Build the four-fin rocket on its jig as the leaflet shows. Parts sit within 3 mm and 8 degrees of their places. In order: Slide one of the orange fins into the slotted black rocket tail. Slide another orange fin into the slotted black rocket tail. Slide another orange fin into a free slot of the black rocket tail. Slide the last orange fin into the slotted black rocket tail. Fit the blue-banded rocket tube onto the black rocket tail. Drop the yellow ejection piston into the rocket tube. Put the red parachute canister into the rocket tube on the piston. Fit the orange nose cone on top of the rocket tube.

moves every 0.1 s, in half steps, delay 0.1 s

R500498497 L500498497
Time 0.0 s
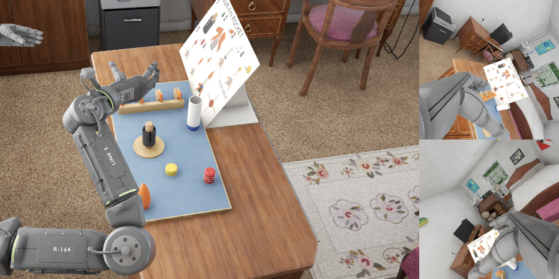C547 R478705489493510599600503506080t513490603i518589604m503590605r489590602l476588586e486736385 L398743556596505473477460411081t513510603i518411604m503411605r489410602l476412586e304786521

R500494497 L500494497
R498484496e500486500 L500482497e500484500
R498468496e500468500 L498468496e500468500
R498450496e500454500 L497450498e500452503
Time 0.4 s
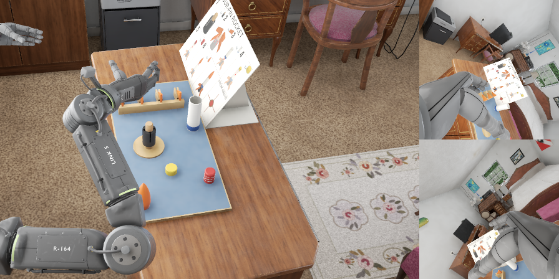C547 R478702489493510599600503506080t513490603i518589604m503590605r489590602l476588586e486734385 L398740556596505473477459412081t513510603i518411604m503411605r489410602l476412586e304784522

R498438496e500446503 L498438496e501442506
R500432497e499440504 L500432497e501436508
R500436497e500442503 L500436497e501438506
R500442497e500444500 L500442497e500442503
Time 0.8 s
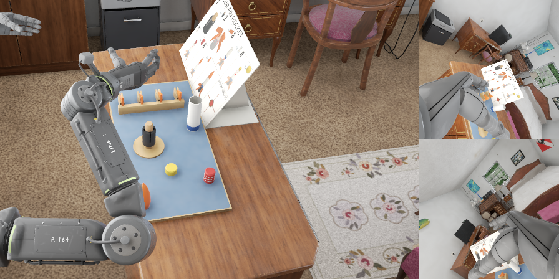C547 R478692489493510599600503506080t513490603i518589604m503590605r489590602l476588586e486724386 L398730556596505473477459412081t513510603i518411604m503411605r489410602l476412586e304774523

R498446496e500448500 L500446497e500446500
R498446496e500448500 L498446496e500446500
R498446496e500448500 L498446496e500446500
R500446497e500448500 L498446496e500446500
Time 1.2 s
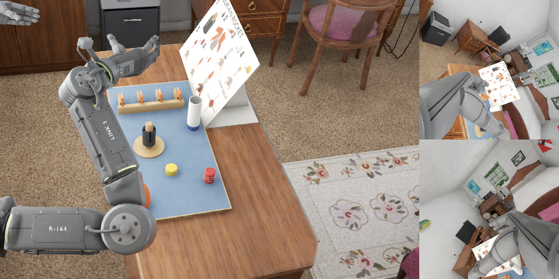C547 R478682489493510599600503506080t513490603i518589604m503590605r489590602l476588586e486716385 L398721556596505473477459412081t513510603i518411604m503411605r489410602l476412586e304765523

R500448497e500448500 L500446497e500446500
R500454497e501452498 L500454497e501452496
R498468496e500462497 L500468497e501464493
hold
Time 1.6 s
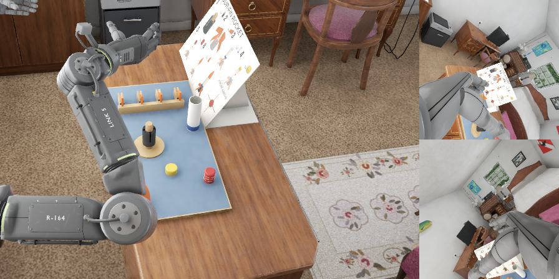C547 R478676489493510599600503506080t513490603i518589604m503590605r489590602l476588586e486707385 L398714556596505473477459411081t513510603i518411604m503411605r489410602l476412586e304757522

hold
hold
L498496499
hold
hold
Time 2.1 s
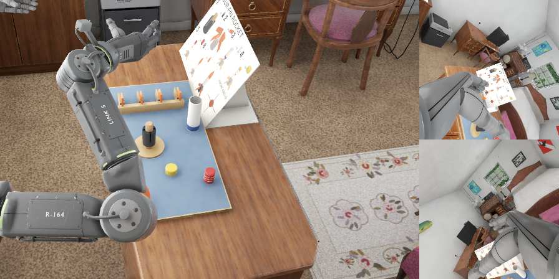C547 R478675489493510599600503506080t513490603i518589604m503590605r489590602l476588586e486706385 L398714556596505473477459412081t513510603i518411604m503411605r489410602l476412586e304756521

hold
B501500496
B501501488
B502502478
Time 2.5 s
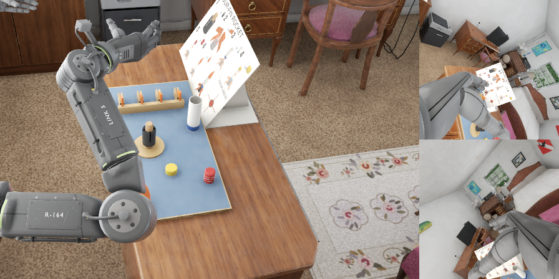C547 R479675487495510599600503505080t513490603i518589604m503590605r489590602l476588586e486706383 L400713556596505471476459412081t513510603i518411604m503411605r489410602l476412586e306756523

B504502470
B505503462
B505504454
B506504447
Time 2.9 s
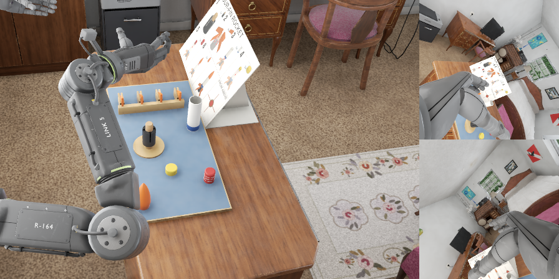C547 R487675476506510599600503493080t513490603i518589604m503590605r489590602l476588586e481706372 L416713554592505461466459415081t513510603i518411604m503411605r489410602l476412586e318756531

B507504441
B508505435
B509505430
B509505426
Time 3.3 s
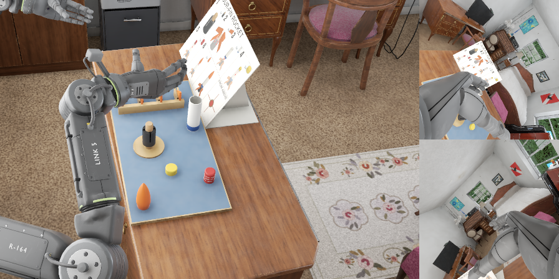C547 R497675451528510595596503471080t513490603i518589604m503590605r489590602l476588586e471706354 L446713543581505441448459425081t513510603i518411604m503411605r489410602l476412586e342756541

B509505423
B510506420
B510506419
B510506418
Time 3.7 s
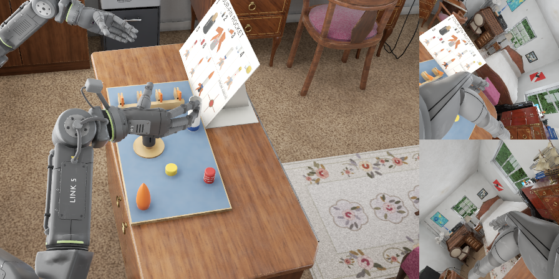C547 R503675422551510586586503449080t513490603i518589604m503590605r489590602l476588586e454706334 L475713523564505423431459440081t513510603i518411604m503411605r489410602l476412586e374756547

B510506419
B510506421
B509505424
B509505427
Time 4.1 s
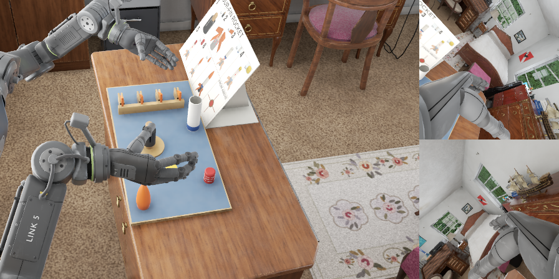C547 R502675397567510573573503432080t513490603i518589604m503590605r489590602l476588586e433706319 L496713502546505412420459456081t513510603i518411604m503411605r489410602l476412586e406756545

B508505432
B508505437
B507504443
B506503449
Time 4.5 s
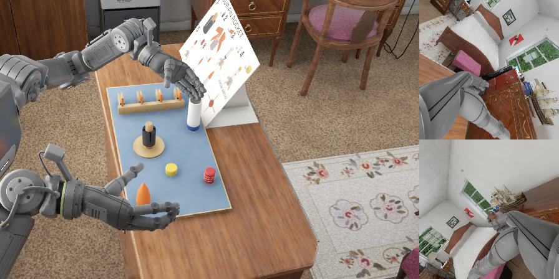C547 R496675374580510559559503419080t513490603i518589604m503590605r489590602l476588586e413706311 L511713478528505404413459472081t513510603i518411604m503411605r489410602l476412586e432756538

B505503456
B504503464
B503502473
B502501482
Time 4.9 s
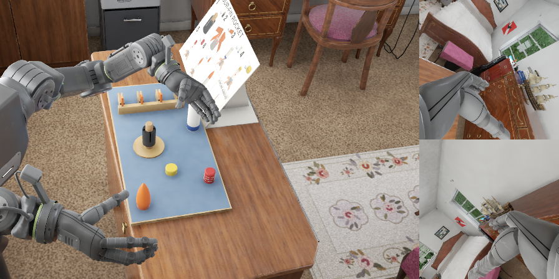C547 R491675361587510549549503413080t513490603i518589604m503590605r489590602l476588586e401706308 L517713462517505402410459482081t513510603i518411604m503411605r489410602l476412586e445756532

B501501491
hold
hold
hold
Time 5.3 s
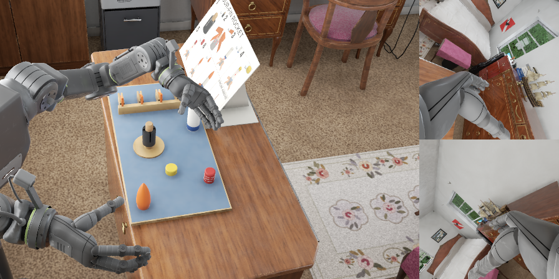C547 R490675359587510548548503412080t513490603i518589604m503590605r489590602l476588586e399706308 L518713461516505401410459484081t513510603i518411604m503411605r489410602l476412586e447756531

Lr500501500
Li501500500m501500500r500517501l501507503
Li502500500r501544490l503531505
Lm502500500r502553464l506551489
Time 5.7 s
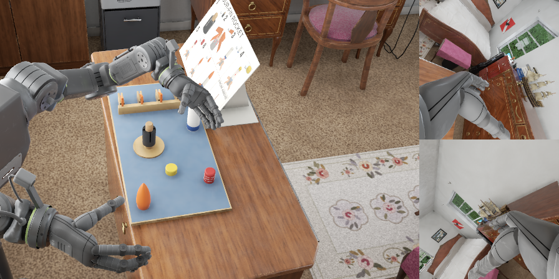C547 R490675359587510548548503412080t513490603i518589604m503590605r489590602l476588586e400706308 L518713461516505401410459484081t513510603i519411604m504411605r490429602l477423590e447756531

Lr502538456l505546465
Ll504524460
Ll501504475
Ll500500493
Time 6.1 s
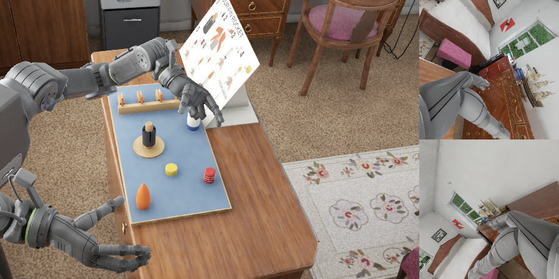C547 R490675359587510548548503412080t513490603i518589604m503590605r489590602l476588586e400706308 L518713461516505401410459484081t513511603i520411604m505411605r492467559l482468553e447756531

L500498500499500502500t500498501i500505501m500503500r500499496l500499497
L516490505495502509500t500492501i500511501m500508500r500499497
L540482517490506520500t500489501i500514501m500512500
L572476538484510530500t500488501i500512500m500512500
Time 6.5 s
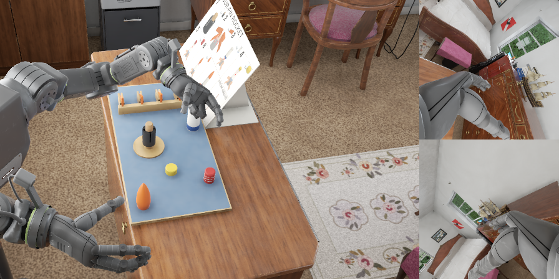C547 R490675359587510548548503412080t513490603i518589604m503590605r489590602l476588586e400706308 L521712461514504401412455486071t513504604i520422606m505418605r492466556l482467550e449754532

L596476563482512539500t500488500i500511500m500512500
L601488592490516538500t500488500i500511500m500512500e548414520
L595504613502518532500t500489500i500511500m500512500e536396528
L575522628520524523500t500489500i500512500m500512500e524374534
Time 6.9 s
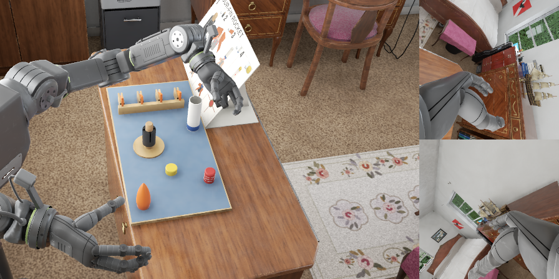C547 R490675359587510548548503412080t513490603i518589604m503590605r489590602l476588586e399706308 L538711476503501400424435497040t513488605i520437606m505435605r492466556l482467550e457741535

L557532631536528513500t500489500i500506500m500512500e522356530
L541538626546530503500t500490500i500506500m500505500e518354519
L528542616551532497500t500496500i500504500m500505500
L520546607557532492500t500496500
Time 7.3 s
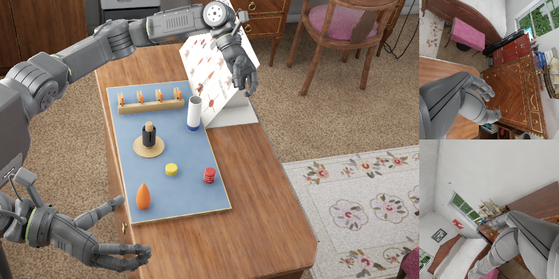C547 R490675360587510548548503412080t513490603i518589604m503590605r489590602l476588586e399706308 L545718495488521403425434495023t513479605i520444606m505443605r492466556l482467550e460719538

L513548607561532487500t500497499i500503499m500503499e524370479
L505554611569534483500t500492498i500505499m500505499r500500498l501500499e522386472
L498556616576536478500t500499500i501500500m500501500r500500499l501500500
L493562616579536473500i500498500r500499500e507446485
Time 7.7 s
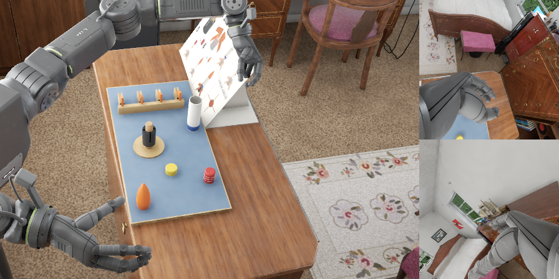C547 R490675359587510548548503412080t513490603i518589604m503590605r489590602l476588586e399706308 L547729515473559424417446487014t513474604i520448605m505447605r492466555l482467549e464701535

L487566610579534473500r500500501e491464498
L484564602575532473500i500499500m500499500e476476511
L481560589570528476500e465486518
L479556578563524475500e457486522
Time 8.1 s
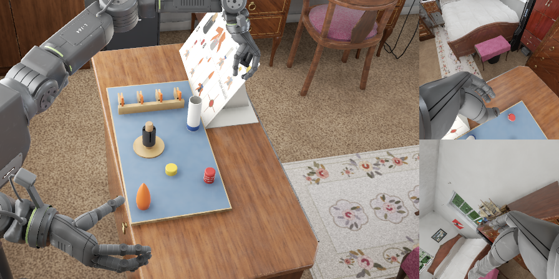C547 R490675360587510548548503412080t513490603i518589604m503590605r489590602l476588586e399706308 L546739531474585454409463483018t513476605i520446605m505446605r492466556l483467550e461696536

L477556571559520477500
L472560575558518475500
L469568582562518473500
L461576592563518471500
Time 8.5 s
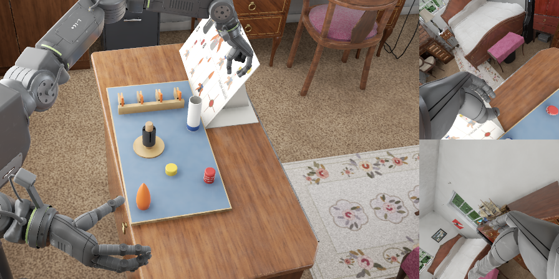C547 R490675360587510548548503412080t513490603i518589604m503590605r489590602l476588586e399706308 L543749545484598488403482484018t513476605i520446605m505446605r492466556l483467550e453692539

L456580595562516470500
L451580591556514470500
L452574584549510473500
L454564571537508478500e499486494
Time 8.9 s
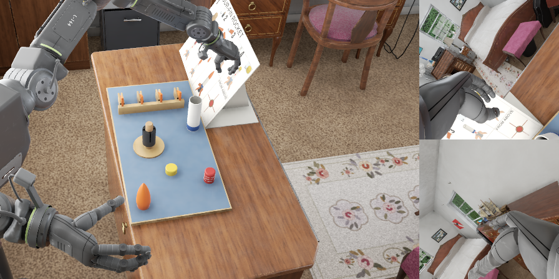C547 R490675360587510548548503412080t513490603i518589604m503590605r489590602l476588586e399706308 L537762562501598522401503489018t513476605i520446605m505446605r492466556l483467550e449685539

L458556556526508483500
L458554553518506486500
L453558557516502487500
L442568567506496489500
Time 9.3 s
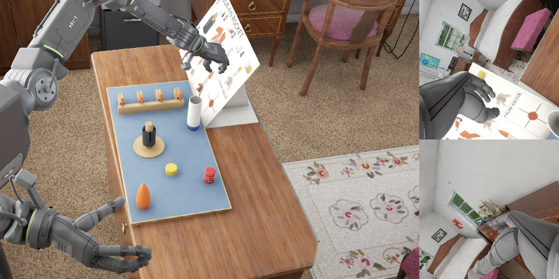C547 R490675359587510548548503412080t513490603i518589604m503590605r489590602l476588586e399706308 L530772573510594534401513493018t513476605i520446605m505446605r492466556l483467550e443690543

L429580574496492492500
L412588576481486498500
L398592572466482504500
L387584556455478513500
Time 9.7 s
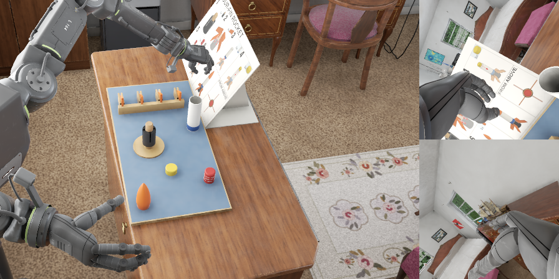C547 R490675360587510548548503412080t513490603i518589604m503590605r489590602l476588586e399706308 L518786585511596527402515485018t513476605i520446605m505446605r492466556l483467550e437701547

L388572542449478516500
L412556525458482515500
L439542513470488512500
L466526504
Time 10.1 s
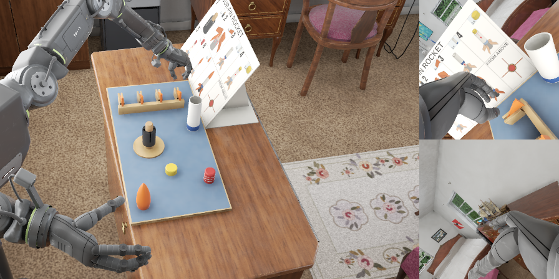C547 R490675359587510548548503412080t513490603i518589604m503590605r489590602l476588586e399706308 L503797589502600503404502473018t513476605i520446605m505446605r492466556l483467550e444701545

hold
hold
hold
hold
hold
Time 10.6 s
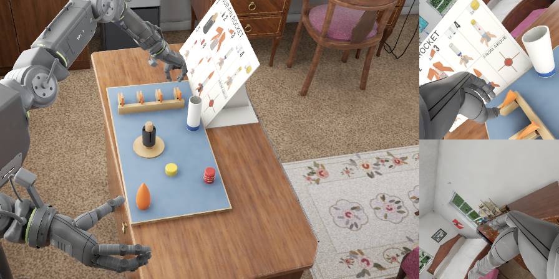C547 R490675360587510548548503412080t513490603i518589604m503590605r489590602l476588586e399706308 L501799589500600500404500472018t513476605i520446605m505446605r492466556l483467550e446702545

hold
hold
L497498498
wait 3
L507510491498502499500
L518526481498504499500
L523544475
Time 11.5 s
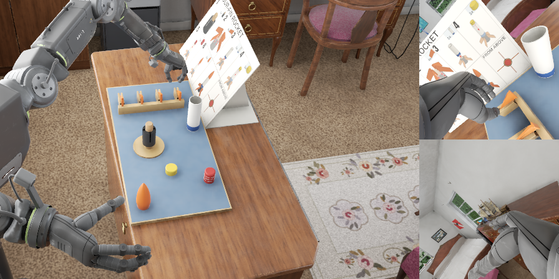C547 R490675360587510548548503412080t513490603i518589604m503590605r489590602l476588586e399706308 L503801588500600500404500473018t513476605i520446605m505446605r492466556l483467550e446703545

L521552476498504499500
L514552483
L507542491
L501528496
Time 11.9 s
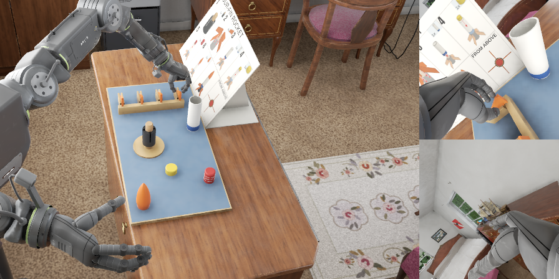C547 R490675360587510548548503412080t513490603i518589604m503590605r489590602l476588586e399706308 L505809585500600499403500475018t513476605i520446605m505446605r492466556l483467550e450710544

hold
hold
hold
hold
Lt500496500i498502500m499503500
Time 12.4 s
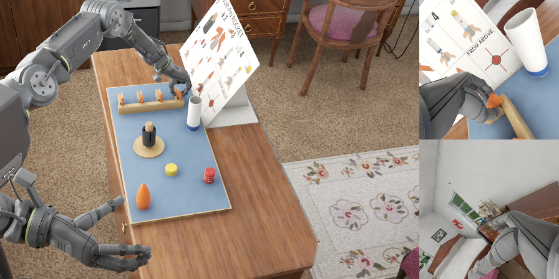C547 R490675360587510548548503412080t513490603i518589604m503590605r489590602l476588586e399706308 L505811585500600499403500475018t513476605i520446605m505446605r492466556l483467550e451712544

Lt500495500
Lt500495500i499502500m499503500
Lt500494499i500502500m499504499
Lt501493499i500502500m499504499
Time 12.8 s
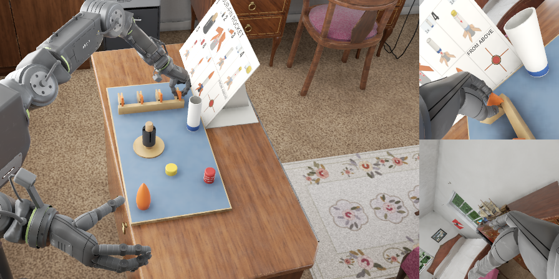C547 R490675360587510548548503412080t513490603i518589604m503590605r489590602l476588586e399706308 L505811585500600499403500475009t513471605i519448605m504449605r492466556l483467550e451712544

Lt501493499i500502500m499504499
Li499503500m500504499
Lm500504499
Lt500495499i499503500
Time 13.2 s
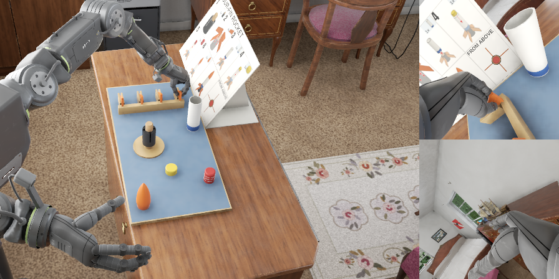C547 R490675360587510548548503412080t513490603i518589604m503590605r489590602l476588586e399706308 L505811585500600499403500475002t513466604i518451605m503453604r492466556l483467550e451712544

Lt500493498i500504499m500505498
Lt500492497i500505498
Li500505498
Li500505498m501505497
Lt500492496
L497490500
L497478500
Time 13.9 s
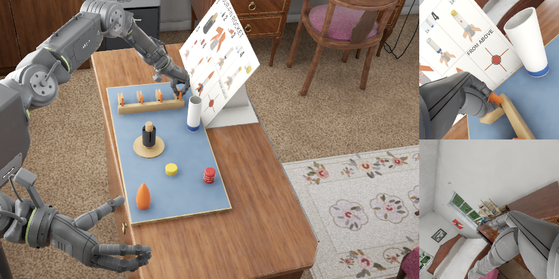C547 R490675360587510548548503412080t513490603i518589604m503590605r489590602l476588586e399706308 L505811585500600499403500475000t513465604i518454605m504454604r492466556l483467550e451712544

L495462496503504500500
L491444493506510502500
L486432476510526503500
L480434451517548508500
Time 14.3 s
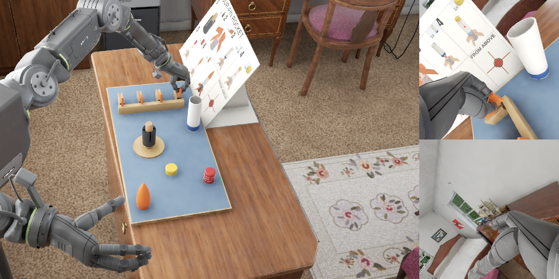C547 R490675360587510548548503412080t513490603i518589604m503590605r489590602l476588586e399706308 L505805585500600501402500478000t513466603i518454604m504454603r492466556l483467550e447705545

L478442427519568512500
L479452407516584515500
L485462396512590520500e505442484
L488468392506594525500
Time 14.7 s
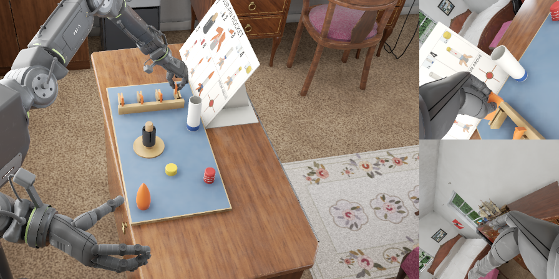C547 R490675359587510548548503412080t513490603i518589604m503590605r489590602l476588586e399706308 L502795571495599513403492521000t513466603i518454604m504454603r492466556l483467550e444693543

L488474392502594530500
L488478392500592533500
L488484392497592536500
L489488395492590539500
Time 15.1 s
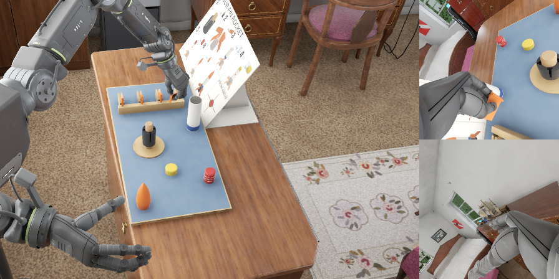C547 R490675360587510548547503412080t513490603i518589604m503590605r489590602l476588586e399706308 L501791556488597519424479561000t513466603i518454604m504454603r492466556l483467550e450686538

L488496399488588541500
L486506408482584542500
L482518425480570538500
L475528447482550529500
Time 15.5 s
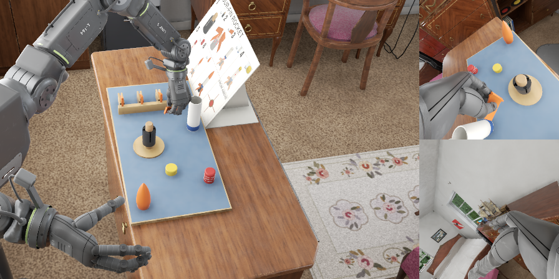C547 R490675359587510548547503412080t513490603i518589604m503590605r489590602l476588586e399706308 L499791540477595522468471590000t513466603i518454604m504455603r492466556l483467550e460689535

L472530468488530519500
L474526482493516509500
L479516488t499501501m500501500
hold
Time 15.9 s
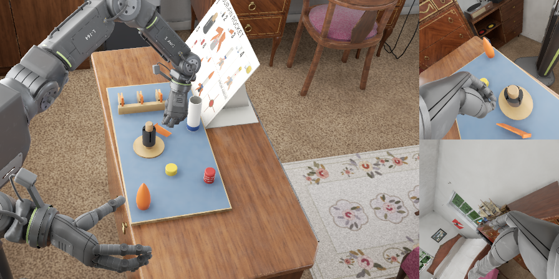C547 R490675360587510548548503412080t513490603i518589604m503590605r489590602l476588586e399706308 L495795535470593520488475596000t513463602i518455604m504457602r492466556l483467550e461694535

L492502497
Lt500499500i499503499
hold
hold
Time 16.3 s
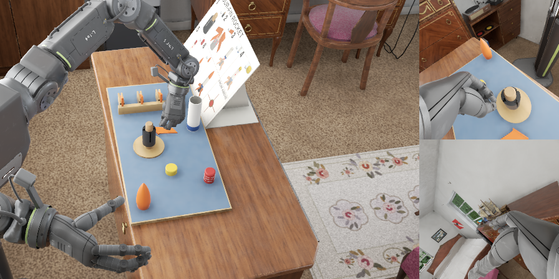C547 R490675360587510548548503412080t513490603i518589604m503590605r489590602l476588586e399706308 L494796534470593520488476596000t512465604i517456604m504457602r492466556l483467550e461694535

hold
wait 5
Lt500503501i500496502m500502499
Lt499516503i500482504m500508489
Lt500525503i499467503m501509475
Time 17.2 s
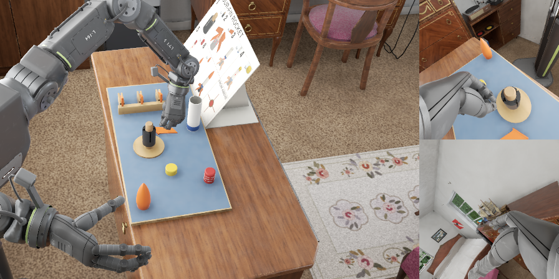C547 R490675360587510548548503412080t513490603i518589604m503590605r489590602l476588586e399706308 L494796534470593520488476596006t512473606i517446607m504463596r492466556l483467550e461694535

Lt501535500i497461498m501505466
Lt501531497i496472496m501500474
Lt501522497
Li498495498m500499496
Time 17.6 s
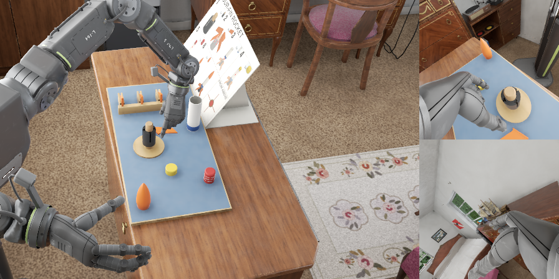C547 R490675360587510548548503412080t513490603i518589604m503590605r489590602l476588586e399706308 L494796534470593520488476596054t513505605i514412604m505465566r492466556l483467550e461694535

Lt500505499m500499497
L497498500t500496501i500501501m500499498
L495492509498500493500t500491499i500507502m500499498
L494488523495498483500t500489495i500513495
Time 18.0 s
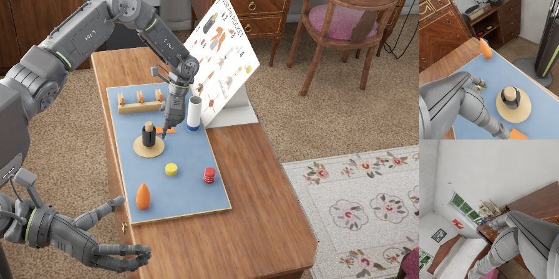C547 R490675360587510548548503412080t513490603i518589604m503590605r489590602l476588586e399706308 L494796535472594519488476596050t513503604i513416606m505464563r492466556l483467550e461694535

L497504549489500469500t500488489i500512493
L502528572484502459500t500489487i500509488
L510562581479504458500t500489491i500508489
L518586578477508464500t499495495i500509493
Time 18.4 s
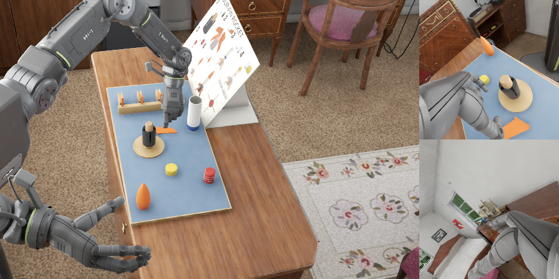C547 R490675359587510548548503412080t513490603i518589604m503590605r489590602l476588586e399706308 L496801546492599510485489598029t513489592i513431593m505464562r492466556l483467550e457699539

L521596557479510476500t500497499i500503497
L518594535483510486500t500498499i500503499
L510574516t500497499r500500499
L502550504t500499500r500499500
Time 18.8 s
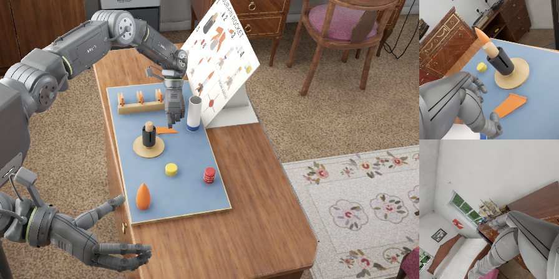C547 R491675360587510548548503412080t513490603i518589604m503590605r489590602l476588586e399706308 L500815552500600500489500599024t513486590i513435591m505464562r492466556l483467550e458721539

L497526500i500502500
Lt501497500i501504499m500500498r500500498l500500499
L496504499t500501500i500501500m500499500r500501500l500501500
L497500500500500500500t501500500i500499501m500500501
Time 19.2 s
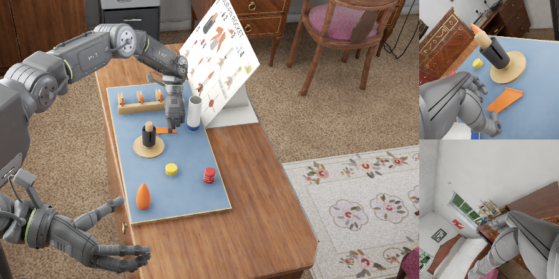C547 R490675359587510548548503412080t513490603i518589604m503590605r489590602l476588586e399706308 L499818552500600500489500599022t513485590i514438591m505463561r492467555l482467549e459726538

Lt500501500m500500501r500500501l500500501
Li500499500
hold
L496504499
L496514499500502500500
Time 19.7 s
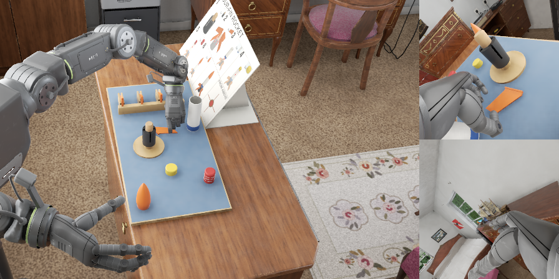C547 R490675360587510548548503412080t513490603i518589604m503590605r489590602l476588586e399706308 L500818552500600500489500599023t513485591i514436591m505463562r492466556l482467550e459727538

L494522498
L496526499
L496524499
L497520498
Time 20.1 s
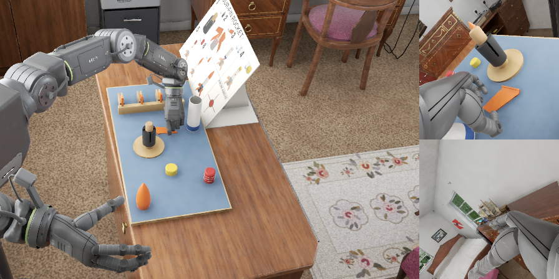C547 R490675360587510548548503412080t513490603i518589604m503590605r489590602l476588586e399706308 L499823552500600500490500599023t513485591i514436591m505463562r492466556l482467550e459732537

L497514498
hold
hold
hold
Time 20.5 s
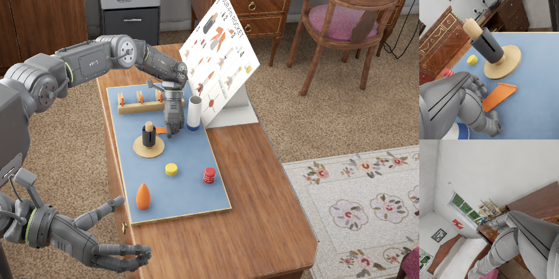C547 R490675359587510548548503412080t513490603i518589604m503590605r489590602l476588586e399706308 L499824552500600500490500599023t513485591i514436591m505463562r492466556l482467550e459734536

L497500500
Li500499501
hold
Lt500498500i500502501
Lt500495500i500505501
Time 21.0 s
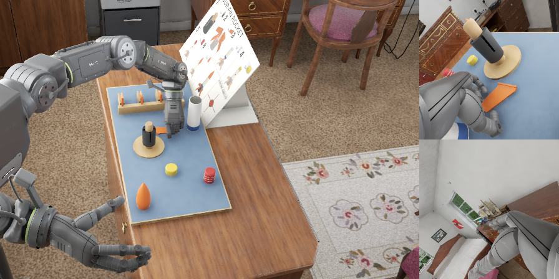C547 R490675359587510548548503412080t513490603i518589604m503590605r489590602l476588586e399706308 L499824552500600500490500599022t513485590i514437591m505463562r492466556l482467550e459734536

hold
Li501505500
Lt501498500i501505500
Lt501498500i501505500
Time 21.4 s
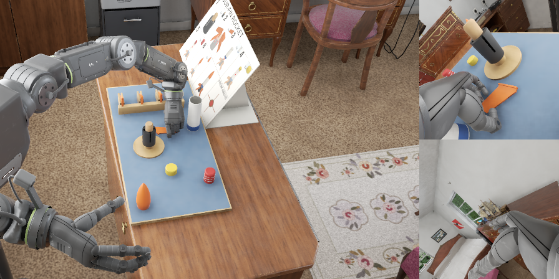C547 R490675359587510548548503412080t513490603i518589604m503590605r489590602l476588586e399706308 L499824552500600500490500599016t514480590i514440591m505463562r492466556l482467550e459734536

Li500505500
Lt500498500i500505500
Lt500497500i500505500
Lt500498500i500500501
Lt500499499i500502499r500500499l500500499
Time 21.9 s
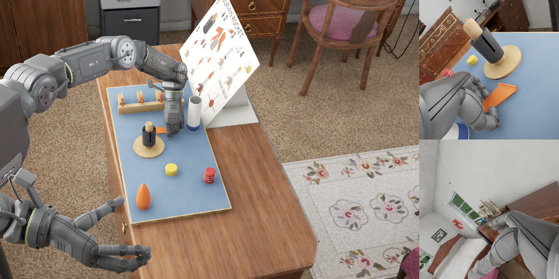C547 R490675359587510548548503412080t513490603i518589604m503590605r489590602l476588586e399706308 L499824552500600500490500599012t514478591i514444592m505463562r492466556l482467550e459734536

Lt500498498i501504498m500500497r500500497l500500498
hold
L497496500t501497499i501505499l501500498
L497492500m500500497r500500498l501500498
L496486499r500500498
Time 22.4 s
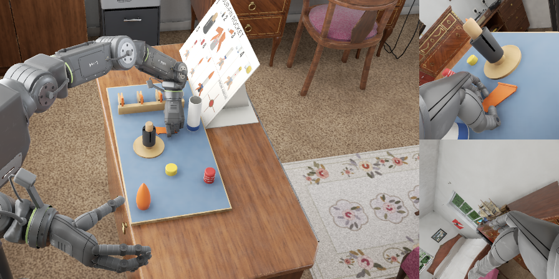C547 R490675360587510548548503412080t513490603i518589604m503590605r489590602l476588586e399706308 L499824552500600500490500599011t515478590i515444591m505463559r492466553l482467548e459734536

L497480498t499497499m500500497r500500498l500500498
L497474498
L498472499m500500498r500499498l500500498
L498472499
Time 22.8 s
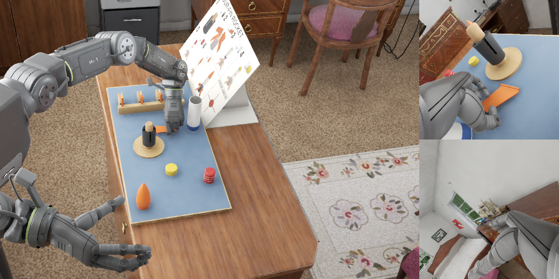C547 R490675360587510548548503412080t513490603i518589604m503590605r489590602l476588586e399706308 L499821552500600500490500599011t514478591i515445592m505463556r492467551l482467546e459729538

L498474499
L496480499
Lt500497498m500499499r499499499l500499499
L496494499
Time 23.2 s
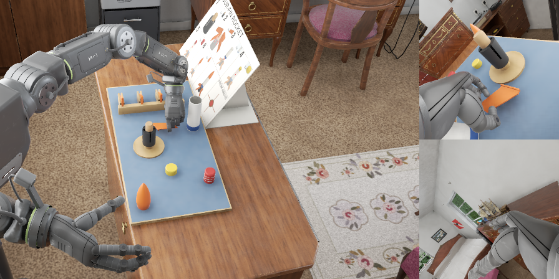C547 R490675360587510548548503412080t513490603i518589604m503590605r489590602l476588586e399706308 L499818552500600500490500599011t514478591i515445592m505463555r492466549l482467545e459726539

hold
hold
L498488499503498500500
L501476496508494499500
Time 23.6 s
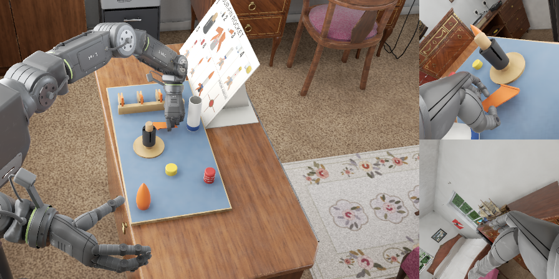C547 R490675360587510548548503412080t513490603i518589604m503590605r489590602l476588586e399706308 L499818552500600500490500599012t514478590i515445592m505462554r491465549l482466544e459725539

L505464491522486495500
L507458485534478489500
L512456479545474482500
L515460474551472477500
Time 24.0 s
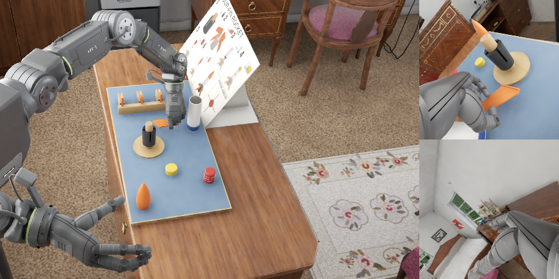C547 R490675360587510548548503412080t513490603i518589604m503590605r489590602l476588586e399706308 L501813551503599513482487597012t514478590i515445592m505462554r491465549l482466544e457709540

L521464470553474471500
L525468469556478468500
L529472467558480465500
L534474466560484463500
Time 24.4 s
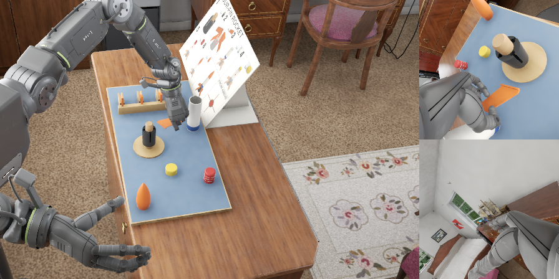C547 R490675359587510548548503412080t513490603i518589604m503590605r489590602l476588586e399706308 L505807548514589544464463586012t514478590i515444592m505462554r491465549l482466544e457694538

L537478463561486461500
L540480462561488461500
L540486462561488461500
L541492464561488461500
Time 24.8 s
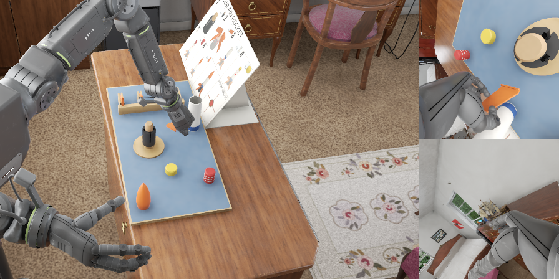C547 R490675359587510548547503412080t513490603i518589604m503590605r489590602l476588586e400706308 L512803542526565572448447567012t514478590i515445592m505462554r491465549l482466544e463693534

L544500463562488463500
L544508466561486461500
L538524474555482462500
L529540482547480463500
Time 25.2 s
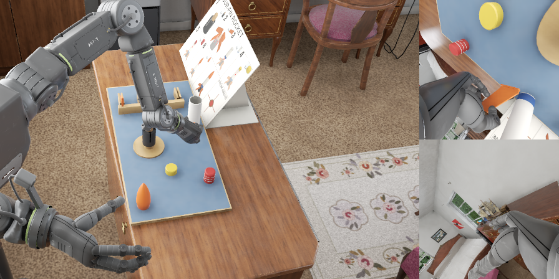C547 R490675359587510548548503412080t513490603i518589604m503590605r489590602l476588586e399706308 L521803537531531590433441544012t514478590i515444592m505462554r491465549l482466544e461717538

L517544488534484473500
L507540491519490482500t501497499
L502526491
hold
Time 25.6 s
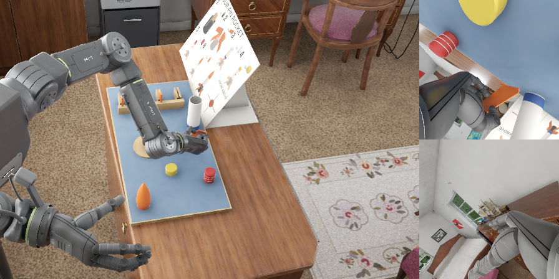C547 R490675360587510548548503412080t513490603i518589604m503590605r489590602l476588586e399706308 L524808535525511596421445527012t515478591i515445592m505462554r491465549l482466544e454740537

hold
hold
L497500500
hold
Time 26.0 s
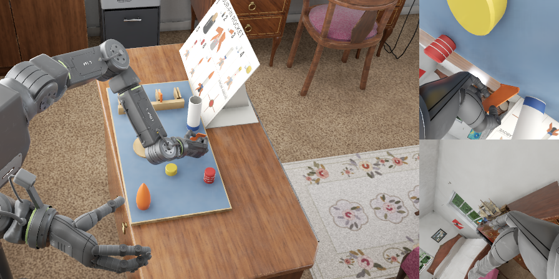C547 R490675360587510548548503412080t513490603i518589604m503590605r489590602l476588586e399706308 L524810535526510596420446527012t515478591i515445592m505462554r491465549l482466544e454741536

L497502500502500501500
L497504498505496504500
L497508498506494505500
L497510498507492508500
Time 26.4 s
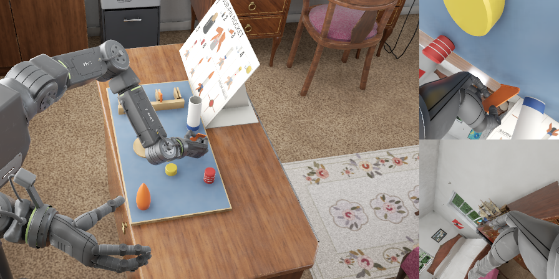C547 R490675360587510548548503412080t513490603i518589604m503590605r489590602l476588586e399706308 L524810535525509596421444525012t515478591i515445592m505462554r491465549l482466544e454743536

L497512498505492507500
L497510498
L498510499
L498508499
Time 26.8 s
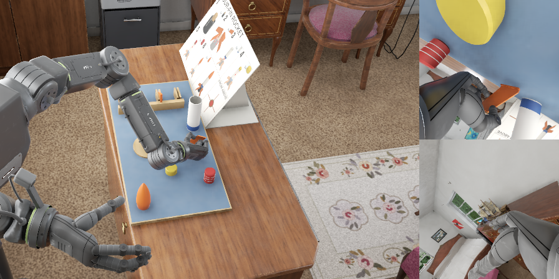C547 R490675359587510548548503412080t513490603i518589604m503590605r489590602l476588586e399706308 L524812534521507598422441521012t515478591i515445592m505462554r491465549l482466544e454747534

L498506499
L497504500
L497504500
hold
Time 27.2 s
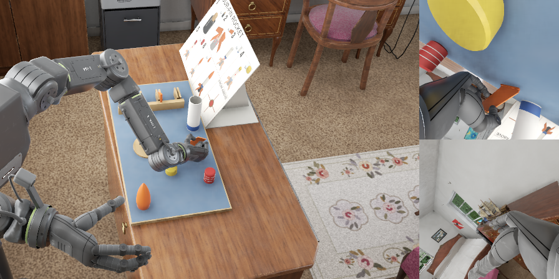C547 R490675360587510548548503412080t513490603i518589604m503590605r489590602l476588586e399706308 L524814535520507598422441521012t515478591i515445592m505462554r491465549l482466544e453748533

hold
hold
Lt500499500i500502499
Lt501500500i500500501
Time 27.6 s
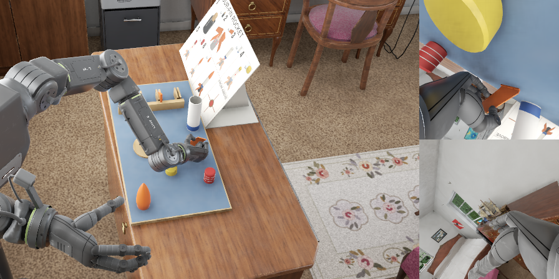C547 R490675359587510548548503412080t513490603i518589604m503590605r489590602l476588586e399706308 L524814534521507598422441521012t515478591i515445592m505462554r491465549l482466544e453748533

Lt500501500i500499500
Lt500502500i500498500
Lt500503500i500496500
Lt499508500i499491499m500501504r500501503l500501503
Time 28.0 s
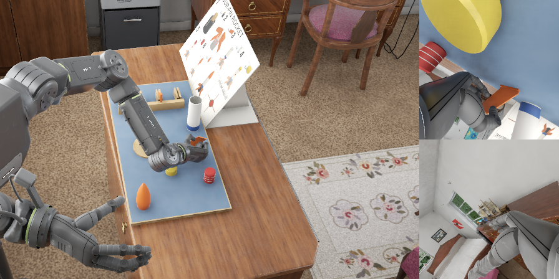C547 R490675360587510548548503412080t513490603i518589604m503590605r489590602l476588586e399706308 L524814535521507598422441521014t515479591i515444592m505462554r491465549l482466544e453748533

Li499492499m500501506r500501504
Lm500501506r500501503
Lt499502499m500500504r500500502
Lr500500502l500500501
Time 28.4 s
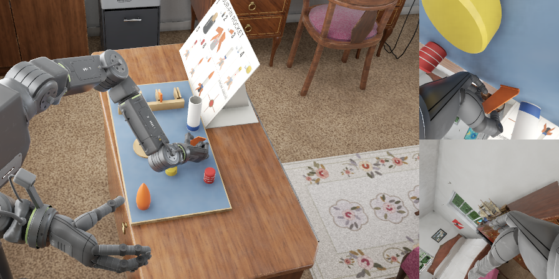C547 R490675360587510548548503412080t513490603i518589604m503590605r489590602l476588586e399706308 L524814535521507598422441521025t514487591i514435591m505464561r491466552l482467547e453748533

L495496496t499500500m500500502l500500501
L495494491497502500500r500500502l500500501
L492492481494506501500r500500502l501500501
L491490475492508501500l501500501
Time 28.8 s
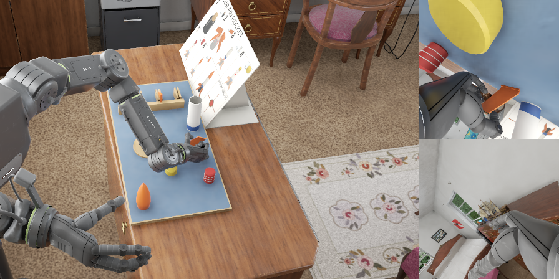C547 R490675360587510548548503412080t513490603i518589604m503590605r489590602l476588586e399706308 L523814533522508597422441522025t513487591i514435591m505464562r491466554l482467548e453747534

L491480473486512502500l501500501
L491466475478516503500l500500502
L490448480469522504500
L492430481461528505500
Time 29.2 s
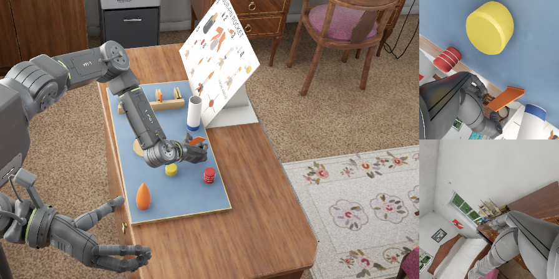C547 R490675359587510548548503412080t513490603i518589604m503590605r489590602l476588586e399706308 L522810529530519594425443535025t513487591i514435591m505464563r491466555l482467550e455737538

L490426480459530506500
L490434480464528507500
L490450487474520507500
L492470494483510505500
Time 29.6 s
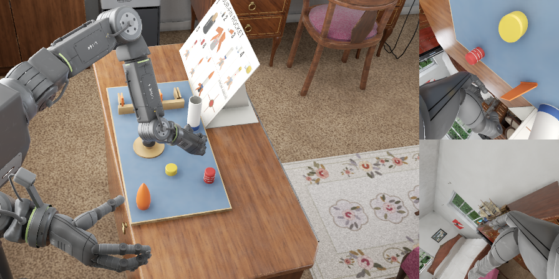C547 R490675360587510548548503412080t513490603i518589604m503590605r489590602l476588586e399706308 L522800526543538582435451557025t513487591i514435591m505464563r491466555l482467550e464707536

hold
hold
hold
L497496500
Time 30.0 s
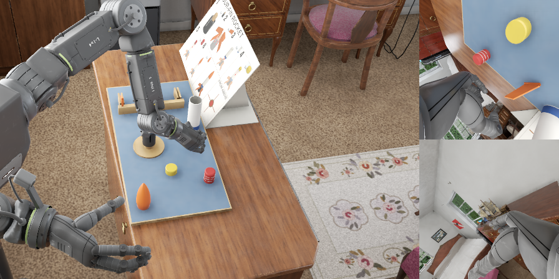C547 R490675360587510548548503412080t513490603i518589604m503590605r489590602l476588586e399706308 L522798526544541580436452560025t513487591i514435591m505464563r491466555l482467550e465703534

hold
Li500499501
Lt501501503i500497505m500500503
Lt501507509i501490511m499497518
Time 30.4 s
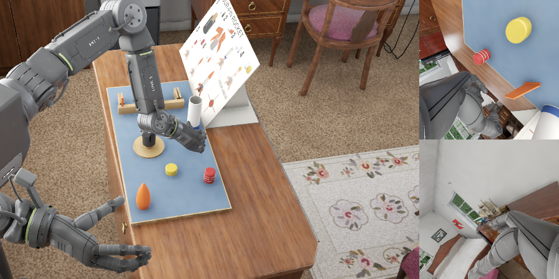C547 R490675359587510548548503412080t513490603i518589604m503590605r489590602l476588586e399706308 L522798526544541580436452560027t513487592i513433594m505464564r491466555l482467550e465702534

Lt501516513i503482513m499479536
Lt500520510i505482508m500459537
Lt501516504i505488501m501451524
Lt499508500i504495499m501468507
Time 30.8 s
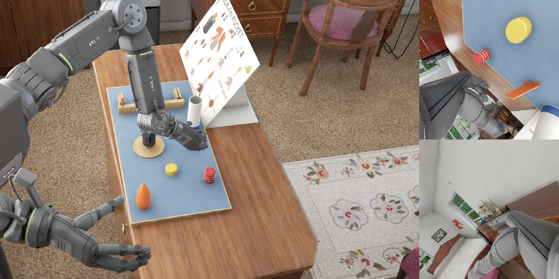C547 R490675360587510548548503412080t513490603i518589604m503590605r489590602l476588586e399706308 L522798526544541580436452560074t514507604i518412605m505428605r491466555l482467550e465702534

Lt499504499m501482501
hold
L497498500500500503500t499498501i500503501m500504500
L497494500500502513500t499492501i500510501m500511500
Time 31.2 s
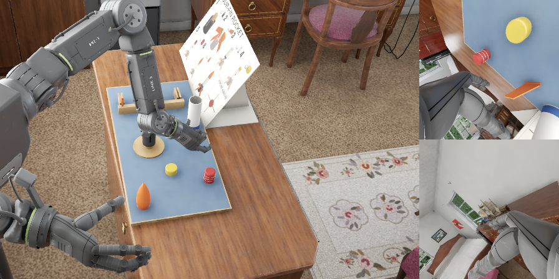C547 R490675360587510548548503412080t513490603i518589604m503590605r489590602l476588586e399706308 L522798526544542580436452560081t513510603i520411604m505412606r491466555l482467550e465702534

L499486502501506528500t500488501i500512501m500511500e518450474
L496478505499514547500t500489501i500511500m500511500e534416448
L494472508496522560500t500493500i500510499m500511499e543392422
L489472511488530564500t500496499i500511500m500512500e542394411
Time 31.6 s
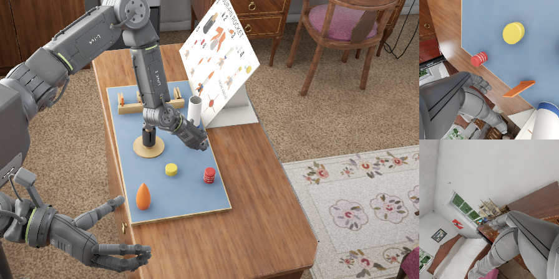C547 R490675360587510548548503412080t513490603i518589604m503590605r489590602l476588586e399706308 L521796527539551577452439564057t513497606i520426605m505427605r491466555l482467550e469691528

L485476516480534561500t500497498i500511500m500512500
L480484522471540553500t500492499i500512500m500512500
L475494531461544546500t500489500i500508500m500505500
L473506540450548532500t500488500i500506500m500505500
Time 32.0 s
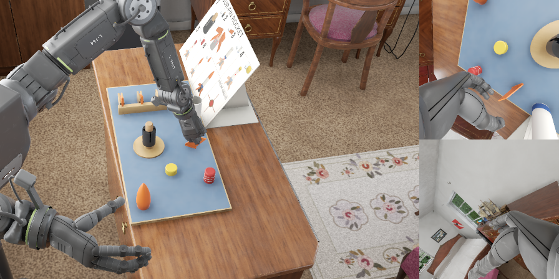C547 R490675359587510548548503412080t513490603i518589604m503590605r489590602l476588586e399706308 L519794529535572561487440579037t513490604i520440605m505441605r491466555l482467550e473680519

L469518546439550516500t500489500i500503500
L470530545431550494500t500498499i500503499m500503499
L470540538426548475500t500494499i500505499m500505499r500500498l501500498e427618600
L476548524429544454500t500497500i500501500m500501500r500501500l501500500e448630573
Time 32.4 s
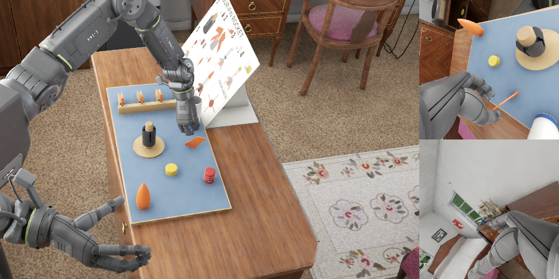C547 R490675360587510548548503412080t513490603i518589604m503590605r489590602l476588586e399706308 L515799536544587520513472595025t513481604i520444605m505444605r491466555l482467550e462692534

L483548515436538439500t500497500m500501500
L494546508447530428500t500500501i500498501m500498501r500500501l500500501
L500542503456520427500t500499500
L504536501470512441500i500499500
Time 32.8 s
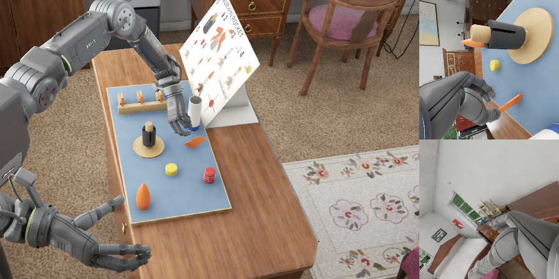C547 R490675359587510548548503412080t513490603i518589604m503590605r489590602l476588586e399706308 L514806537572567482527497596023t513479605i520444606m505444605r492466555l482467550e458714540

L503530500481504462500t500499500
L501518498
hold
L498502499
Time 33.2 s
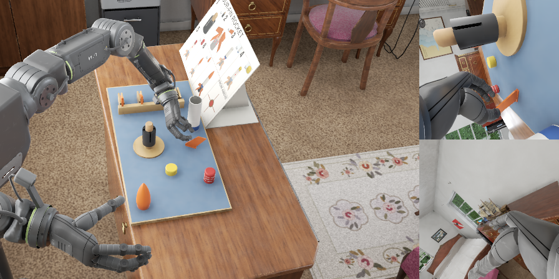C547 R490675360587510548548503412080t513490603i518589604m503590605r489590602l476588586e399706308 L516809537581553475528501596022t513478604i520443605m505444606r492466555l482467550e457724540

L497500498501500498500
hold
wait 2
L500508500500498500500t500498500i500501500m500502500
L502516497500496500500t500493498i500503499m500504498r500500499l500500499
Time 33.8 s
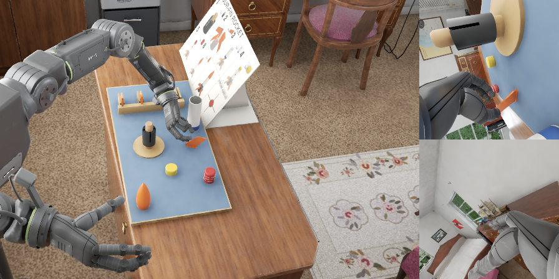C547 R490675360587510548548503412080t513490603i518589604m503590605r489590602l476588586e399706308 L516810537582552476528500596021t513478604i520443605m505444606r492466555l482467550e457725539

L507526495500494500500t500498500i500501500m500502500r501500500l501500500
L508528496500494500500t500495499i500503500m500503499r500500499l500500499
L508528496t500502500i500499500m500499500r500500501l500500501
L505526497t500502500i500501500m500499500
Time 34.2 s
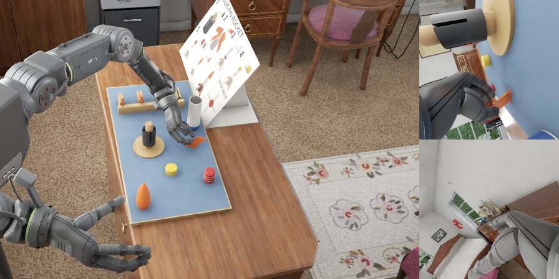C547 R490675360587510548548503412080t513490603i518589604m503590605r489590602l476588586e399706308 L517815536582552478526500597014t513473604i520446605m505447605r492466555l482467550e457730538

L504520495t499503501
L502514497
L501508498
hold
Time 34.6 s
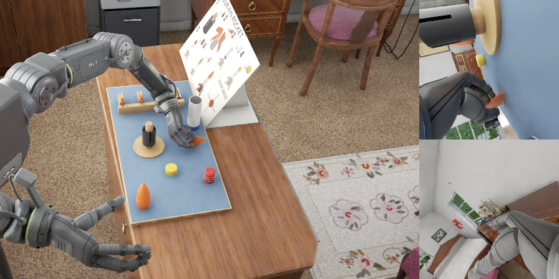C547 R490675360587510548548503412080t513490603i518589604m503590605r489590602l476588586e399706308 L518818536582553478525501597018t512476605i520446605m505446605r492466556l482467551e457734537

hold
hold
Lt500495500i498502500m499503500
hold
Lt500495500i499502500m499503500
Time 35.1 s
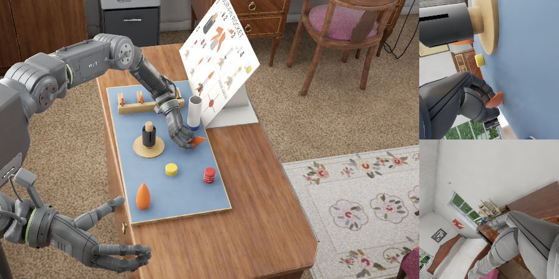C547 R490675360587510548548503412080t513490603i518589604m503590605r489590602l476588586e399706308 L518818536582553478525500597015t512474605i519447605m505447605r492466556l482467551e457734537

Lt501494499i500502500m499504499
Lt501493499i500502500m499504499
Lt501494499i500502500m499504499
Li500503500m500504499
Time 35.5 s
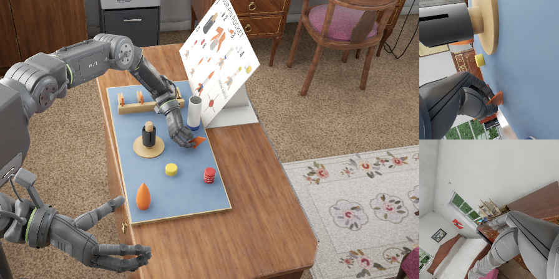C547 R490675360587510548548503412080t513490603i518589604m503590605r489590602l476588586e399706308 L518818536582553478525500597004t513467604i518449605m504452604r492466556l482467551e457734537

Li500503500m500504499
Lt500497499i500504499m500504499
Lt500495499i499505499m500504499
Lt500493498i499505498m500504498
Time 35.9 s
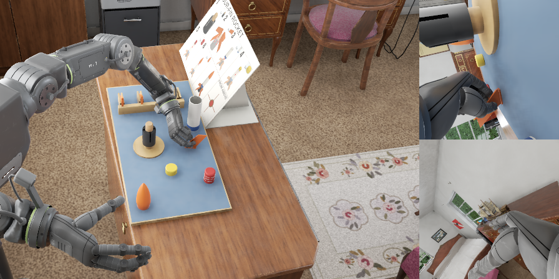C547 R490675360587510548548503412080t513490603i518589604m503590605r489590602l476588586e399706308 L518818536582553478525500597000t513466604i518452605m503455604r492466556l482467551e457734537

Lt500492497m501505497
Lt500490496
Lt500489496m501505497
L497490498500498500500
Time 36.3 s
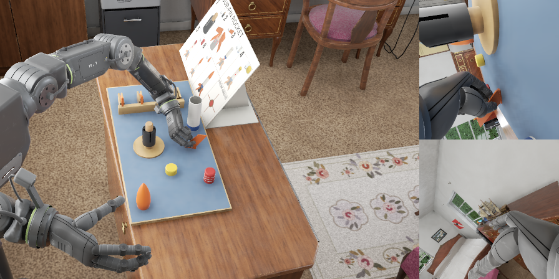C547 R490675360587510548548503412080t513490603i518589604m503590605r489590602l476588586e399706308 L518818536582553478525500597000t513465604i518452605m504456603r492466556l482467551e457734537

L497476498500498503500
L495456496496490515500
L491436495488478534500
L482424494484462553500
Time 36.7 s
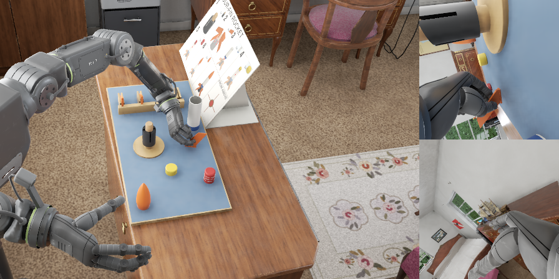C547 R490675360587510548548503412080t513490603i518589604m503590605r489590602l476588586e399706308 L518813536579558482520504598000t514465604i518452605m504456603r492466556l482467551e457726539

L471422495482448565500
L463428499484438572500
L458434502485430574500
L455442508483426573500
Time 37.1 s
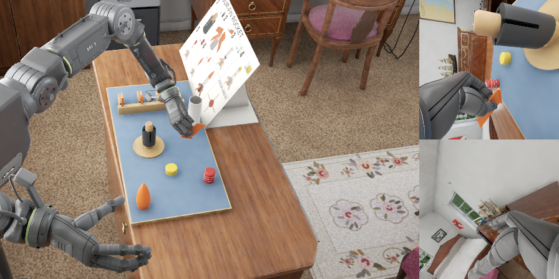C547 R490675360587510548548503412080t513490603i518589604m503590605r489590602l476588586e399706308 L513803536559580495489514598000t514465604i518452605m504456603r492466556l482467551e457703540

L453450514478424570500
L451456517474424566500
L451462520467424561500
L450468524460424558500
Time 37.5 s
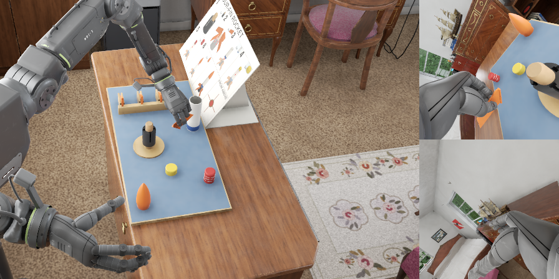C547 R490675360587510548548503412080t513490603i518589604m503590605r489590602l476588586e399706308 L504795539519598501440511579000t514465604i518452605m504456603r492466556l482467551e457689536

L449472526452424551500
L445476531446426546500
L442480531439426541500
L438484533435426541500
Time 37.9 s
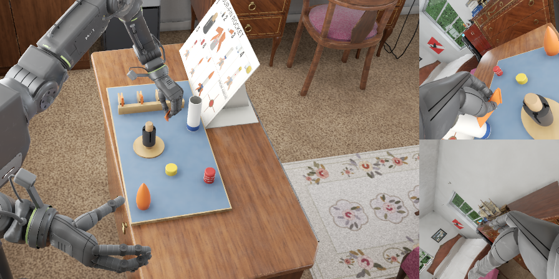C547 R490675359587510548548503412080t513490603i518589604m503590605r489590602l476588586e399706308 L496791542498598480413508548000t514465604i518452605m504456603r492466556l482467551e459688535

L436490533433426539500
L437498529436426539500
L439512523443426544500
L453524509454436545500
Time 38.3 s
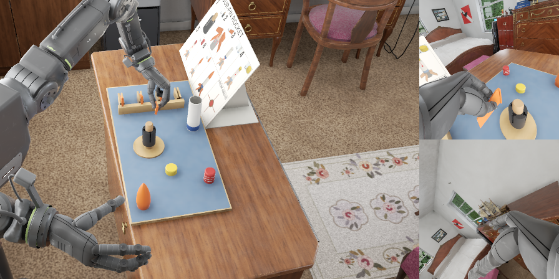C547 R490675360587510548548503412080t513490603i518589604m503590605r489590602l476588586e399706308 L486790547494582444400497507000t514465604i518452605m504456603r492466556l482467551e458693537

L472536493469452542500
L489538481482468532500
L497532478
L500522480
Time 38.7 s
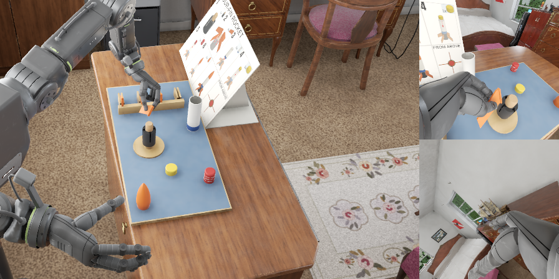C547 R490675360587510548548503412080t513490603i518589604m503590605r489590602l476588586e399706308 L482795545494570429405474483000t514465604i518452605m504456603r492466556l482467551e459697538

hold
hold
L498500499500500500500
L498498499
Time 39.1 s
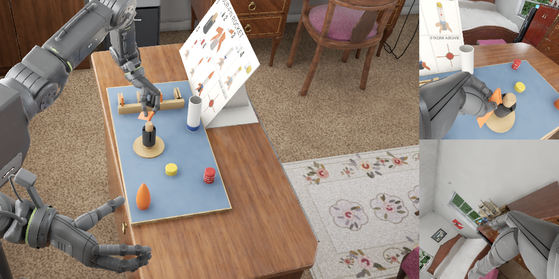C547 R490675360587510548548503412080t513490603i518589604m503590605r489590602l476588586e399706308 L482797543494569428406472481000t514465604i518452605m504456603r492466556l482467551e459698538

hold
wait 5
L497500498499506492500
L497500498496512482500
L495502496495516473500
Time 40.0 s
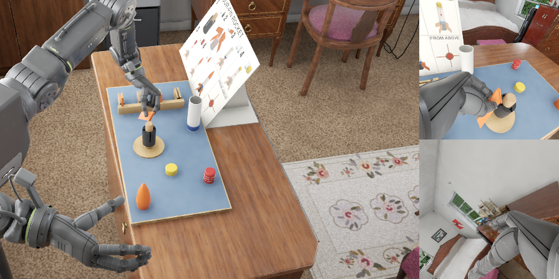C547 R490675360587510548548503412080t513490603i518589604m503590605r489590602l476588586e399706308 L482797543494569428405474483000t514465604i518452605m504456603r492466556l482467551e458699538

L495504496495518468500
L495504496495520468500
L495504496495518471500
L495504496498512480500
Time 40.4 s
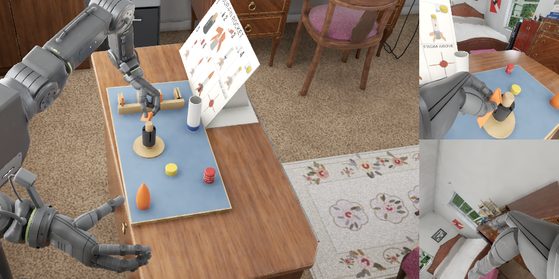C547 R490675360587510548548503412080t513490603i518589604m503590605r489590602l476588586e399706308 L482798543498567426401490494000t514465604i518452605m504456603r492466556l482467551e457705540

L497506495
L497508495
L498510496
hold
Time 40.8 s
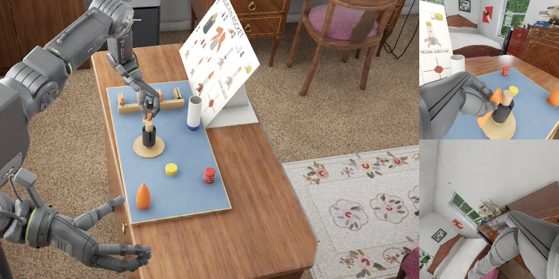C547 R490675360587510548548503412080t513490603i518589604m503590605r489590602l476588586e399706308 L482799542499567426400496497000t514465604i518452605m504456603r492466556l482467551e457707541

L498506499
L498504499
L500502500
L500502500501500496500
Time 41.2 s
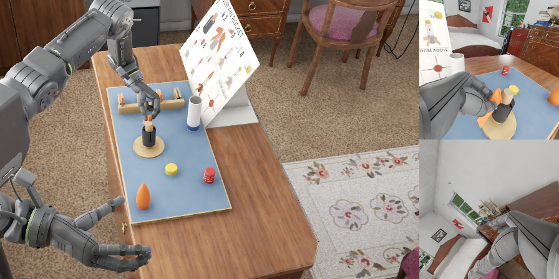C547 R490675360587510548548503412080t513490603i518589604m503590605r489590602l476588586e399706308 L482801542499567426400496497000t514465604i518452605m504456603r492466556l482467551e457708541

L500500500502498494500
L497500500503498490500
L494500501504496485500
L493500499505496484500
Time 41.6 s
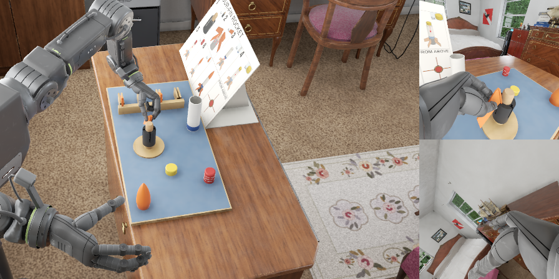C547 R490675360587510548548503412080t513490603i518589604m503590605r489590602l476588586e399706308 L483801542502568426400500497000t514465604i518452605m504456603r492466556l482467551e456709541

L493500499506496482500
L493498499509496482500
L491498498514496483500
L492496497517496485500
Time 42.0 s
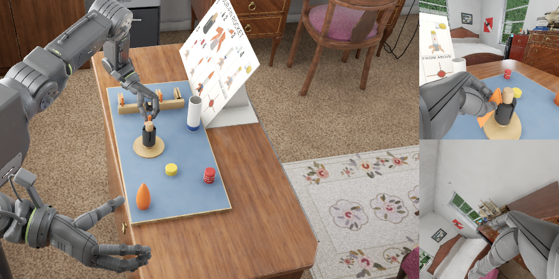C547 R490675360587510548548503412080t513490603i518589604m503590605r489590602l476588586e399706308 L482801542511570429401510495000t514465604i518452605m504456603r492466556l482467551e456710541

L492496494519498489500
L495496493520500490500
L495496493522500495500
L498496493522500497500
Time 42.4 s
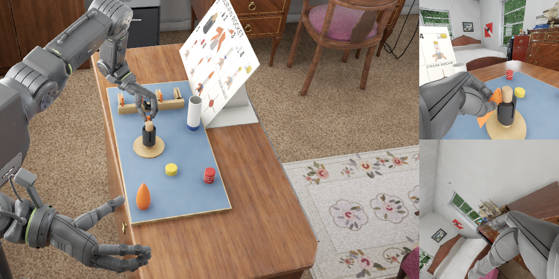C547 R490675360587510548548503412080t513490603i518589604m503590605r489590602l476588586e399706308 L482801542517576437402517495000t514465604i518452605m504456603r492466556l482467551e456706541

L498496493520500500500
L498496496513500503500
hold
hold
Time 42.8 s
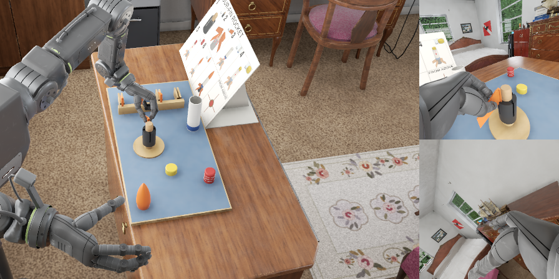C547 R490675359587510548548503412080t513490603i518589604m503590605r489590602l476588586e399706308 L482801542517582445402517496000t514465604i518452605m504456603r492466556l482467551e457703540

hold
hold
L497506498500502500500
L497514498498504499500
L498526499
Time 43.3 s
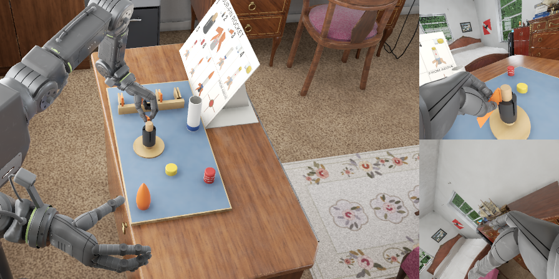C547 R490675360587510548548503412080t513490603i518589604m503590605r489590602l476588586e399706308 L482802541516582446401517497000t514465604i518452605m504456603r492466556l482467551e457704540

L498532499498504499500
L498534499
L498530499
L497520500
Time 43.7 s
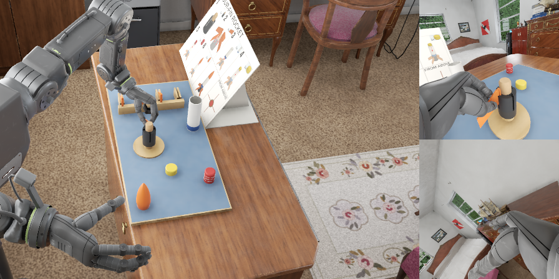C547 R490675360587510548548503412080t513490603i518589604m503590605r489590602l476588586e399706308 L482807542515582445402517499000t514465604i518452605m504456603r492466556l482467551e456709541

hold
hold
hold
hold
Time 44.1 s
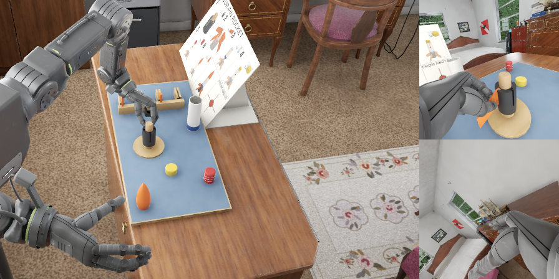C547 R490675359587510548548503412080t513490603i518589604m503590605r489590602l476588586e399706308 L482809542515582445402517499000t514465604i518452605m504456603r492466556l482467551e456711541

Lt499499500i500502500m500501500
L497494500t500499500i500501500m500501500
L495482503503500500500t500501500i500499500m500499500
L493468512504500501500t500501500i500498500m500498500
L488456541519496505500t500502500i500497500m500497500
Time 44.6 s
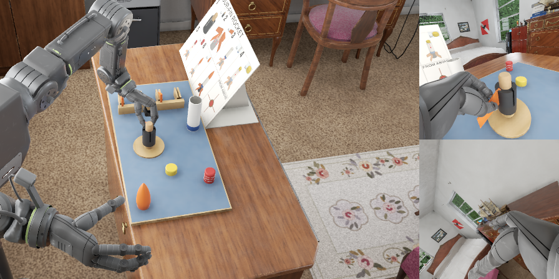C547 R490675360587510548548503412080t513490603i518589604m503590605r489590602l476588586e399706308 L482807542515582445402517499001t514467605i518451605m504455604r492466556l482467551e456708541

L482452572537492511500t500502500i500497500m500497500
L474462604556484519500t499507500i500495500m500494501
L469478623570474524500t499507500i501497500
L467498632569464526500t499506500i502498500m501495501
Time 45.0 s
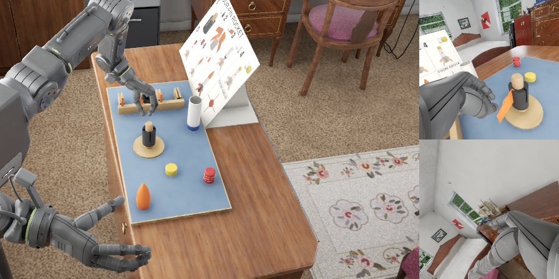C547 R490675360587510548548503412080t513490603i518589604m503590605r489590602l476588586e399706308 L479801555512593465401511497010t513471605i518447605m504450604r492466556l482467551e457698539

L468516625560460527500
L474536594542466521500t500502500
L481548559526476513500
L489548530
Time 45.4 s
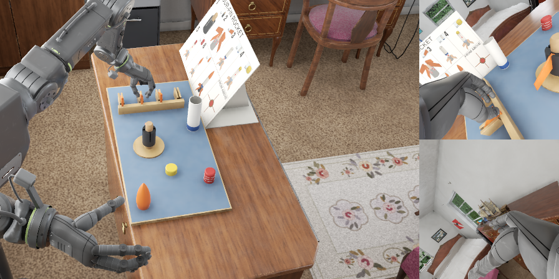C547 R490675360587510548548503412080t513490603i518589604m503590605r489590602l476588586e399706308 L474806576502600498403501478017t513475605i520446605m505446605r492466556l482467551e457699539

L494538511
L498522503
L498512499502498501500
hold
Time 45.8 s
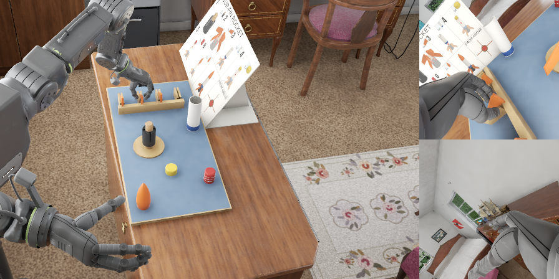C547 R490675360587510548548503412080t513490603i518589604m503590605r489590602l476588586e399706308 L474811577501600500403501475017t513476605i520446605m505446605r492466556l482467551e457703540

L498500499
hold
hold
Lt500495500i499502500m499503500
L496498499
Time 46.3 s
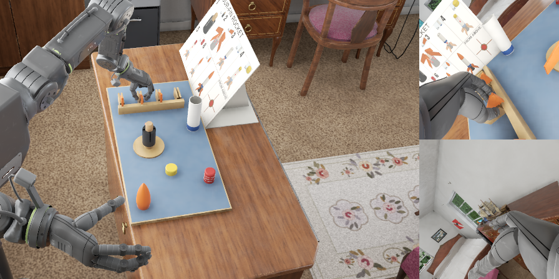C547 R490675360587510548548503412080t513490603i518589604m503590605r489590602l476588586e399706308 L474811577500600500403500475016t513475605i519446605m505447605r492466556l482467551e457703540

Lt500495500i499502500m499503500
Lt501494499i499502500m499503499
Lt501493499i499502500m499504499
Lt501494499i500503500
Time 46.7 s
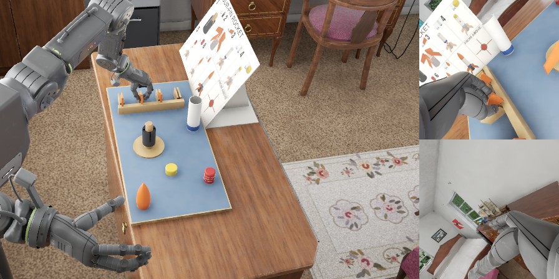C547 R490675360587510548548503412080t513490603i518589604m503590605r489590602l476588586e399706308 L474811577500600500403501475006t513468604i518448605m504451604r492466556l482467551e457703540

Li500503500m500503500
Lt500496499i500504499m500504499
Lt500494498i500504499
Lt500492498i500504499m500504499
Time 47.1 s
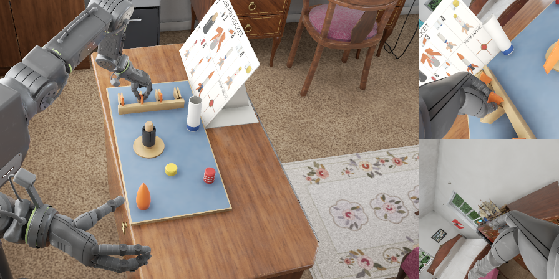C547 R490675360587510548548503412080t513490603i518589604m503590605r489590602l476588586e399706308 L474811577500600500403500475000t514466604i518452605m503453604r492466556l482467551e457703540

Lt500491497i499504499m500505498
Lt500490497i499504499
Lt499490496i499505498
hold
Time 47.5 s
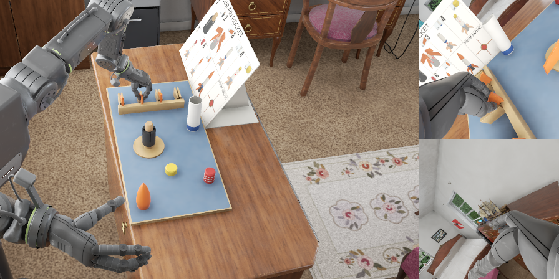C547 R490675359587510548548503412080t513490603i518589604m503590605r489590602l476588586e399706308 L474811577500600500403501475000t513465604i517453605m503454604r492466556l482467551e457703540

L498492499
L497480500
L500460497500504500500
L504442495498512499500
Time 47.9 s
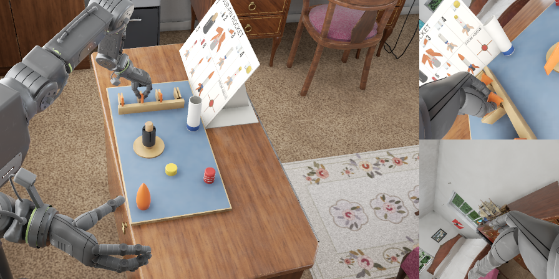C547 R490675360587510548548503412080t513490603i518589604m503590605r489590602l476588586e399706308 L474807577500600500403500476000t513465604i517454605m503454604r492466556l482467551e457700539

L514436483497528500500
L523444467493552502500
L536458452490572503500
L543468439488584506500
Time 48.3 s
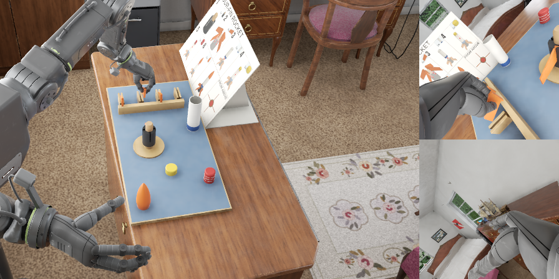C547 R490675359587510548548503412080t513490603i518589604m503590605r489590602l476588586e399706308 L478799573500600498400500499000t513465604i517453605m503454604r492466556l482467551e458694537

L546476432485590509500
L547478427487592513500
L548480423490594515500
L547482420492594517500e531498476
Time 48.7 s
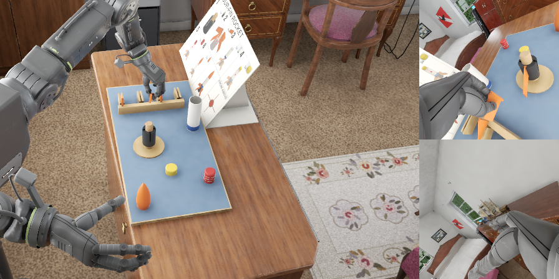C547 R490675360587510548548503412080t513490603i518589604m503590605r489590602l476588586e399706308 L486796561491599493412495548000t513465604i517453605m503454604r492466556l482467551e461693535

L548482416498594519500e541498471
L549484411501594521500e547496463
L547486407507592523500e553490452
L541490405511588524500e561486439
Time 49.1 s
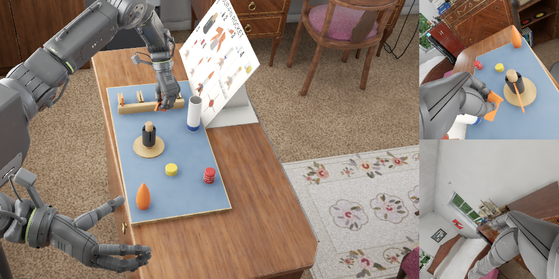C547 R490675360587510548547503412080t513490603i518589604m503590605r489590602l476588586e399706308 L493793548478597502449487585000t513465604i517453605m503454604r492466556l482467551e468691529

L528500413514576521500
L507512429512558517500
L491518453509536512500
L483518474505518507500
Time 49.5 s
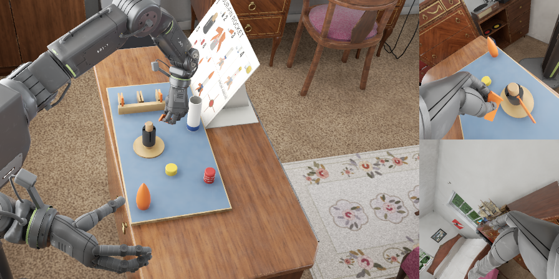C547 R490675359587510548547503412080t513490603i518589604m503590605r489590602l476588586e399706308 L496795536471594519485476596000t513465604i517453605m503454604r492466556l482467551e476690521

L483514489
hold
hold
hold
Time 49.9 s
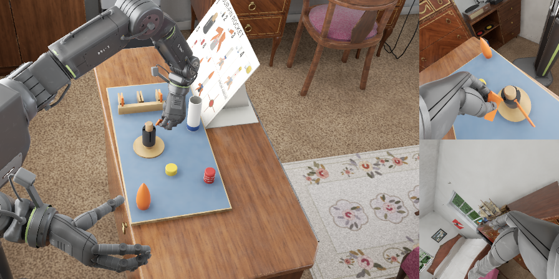C547 R490675360587510548548503412080t513490603i518589604m503590605r489590602l476588586e399706308 L495797535470593520488475596000t513465604i517453605m503454604r492466556l482467551e477690520

L497498498
hold
hold
hold
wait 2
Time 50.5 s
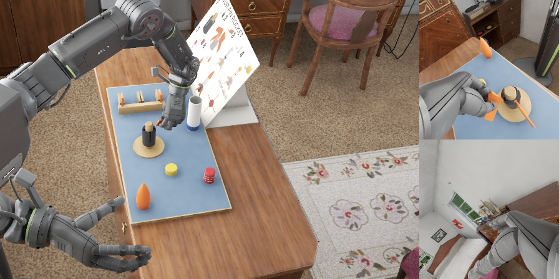C547 R490675360587510548548503412080t513490603i518589604m503590605r489590602l476588586e399706308 L494797535470593520488475596000t513465604i517453605m503454604r492466556l482467551e477690520

hold
L490504500492502494500
L484510500486504489500
L484512500
L487512500
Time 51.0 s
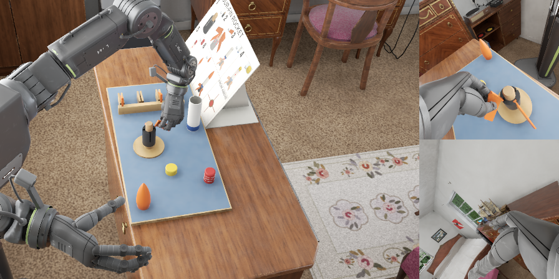C547 R490675359587510548548503412080t513490603i518589604m503590605r489590602l476588586e399706308 L493798535474595516489481597000t513465604i517453605m503454604r492466556l482467551e474691523

L493508499497500498500
L497506498
L498502496
L498502496
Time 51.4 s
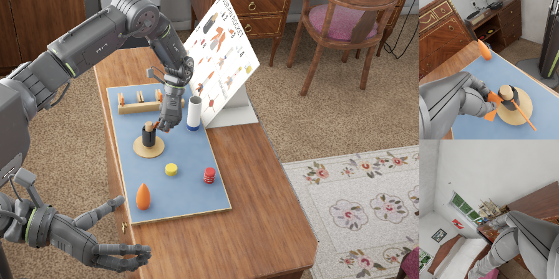C547 R490675360587510548548503412080t513490603i518589604m503590605r489590602l476588586e399706308 L493799534475596514489482598000t513465604i517453605m503454604r492466556l482467551e474693524

L497500498498500499500
L497500498494498498500
L497500500490498497500
L497500500485496496500
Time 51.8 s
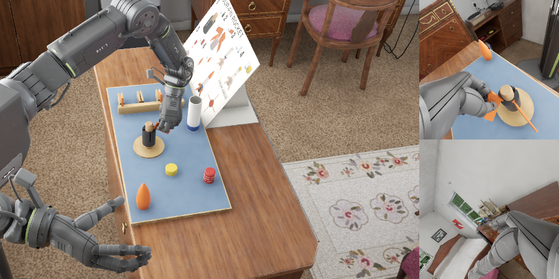C547 R490675360587510548548503412080t513490603i518589604m503590605r489590602l476588586e399706308 L493800534476596512488485598000t513465604i517453605m503454604r492466556l482467551e473693525

L498500503484496495500
L496498505483496492500
L496498505483496489500
L495498503484496488500
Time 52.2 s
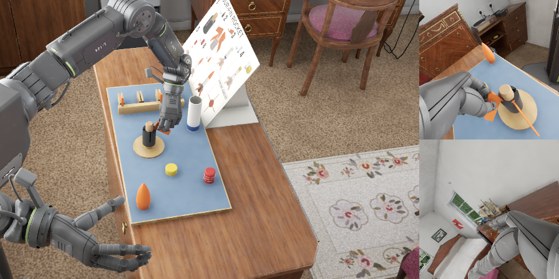C547 R490675360587510548548503412080t513490603i518589604m503590605r489590602l476588586e399706308 L493800535480598501485496599000t513465604i517453605m503454604r492466556l482467551e471696529

L493498505485498483500
L492498504488498480500
L490498503492498478500
L490498503495498478500
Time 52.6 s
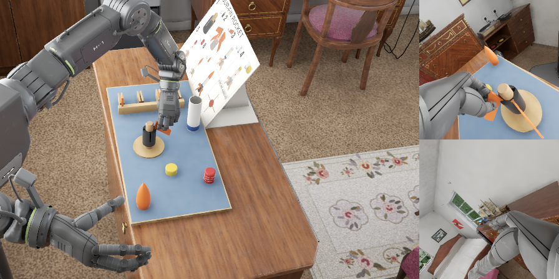C547 R490675360587510548548503412080t513490603i518589604m503590605r489590602l476588586e399706308 L493800535491599494484504599000t513465604i517453605m503454604r492466556l482467551e467697532

L490498500499500479500
L491500498500500480500
L492498497503500487500
L494498498502500491500
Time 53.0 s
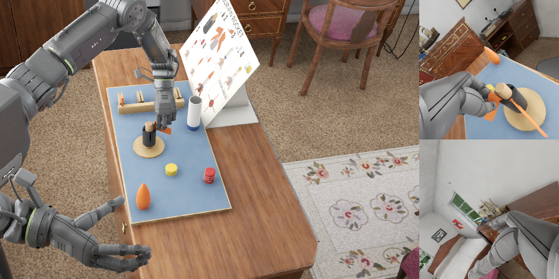C547 R490675360587510548548503412080t513490603i518589604m503590605r489590602l476588586e399706308 L492800535501600494484506599000t513465604i517453605m503454604r492466556l482467551e465695533

L496498499
hold
hold
hold
L498504499502502501500
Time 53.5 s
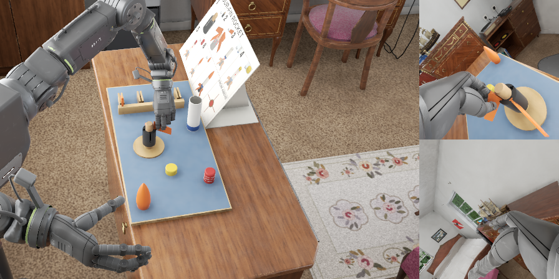C547 R490675360587510548548503412080t513490603i518589604m503590605r489590602l476588586e399706308 L492800535502600495484506599000t513465604i517453605m503454604r492466556l482467551e465695533

L498512499500502503500
L498524499
L497532498
L496536499
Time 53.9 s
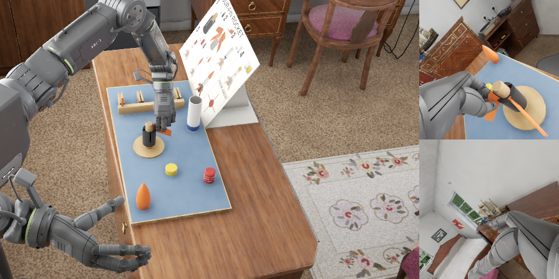C547 R490675359587510548548503412080t513490603i518589604m503590605r489590602l476588586e399706308 L492803535500600495485505599000t513465604i517453605m503454604r492466556l482467551e465698534

L496532499
hold
L498510499
hold
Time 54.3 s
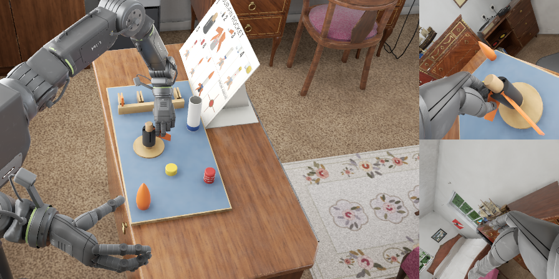C547 R490675360587510548548503412080t513490603i518589604m503590605r489590602l476588586e399706308 L492808535500600495485505599000t513465604i517453605m503454604r492466556l482467551e464702535

hold
hold
hold
L496498499
hold
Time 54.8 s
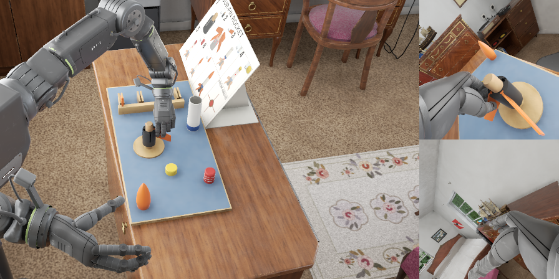C547 R490675360587510548548503412080t513490603i518589604m503590605r489590602l476588586e399706308 L492808535500600495485505599000t513465604i517453605m503454604r492466556l482467551e464702535

hold
hold
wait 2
L497496500t499499500i500502499m500502499
L498494499t500499500i500501500m500501500
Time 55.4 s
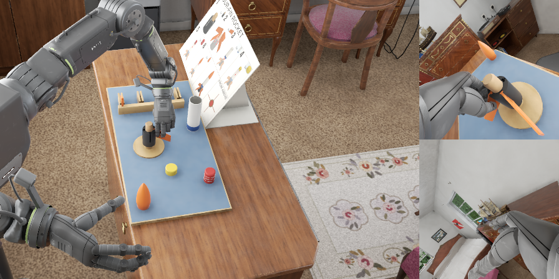C547 R490675360587510548548503412080t513490603i518589604m503590605r489590602l476588586e399706308 L492808535500600495485505599000t513465604i517453605m503454604r492466556l482467551e464702535

L500484500t500501500i500499500m500499500
L502470501503498500500t500501499i500498500m500498500
L507450508512488494500t500502500i500497500m500497500
L510436520522472492500t500503500i500497500m500497500
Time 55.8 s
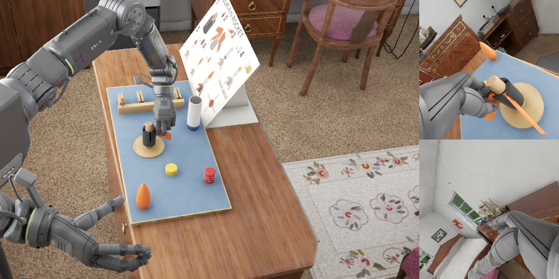C547 R490675360587510548548503412080t513490603i518589604m503590605r489590602l476588586e399706308 L493804535501600497483504599003t513467604i517451605m503452604r492466556l482467551e465698534

L508434542531450486500t500507500i500495500m500494500
L503444564532430482500t500507500i501497500m501495500
L496460583525416481500t500506500i502497500m502496500
L490474597516410480500m502498501e458472515
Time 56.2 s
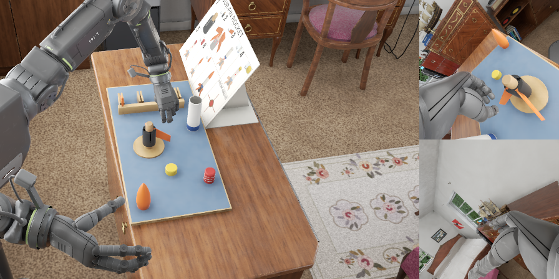C547 R490675359587510548548503412080t513490603i518589604m503590605r489590602l476588586e399706308 L495794547508598516445491583016t513474604i519446605m504446604r492466556l482467551e461685532

L488488603505406481500
L488498603496404482500
L488506603487402484500
L486514601481402488500
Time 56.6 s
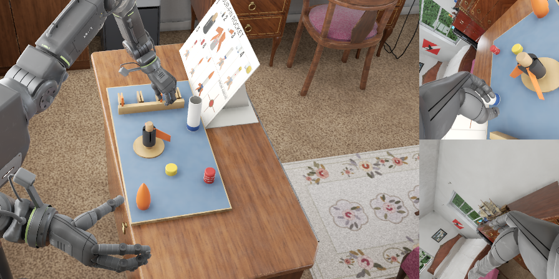C547 R490675360587510548548503412080t513490603i518589604m503590605r489590602l476588586e399706308 L493794562508598518413498549017t513475604i519446605m505445605r492466556l482467551e455685535

L485524597477404494500
L485532593476406499500
L487544579475416503500
L487556561478428505500
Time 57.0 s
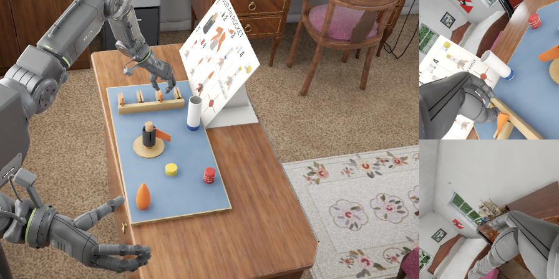C547 R490675360587510548548503412080t513490603i518589604m503590605r489590602l476588586e399706308 L491799576502600507400502498017t513475604i519446605m505445605r492466556l482467551e455693539

L490562538483450505500
L492560519489470504500
L495548506
L497534500
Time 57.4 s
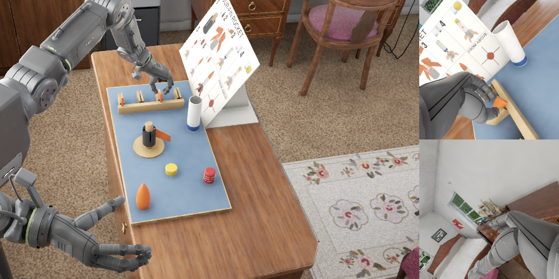C547 R490675360587510548548503412080t513490603i518589604m503590605r489590602l476588586e399706308 L490808581499600499403499476017t513475604i519446605m505445605r492466556l482467551e455702541

L498520499
hold
hold
hold
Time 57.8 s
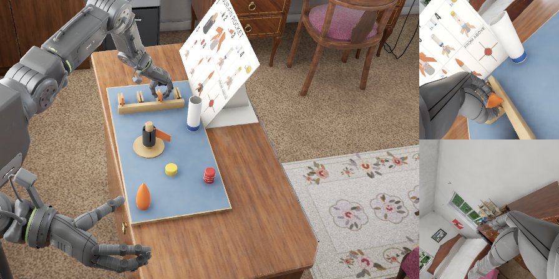C547 R490675360587510548548503412080t513490603i518589604m503590605r489590602l476588586e399706308 L490811581499600499403498475017t513475604i519446605m505445605r492466556l482467551e455705541

hold
Lt500497501i499502500m499503500
hold
Lt500496500i499502500m499504499
Lt501493499i500502500m499504499
Lt501492499i500502500m499504499
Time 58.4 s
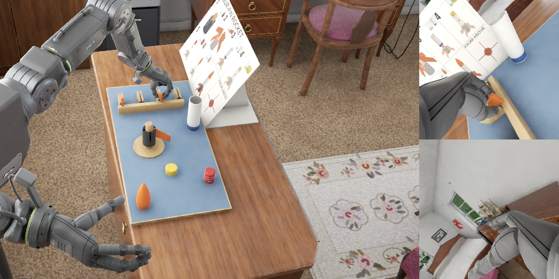C547 R490675360587510548548503412080t513490603i518589604m503590605r489590602l476588586e399706308 L490811581499600499403498475011t513472605i518448605m504449605r492466556l482467551e455705541

Lt501493499i500502500m500504499
Li500502500m500504499
Lt500495499i500502500m500504499
Lt500493498i499503500m500504499
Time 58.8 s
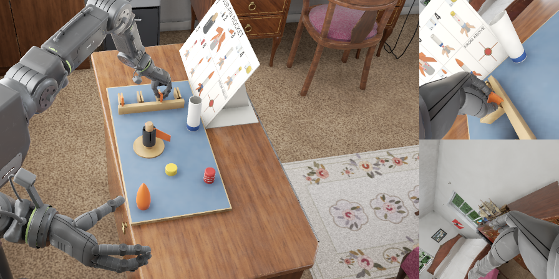C547 R490675360587510548548503412080t513490603i518589604m503590605r489590602l476588586e399706308 L490811581499600499403498476002t514466604i518450605m503453604r492466556l482467551e455705541

Lt500492497
Li499504499m501505498
Lt499492497i500504499
Lt499491496i500505498
Lt499489496i500505498m500505497
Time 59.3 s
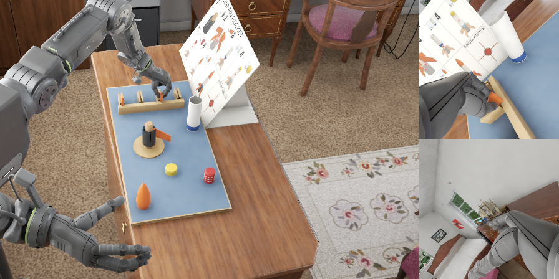C547 R490675360587510548548503412080t513490603i518589604m503590605r489590602l476588586e399706308 L490811581499600499403498476000t513465604i518453605m504454604r492466556l482467551e455705541

L496490499
L496478499
L500460497501504498500
L505444494498512496500t498498499m500504498
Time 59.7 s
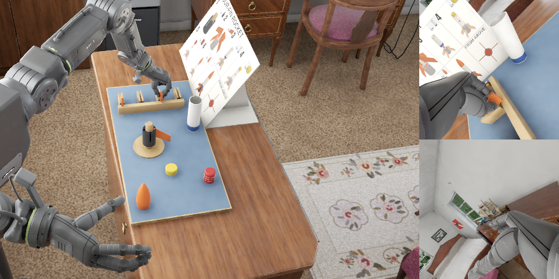C547 R490675360587510548548503412080t513490603i518589604m503590605r489590602l476588586e399706308 L490809581499600499403499476000t513465604i518454605m504454604r492466556l482467551e455702541

L512438481496530492500t498496498
L519448466493554489500t499495498i499504499
L521462450493576489500t499492497m500504498
L520472439493592492500t500489496
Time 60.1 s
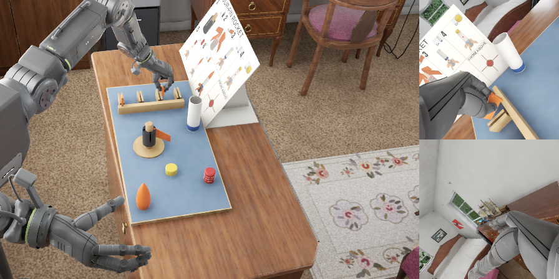C547 R490675359587510548548503412080t513490603i518589604m503590605r489590602l476588586e399706308 L492801578503600498400503495000t512467604i517454605m503455603r492466556l482467551e455698540

L515478433495598496500i500505498
L510480429498602499500
L506482428502602501500
L503482428505602504500
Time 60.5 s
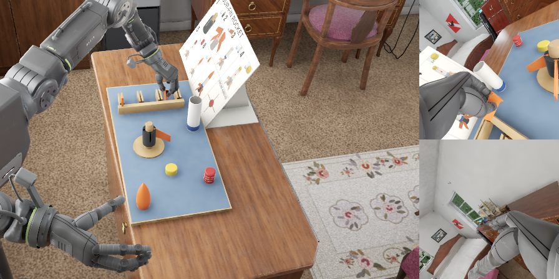C547 R490675360587510548548503412080t513490603i518589604m503590605r489590602l476588586e399706308 L496797567503600495412505547000t513466604i517454605m503455603r492466556l482467551e457699539

L503484431509600505500
L502484433512600507500
L502484433514600508500
L500484432515600510500e529478477
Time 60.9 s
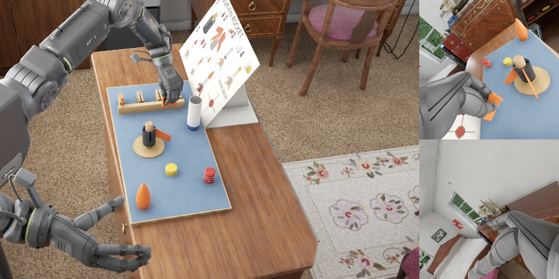C547 R490675360587510548548503412080t513490603i518589604m503590605r489590602l476588586e399706308 L496795556497600500451499587000t513466604i517454605m503455603r492466556l482467551e459696537

L499486430517600511500e533474470
L497486429518600509500e538468464
L496488428518600509500
L494488427518600509500
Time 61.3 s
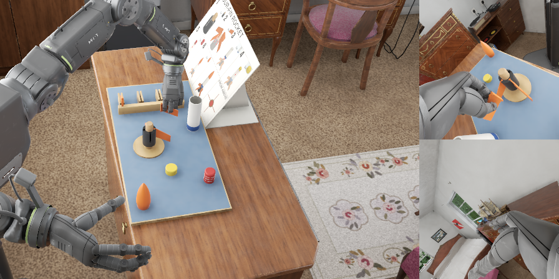C547 R490675360587510548548503412080t513490603i518589604m503590605r489590602l476588586e399706308 L496793545495599512505488599000t513466604i517454605m503455603r492466556l482467551e465691532

L492488425520600510500
L488490425521600509500
L485490422519602508500
L481492421518602506500
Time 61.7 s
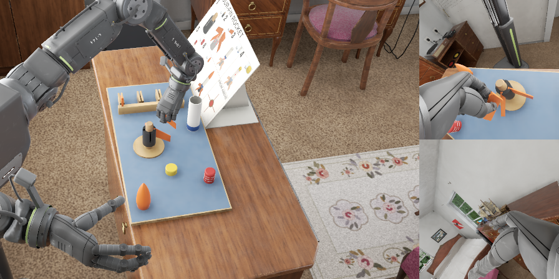C547 R490675360587510548547503412080t513490603i518589604m503590605r489590602l476588586e399706308 L495791534501597526558479579000t513466604i518454605m503455603r492466556l482467551e472684522

L474496423516600505500
L462504429515596504500
L456516450510582503500e534480428
L453526479506560502500e525500459
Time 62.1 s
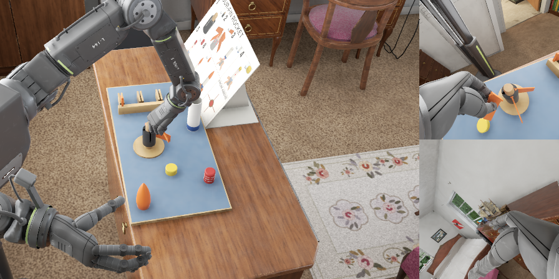C547 R490675359587510548547503412080t513490603i518589604m503590605r489590602l476588586e400706308 L492791522514594531591475533000t513466604i518454605m503455603r492466556l482467551e479677508

L463530502503536502500e517514485
L474526513502518501500
L486518514
L493510509
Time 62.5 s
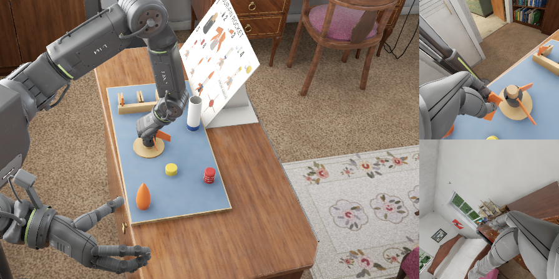C547 R490675360587510548548503412080t513490603i518589604m503590605r489590602l476588586e399706308 L486796522520593530596476512000t513466604i518454605m503455603r492466556l482467551e481679506

hold
hold
hold
hold
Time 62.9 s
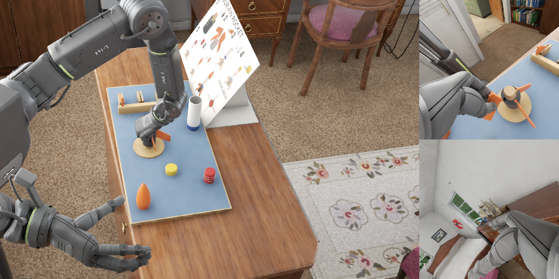C547 R490675359587510548548503412080t513490603i518589604m503590605r489590602l476588586e399706308 L486797522520593530596476512000t513466604i517454605m503455603r492466556l482467551e481680506

hold
L497498500
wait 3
L496504505500502500500
L496512512500504500500
L496514512
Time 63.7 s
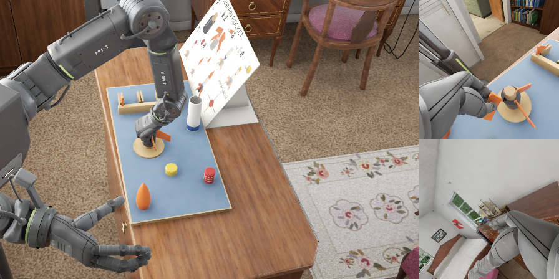C547 R490675359587510548548503412080t513490603i518589604m503590605r489590602l476588586e399706308 L486797523520593530596476511000t513466604i517454605m503455603r492466556l482467551e481680507

L495512509
L496510505
L497506500
L496504499
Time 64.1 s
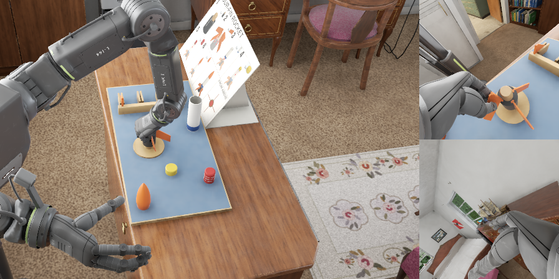C547 R490675360587510548548503412080t513490603i518589604m503590605r489590602l476588586e399706308 L486799524520593529596476510000t513466604i517454605m503455603r492466556l482467551e482682507

L494502498
L494500498499500502500
L496500499498498506500
L498500499497498510500
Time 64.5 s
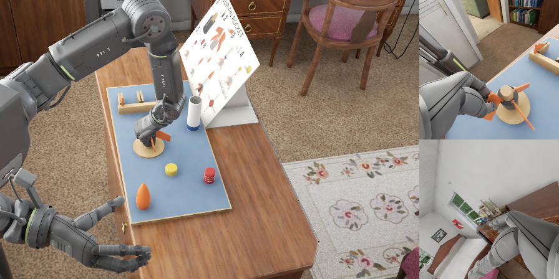C547 R490675359587510548548503412080t513490603i518589604m503590605r489590602l476588586e399706308 L486800524520594529597476510000t513466604i518454605m503455603r492466556l482467551e482683508

L500500500497496513500
L501500498495496516500
L503500500492496517500
L503498500489496517500
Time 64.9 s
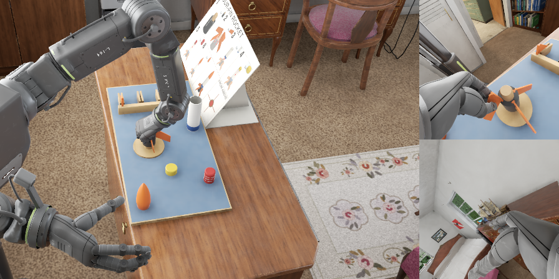C547 R490675359587510548548503412080t513490603i518589604m503590605r489590602l476588586e399706308 L486800524512595527598484513000t513466604i518454605m503455603r492466556l482467551e482686510

L503498502488496516500
L502498504484498513500
L502498504481498511500
L499498504480498510500
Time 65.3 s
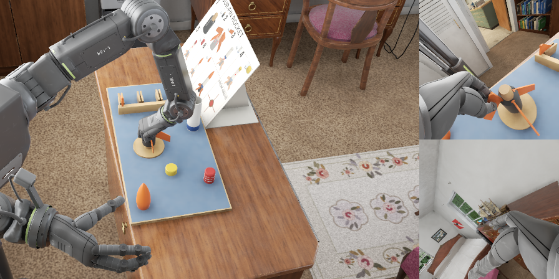C547 R490675360587510548548503412080t513490603i518589604m503590605r489590602l476588586e399706308 L486800524502598519599495516000t513466604i518454605m503455603r492466556l482467551e480689515

L498498506478498505500
L498498506479500501500
L496498505480500497500
hold
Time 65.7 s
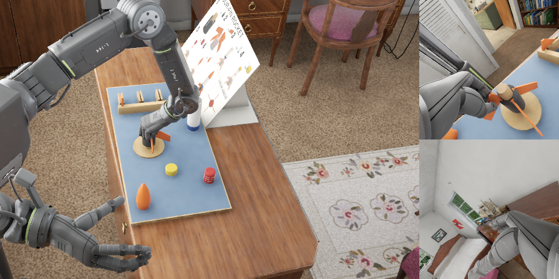C547 R490675360587510548548503412080t513490603i518589604m503590605r489590602l476588586e399706308 L487800525500600507599499517000t513466604i518454605m503455603r492466556l482467551e476691521

L496498502
L497498500497500500500
hold
hold
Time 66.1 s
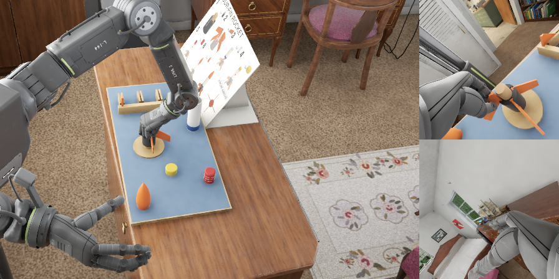C547 R490675360587510548548503412080t513490603i518589604m503590605r489590602l476588586e399706308 L486800525501600504599499517000t513466604i518454605m503455603r492466556l482467551e475691522

hold
L496506499
L496514499
L496524499
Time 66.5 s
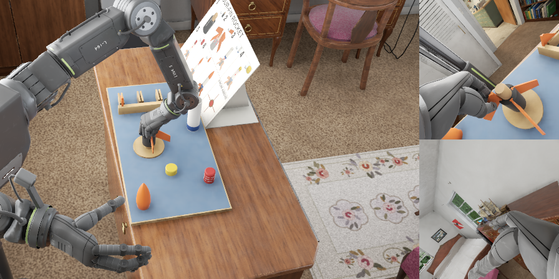C547 R490675360587510548548503412080t513490603i518589604m503590605r489590602l476588586e399706308 L486801525500600503599499517000t513466604i518454605m503455603r492466556l482467551e475692522

L497532500
L497534500
L497532500
L497520500500500500500
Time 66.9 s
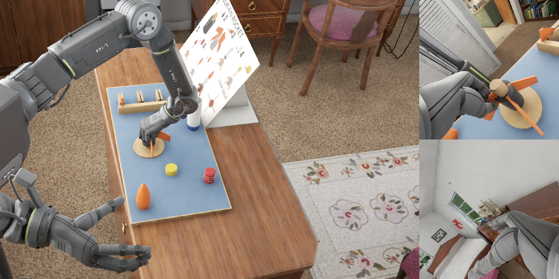C547 R490675360587510548548503412080t513490603i518589604m503590605r489590602l476588586e399706308 L486806525500600504599499517000t513466604i518454605m503455603r492466556l482467551e476697523

L496510499
hold
hold
hold
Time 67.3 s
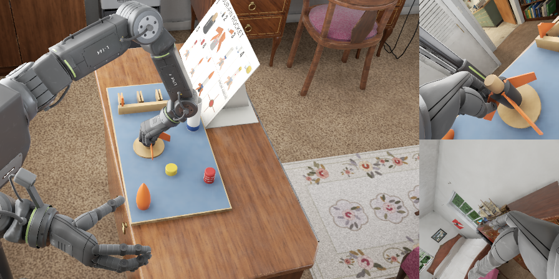C547 R490675360587510548548503412080t513490603i518589604m503590605r489590602l476588586e399706308 L486808525500600503599499517000t513466604i518454605m503455603r492466556l482467551e476699524

Lt499499499i500502499m500502499
L498494499t499500500i500501500m500501500
L498484496t500501500i500499500m500499500
L498470496500496500500t500501500i500498500m500498500
L497448495498484496500t500501500i500497500m500497500
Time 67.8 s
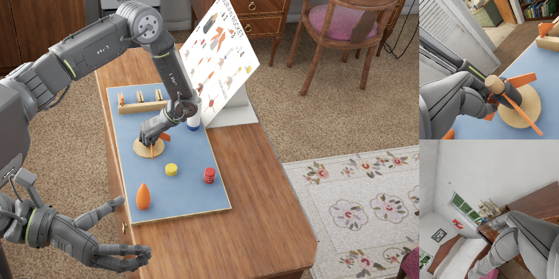C547 R490675360587510548548503412080t513490603i518589604m503590605r489590602l476588586e399706308 L486807525500600503599499517002t513468604i518453605m503454604r492466556l482467551e476697523

L495428496496466492500t500502500i500497500m500497500
L491422505494442488500t500506500i500495500m500494501
L484424518494422488500t500507500i501495500m501495501
L475436531493408489500i502496500m502496501
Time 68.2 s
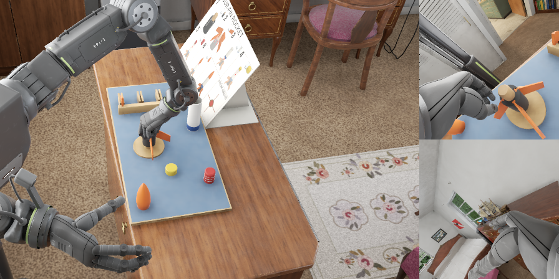C547 R490675359587510548548503412080t513490603i518589604m503590605r489590602l476588586e399706308 L486795525505600502590495543012t512473604i518448605m503448604r492466556l482467551e469686526

L471448543492402491500i502498501m502498501
L468462551491400493500m501498501
L465474557491400495500e449482526
L463484560491400498500
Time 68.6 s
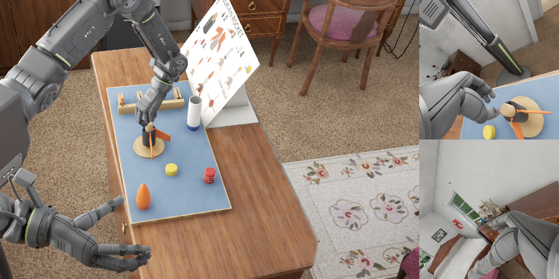C547 R490675360587510548548503412080t513490603i518589604m503590605r489590602l476588586e399706308 L482788532509600501559494580017t512475604i520446606m505446605r492466556l482467551e459680531

L461490563493400499500
L461496563493400499500
L461500563493400499500
L462506564494400501500
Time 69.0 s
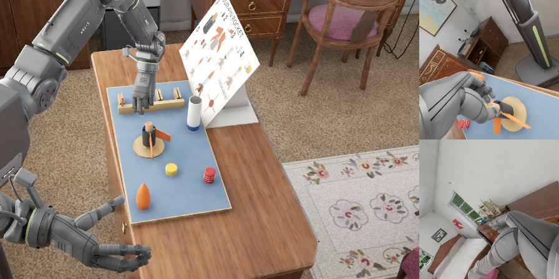C547 R490675360587510548548503412080t513490603i518589604m503590605r489590602l476588586e399706308 L476787542509600501506499600017t512475604i520446606m505446605r492466556l482467551e452680535

L461510563494400501500
L462512562496400502500
L462516562496400502500
L462518562496398502500
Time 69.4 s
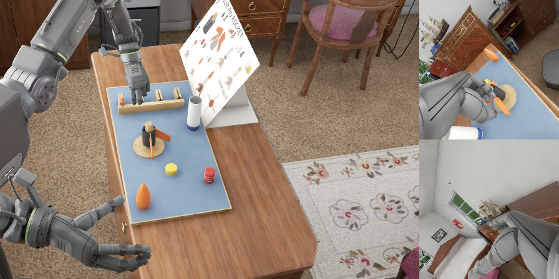C547 R490675360587510548548503412080t513490603i518589604m503590605r489590602l476588586e399706308 L470788552507600502451502587017t512475604i520446606m505446605r492466556l482467551e446682538

L462522562497398500500
L462526562499400502500
L463532560498400503500
L464538556496400505500
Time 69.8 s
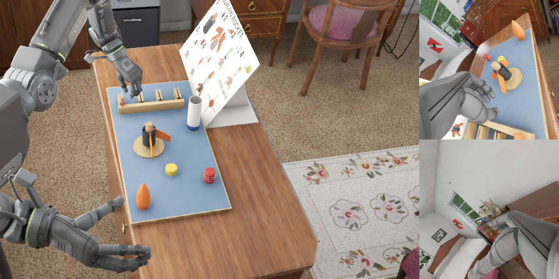C547 R490675360587510548548503412080t513490603i518589604m503590605r489590602l476588586e399706308 L465792563505600503412503547017t512475604i520446606m505446605r492466556l482467551e442685541

L466544552495402503500
L469550542495410503500
L475558531495420503500
L484560518495444503500
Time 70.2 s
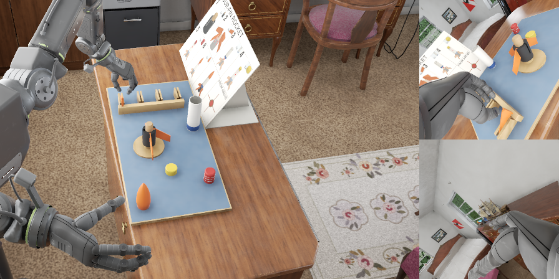C547 R490675360587510548548503412080t513490603i518589604m503590605r489590602l476588586e400706308 L460800571501600501400501495017t512475604i520446606m505446605r492466556l482467551e440690544

L491558508498466503500
L498548503e525544504
L499534502e527538501
L498520499
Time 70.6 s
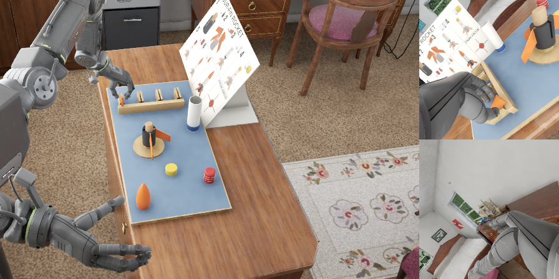C547 R490675360587510548548503412080t513490603i518589604m503590605r489590602l476588586e400706308 L458809573500600499403499475017t512475604i520446606m505446605r492466556l482467551e443697545

hold
hold
hold
hold
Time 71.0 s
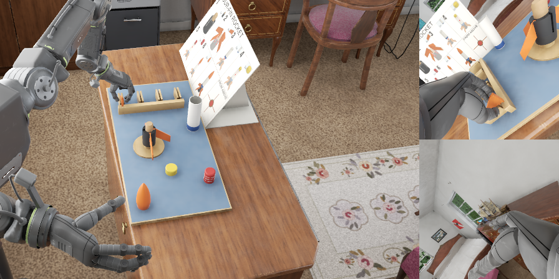C547 R490675360587510548548503412080t513490603i518589604m503590605r489590602l476588586e399706308 L458811573499600499403499474017t512475604i520446606m505446605r492466556l482467551e444699545

hold
Lt500496501i499502500m499504500
hold
Lt500495500i499503500m499504499
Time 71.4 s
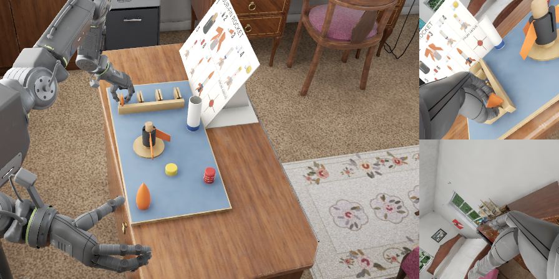C547 R490675360587510548548503412080t513490603i518589604m503590605r489590602l476588586e400706308 L458811573499600499403499475013t512473605i519447606m504448606r492466556l482467551e444699545

Lt501492499i499503500m499504499
Lt501492498i499504499m500504498
Lt501494499i499504499m500504499
Lt501495499i500504499m500504499
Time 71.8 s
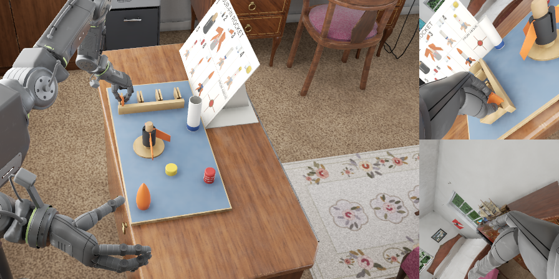C547 R490675360587510548548503412080t513490603i518589604m503590605r489590602l476588586e400706308 L458811573499600499403499475002t513467604i518451605m504453604r492466556l482467551e444699545

Lt501493498i500504499m500504499
Lt501491497i500504499
Lt500490497i499504499m500505498
Lt500490496m500505497
Lt500489496i499505498
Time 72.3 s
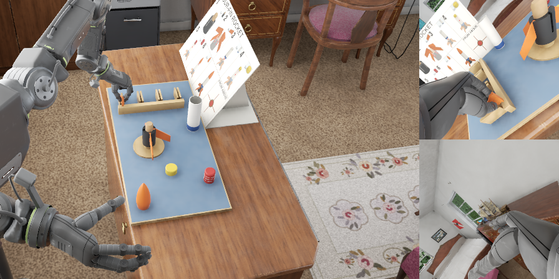C547 R490675360587510548548503412080t513490603i518589604m503590605r489590602l476588586e400706308 L458811573499600499403499475000t513466604i517454605m503454604r492466556l482467551e444699545

Lm501505497
Li500505498
L497490500
L497478500
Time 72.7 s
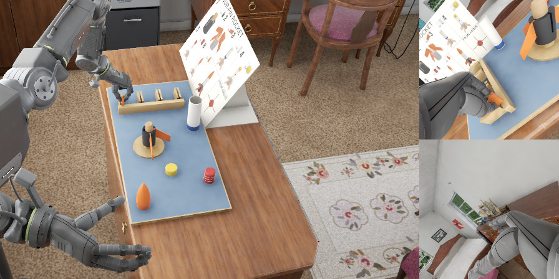C547 R490675360587510548548503412080t513490603i518589604m503590605r489590602l476588586e400706308 L458811573499600499403499475000t513465604i517454605m504454604r492466556l482467551e444699545

L498460499500504500500
L501444498498512499500
L507442498497530498500
L517454495494554498500
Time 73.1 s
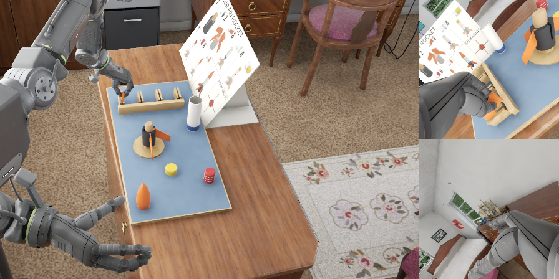C547 R490675360587510548548503412080t513490603i518589604m503590605r489590602l476588586e399706308 L459803573500600499402500481000t513465604i518454605m504454603r492466556l482467551e442692544

L520470490493576499500
L521480483492592501500
L519486476492598504500
L515488474493600505500
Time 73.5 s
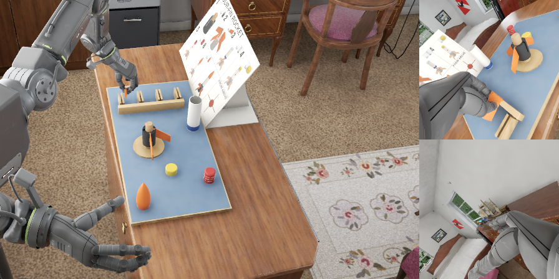C547 R490675360587510548548503412080t513490603i518589604m503590605r489590602l476588586e400706308 L463799571498600496404500527000t513465604i518454605m504454603r492466556l482467551e445693543

L512490471495602506500
L511488470498602506500
L511490470499602507500
L509490472501602506500
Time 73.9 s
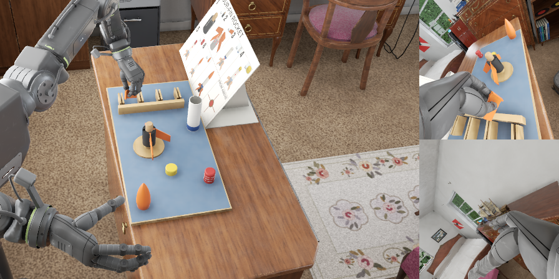C547 R490675360587510548548503412080t513490603i518589604m503590605r489590602l476588586e399706308 L466798566492600497435497576000t513465604i518454605m504454603r492466556l482467551e449696542

L509492472502602507500
L508492471502602507500
L508492471502602507500
L508490471504600508500
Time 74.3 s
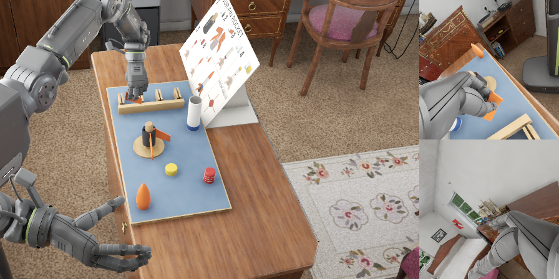C547 R490675360587510548548503412080t513490603i518589604m503590605r489590602l476588586e399706308 L467797561489599504487495599000t513465604i518454605m504454603r492466556l482467551e452696541

L507490472505600507500
L505490471505602507500
L505492471505602504500
L503492470505602504500
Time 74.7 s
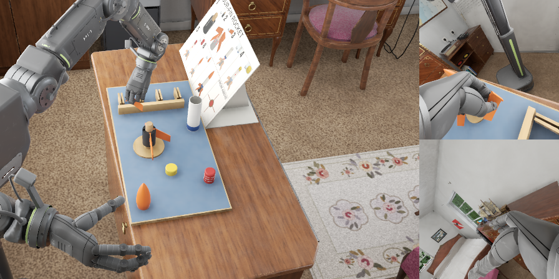C547 R490675360587510548548503412080t513490603i518589604m503590605r489590602l476588586e399706308 L469795557490599513543493590000t513465604i518454605m504454603r492466556l482467551e456693538

L505492471505602504500
L503492470505604504500
L503492470504604501500
L502492468503604500500
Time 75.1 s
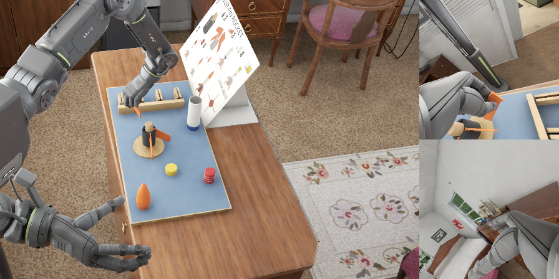C547 R490675360587510548548503412080t513490603i518589604m503590605r489590602l476588586e399706308 L470795552498598519586492551000t513465604i518454605m504454603r492466556l482467551e459688535

L502492468503604500500
L502492468501602498500
L503494467498602499500
L502494468498602499500e513464470
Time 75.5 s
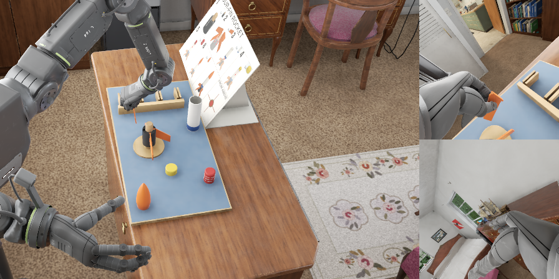C547 R490675359587510548548503412080t513490603i518589604m503590605r489590602l476588586e399706308 L471794547510598518599491495000t513465604i518454605m504454603r492466556l482467551e462682530

L502494468497602498500
L500492467497600495500
L500494467495596493500
L500494464492592494500
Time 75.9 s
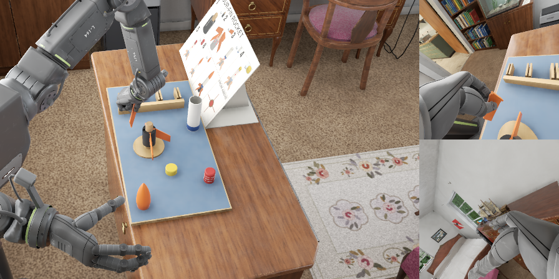C547 R490675360587510548548503412080t513490603i518589604m503590605r489590602l476588586e400706308 L472793542520598508581489442000t513465604i518454605m504454603r492466556l482467551e464676524

L500494464491590493500
L500494464491588493500
L497496465491584488500
L494500462491578485500
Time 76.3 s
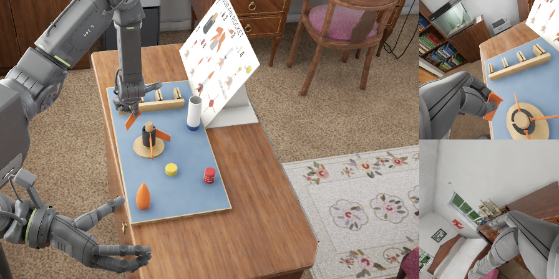C547 R490675359587510548548503412080t513490603i518589604m503590605r489590602l476588586e400706308 L472792536524597493543483411000t513465604i518454605m504454603r492466556l482467551e462673524

L494506465491562483500
L501516470492542484500
L508522481496524486500
L513524490496512492500
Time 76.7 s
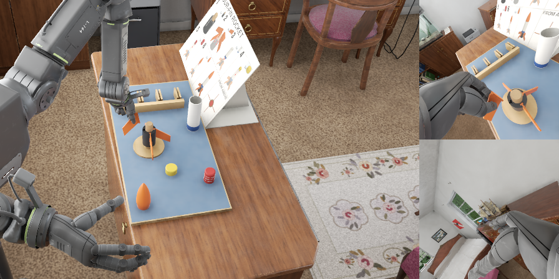C547 R490675360587510548548503412080t513490603i518589604m503590605r489590602l476588586e399706308 L472794531528594481515476404000t513465604i518454605m504454603r492466556l482467551e457676529

L512518497
hold
hold
hold
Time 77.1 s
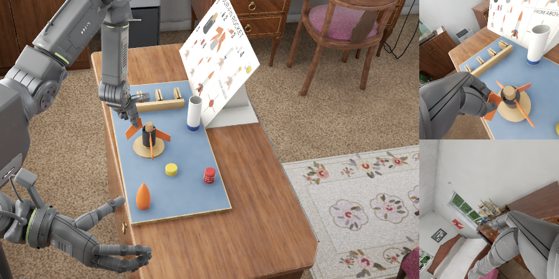C547 R490675360587510548548503412080t513490603i518589604m503590605r489590602l476588586e400706308 L474796531529593480512475404000t513465604i518454605m504454603r492466556l482467551e457679531

hold
hold
hold
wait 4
L502504501504502498500
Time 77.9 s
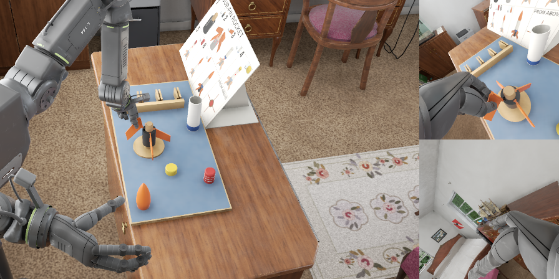C547 R490675359587510548548503412080t513490603i518589604m503590605r489590602l476588586e400706308 L474796531529593480512475404000t513465604i518454605m504454603r492466556l482467551e457679531

L506510502507504498500
L509514502
L504512501
L501510498
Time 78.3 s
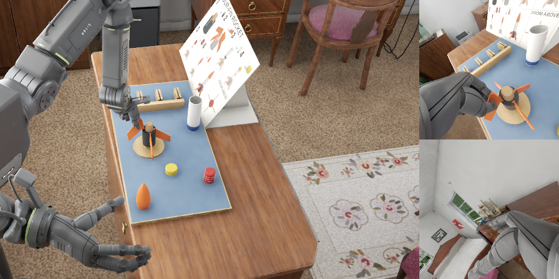C547 R490675360587510548548503412080t513490603i518589604m503590605r489590602l476588586e400706308 L476799531530594482511478403000t513465604i518454605m504454603r492466556l482467551e458682532

L498506499
L497504500
L498502503
L498502503504498501500
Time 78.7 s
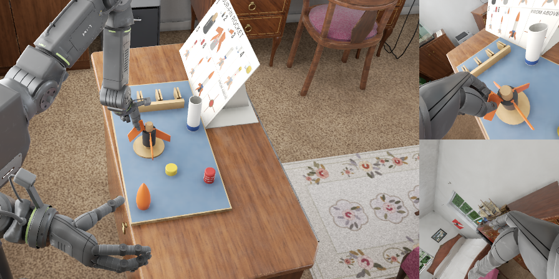C547 R490675359587510548548503412080t513490603i518589604m503590605r489590602l476588586e400706308 L476800531530594482510478403000t513465604i518454605m504454603r492466556l482467551e458683533

L496500502506498502500
L496500499510498503500
L497500498515498504500
L498500496516496505500
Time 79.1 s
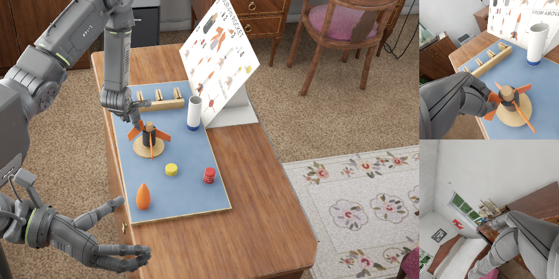C547 R490675359587510548548503412080t513490603i518589604m503590605r489590602l476588586e400706308 L476800531528595487512483402000t513465604i518454605m504454603r492466556l482467551e459684533

L497500495518496506500
L498500493518496509500
L498498493517496511500
L502498494514496514500e515518497
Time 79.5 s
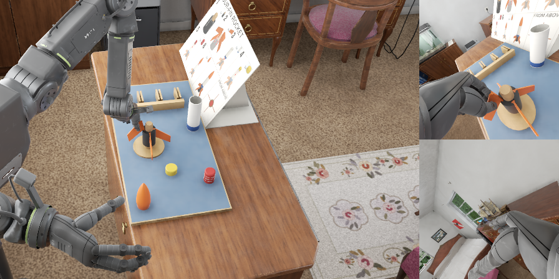C547 R490675360587510548548503412080t513490603i518589604m503590605r489590602l476588586e400706308 L476800531523597498515495401000t513465604i518454605m504454603r492466556l482467551e461688533

L502498494512498517500
L502498497510498520500
L504498498505498522500
L504498498501500524500
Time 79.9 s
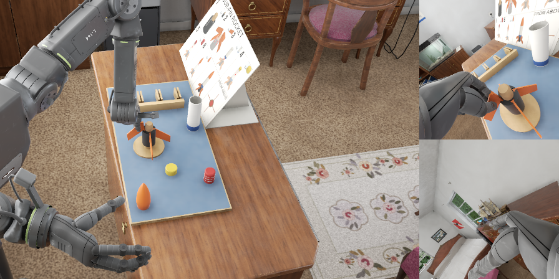C547 R490675359587510548548503412080t513490603i518589604m503590605r489590602l476588586e400706308 L476800531513599503516501401000t513465604i518454605m504454603r492466556l482467551e463690533

L503498500498500522500
L501498498
L500498500
hold
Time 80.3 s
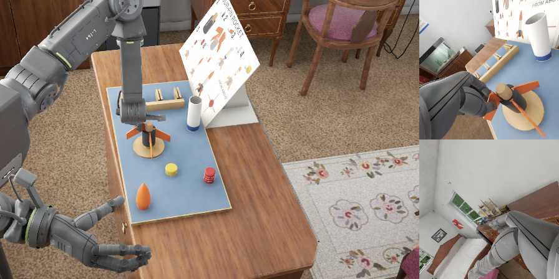C547 R490675360587510548548503412080t513490603i518589604m503590605r489590602l476588586e400706308 L477800530504600503516502401000t513465604i518454605m504454603r492466556l482467551e463690532

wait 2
L497506500498502499500
L497514500498504499500
L497526500498504499500
L497532500
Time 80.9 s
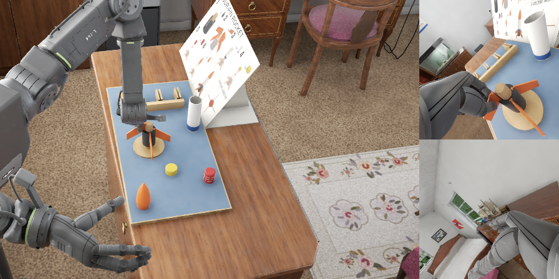C547 R490675359587510548548503412080t513490603i518589604m503590605r489590602l476588586e400706308 L477801531504600502515501401000t513465604i518454605m504454603r492466556l482467551e463691533

L497534500
L496532499
L496522499
hold
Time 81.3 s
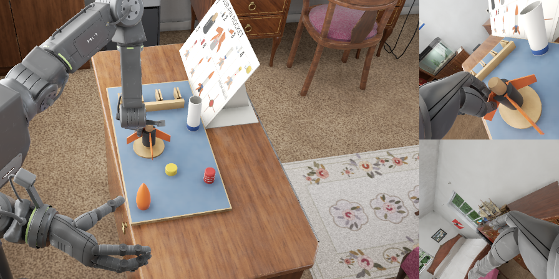C547 R490675360587510548548503412080t513490603i518589604m503590605r489590602l476588586e400706308 L477807531504600502514501401000t513465604i518454605m504454603r492466556l482467551e463698535

hold
hold
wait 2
Lt499499499i500503499m500502499
L497494500t499500500i500501500m500501500
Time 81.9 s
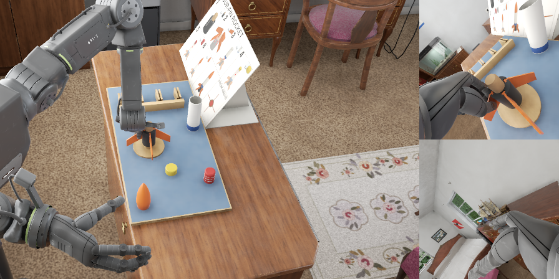C547 R490675360587510548548503412080t513490603i518589604m503590605r489590602l476588586e400706308 L476808531504600502514501401000t513465604i518454605m504454603r492466556l482467551e463698535

L496482499t500501500i500499500m500499500
L494468498500496500500t500501500i500498500m500498500
L495448496500480497500t500501500i500497500m500497500
L497432498498458496500t500502500i500497500m500497500
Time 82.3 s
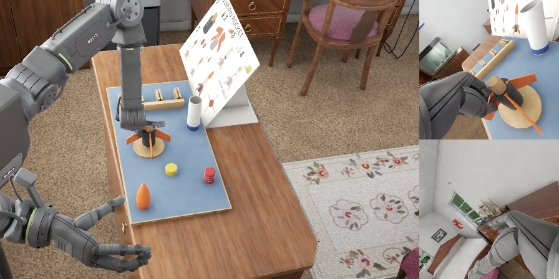C547 R490675360587510548548503412080t513490603i518589604m503590605r489590602l476588586e400706308 L476804531505600502517501401003t513468604i518452605m504453604r492466556l482467551e463693534

L504428501497436498500t500510500i500491500m500490501
L515432504494418498500t500516500i501486500m501485501
L524440509491408498500t500520500i501482500m501481501
L533448513486404499500t500520500i502481501m501480501
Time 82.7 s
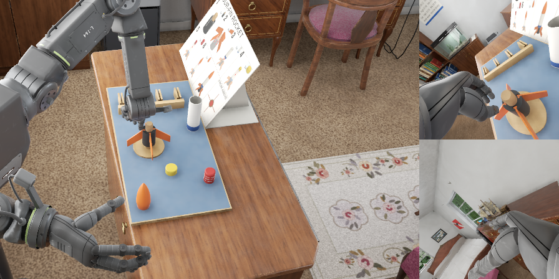C547 R490675359587510548548503412080t513490603i518589604m503590605r489590602l476588586e400706308 L478793531506600502555498416031t513482605i518438605m504438605r492466556l482467551e461684531

L536454518483402499500i501488501m501487501
L540460521478400498500i501494500m501494500
L540466521477398497500
L541470522475398496500e489514514
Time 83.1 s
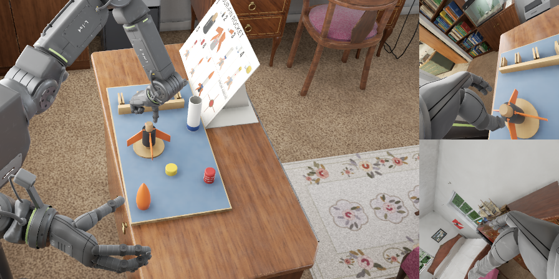C547 R490675359587510548548503412080t513490603i518589604m503590605r489590602l476588586e399706308 L484787534507600496588492453057t513495605i520426606m505426605r492466556l482467551e457683533

L540474524474398495500e494514511
L541476525473398492500
L540478527472398491500
L542480528471398488500
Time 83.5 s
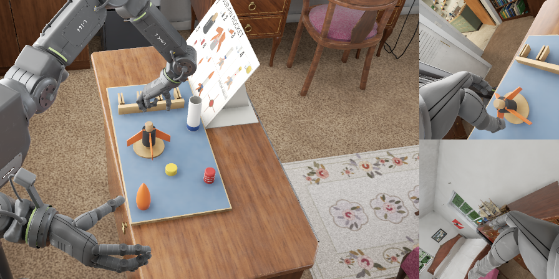C547 R490675360587510548548503412080t513490603i518589604m503590605r489590602l476588586e399706308 L491783538515598488599487510057t513496605i520426605m505426605r492466556l482467551e455685536

L540482527473398486500
L540484527474398485500
L540486527475398483500
L542488528475398483500
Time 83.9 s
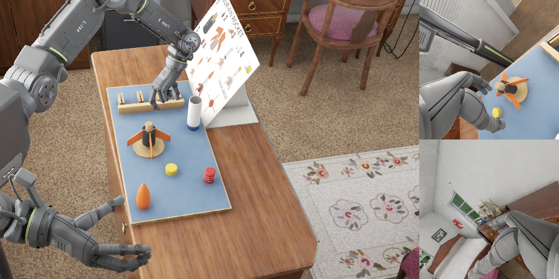C547 R490675360587510548548503412080t513490603i518589604m503590605r489590602l476588586e399706308 L499780542530594486575486565057t513496605i520426605m505426605r492466556l482467551e452689539

L542488528478398483500
L542490528481396482500
L543492529484396485500
L543494529486394486500
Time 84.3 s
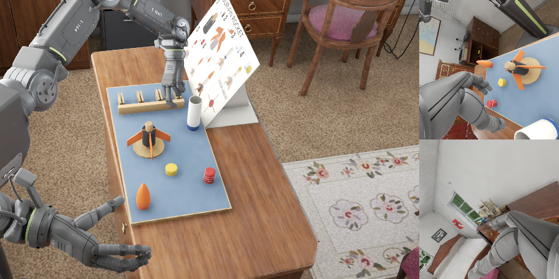C547 R490675360587510548548503412080t513490603i518589604m503590605r489590602l476588586e399706308 L508778548545589499518492598057t513496605i520426605m505426605r492466556l482467551e447689541

L545498530487394487500
L545502530490394490500
L542510531494398495500
L536520528494404501500
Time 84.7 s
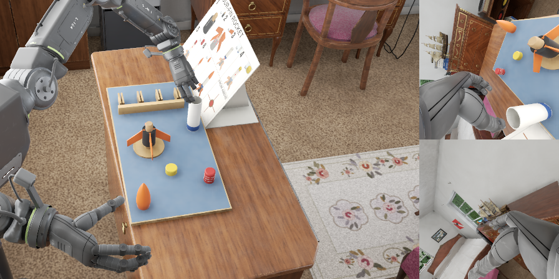C547 R490675360587510548548503412080t513490603i518589604m503590605r489590602l476588586e399706308 L515778553546587518466499594057t513496605i520426605m505426605r492466556l482467551e442688542

L525528520496426502500
L511532511498450503500
L503522505499472502500
L499512502
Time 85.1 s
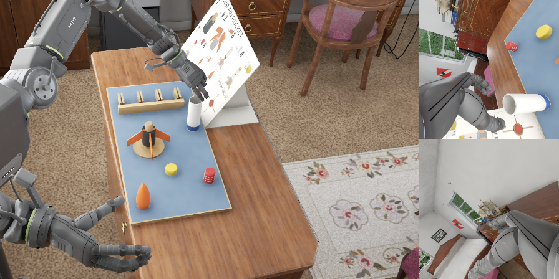C547 R490675360587510548548503412080t513490603i518589604m503590605r489590602l476588586e399706308 L519783557534588532432500573057t513496605i520426605m505426605r492466556l482467551e442690543

hold
hold
hold
L497498498
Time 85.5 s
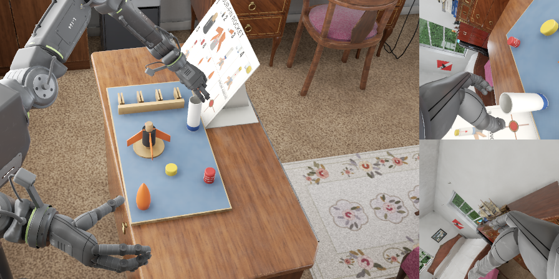C547 R490675360587510548548503412080t513490603i518589604m503590605r489590602l476588586e399706308 L519784558533588533429500571057t513496605i520426605m505426605r492466556l482467551e442691543

L497504498
L497518498
L497532498
L496546499
L496548499
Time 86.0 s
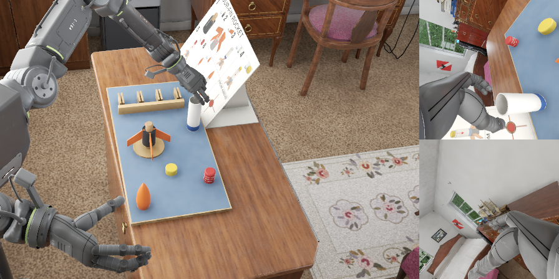C547 R490675360587510548548503412080t513490603i518589604m503590605r489590602l476588586e399706308 L519789558533588533430500571057t513496605i520426605m505426605r492466556l482467551e442694544

L497544498
L498530499
L497516498
hold
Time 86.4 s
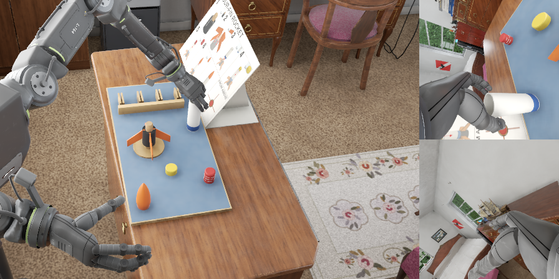C547 R490675360587510548548503412080t513490603i518589604m503590605r489590602l476588586e399706308 L519795557533588533430500571057t513496605i520426605m505426605r492466556l482467551e444699545

hold
hold
Lt500497500i500502500m500503500
Lt500495500i500505500m500505500
Lm500505500
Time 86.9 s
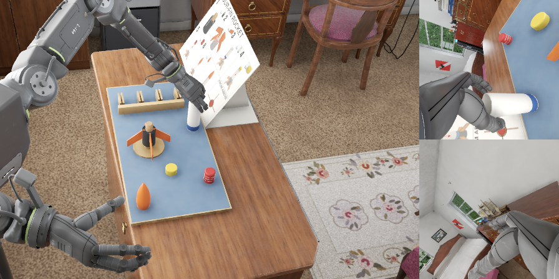C547 R490675360587510548548503412080t513490603i518589604m503590605r489590602l476588586e399706308 L519795557533588533430500571053t513493605i520428605m505428605r492466556l482467551e444699545

Lt500495500i500505500m500505500
Lt500496500i500505500m500505500
Lt499496500i500505500m500505500
Lt499496500i500505500m500505500
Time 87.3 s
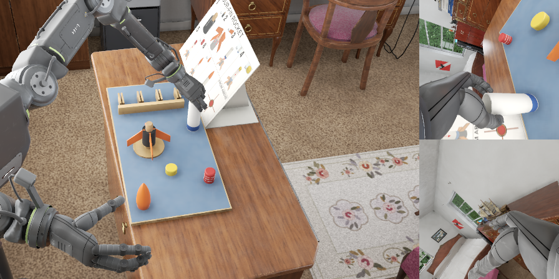C547 R490675360587510548548503412080t513490603i518589604m503590605r489590602l476588586e399706308 L519795557533588533430500571042t513488605i520434605m505434605r492466556l482467551e443699545

Lt500496500i500505500m500505500
Lt500501500i500505500m500505500
Lt500497500i500501500m500501500r500500499l500500499
Lt500492499i500502499m500502499r500500498l500500498
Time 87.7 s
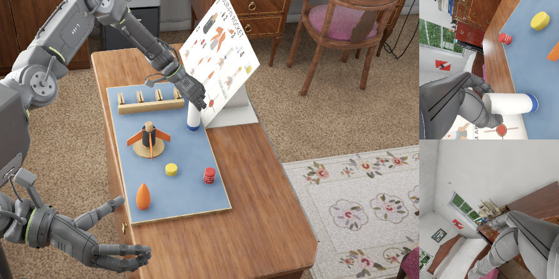C547 R490675360587510548548503412080t513490603i518589604m503590605r489590602l476588586e399706308 L519795557533588533430500571039t512489605i520438606m505438605r492466556l482467550e443699545

Lt501490499m500501499r500500497l501500498
L497496500t501490499i500504499m500503499l501500498
L497486500m500504499r500500498l501500498
L494472498502502501500t500492499r500500498l500500498
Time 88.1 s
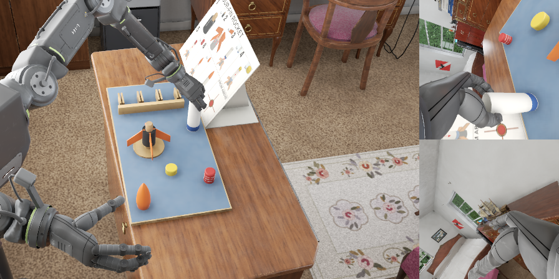C547 R490675360587510548548503412080t513490603i518589604m503590605r489590602l476588586e399706308 L519795558533588533430500571037t513486605i520437605m506437605r492466553l483467548e443699545

L482446491506510499500r500500498l500500498
L465422480510520500500r500500498l500500498
L442406464513536500500
L421400451513550503500i499505500r500499498l500499498
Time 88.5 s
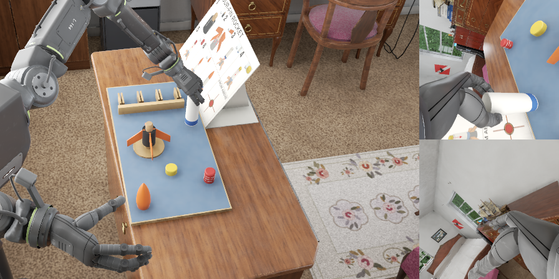C547 R490675360587510548548503412080t513490603i518589604m503590605r489590602l476588586e399706308 L515784555536587534436497577037t512486605i520437605m506437605r492467551l482467546e439689544

L406404439512562504500
L396410431508568506500
L393418426499570507500
L391428425494570508500t501492499r500499499
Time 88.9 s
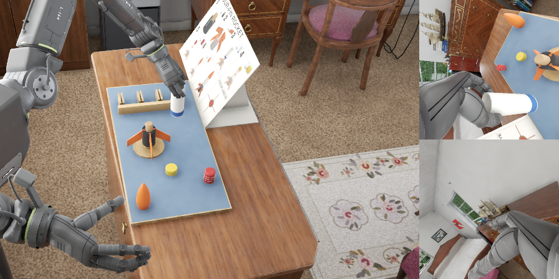C547 R490675359587510548548503412080t513490603i518589604m503590605r489590602l476588586e399706308 L500769545545586524467491594037t512486605i520437606m506437605r492466549l482466544e430672537

L400452429487562507500
L413476439482552504500
L439498457483534502500
L466510476489520501500
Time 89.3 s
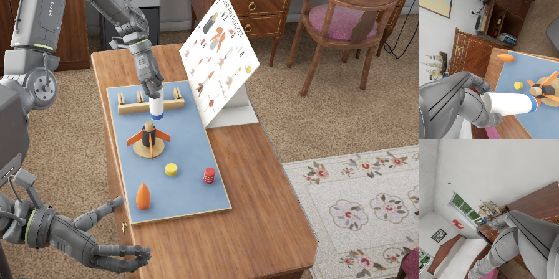C547 R490675359587510548548503412080t513490603i518589604m503590605r489590602l476588586e400706308 L486764534547588504497497600037t513486605i520437606m506437605r492465548l482466544e425667534

hold
L492506494
hold
hold
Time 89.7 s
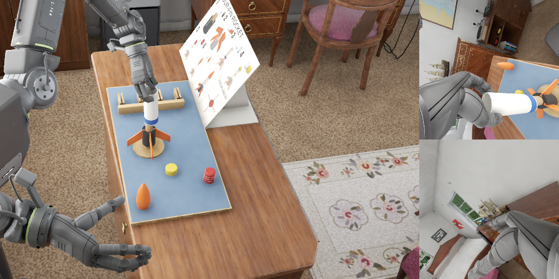C547 R490675360587510548548503412080t513490603i518589604m503590605r489590602l476588586e400706308 L484765532547588500501499600037t513486605i520437606m506437605r492465548l482466544e425668535

hold
hold
hold
L496502502499500502500
L496508502498500503500
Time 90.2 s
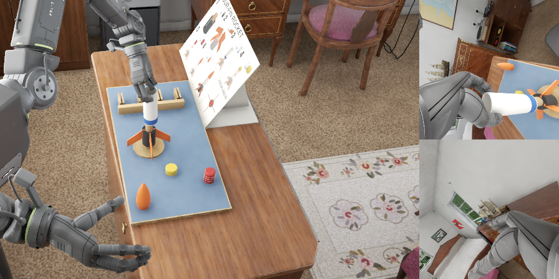C547 R490675360587510548548503412080t513490603i518589604m503590605r489590602l476588586e400706308 L484765532547588500501500600037t513486605i520437606m506437605r492465548l482466544e425668535

L496514502
L496520502498500503500
L496524502
L496526502
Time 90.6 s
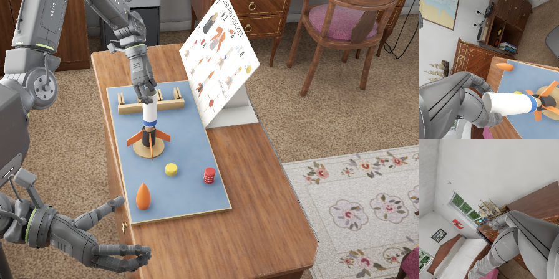C547 R490675360587510548548503412080t513490603i518589604m503590605r489590602l476588586e400706308 L484768533545589499501501600037t513486605i520437606m506437605r492465548l482466544e427670536

L496526499
L497526498
L497522498
L496518499
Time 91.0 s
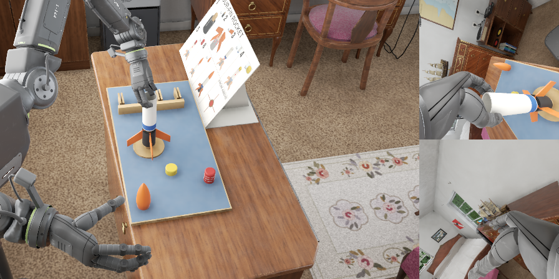C547 R490675360587510548548503412080t513490603i518589604m503590605r489590602l476588586e400706308 L484772533545589498501501600037t513486605i520437606m506437605r492465548l482466544e428673538

L497510500
hold
hold
hold
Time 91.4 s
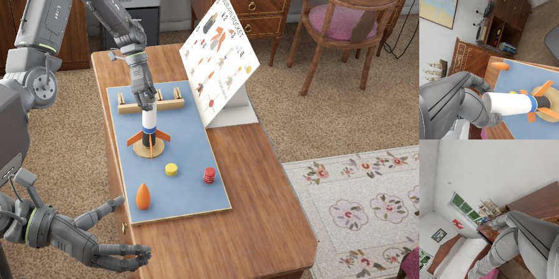C547 R490675360587510548548503412080t513490603i518589604m503590605r489590602l476588586e400706308 L484774533545589498501501600037t513486605i520437606m506437605r492465548l482466544e429674539

L496500499500498500500t500494499i500504499m500503499
Lt500498500i500501500m500501500
Lt500501500i500499500m500499500
Lt500501500i500498500m500498500
L498498499t500502500i500498500m500498500
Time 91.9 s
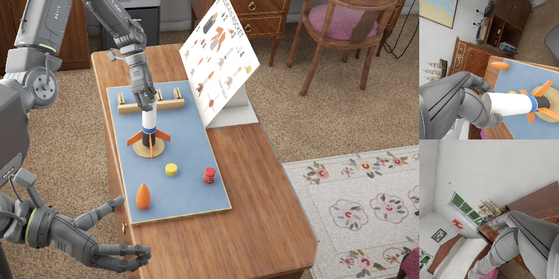C547 R490675360587510548548503412080t513490603i518589604m503590605r489590602l476588586e400706308 L483775533545589499500501600040t512488605i520435606m506435605r492465548l482466544e429674539

L498496499t500502500i500497500m500497500
L498484499t500505500i500493500m500494500r500500501l500500501
L500472497500504500500r500501504l500501503
L513458493502516501500i500496500
L531456486502530504500t500501500l500500503
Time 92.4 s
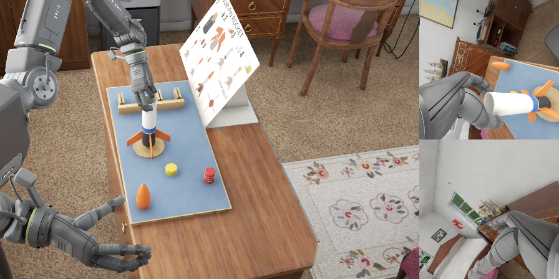C547 R490675360587510548548503412080t513490603i518589604m503590605r489590602l476588586e400706308 L484771532544590498503501600051t512492605i520429606m506430605r492466552l482467547e429672537

L556486468502546507500r499500503l500500502
L574528448503560512500r500500502
L578570434502568514500r500500502l500500501
L570600428502568514500l500500501
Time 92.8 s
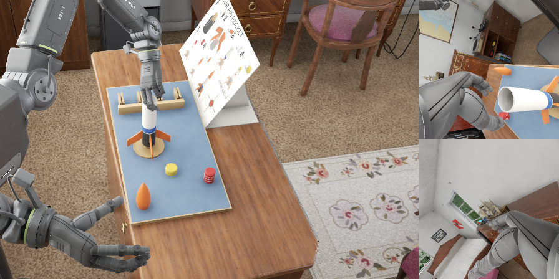C547 R490675359587510548548503412080t513490603i518589604m503590605r489590602l476588586e400706308 L493771527538592489528500596051t512493605i520429606m506429605r492466554l482467548e443677537

L555618426503564512500r500500501
L541626428505558509500
L525630436506550505500l501500501
L511630447507538501500
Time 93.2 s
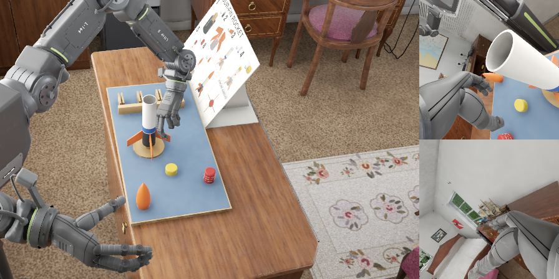C547 R491675360587510548548503412080t513490603i518589604m503590605r489590602l476588586e399706308 L502791514524595478561503580051t512493605i520429606m506429605r492466555l482467549e458699538

L503610464506524499500
L497582478504514498500
L496546489
hold
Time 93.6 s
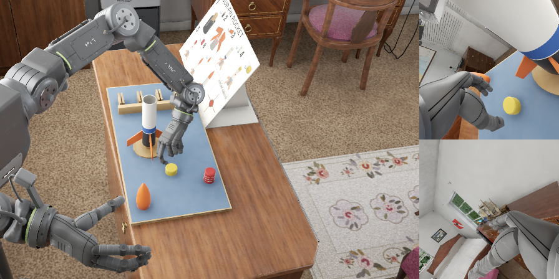C547 R490675360587510548548503412080t513490603i518589604m503590605r489590602l476588586e399706308 L503808509521595477571501570051t512493605i520429606m506429605r492466555l482467550e460715539

hold
L497500498
hold
hold
L497508500
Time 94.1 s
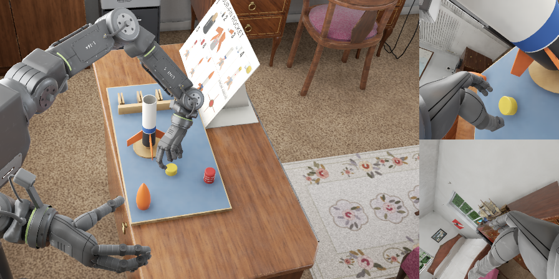C547 R490675359587510548548503412080t513490603i518589604m503590605r489590602l476588586e399706308 L503810508521595478572500570051t512493605i520429606m506429605r492466555l482467550e460716539

L497520500501500498500
L494532501
L494540501
L496536499
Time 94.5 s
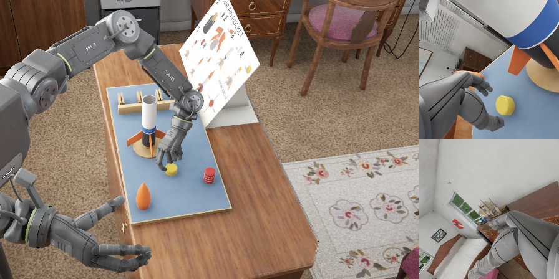C547 R490675360587510548548503412080t513490603i518589604m503590605r489590602l476588586e399706308 L503813508521595478572500570051t512493605i520429606m506429605r492466555l482467550e460720538

L497528500
L498516499
hold
hold
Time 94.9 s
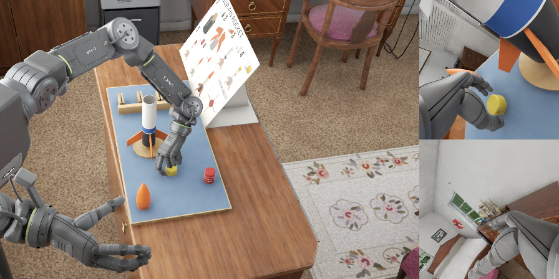C547 R490675360587510548548503412080t513490603i518589604m503590605r489590602l476588586e399706308 L503818508521595478572500570051t512493605i520429606m506429605r492466555l482467550e460724538

hold
hold
Lt500495500i500504500m500505500
hold
Li500504500m500505500
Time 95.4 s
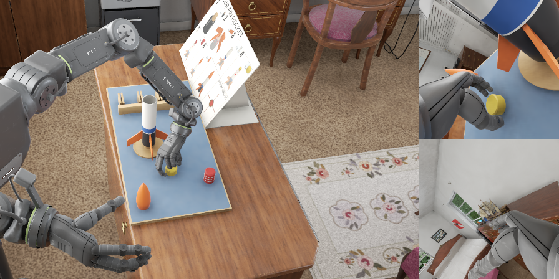C547 R490675360587510548548503412080t513490603i518589604m503590605r489590602l476588586e399706308 L503818508522595478572500570045t512490605i520431606m506433605r492466555l482467550e460724538

Lt500496500i500505500m500505500
Lt500496500i500505500m500505500
Lt500496500i500505500m500505500
Lt500496500i500506500m500505500
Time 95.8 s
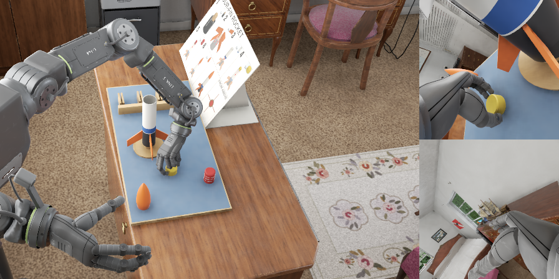C547 R490675360587510548548503412080t513490603i518589604m503590605r489590602l476588586e399706308 L503818508522595478572500570035t512485605i520437606m506439605r492466555l482467550e460724538

Lt500496500i500506500m500505500
Lt500501500i500506500m499500500
Lt500496499i499502499m500501499
Lt501490499i499503499m500503499r500500498l500500498
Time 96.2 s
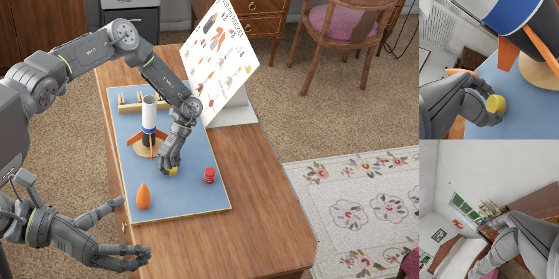C547 R490675360587510548548503412080t513490603i518589604m503590605r489590602l476588586e399706308 L503818508522595478572500570033t512486605i520441606m505440605r492466555l482467550e460724538

Lt501489498m500504499
L497492500i500504499r500500497l500500498
L499480502t501492499i500505499l500500498
L503454510501496496500r500500498
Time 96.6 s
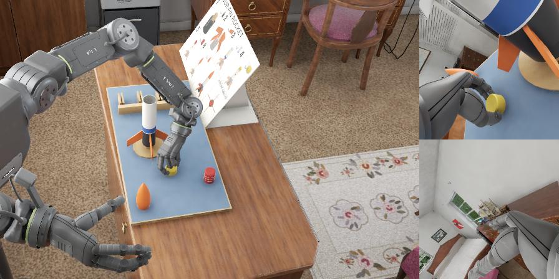C547 R490675360587510548548503412080t513490603i518589604m503590605r489590602l476588586e399706308 L503817509522595478572500570031t513484604i520440605m505440605r492466552l482467548e460723538

L513420523503488492500r500500498l500500498
L518390539507476488500
L515368552510462487500r500500498l500499498
L503356561511450489500
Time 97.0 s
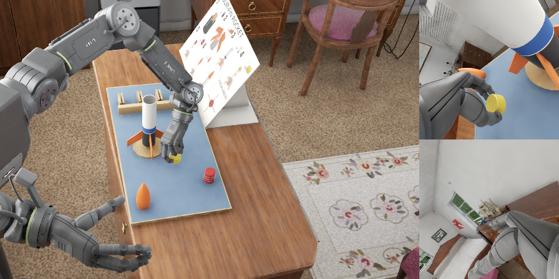C547 R490675360587510548548503412080t513490603i518589604m503590605r489590602l476588586e399706308 L506799515530594486561492579031t513484605i520440605m505440605r492466550l482466545e460705538

L492350565513442490500e448340482
L477350565511438493500m500504499r500499499l500499499
L462352564508436496500
L443356562503436500500
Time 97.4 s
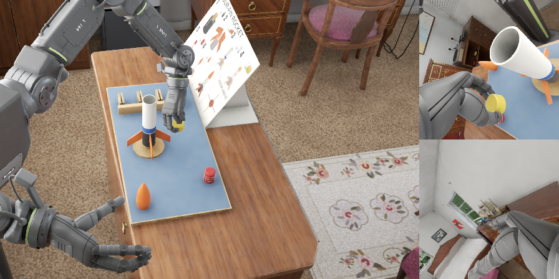C547 R490675360587510548548503412080t513490603i518589604m503590605r489590602l476588586e399706308 L503775527536593504530485594031t513484605i520440605m505440605r492465549l482465544e450679535

L427366557496440502500
L411398542488450503500
L400448521478466505500
L412492505475480506500
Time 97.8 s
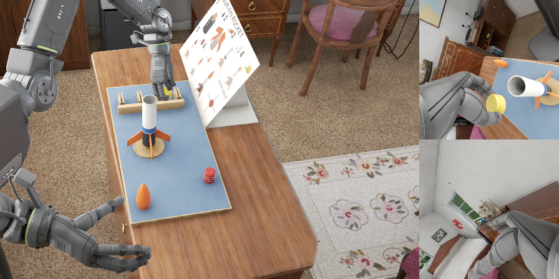C547 R490675359587510548548503412080t513490603i518589604m503590605r489590602l476588586e400706308 L491760533533594508505490599031t513484605i520440605m505441605r492465549l482465544e433664531

L440520496479492507500
L467524494
L485518496
L492508497497502500500
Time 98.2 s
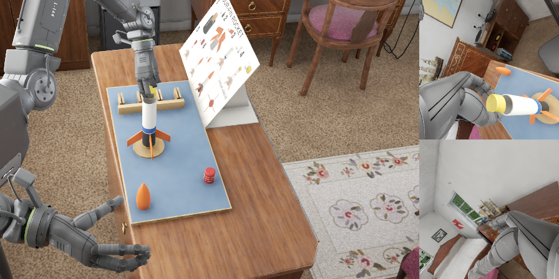C547 R490675360587510548548503412080t513490603i518589604m503590605r489590602l476588586e400706308 L484763533531595501501499600031t513484605i520440605m505441605r492465549l482465544e430666533

hold
hold
hold
hold
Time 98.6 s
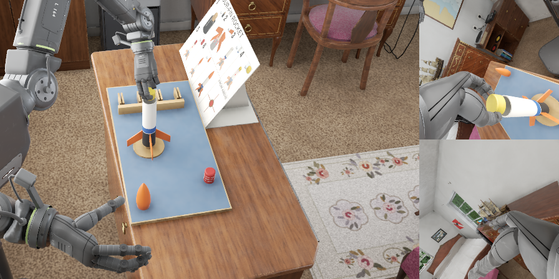C547 R490675359587510548548503412080t513490603i518589604m503590605r489590602l476588586e400706308 L483764532531595500502500600031t513484605i520440605m505441605r492465549l482465544e430667533

hold
L500504500
L498510499501500498500
L497516500502500497500
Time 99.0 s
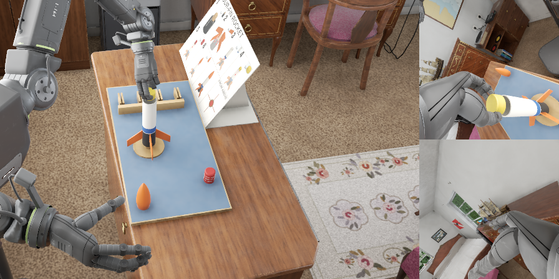C547 R490675360587510548548503412080t513490603i518589604m503590605r489590602l476588586e400706308 L484764532531595500502500600031t513484605i520440605m505441605r492465549l482465544e430667533

L497522500
L497522500
L497520500
L497514500
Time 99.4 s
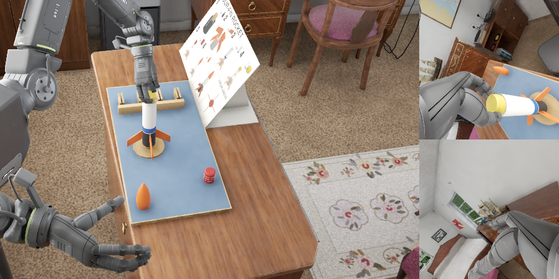C547 R490675360587510548548503412080t513490603i518589604m503590605r489590602l476588586e400706308 L484768533532595500502499600031t513484605i520440605m505441605r492465549l482465544e431669535

hold
hold
hold
hold
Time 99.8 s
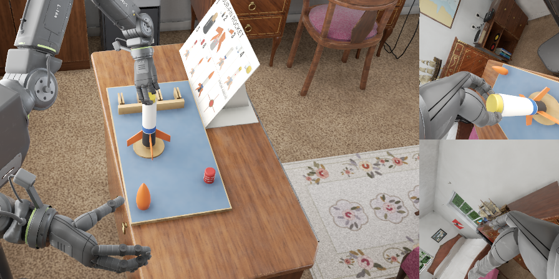C547 R490675359587510548548503412080t513490603i518589604m503590605r489590602l476588586e400706308 L484769533532595500502499600031t513484605i520440605m505441605r492465549l482465544e431670535

hold
L498500499500498500500t500496500i500502500m500502500
Lt500499500i500500501m500501500
Lt500501500i500499500m500499500
L497500500t500501500i500498500m500498500
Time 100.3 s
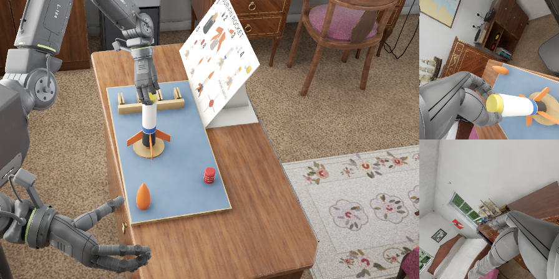C547 R490675359587510548548503412080t513490603i518589604m503590605r489590602l476588586e400706308 L484769532532595501501499600033t513486605i520440606m505440606r492465549l482465544e431670535

Lt500502500i500497500m500497500
Lt500503500i500496500m500497500
Lt500507500i500490500m500492500r500500502l500500501
Lt500505499i500489499r500502503l500502504
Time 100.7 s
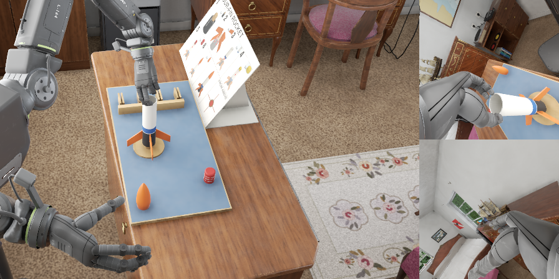C547 R490675360587510548548503412080t513490603i518589604m503590605r489590602l476588586e400706308 L484769533532595501501499600044t512490605i520433606m505434606r492465550l482465545e431670535

Li500494500
Lt500500499i500499500r500502503l500500502
L497492498r500500502l500500501
L497480498r500500502l500500501
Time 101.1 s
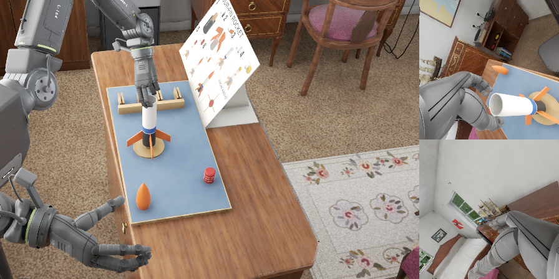C547 R490675360587510548548503412080t513490603i518589604m503590605r489590602l476588586e400706308 L484769533532595501501499600049t512491604i520429605m505431606r492467553l482466548e431670535

L509470492503498500500t500500501i500501500r500499503l501501502
L528466481506498499500l501501502
L557480463507498498500
L587506444505494497500
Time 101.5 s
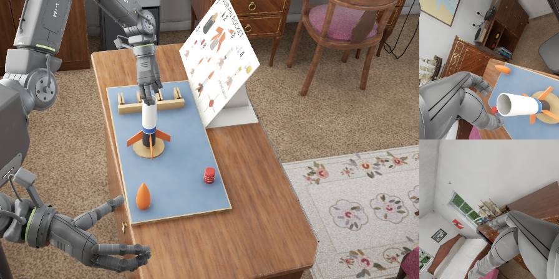C547 R490675360587510548548503412080t513490603i518589604m503590605r489590602l476588586e400706308 L488764530532595503500497600049t512492605i520430605m505431606r492466556l482467550e432667533

L608534430502488494500
L619554423497482490500
L619566423493478487500
L616574423490476484500
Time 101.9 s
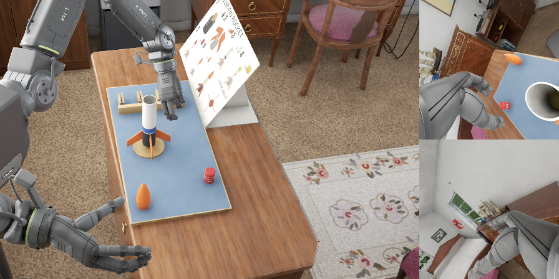C547 R490675359587510548548503412080t513490603i518589604m503590605r489590602l476588586e400706308 L509773517536593506491497600049t512491605i520430605m505431606r492466556l482467550e443674535

L611582427491476483500
L605592428494476482500
L595602435498478483500
L577616444503484487500
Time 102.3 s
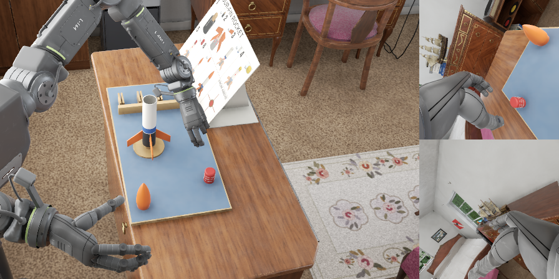C547 R490675360587510548548503412080t513490603i518589604m503590605r489590602l476588586e400706308 L525786507542591507480502598049t512491605i520430605m505431606r492466556l482467550e454693539

L555610459506488489500
L531592476
L513560487504496495500
L502532494
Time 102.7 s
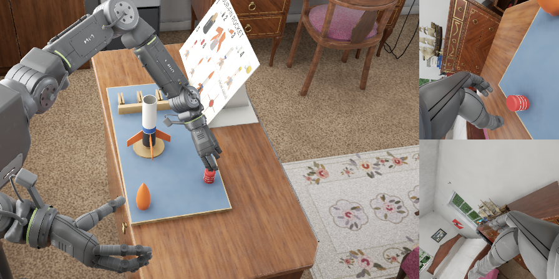C547 R490675360587510548548503412080t513490603i518589604m503590605r489590602l476588586e399706308 L533802502545589511475500597049t512491605i520430605m505431606r492466556l482467550e460709539

hold
L497504500501500498500
hold
hold
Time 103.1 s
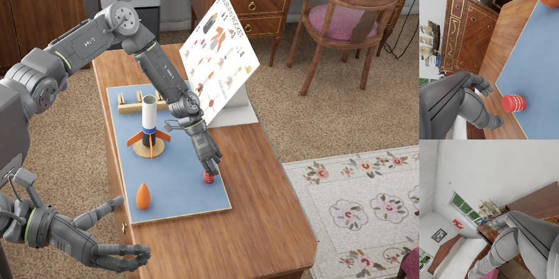C547 R490675359587510548548503412080t513490603i518589604m503590605r489590602l476588586e399706308 L533804502545588512475500597049t512491605i520430605m505431606r492466556l482467550e460712539

L496498499
hold
L494504501
L493516499
L493528499
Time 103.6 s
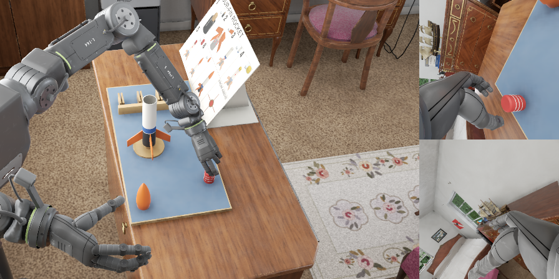C547 R490675360587510548548503412080t513490603i518589604m503590605r489590602l476588586e399706308 L533805502545588512475500597049t512491605i520430605m505431606r492466556l482467550e460712539

L494540501
L494544501
L494538501
L496528499
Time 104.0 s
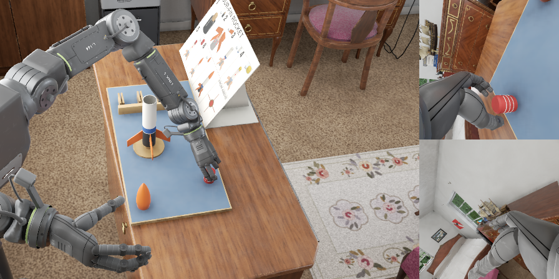C547 R490675360587510548548503412080t513490603i518589604m503590605r489590602l476588586e400706308 L532812502545588512475500597049t512491605i520430605m505431606r492466556l482467550e460719538

hold
hold
hold
hold
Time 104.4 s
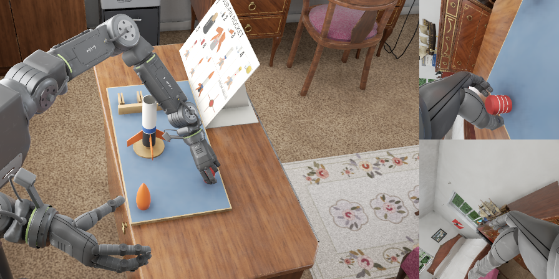C547 R490675360587510548548503412080t513490603i518589604m503590605r489590602l476588586e399706308 L533814502545588512475500597049t512491605i520430605m505431606r492466556l482467550e460721538

hold
hold
L494498501
L494496501
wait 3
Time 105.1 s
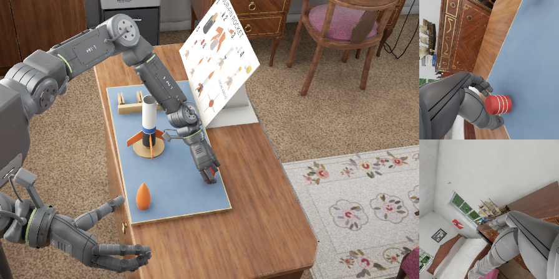C547 R490675360587510548548503412080t513490603i518589604m503590605r489590602l476588586e399706308 L532814502545588512475500597049t512491605i520430605m505431606r492466556l482467550e460721538

Lt500498500i500503500m500503500
Lt500496500i500505500m500505500
Li500505500m500505500
Lt500496500i500505500m500506500
Lt500496500i500506500m500506500
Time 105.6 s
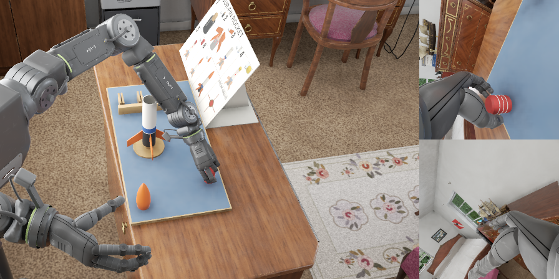C547 R490675360587510548548503412080t513490603i518589604m503590605r489590602l476588586e399706308 L532814502545588512475500597041t512488605i520435606m505435606r492466556l482467550e460721538

Lt500496500i500506500m500506500
Lt500495500i500506500m500506500
Lt500495500i500506500m500506500
Lt500499500i500506500m500506500
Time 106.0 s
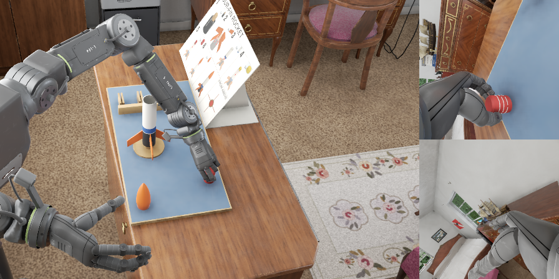C547 R490675360587510548548503412080t513490603i518589604m503590605r489590602l476588586e399706308 L532814502545588512475500597030t513484605i520442606m505442606r492466556l482467550e460721538

Lt500496499i499502499m500502499
Lt501490498i499503499m500503498r499500498l500500499
Lt501488498l500500498
L494496501i500504499m500504498r500500497
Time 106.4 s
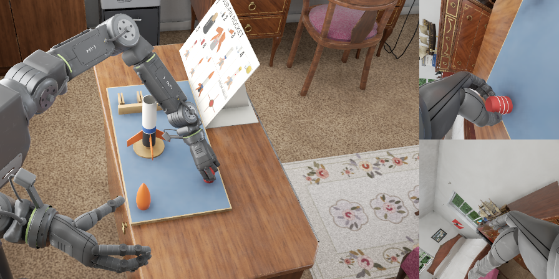C547 R490675360587510548548503412080t513490603i518589604m503590605r489590602l476588586e400706308 L532814502545588512475500597028t513484605i520443605m505443606r492466555l482467549e460721538

L494486501l501500498
L494470501r500500498l501500498
L491438505503502500500
L483406512506504499500r500500498l500500498
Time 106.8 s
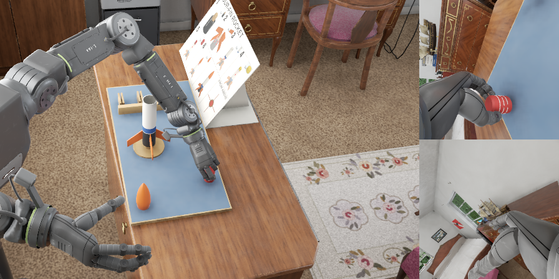C547 R490675360587510548548503412080t513490603i518589604m503590605r489590602l476588586e399706308 L532811502545588512475500597028t513483605i521443605m506443605r492467552l483467547e460716539

L466380524510510500500
L447368535513514503500r500500498
L431366545515520504500
L418370553515526504500
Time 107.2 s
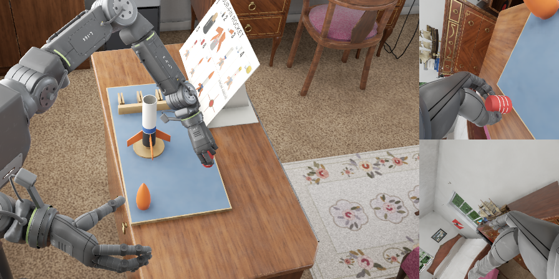C547 R490675360587510548548503412080t513490603i518589604m503590605r489590602l476588586e399706308 L527793506546588514480494598028t513483605i521443605m506443605r492467550l482467545e456693538

L409378558513530506500r500499499l500499499
L402384563512534507500
L395390565508536509500
L391396567505536509500
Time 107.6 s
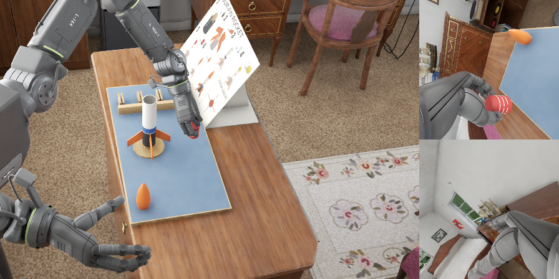C547 R490675360587510548548503412080t513490603i518589604m503590605r489590602l476588586e400706308 L513773516546588513497486599028t513483605i521443605m506443605r492466549l482466544e444673534

L384404569498536509500r499499499l500499499
L382418570491534505500
L385446565482532504500
L396476558477526500500
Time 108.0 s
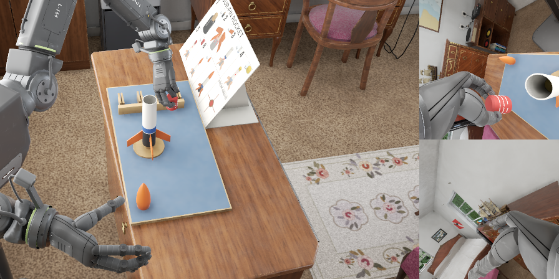C547 R490675359587510548548503412080t513490603i518589604m503590605r489590602l476588586e400706308 L495758526545589503517488598028t513483605i521443605m506443605r491465548l482465544e430664531

L425504540477518500500
L456520524
L480520510492506501500
hold
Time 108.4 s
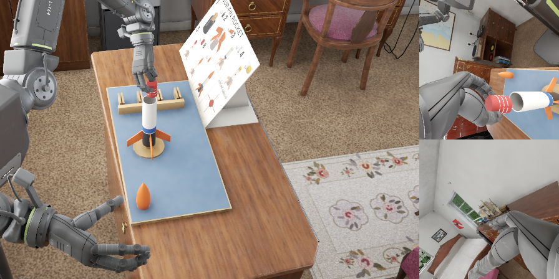C547 R490675360587510548548503412080t513490603i518589604m503590605r489590602l476588586e400706308 L484758532546588489526499597028t513483605i521443605m506443605r491465548l482465544e426668534

hold
hold
hold
L494498501
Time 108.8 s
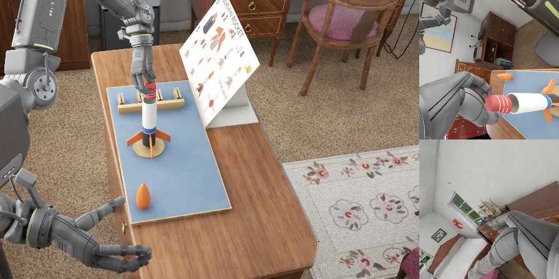C547 R490675359587510548548503412080t513490603i518589604m503590605r489590602l476588586e400706308 L484759532545588488527500596028t513483605i521443605m506443605r491465548l482465544e426668535

L496502502
L497506500498500503500
L497514500
L496522499498500503500
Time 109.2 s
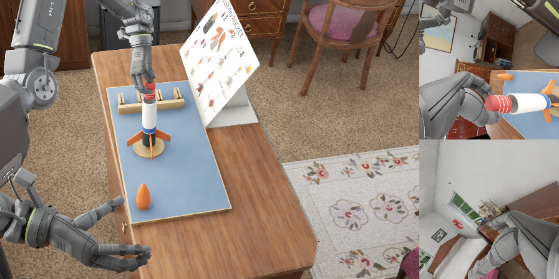C547 R490675360587510548548503412080t513490603i518589604m503590605r489590602l476588586e400706308 L483760533544589487527501596028t513483605i521443605m506443605r491465548l482465544e427669535

L496528499
L496530499
L497530498
L497526498502500501500
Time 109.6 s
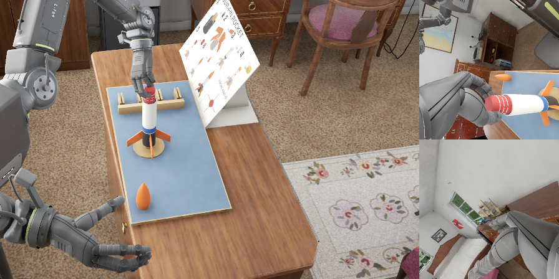C547 R490675360587510548548503412080t513490603i518589604m503590605r489590602l476588586e400706308 L483764533543589486527502596028t513483605i521443605m506443605r491465548l482465544e428672537

L497520498
hold
L497504500
hold
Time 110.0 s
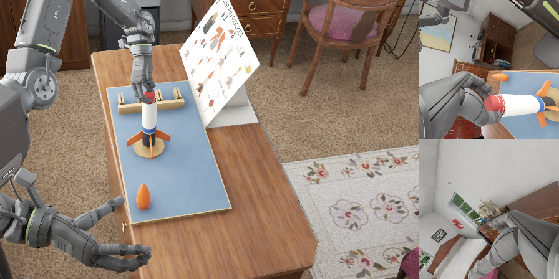C547 R490675360587510548548503412080t513490603i518589604m503590605r489590602l476588586e400706308 L483768532543589487527501596028t513483605i521443605m506443605r491465548l482465544e430673538

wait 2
L498498499500498500500t500495499i499502499m500502499
Lt500501500i500501500m500501500
Li500499500m500499500
L496498499500498500500t500501500i500498500m500498500
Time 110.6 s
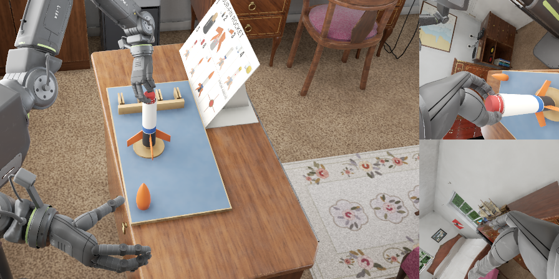C547 R490675360587510548548503412080t513490603i518589604m503590605r489590602l476588586e400706308 L483768533543589487526501596029t513485605i520442605m506443605r491465548l482465544e430673538

Lt500502500i500497500m500497500
L496496499t500503500i500497500m500497500
L497484498500502500500t500507500i500491500m500490500r500500502l500500501
L498472493501504498500i500490500m500490500r500500503l500500503
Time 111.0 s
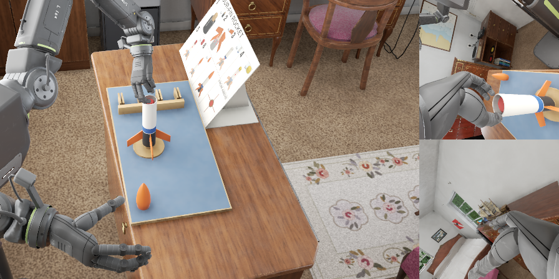C547 R490675360587510548548503412080t513490603i518589604m503590605r489590602l476588586e400706308 L483767533543589487526502597038t512488605i521438605m506438605r491465549l482465544e429673538

L499468469507508501500t500504500r500501503l500501503
L500474439513510503500t500501500r500500502
L502500400519514505500r500500502l501502503
L503528370521518506500i499500500
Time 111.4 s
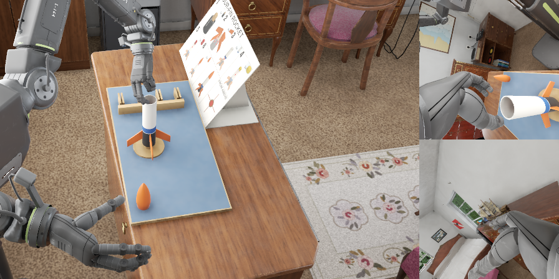C547 R490675360587510548548503412080t513490603i518589604m503590605r489590602l476588586e400706308 L484764525541591491531496595049t512492605i521430605m506430605r491466552l482467547e430667534

L502552352518520509500r500500502
L502564346513520510500r500500502l500500501
L502568346505518509500l500500501
L500572348500518510500
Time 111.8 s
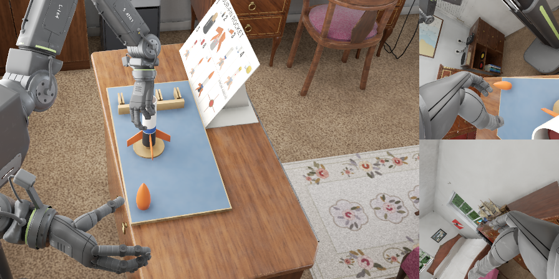C547 R490675359587510548547503412080t513490603i518589604m503590605r489590602l476588586e400706308 L485772504536593495540489591049t512491605i520430605m506430605r491466554l482468549e442667530

L497576355491516511500r500501501
L497578368486514512500
L497570401485510509500
L497556436488506506500
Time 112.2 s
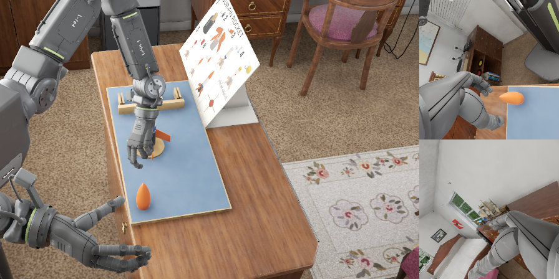C547 R490675359587510548547503412080t513490603i518589604m503590605r489590602l476588586e400706308 L485784481529595489549495587049t512491605i520430605m506430605r491466555l482468550e459680530

L496536469
L496518486
hold
hold
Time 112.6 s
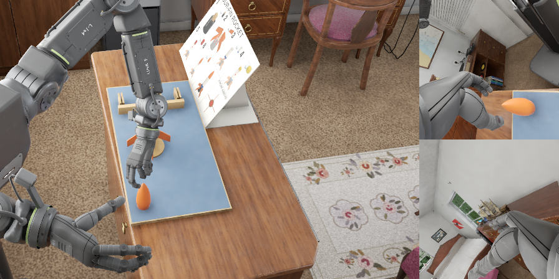C547 R490675360587510548548503412080t513490603i518589604m503590605r489590602l476588586e400706308 L485790475527595485551500586049t512491605i520430605m506430605r491467555l482468550e462686531

hold
hold
hold
hold
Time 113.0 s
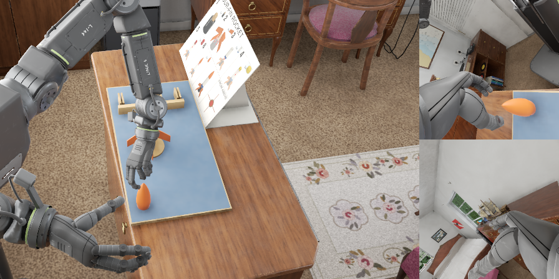C547 R490675359587510548548503412080t513490603i518589604m503590605r489590602l476588586e400706308 L485791475527595484551500586049t512491605i520430605m506430605r491467555l482468550e462686531

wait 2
L497514500
L499528502
L498544503
L498552503
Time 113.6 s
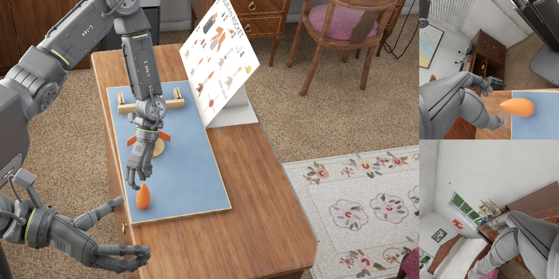C547 R490675359587510548548503412080t513490603i518589604m503590605r489590602l476588586e400706308 L485793475527595484551500586049t512491605i520430605m506430605r491467555l482468550e463689532

L496556502500500500500
L497556500
L497548500
L497538500
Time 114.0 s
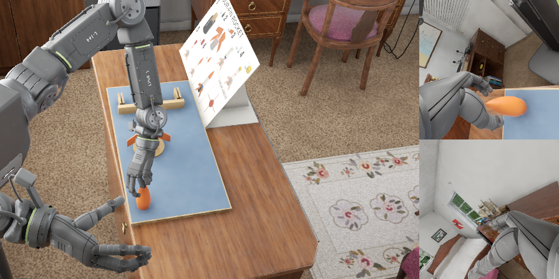C547 R490675360587510548548503412080t513490603i518589604m503590605r489590602l476588586e400706308 L485803475526595484551500586049t512491605i520430605m506430605r491467555l482468550e465699534

L497522500
L497510500
hold
hold
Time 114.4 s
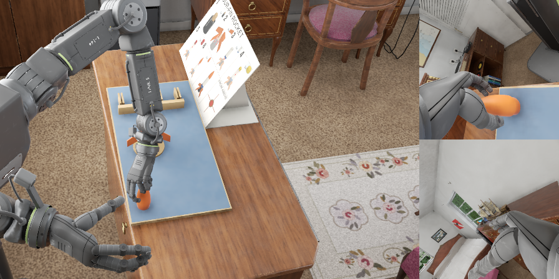C547 R490675360587510548548503412080t513490603i518589604m503590605r489590602l476588586e400706308 L485807475527595484551500586049t512491605i520430605m506430605r491467555l482468550e466702534

hold
Lt500496500i500505500m500505500
hold
Lt500496500i500505500m500505500
Lt500496500i500505500m500505500
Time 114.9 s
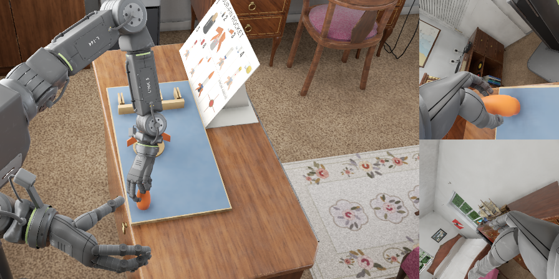C547 R490675359587510548548503412080t513490603i518589604m503590605r489590602l476588586e400706308 L485807475527595484551500586041t513488605i520435605m506435605r491467555l482468550e466702534

Lt500496500i500505500m500506500
Lt500496500i500505500m500506500
Lt500495500i500505500m500506500
Lt500495500i500505500m500506500
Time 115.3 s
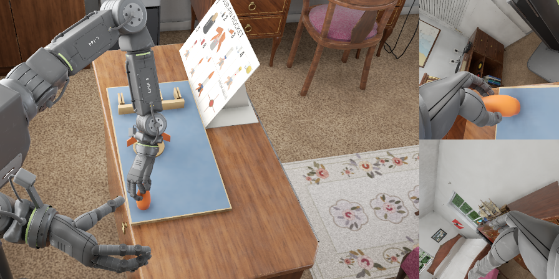C547 R490675359587510548548503412080t513490603i518589604m503590605r489590602l476588586e400706308 L485807475527595484551500586029t513484605i520442606m506442606r491467555l482468550e466702534

Lt500499500i500505500m500503500
Lt500496499i500502499m499502499
Lt501491498i500503499m499503498r500499498l500499499
L497500500t501489498r500500497l501500498
L497492500m500504498
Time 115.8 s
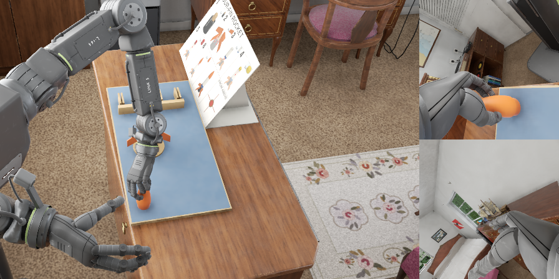C547 R490675359587510548548503412080t513490603i518589604m503590605r489590602l476588586e400706308 L485807475527595484551500586028t513483605i520442605m505443605r491466554l482467549e466702534

L497480500i499504499r500500498l501500498
L499456504500498497500m500505499r500500498l500500498
L500426513501494493500r500500498
L502398530501490488500r500500498l500500498
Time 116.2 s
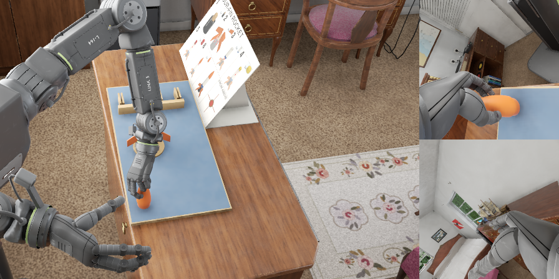C547 R490675360587510548548503412080t513490603i518589604m503590605r489590602l476588586e400706308 L485803476527595484550500586028t513482605i520442605m505443605r491466552l482467547e464696534

L503380551501486488500
L504372572502486491500
L502370588501486496500t500491498r500499498l500499499
L502372601500486500500
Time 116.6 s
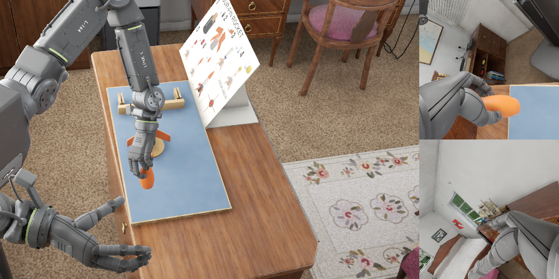C547 R490675359587510548548503412080t513490603i518589604m503590605r489590602l476588586e399706308 L486784484534593487544496590028t513483605i520442605m505443606r492466550l482467545e451676533

L500376607499486504500
L499380614498488509500
L497386620497488510500
L495392626499488512500
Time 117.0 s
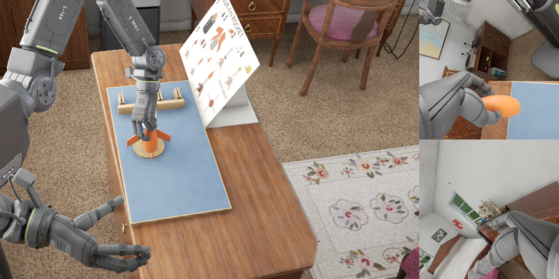C547 R490675359587510548548503412080t513490603i518589604m503590605r489590602l476588586e400706308 L487764501533594489537498593027t513482604i520442605m505443606r492466549l482466544e437662528

L492402633500488510500
L489426631501488506500
L483462622500488503500
L481494595502490501500
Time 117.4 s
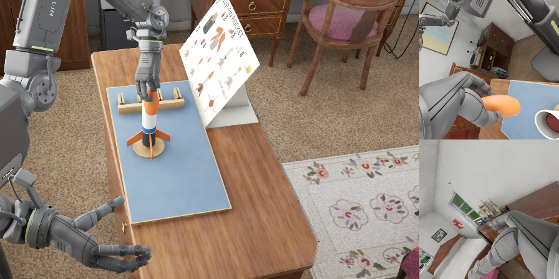C547 R490675359587510548548503412080t513490603i518589604m503590605r489590602l476588586e400706308 L486749522529595490531500595027t513482604i520442605m505443606r492466549l482466544e431660527

L486518560502492501500
L489522530
L494516511
L496506502501500498500
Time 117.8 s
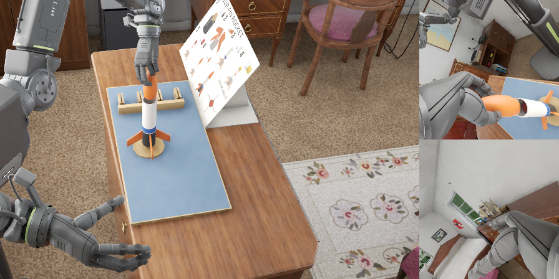C547 R490675360587510548548503412080t513490603i518589604m503590605r489590602l476588586e400706308 L484752532529595492527500596027t513482604i520442605m505443606r492466549l482466544e431662529

L496500499501500498500
hold
hold
L497504500
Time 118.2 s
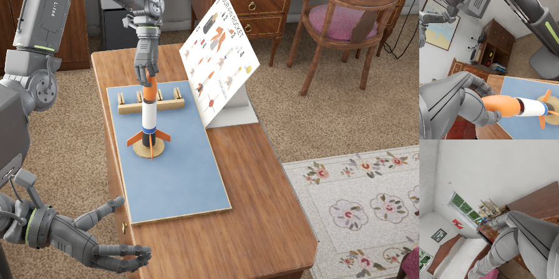C547 R490675359587510548548503412080t513490603i518589604m503590605r489590602l476588586e400706308 L484752533530595492527500596027t513482604i520442605m505443606r492466549l482466544e431662529

L497510500498500499500t499492499r500499499l500499499
L497520498
L497526498
L496530499
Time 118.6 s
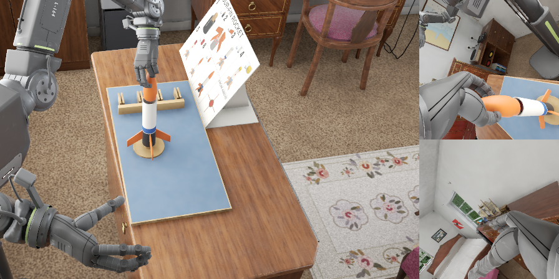C547 R490675360587510548548503412080t513490603i518589604m503590605r489590602l476588586e400706308 L484754533530595491527500596028t512483605i519443605m505443606r492465548l482465543e432664531

L496532499
L496528499
L497524498
L496516499
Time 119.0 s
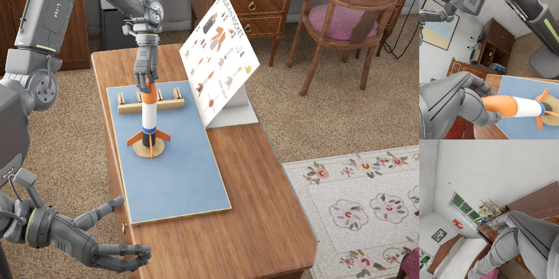C547 R490675360587510548548503412080t513490603i518589604m503590605r489590602l476588586e400706308 L484759533530595491527500596028t512483605i519443605m505443606r492465548l482465543e433667533

hold
hold
Lt502491498
hold
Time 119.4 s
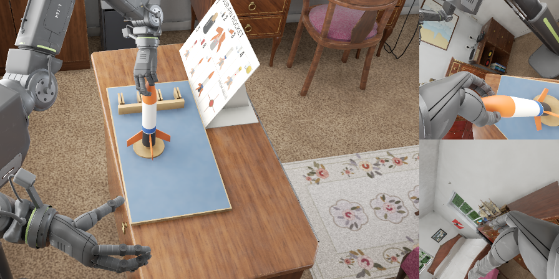C547 R490675359587510548548503412080t513490603i518589604m503590605r489590602l476588586e400706308 L483761532530595491527500596028t511483605i519443605m505443606r492465548l482465543e433667533

hold
L500502500500498500500t501496500i500502500m500502500
Lt499500500i500501500m500500501
Lt499501500i500499500m500499500
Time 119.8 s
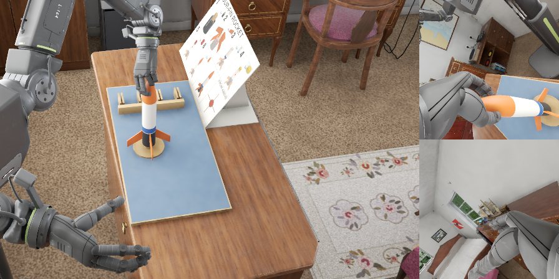C547 R490675359587510548548503412080t513490603i518589604m503590605r489590602l476588586e400706308 L483761532530595491526500596028t512483604i520443605m505443606r492465548l482465543e433667533

Lt500501500i500498500m500498500
L497500500t500502500i500497500m500498499
L497498500t500503500i500497500m500497500
L494488501t500508500i500491500m500490500r500501502l500500501
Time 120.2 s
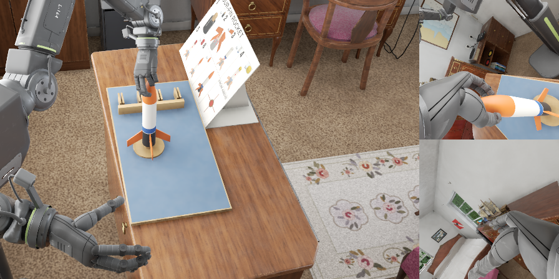C547 R490675360587510548548503412080t513490603i518589604m503590605r489590602l476588586e400706308 L484761533530595492526500597033t511485604i520440605m505440606r492465548l482465543e433667533

L493474499498500499500t501512500i500486500m500485500r500503503l501502503
L496450502491494498500t501511500i500486500m500486500r500501505l501502504
L505430504482486496500t501506500m500491499l500501502
L523414513473470492500r500500502l500500501
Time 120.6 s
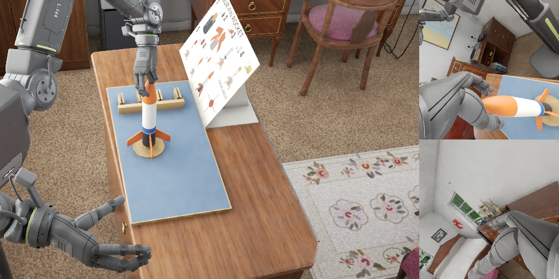C547 R490675360587510548548503412080t513490603i518589604m503590605r489590602l476588586e400706308 L483756533531595490524502597059t512497605i520426605m505426606r492467552l482467547e431665532

L541412522470456484500r500500502l500500501e466498504
L553436542476444476500l501501502e467506510
L554472560491440470500r500500502e465516516
L537520575508444471500
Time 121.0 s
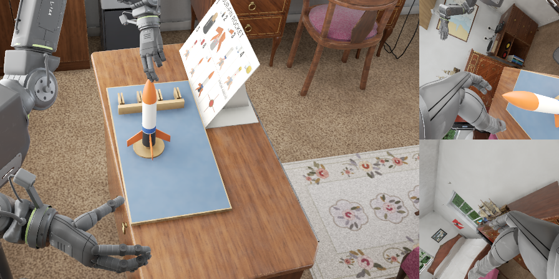C547 R490675359587510548548503412080t513490603i518589604m503590605r489590602l476588586e400706308 L491744537542590485501515599062t512498605i520424605m505423605r492466554l482468548e425665533

L514558585521450473500r500500501l500500501
L487578591527462485500
L464580594525472497500
L446568595517486514500l500499501
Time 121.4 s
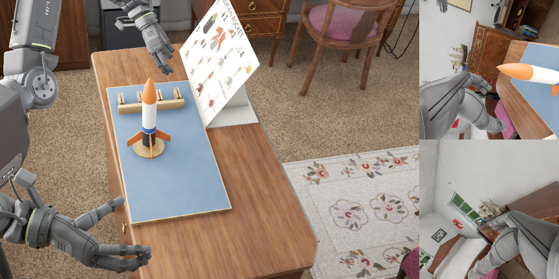C547 R490675360587510548548503412080t513490603i518589604m503590605r489590602l476588586e400706308 L493754553554584509475506597062t512498605i520424605m505423605r492467555l482468549e421671537

L438550591507496526500
L445530576501502528500
L461514556497504523500
L477506533498504516500
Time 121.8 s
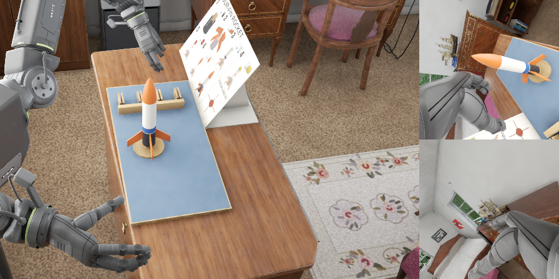C547 R490675360587510548548503412080t513490603i518589604m503590605r489590602l476588586e400706308 L485760566544589511474501596062t512498605i520424605m505423605r492466555l482467550e426676540

L488500516
hold
hold
hold
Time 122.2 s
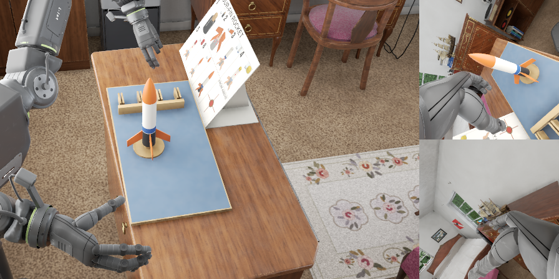C547 R490675360587510548548503412080t513490603i518589604m503590605r489590602l476588586e399706308 L483761569540591510475501597062t512498605i520424605m505423605r492466555l482467550e428677540

hold
hold
hold
hold
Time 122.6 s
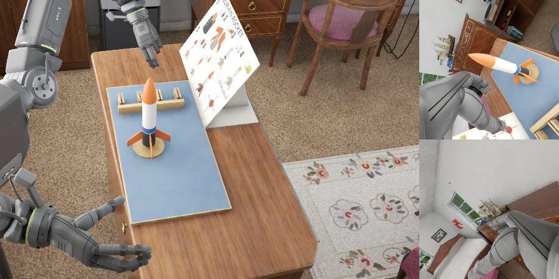C547 R490675360587510548548503412080t513490603i518589604m503590605r489590602l476588586e400706308 L483761569539591510475500597062t512498605i520424605m505423605r492466555l482467550e428677540

hold
hold
hold
hold
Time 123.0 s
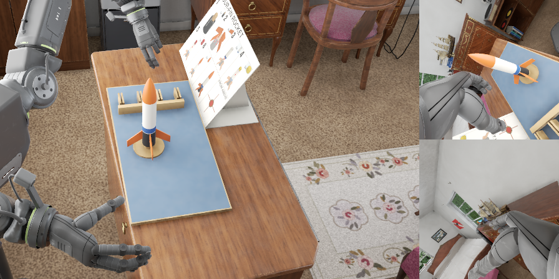C547 R490675360587510548548503412080t513490603i518589604m503590605r489590602l476588586e400706308 L483761569539591510475500597062t512498605i520424605m505423605r492466555l482467550e428677540

hold
hold
hold
hold
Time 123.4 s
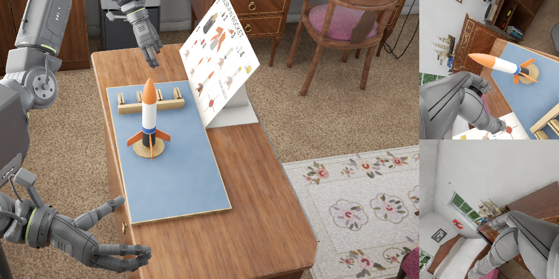C547 R490675360587510548548503412080t513490603i518589604m503590605r489590602l476588586e400706308 L483761569539591510475500597062t512498605i520424605m505423605r492466555l482467550e428677540

done
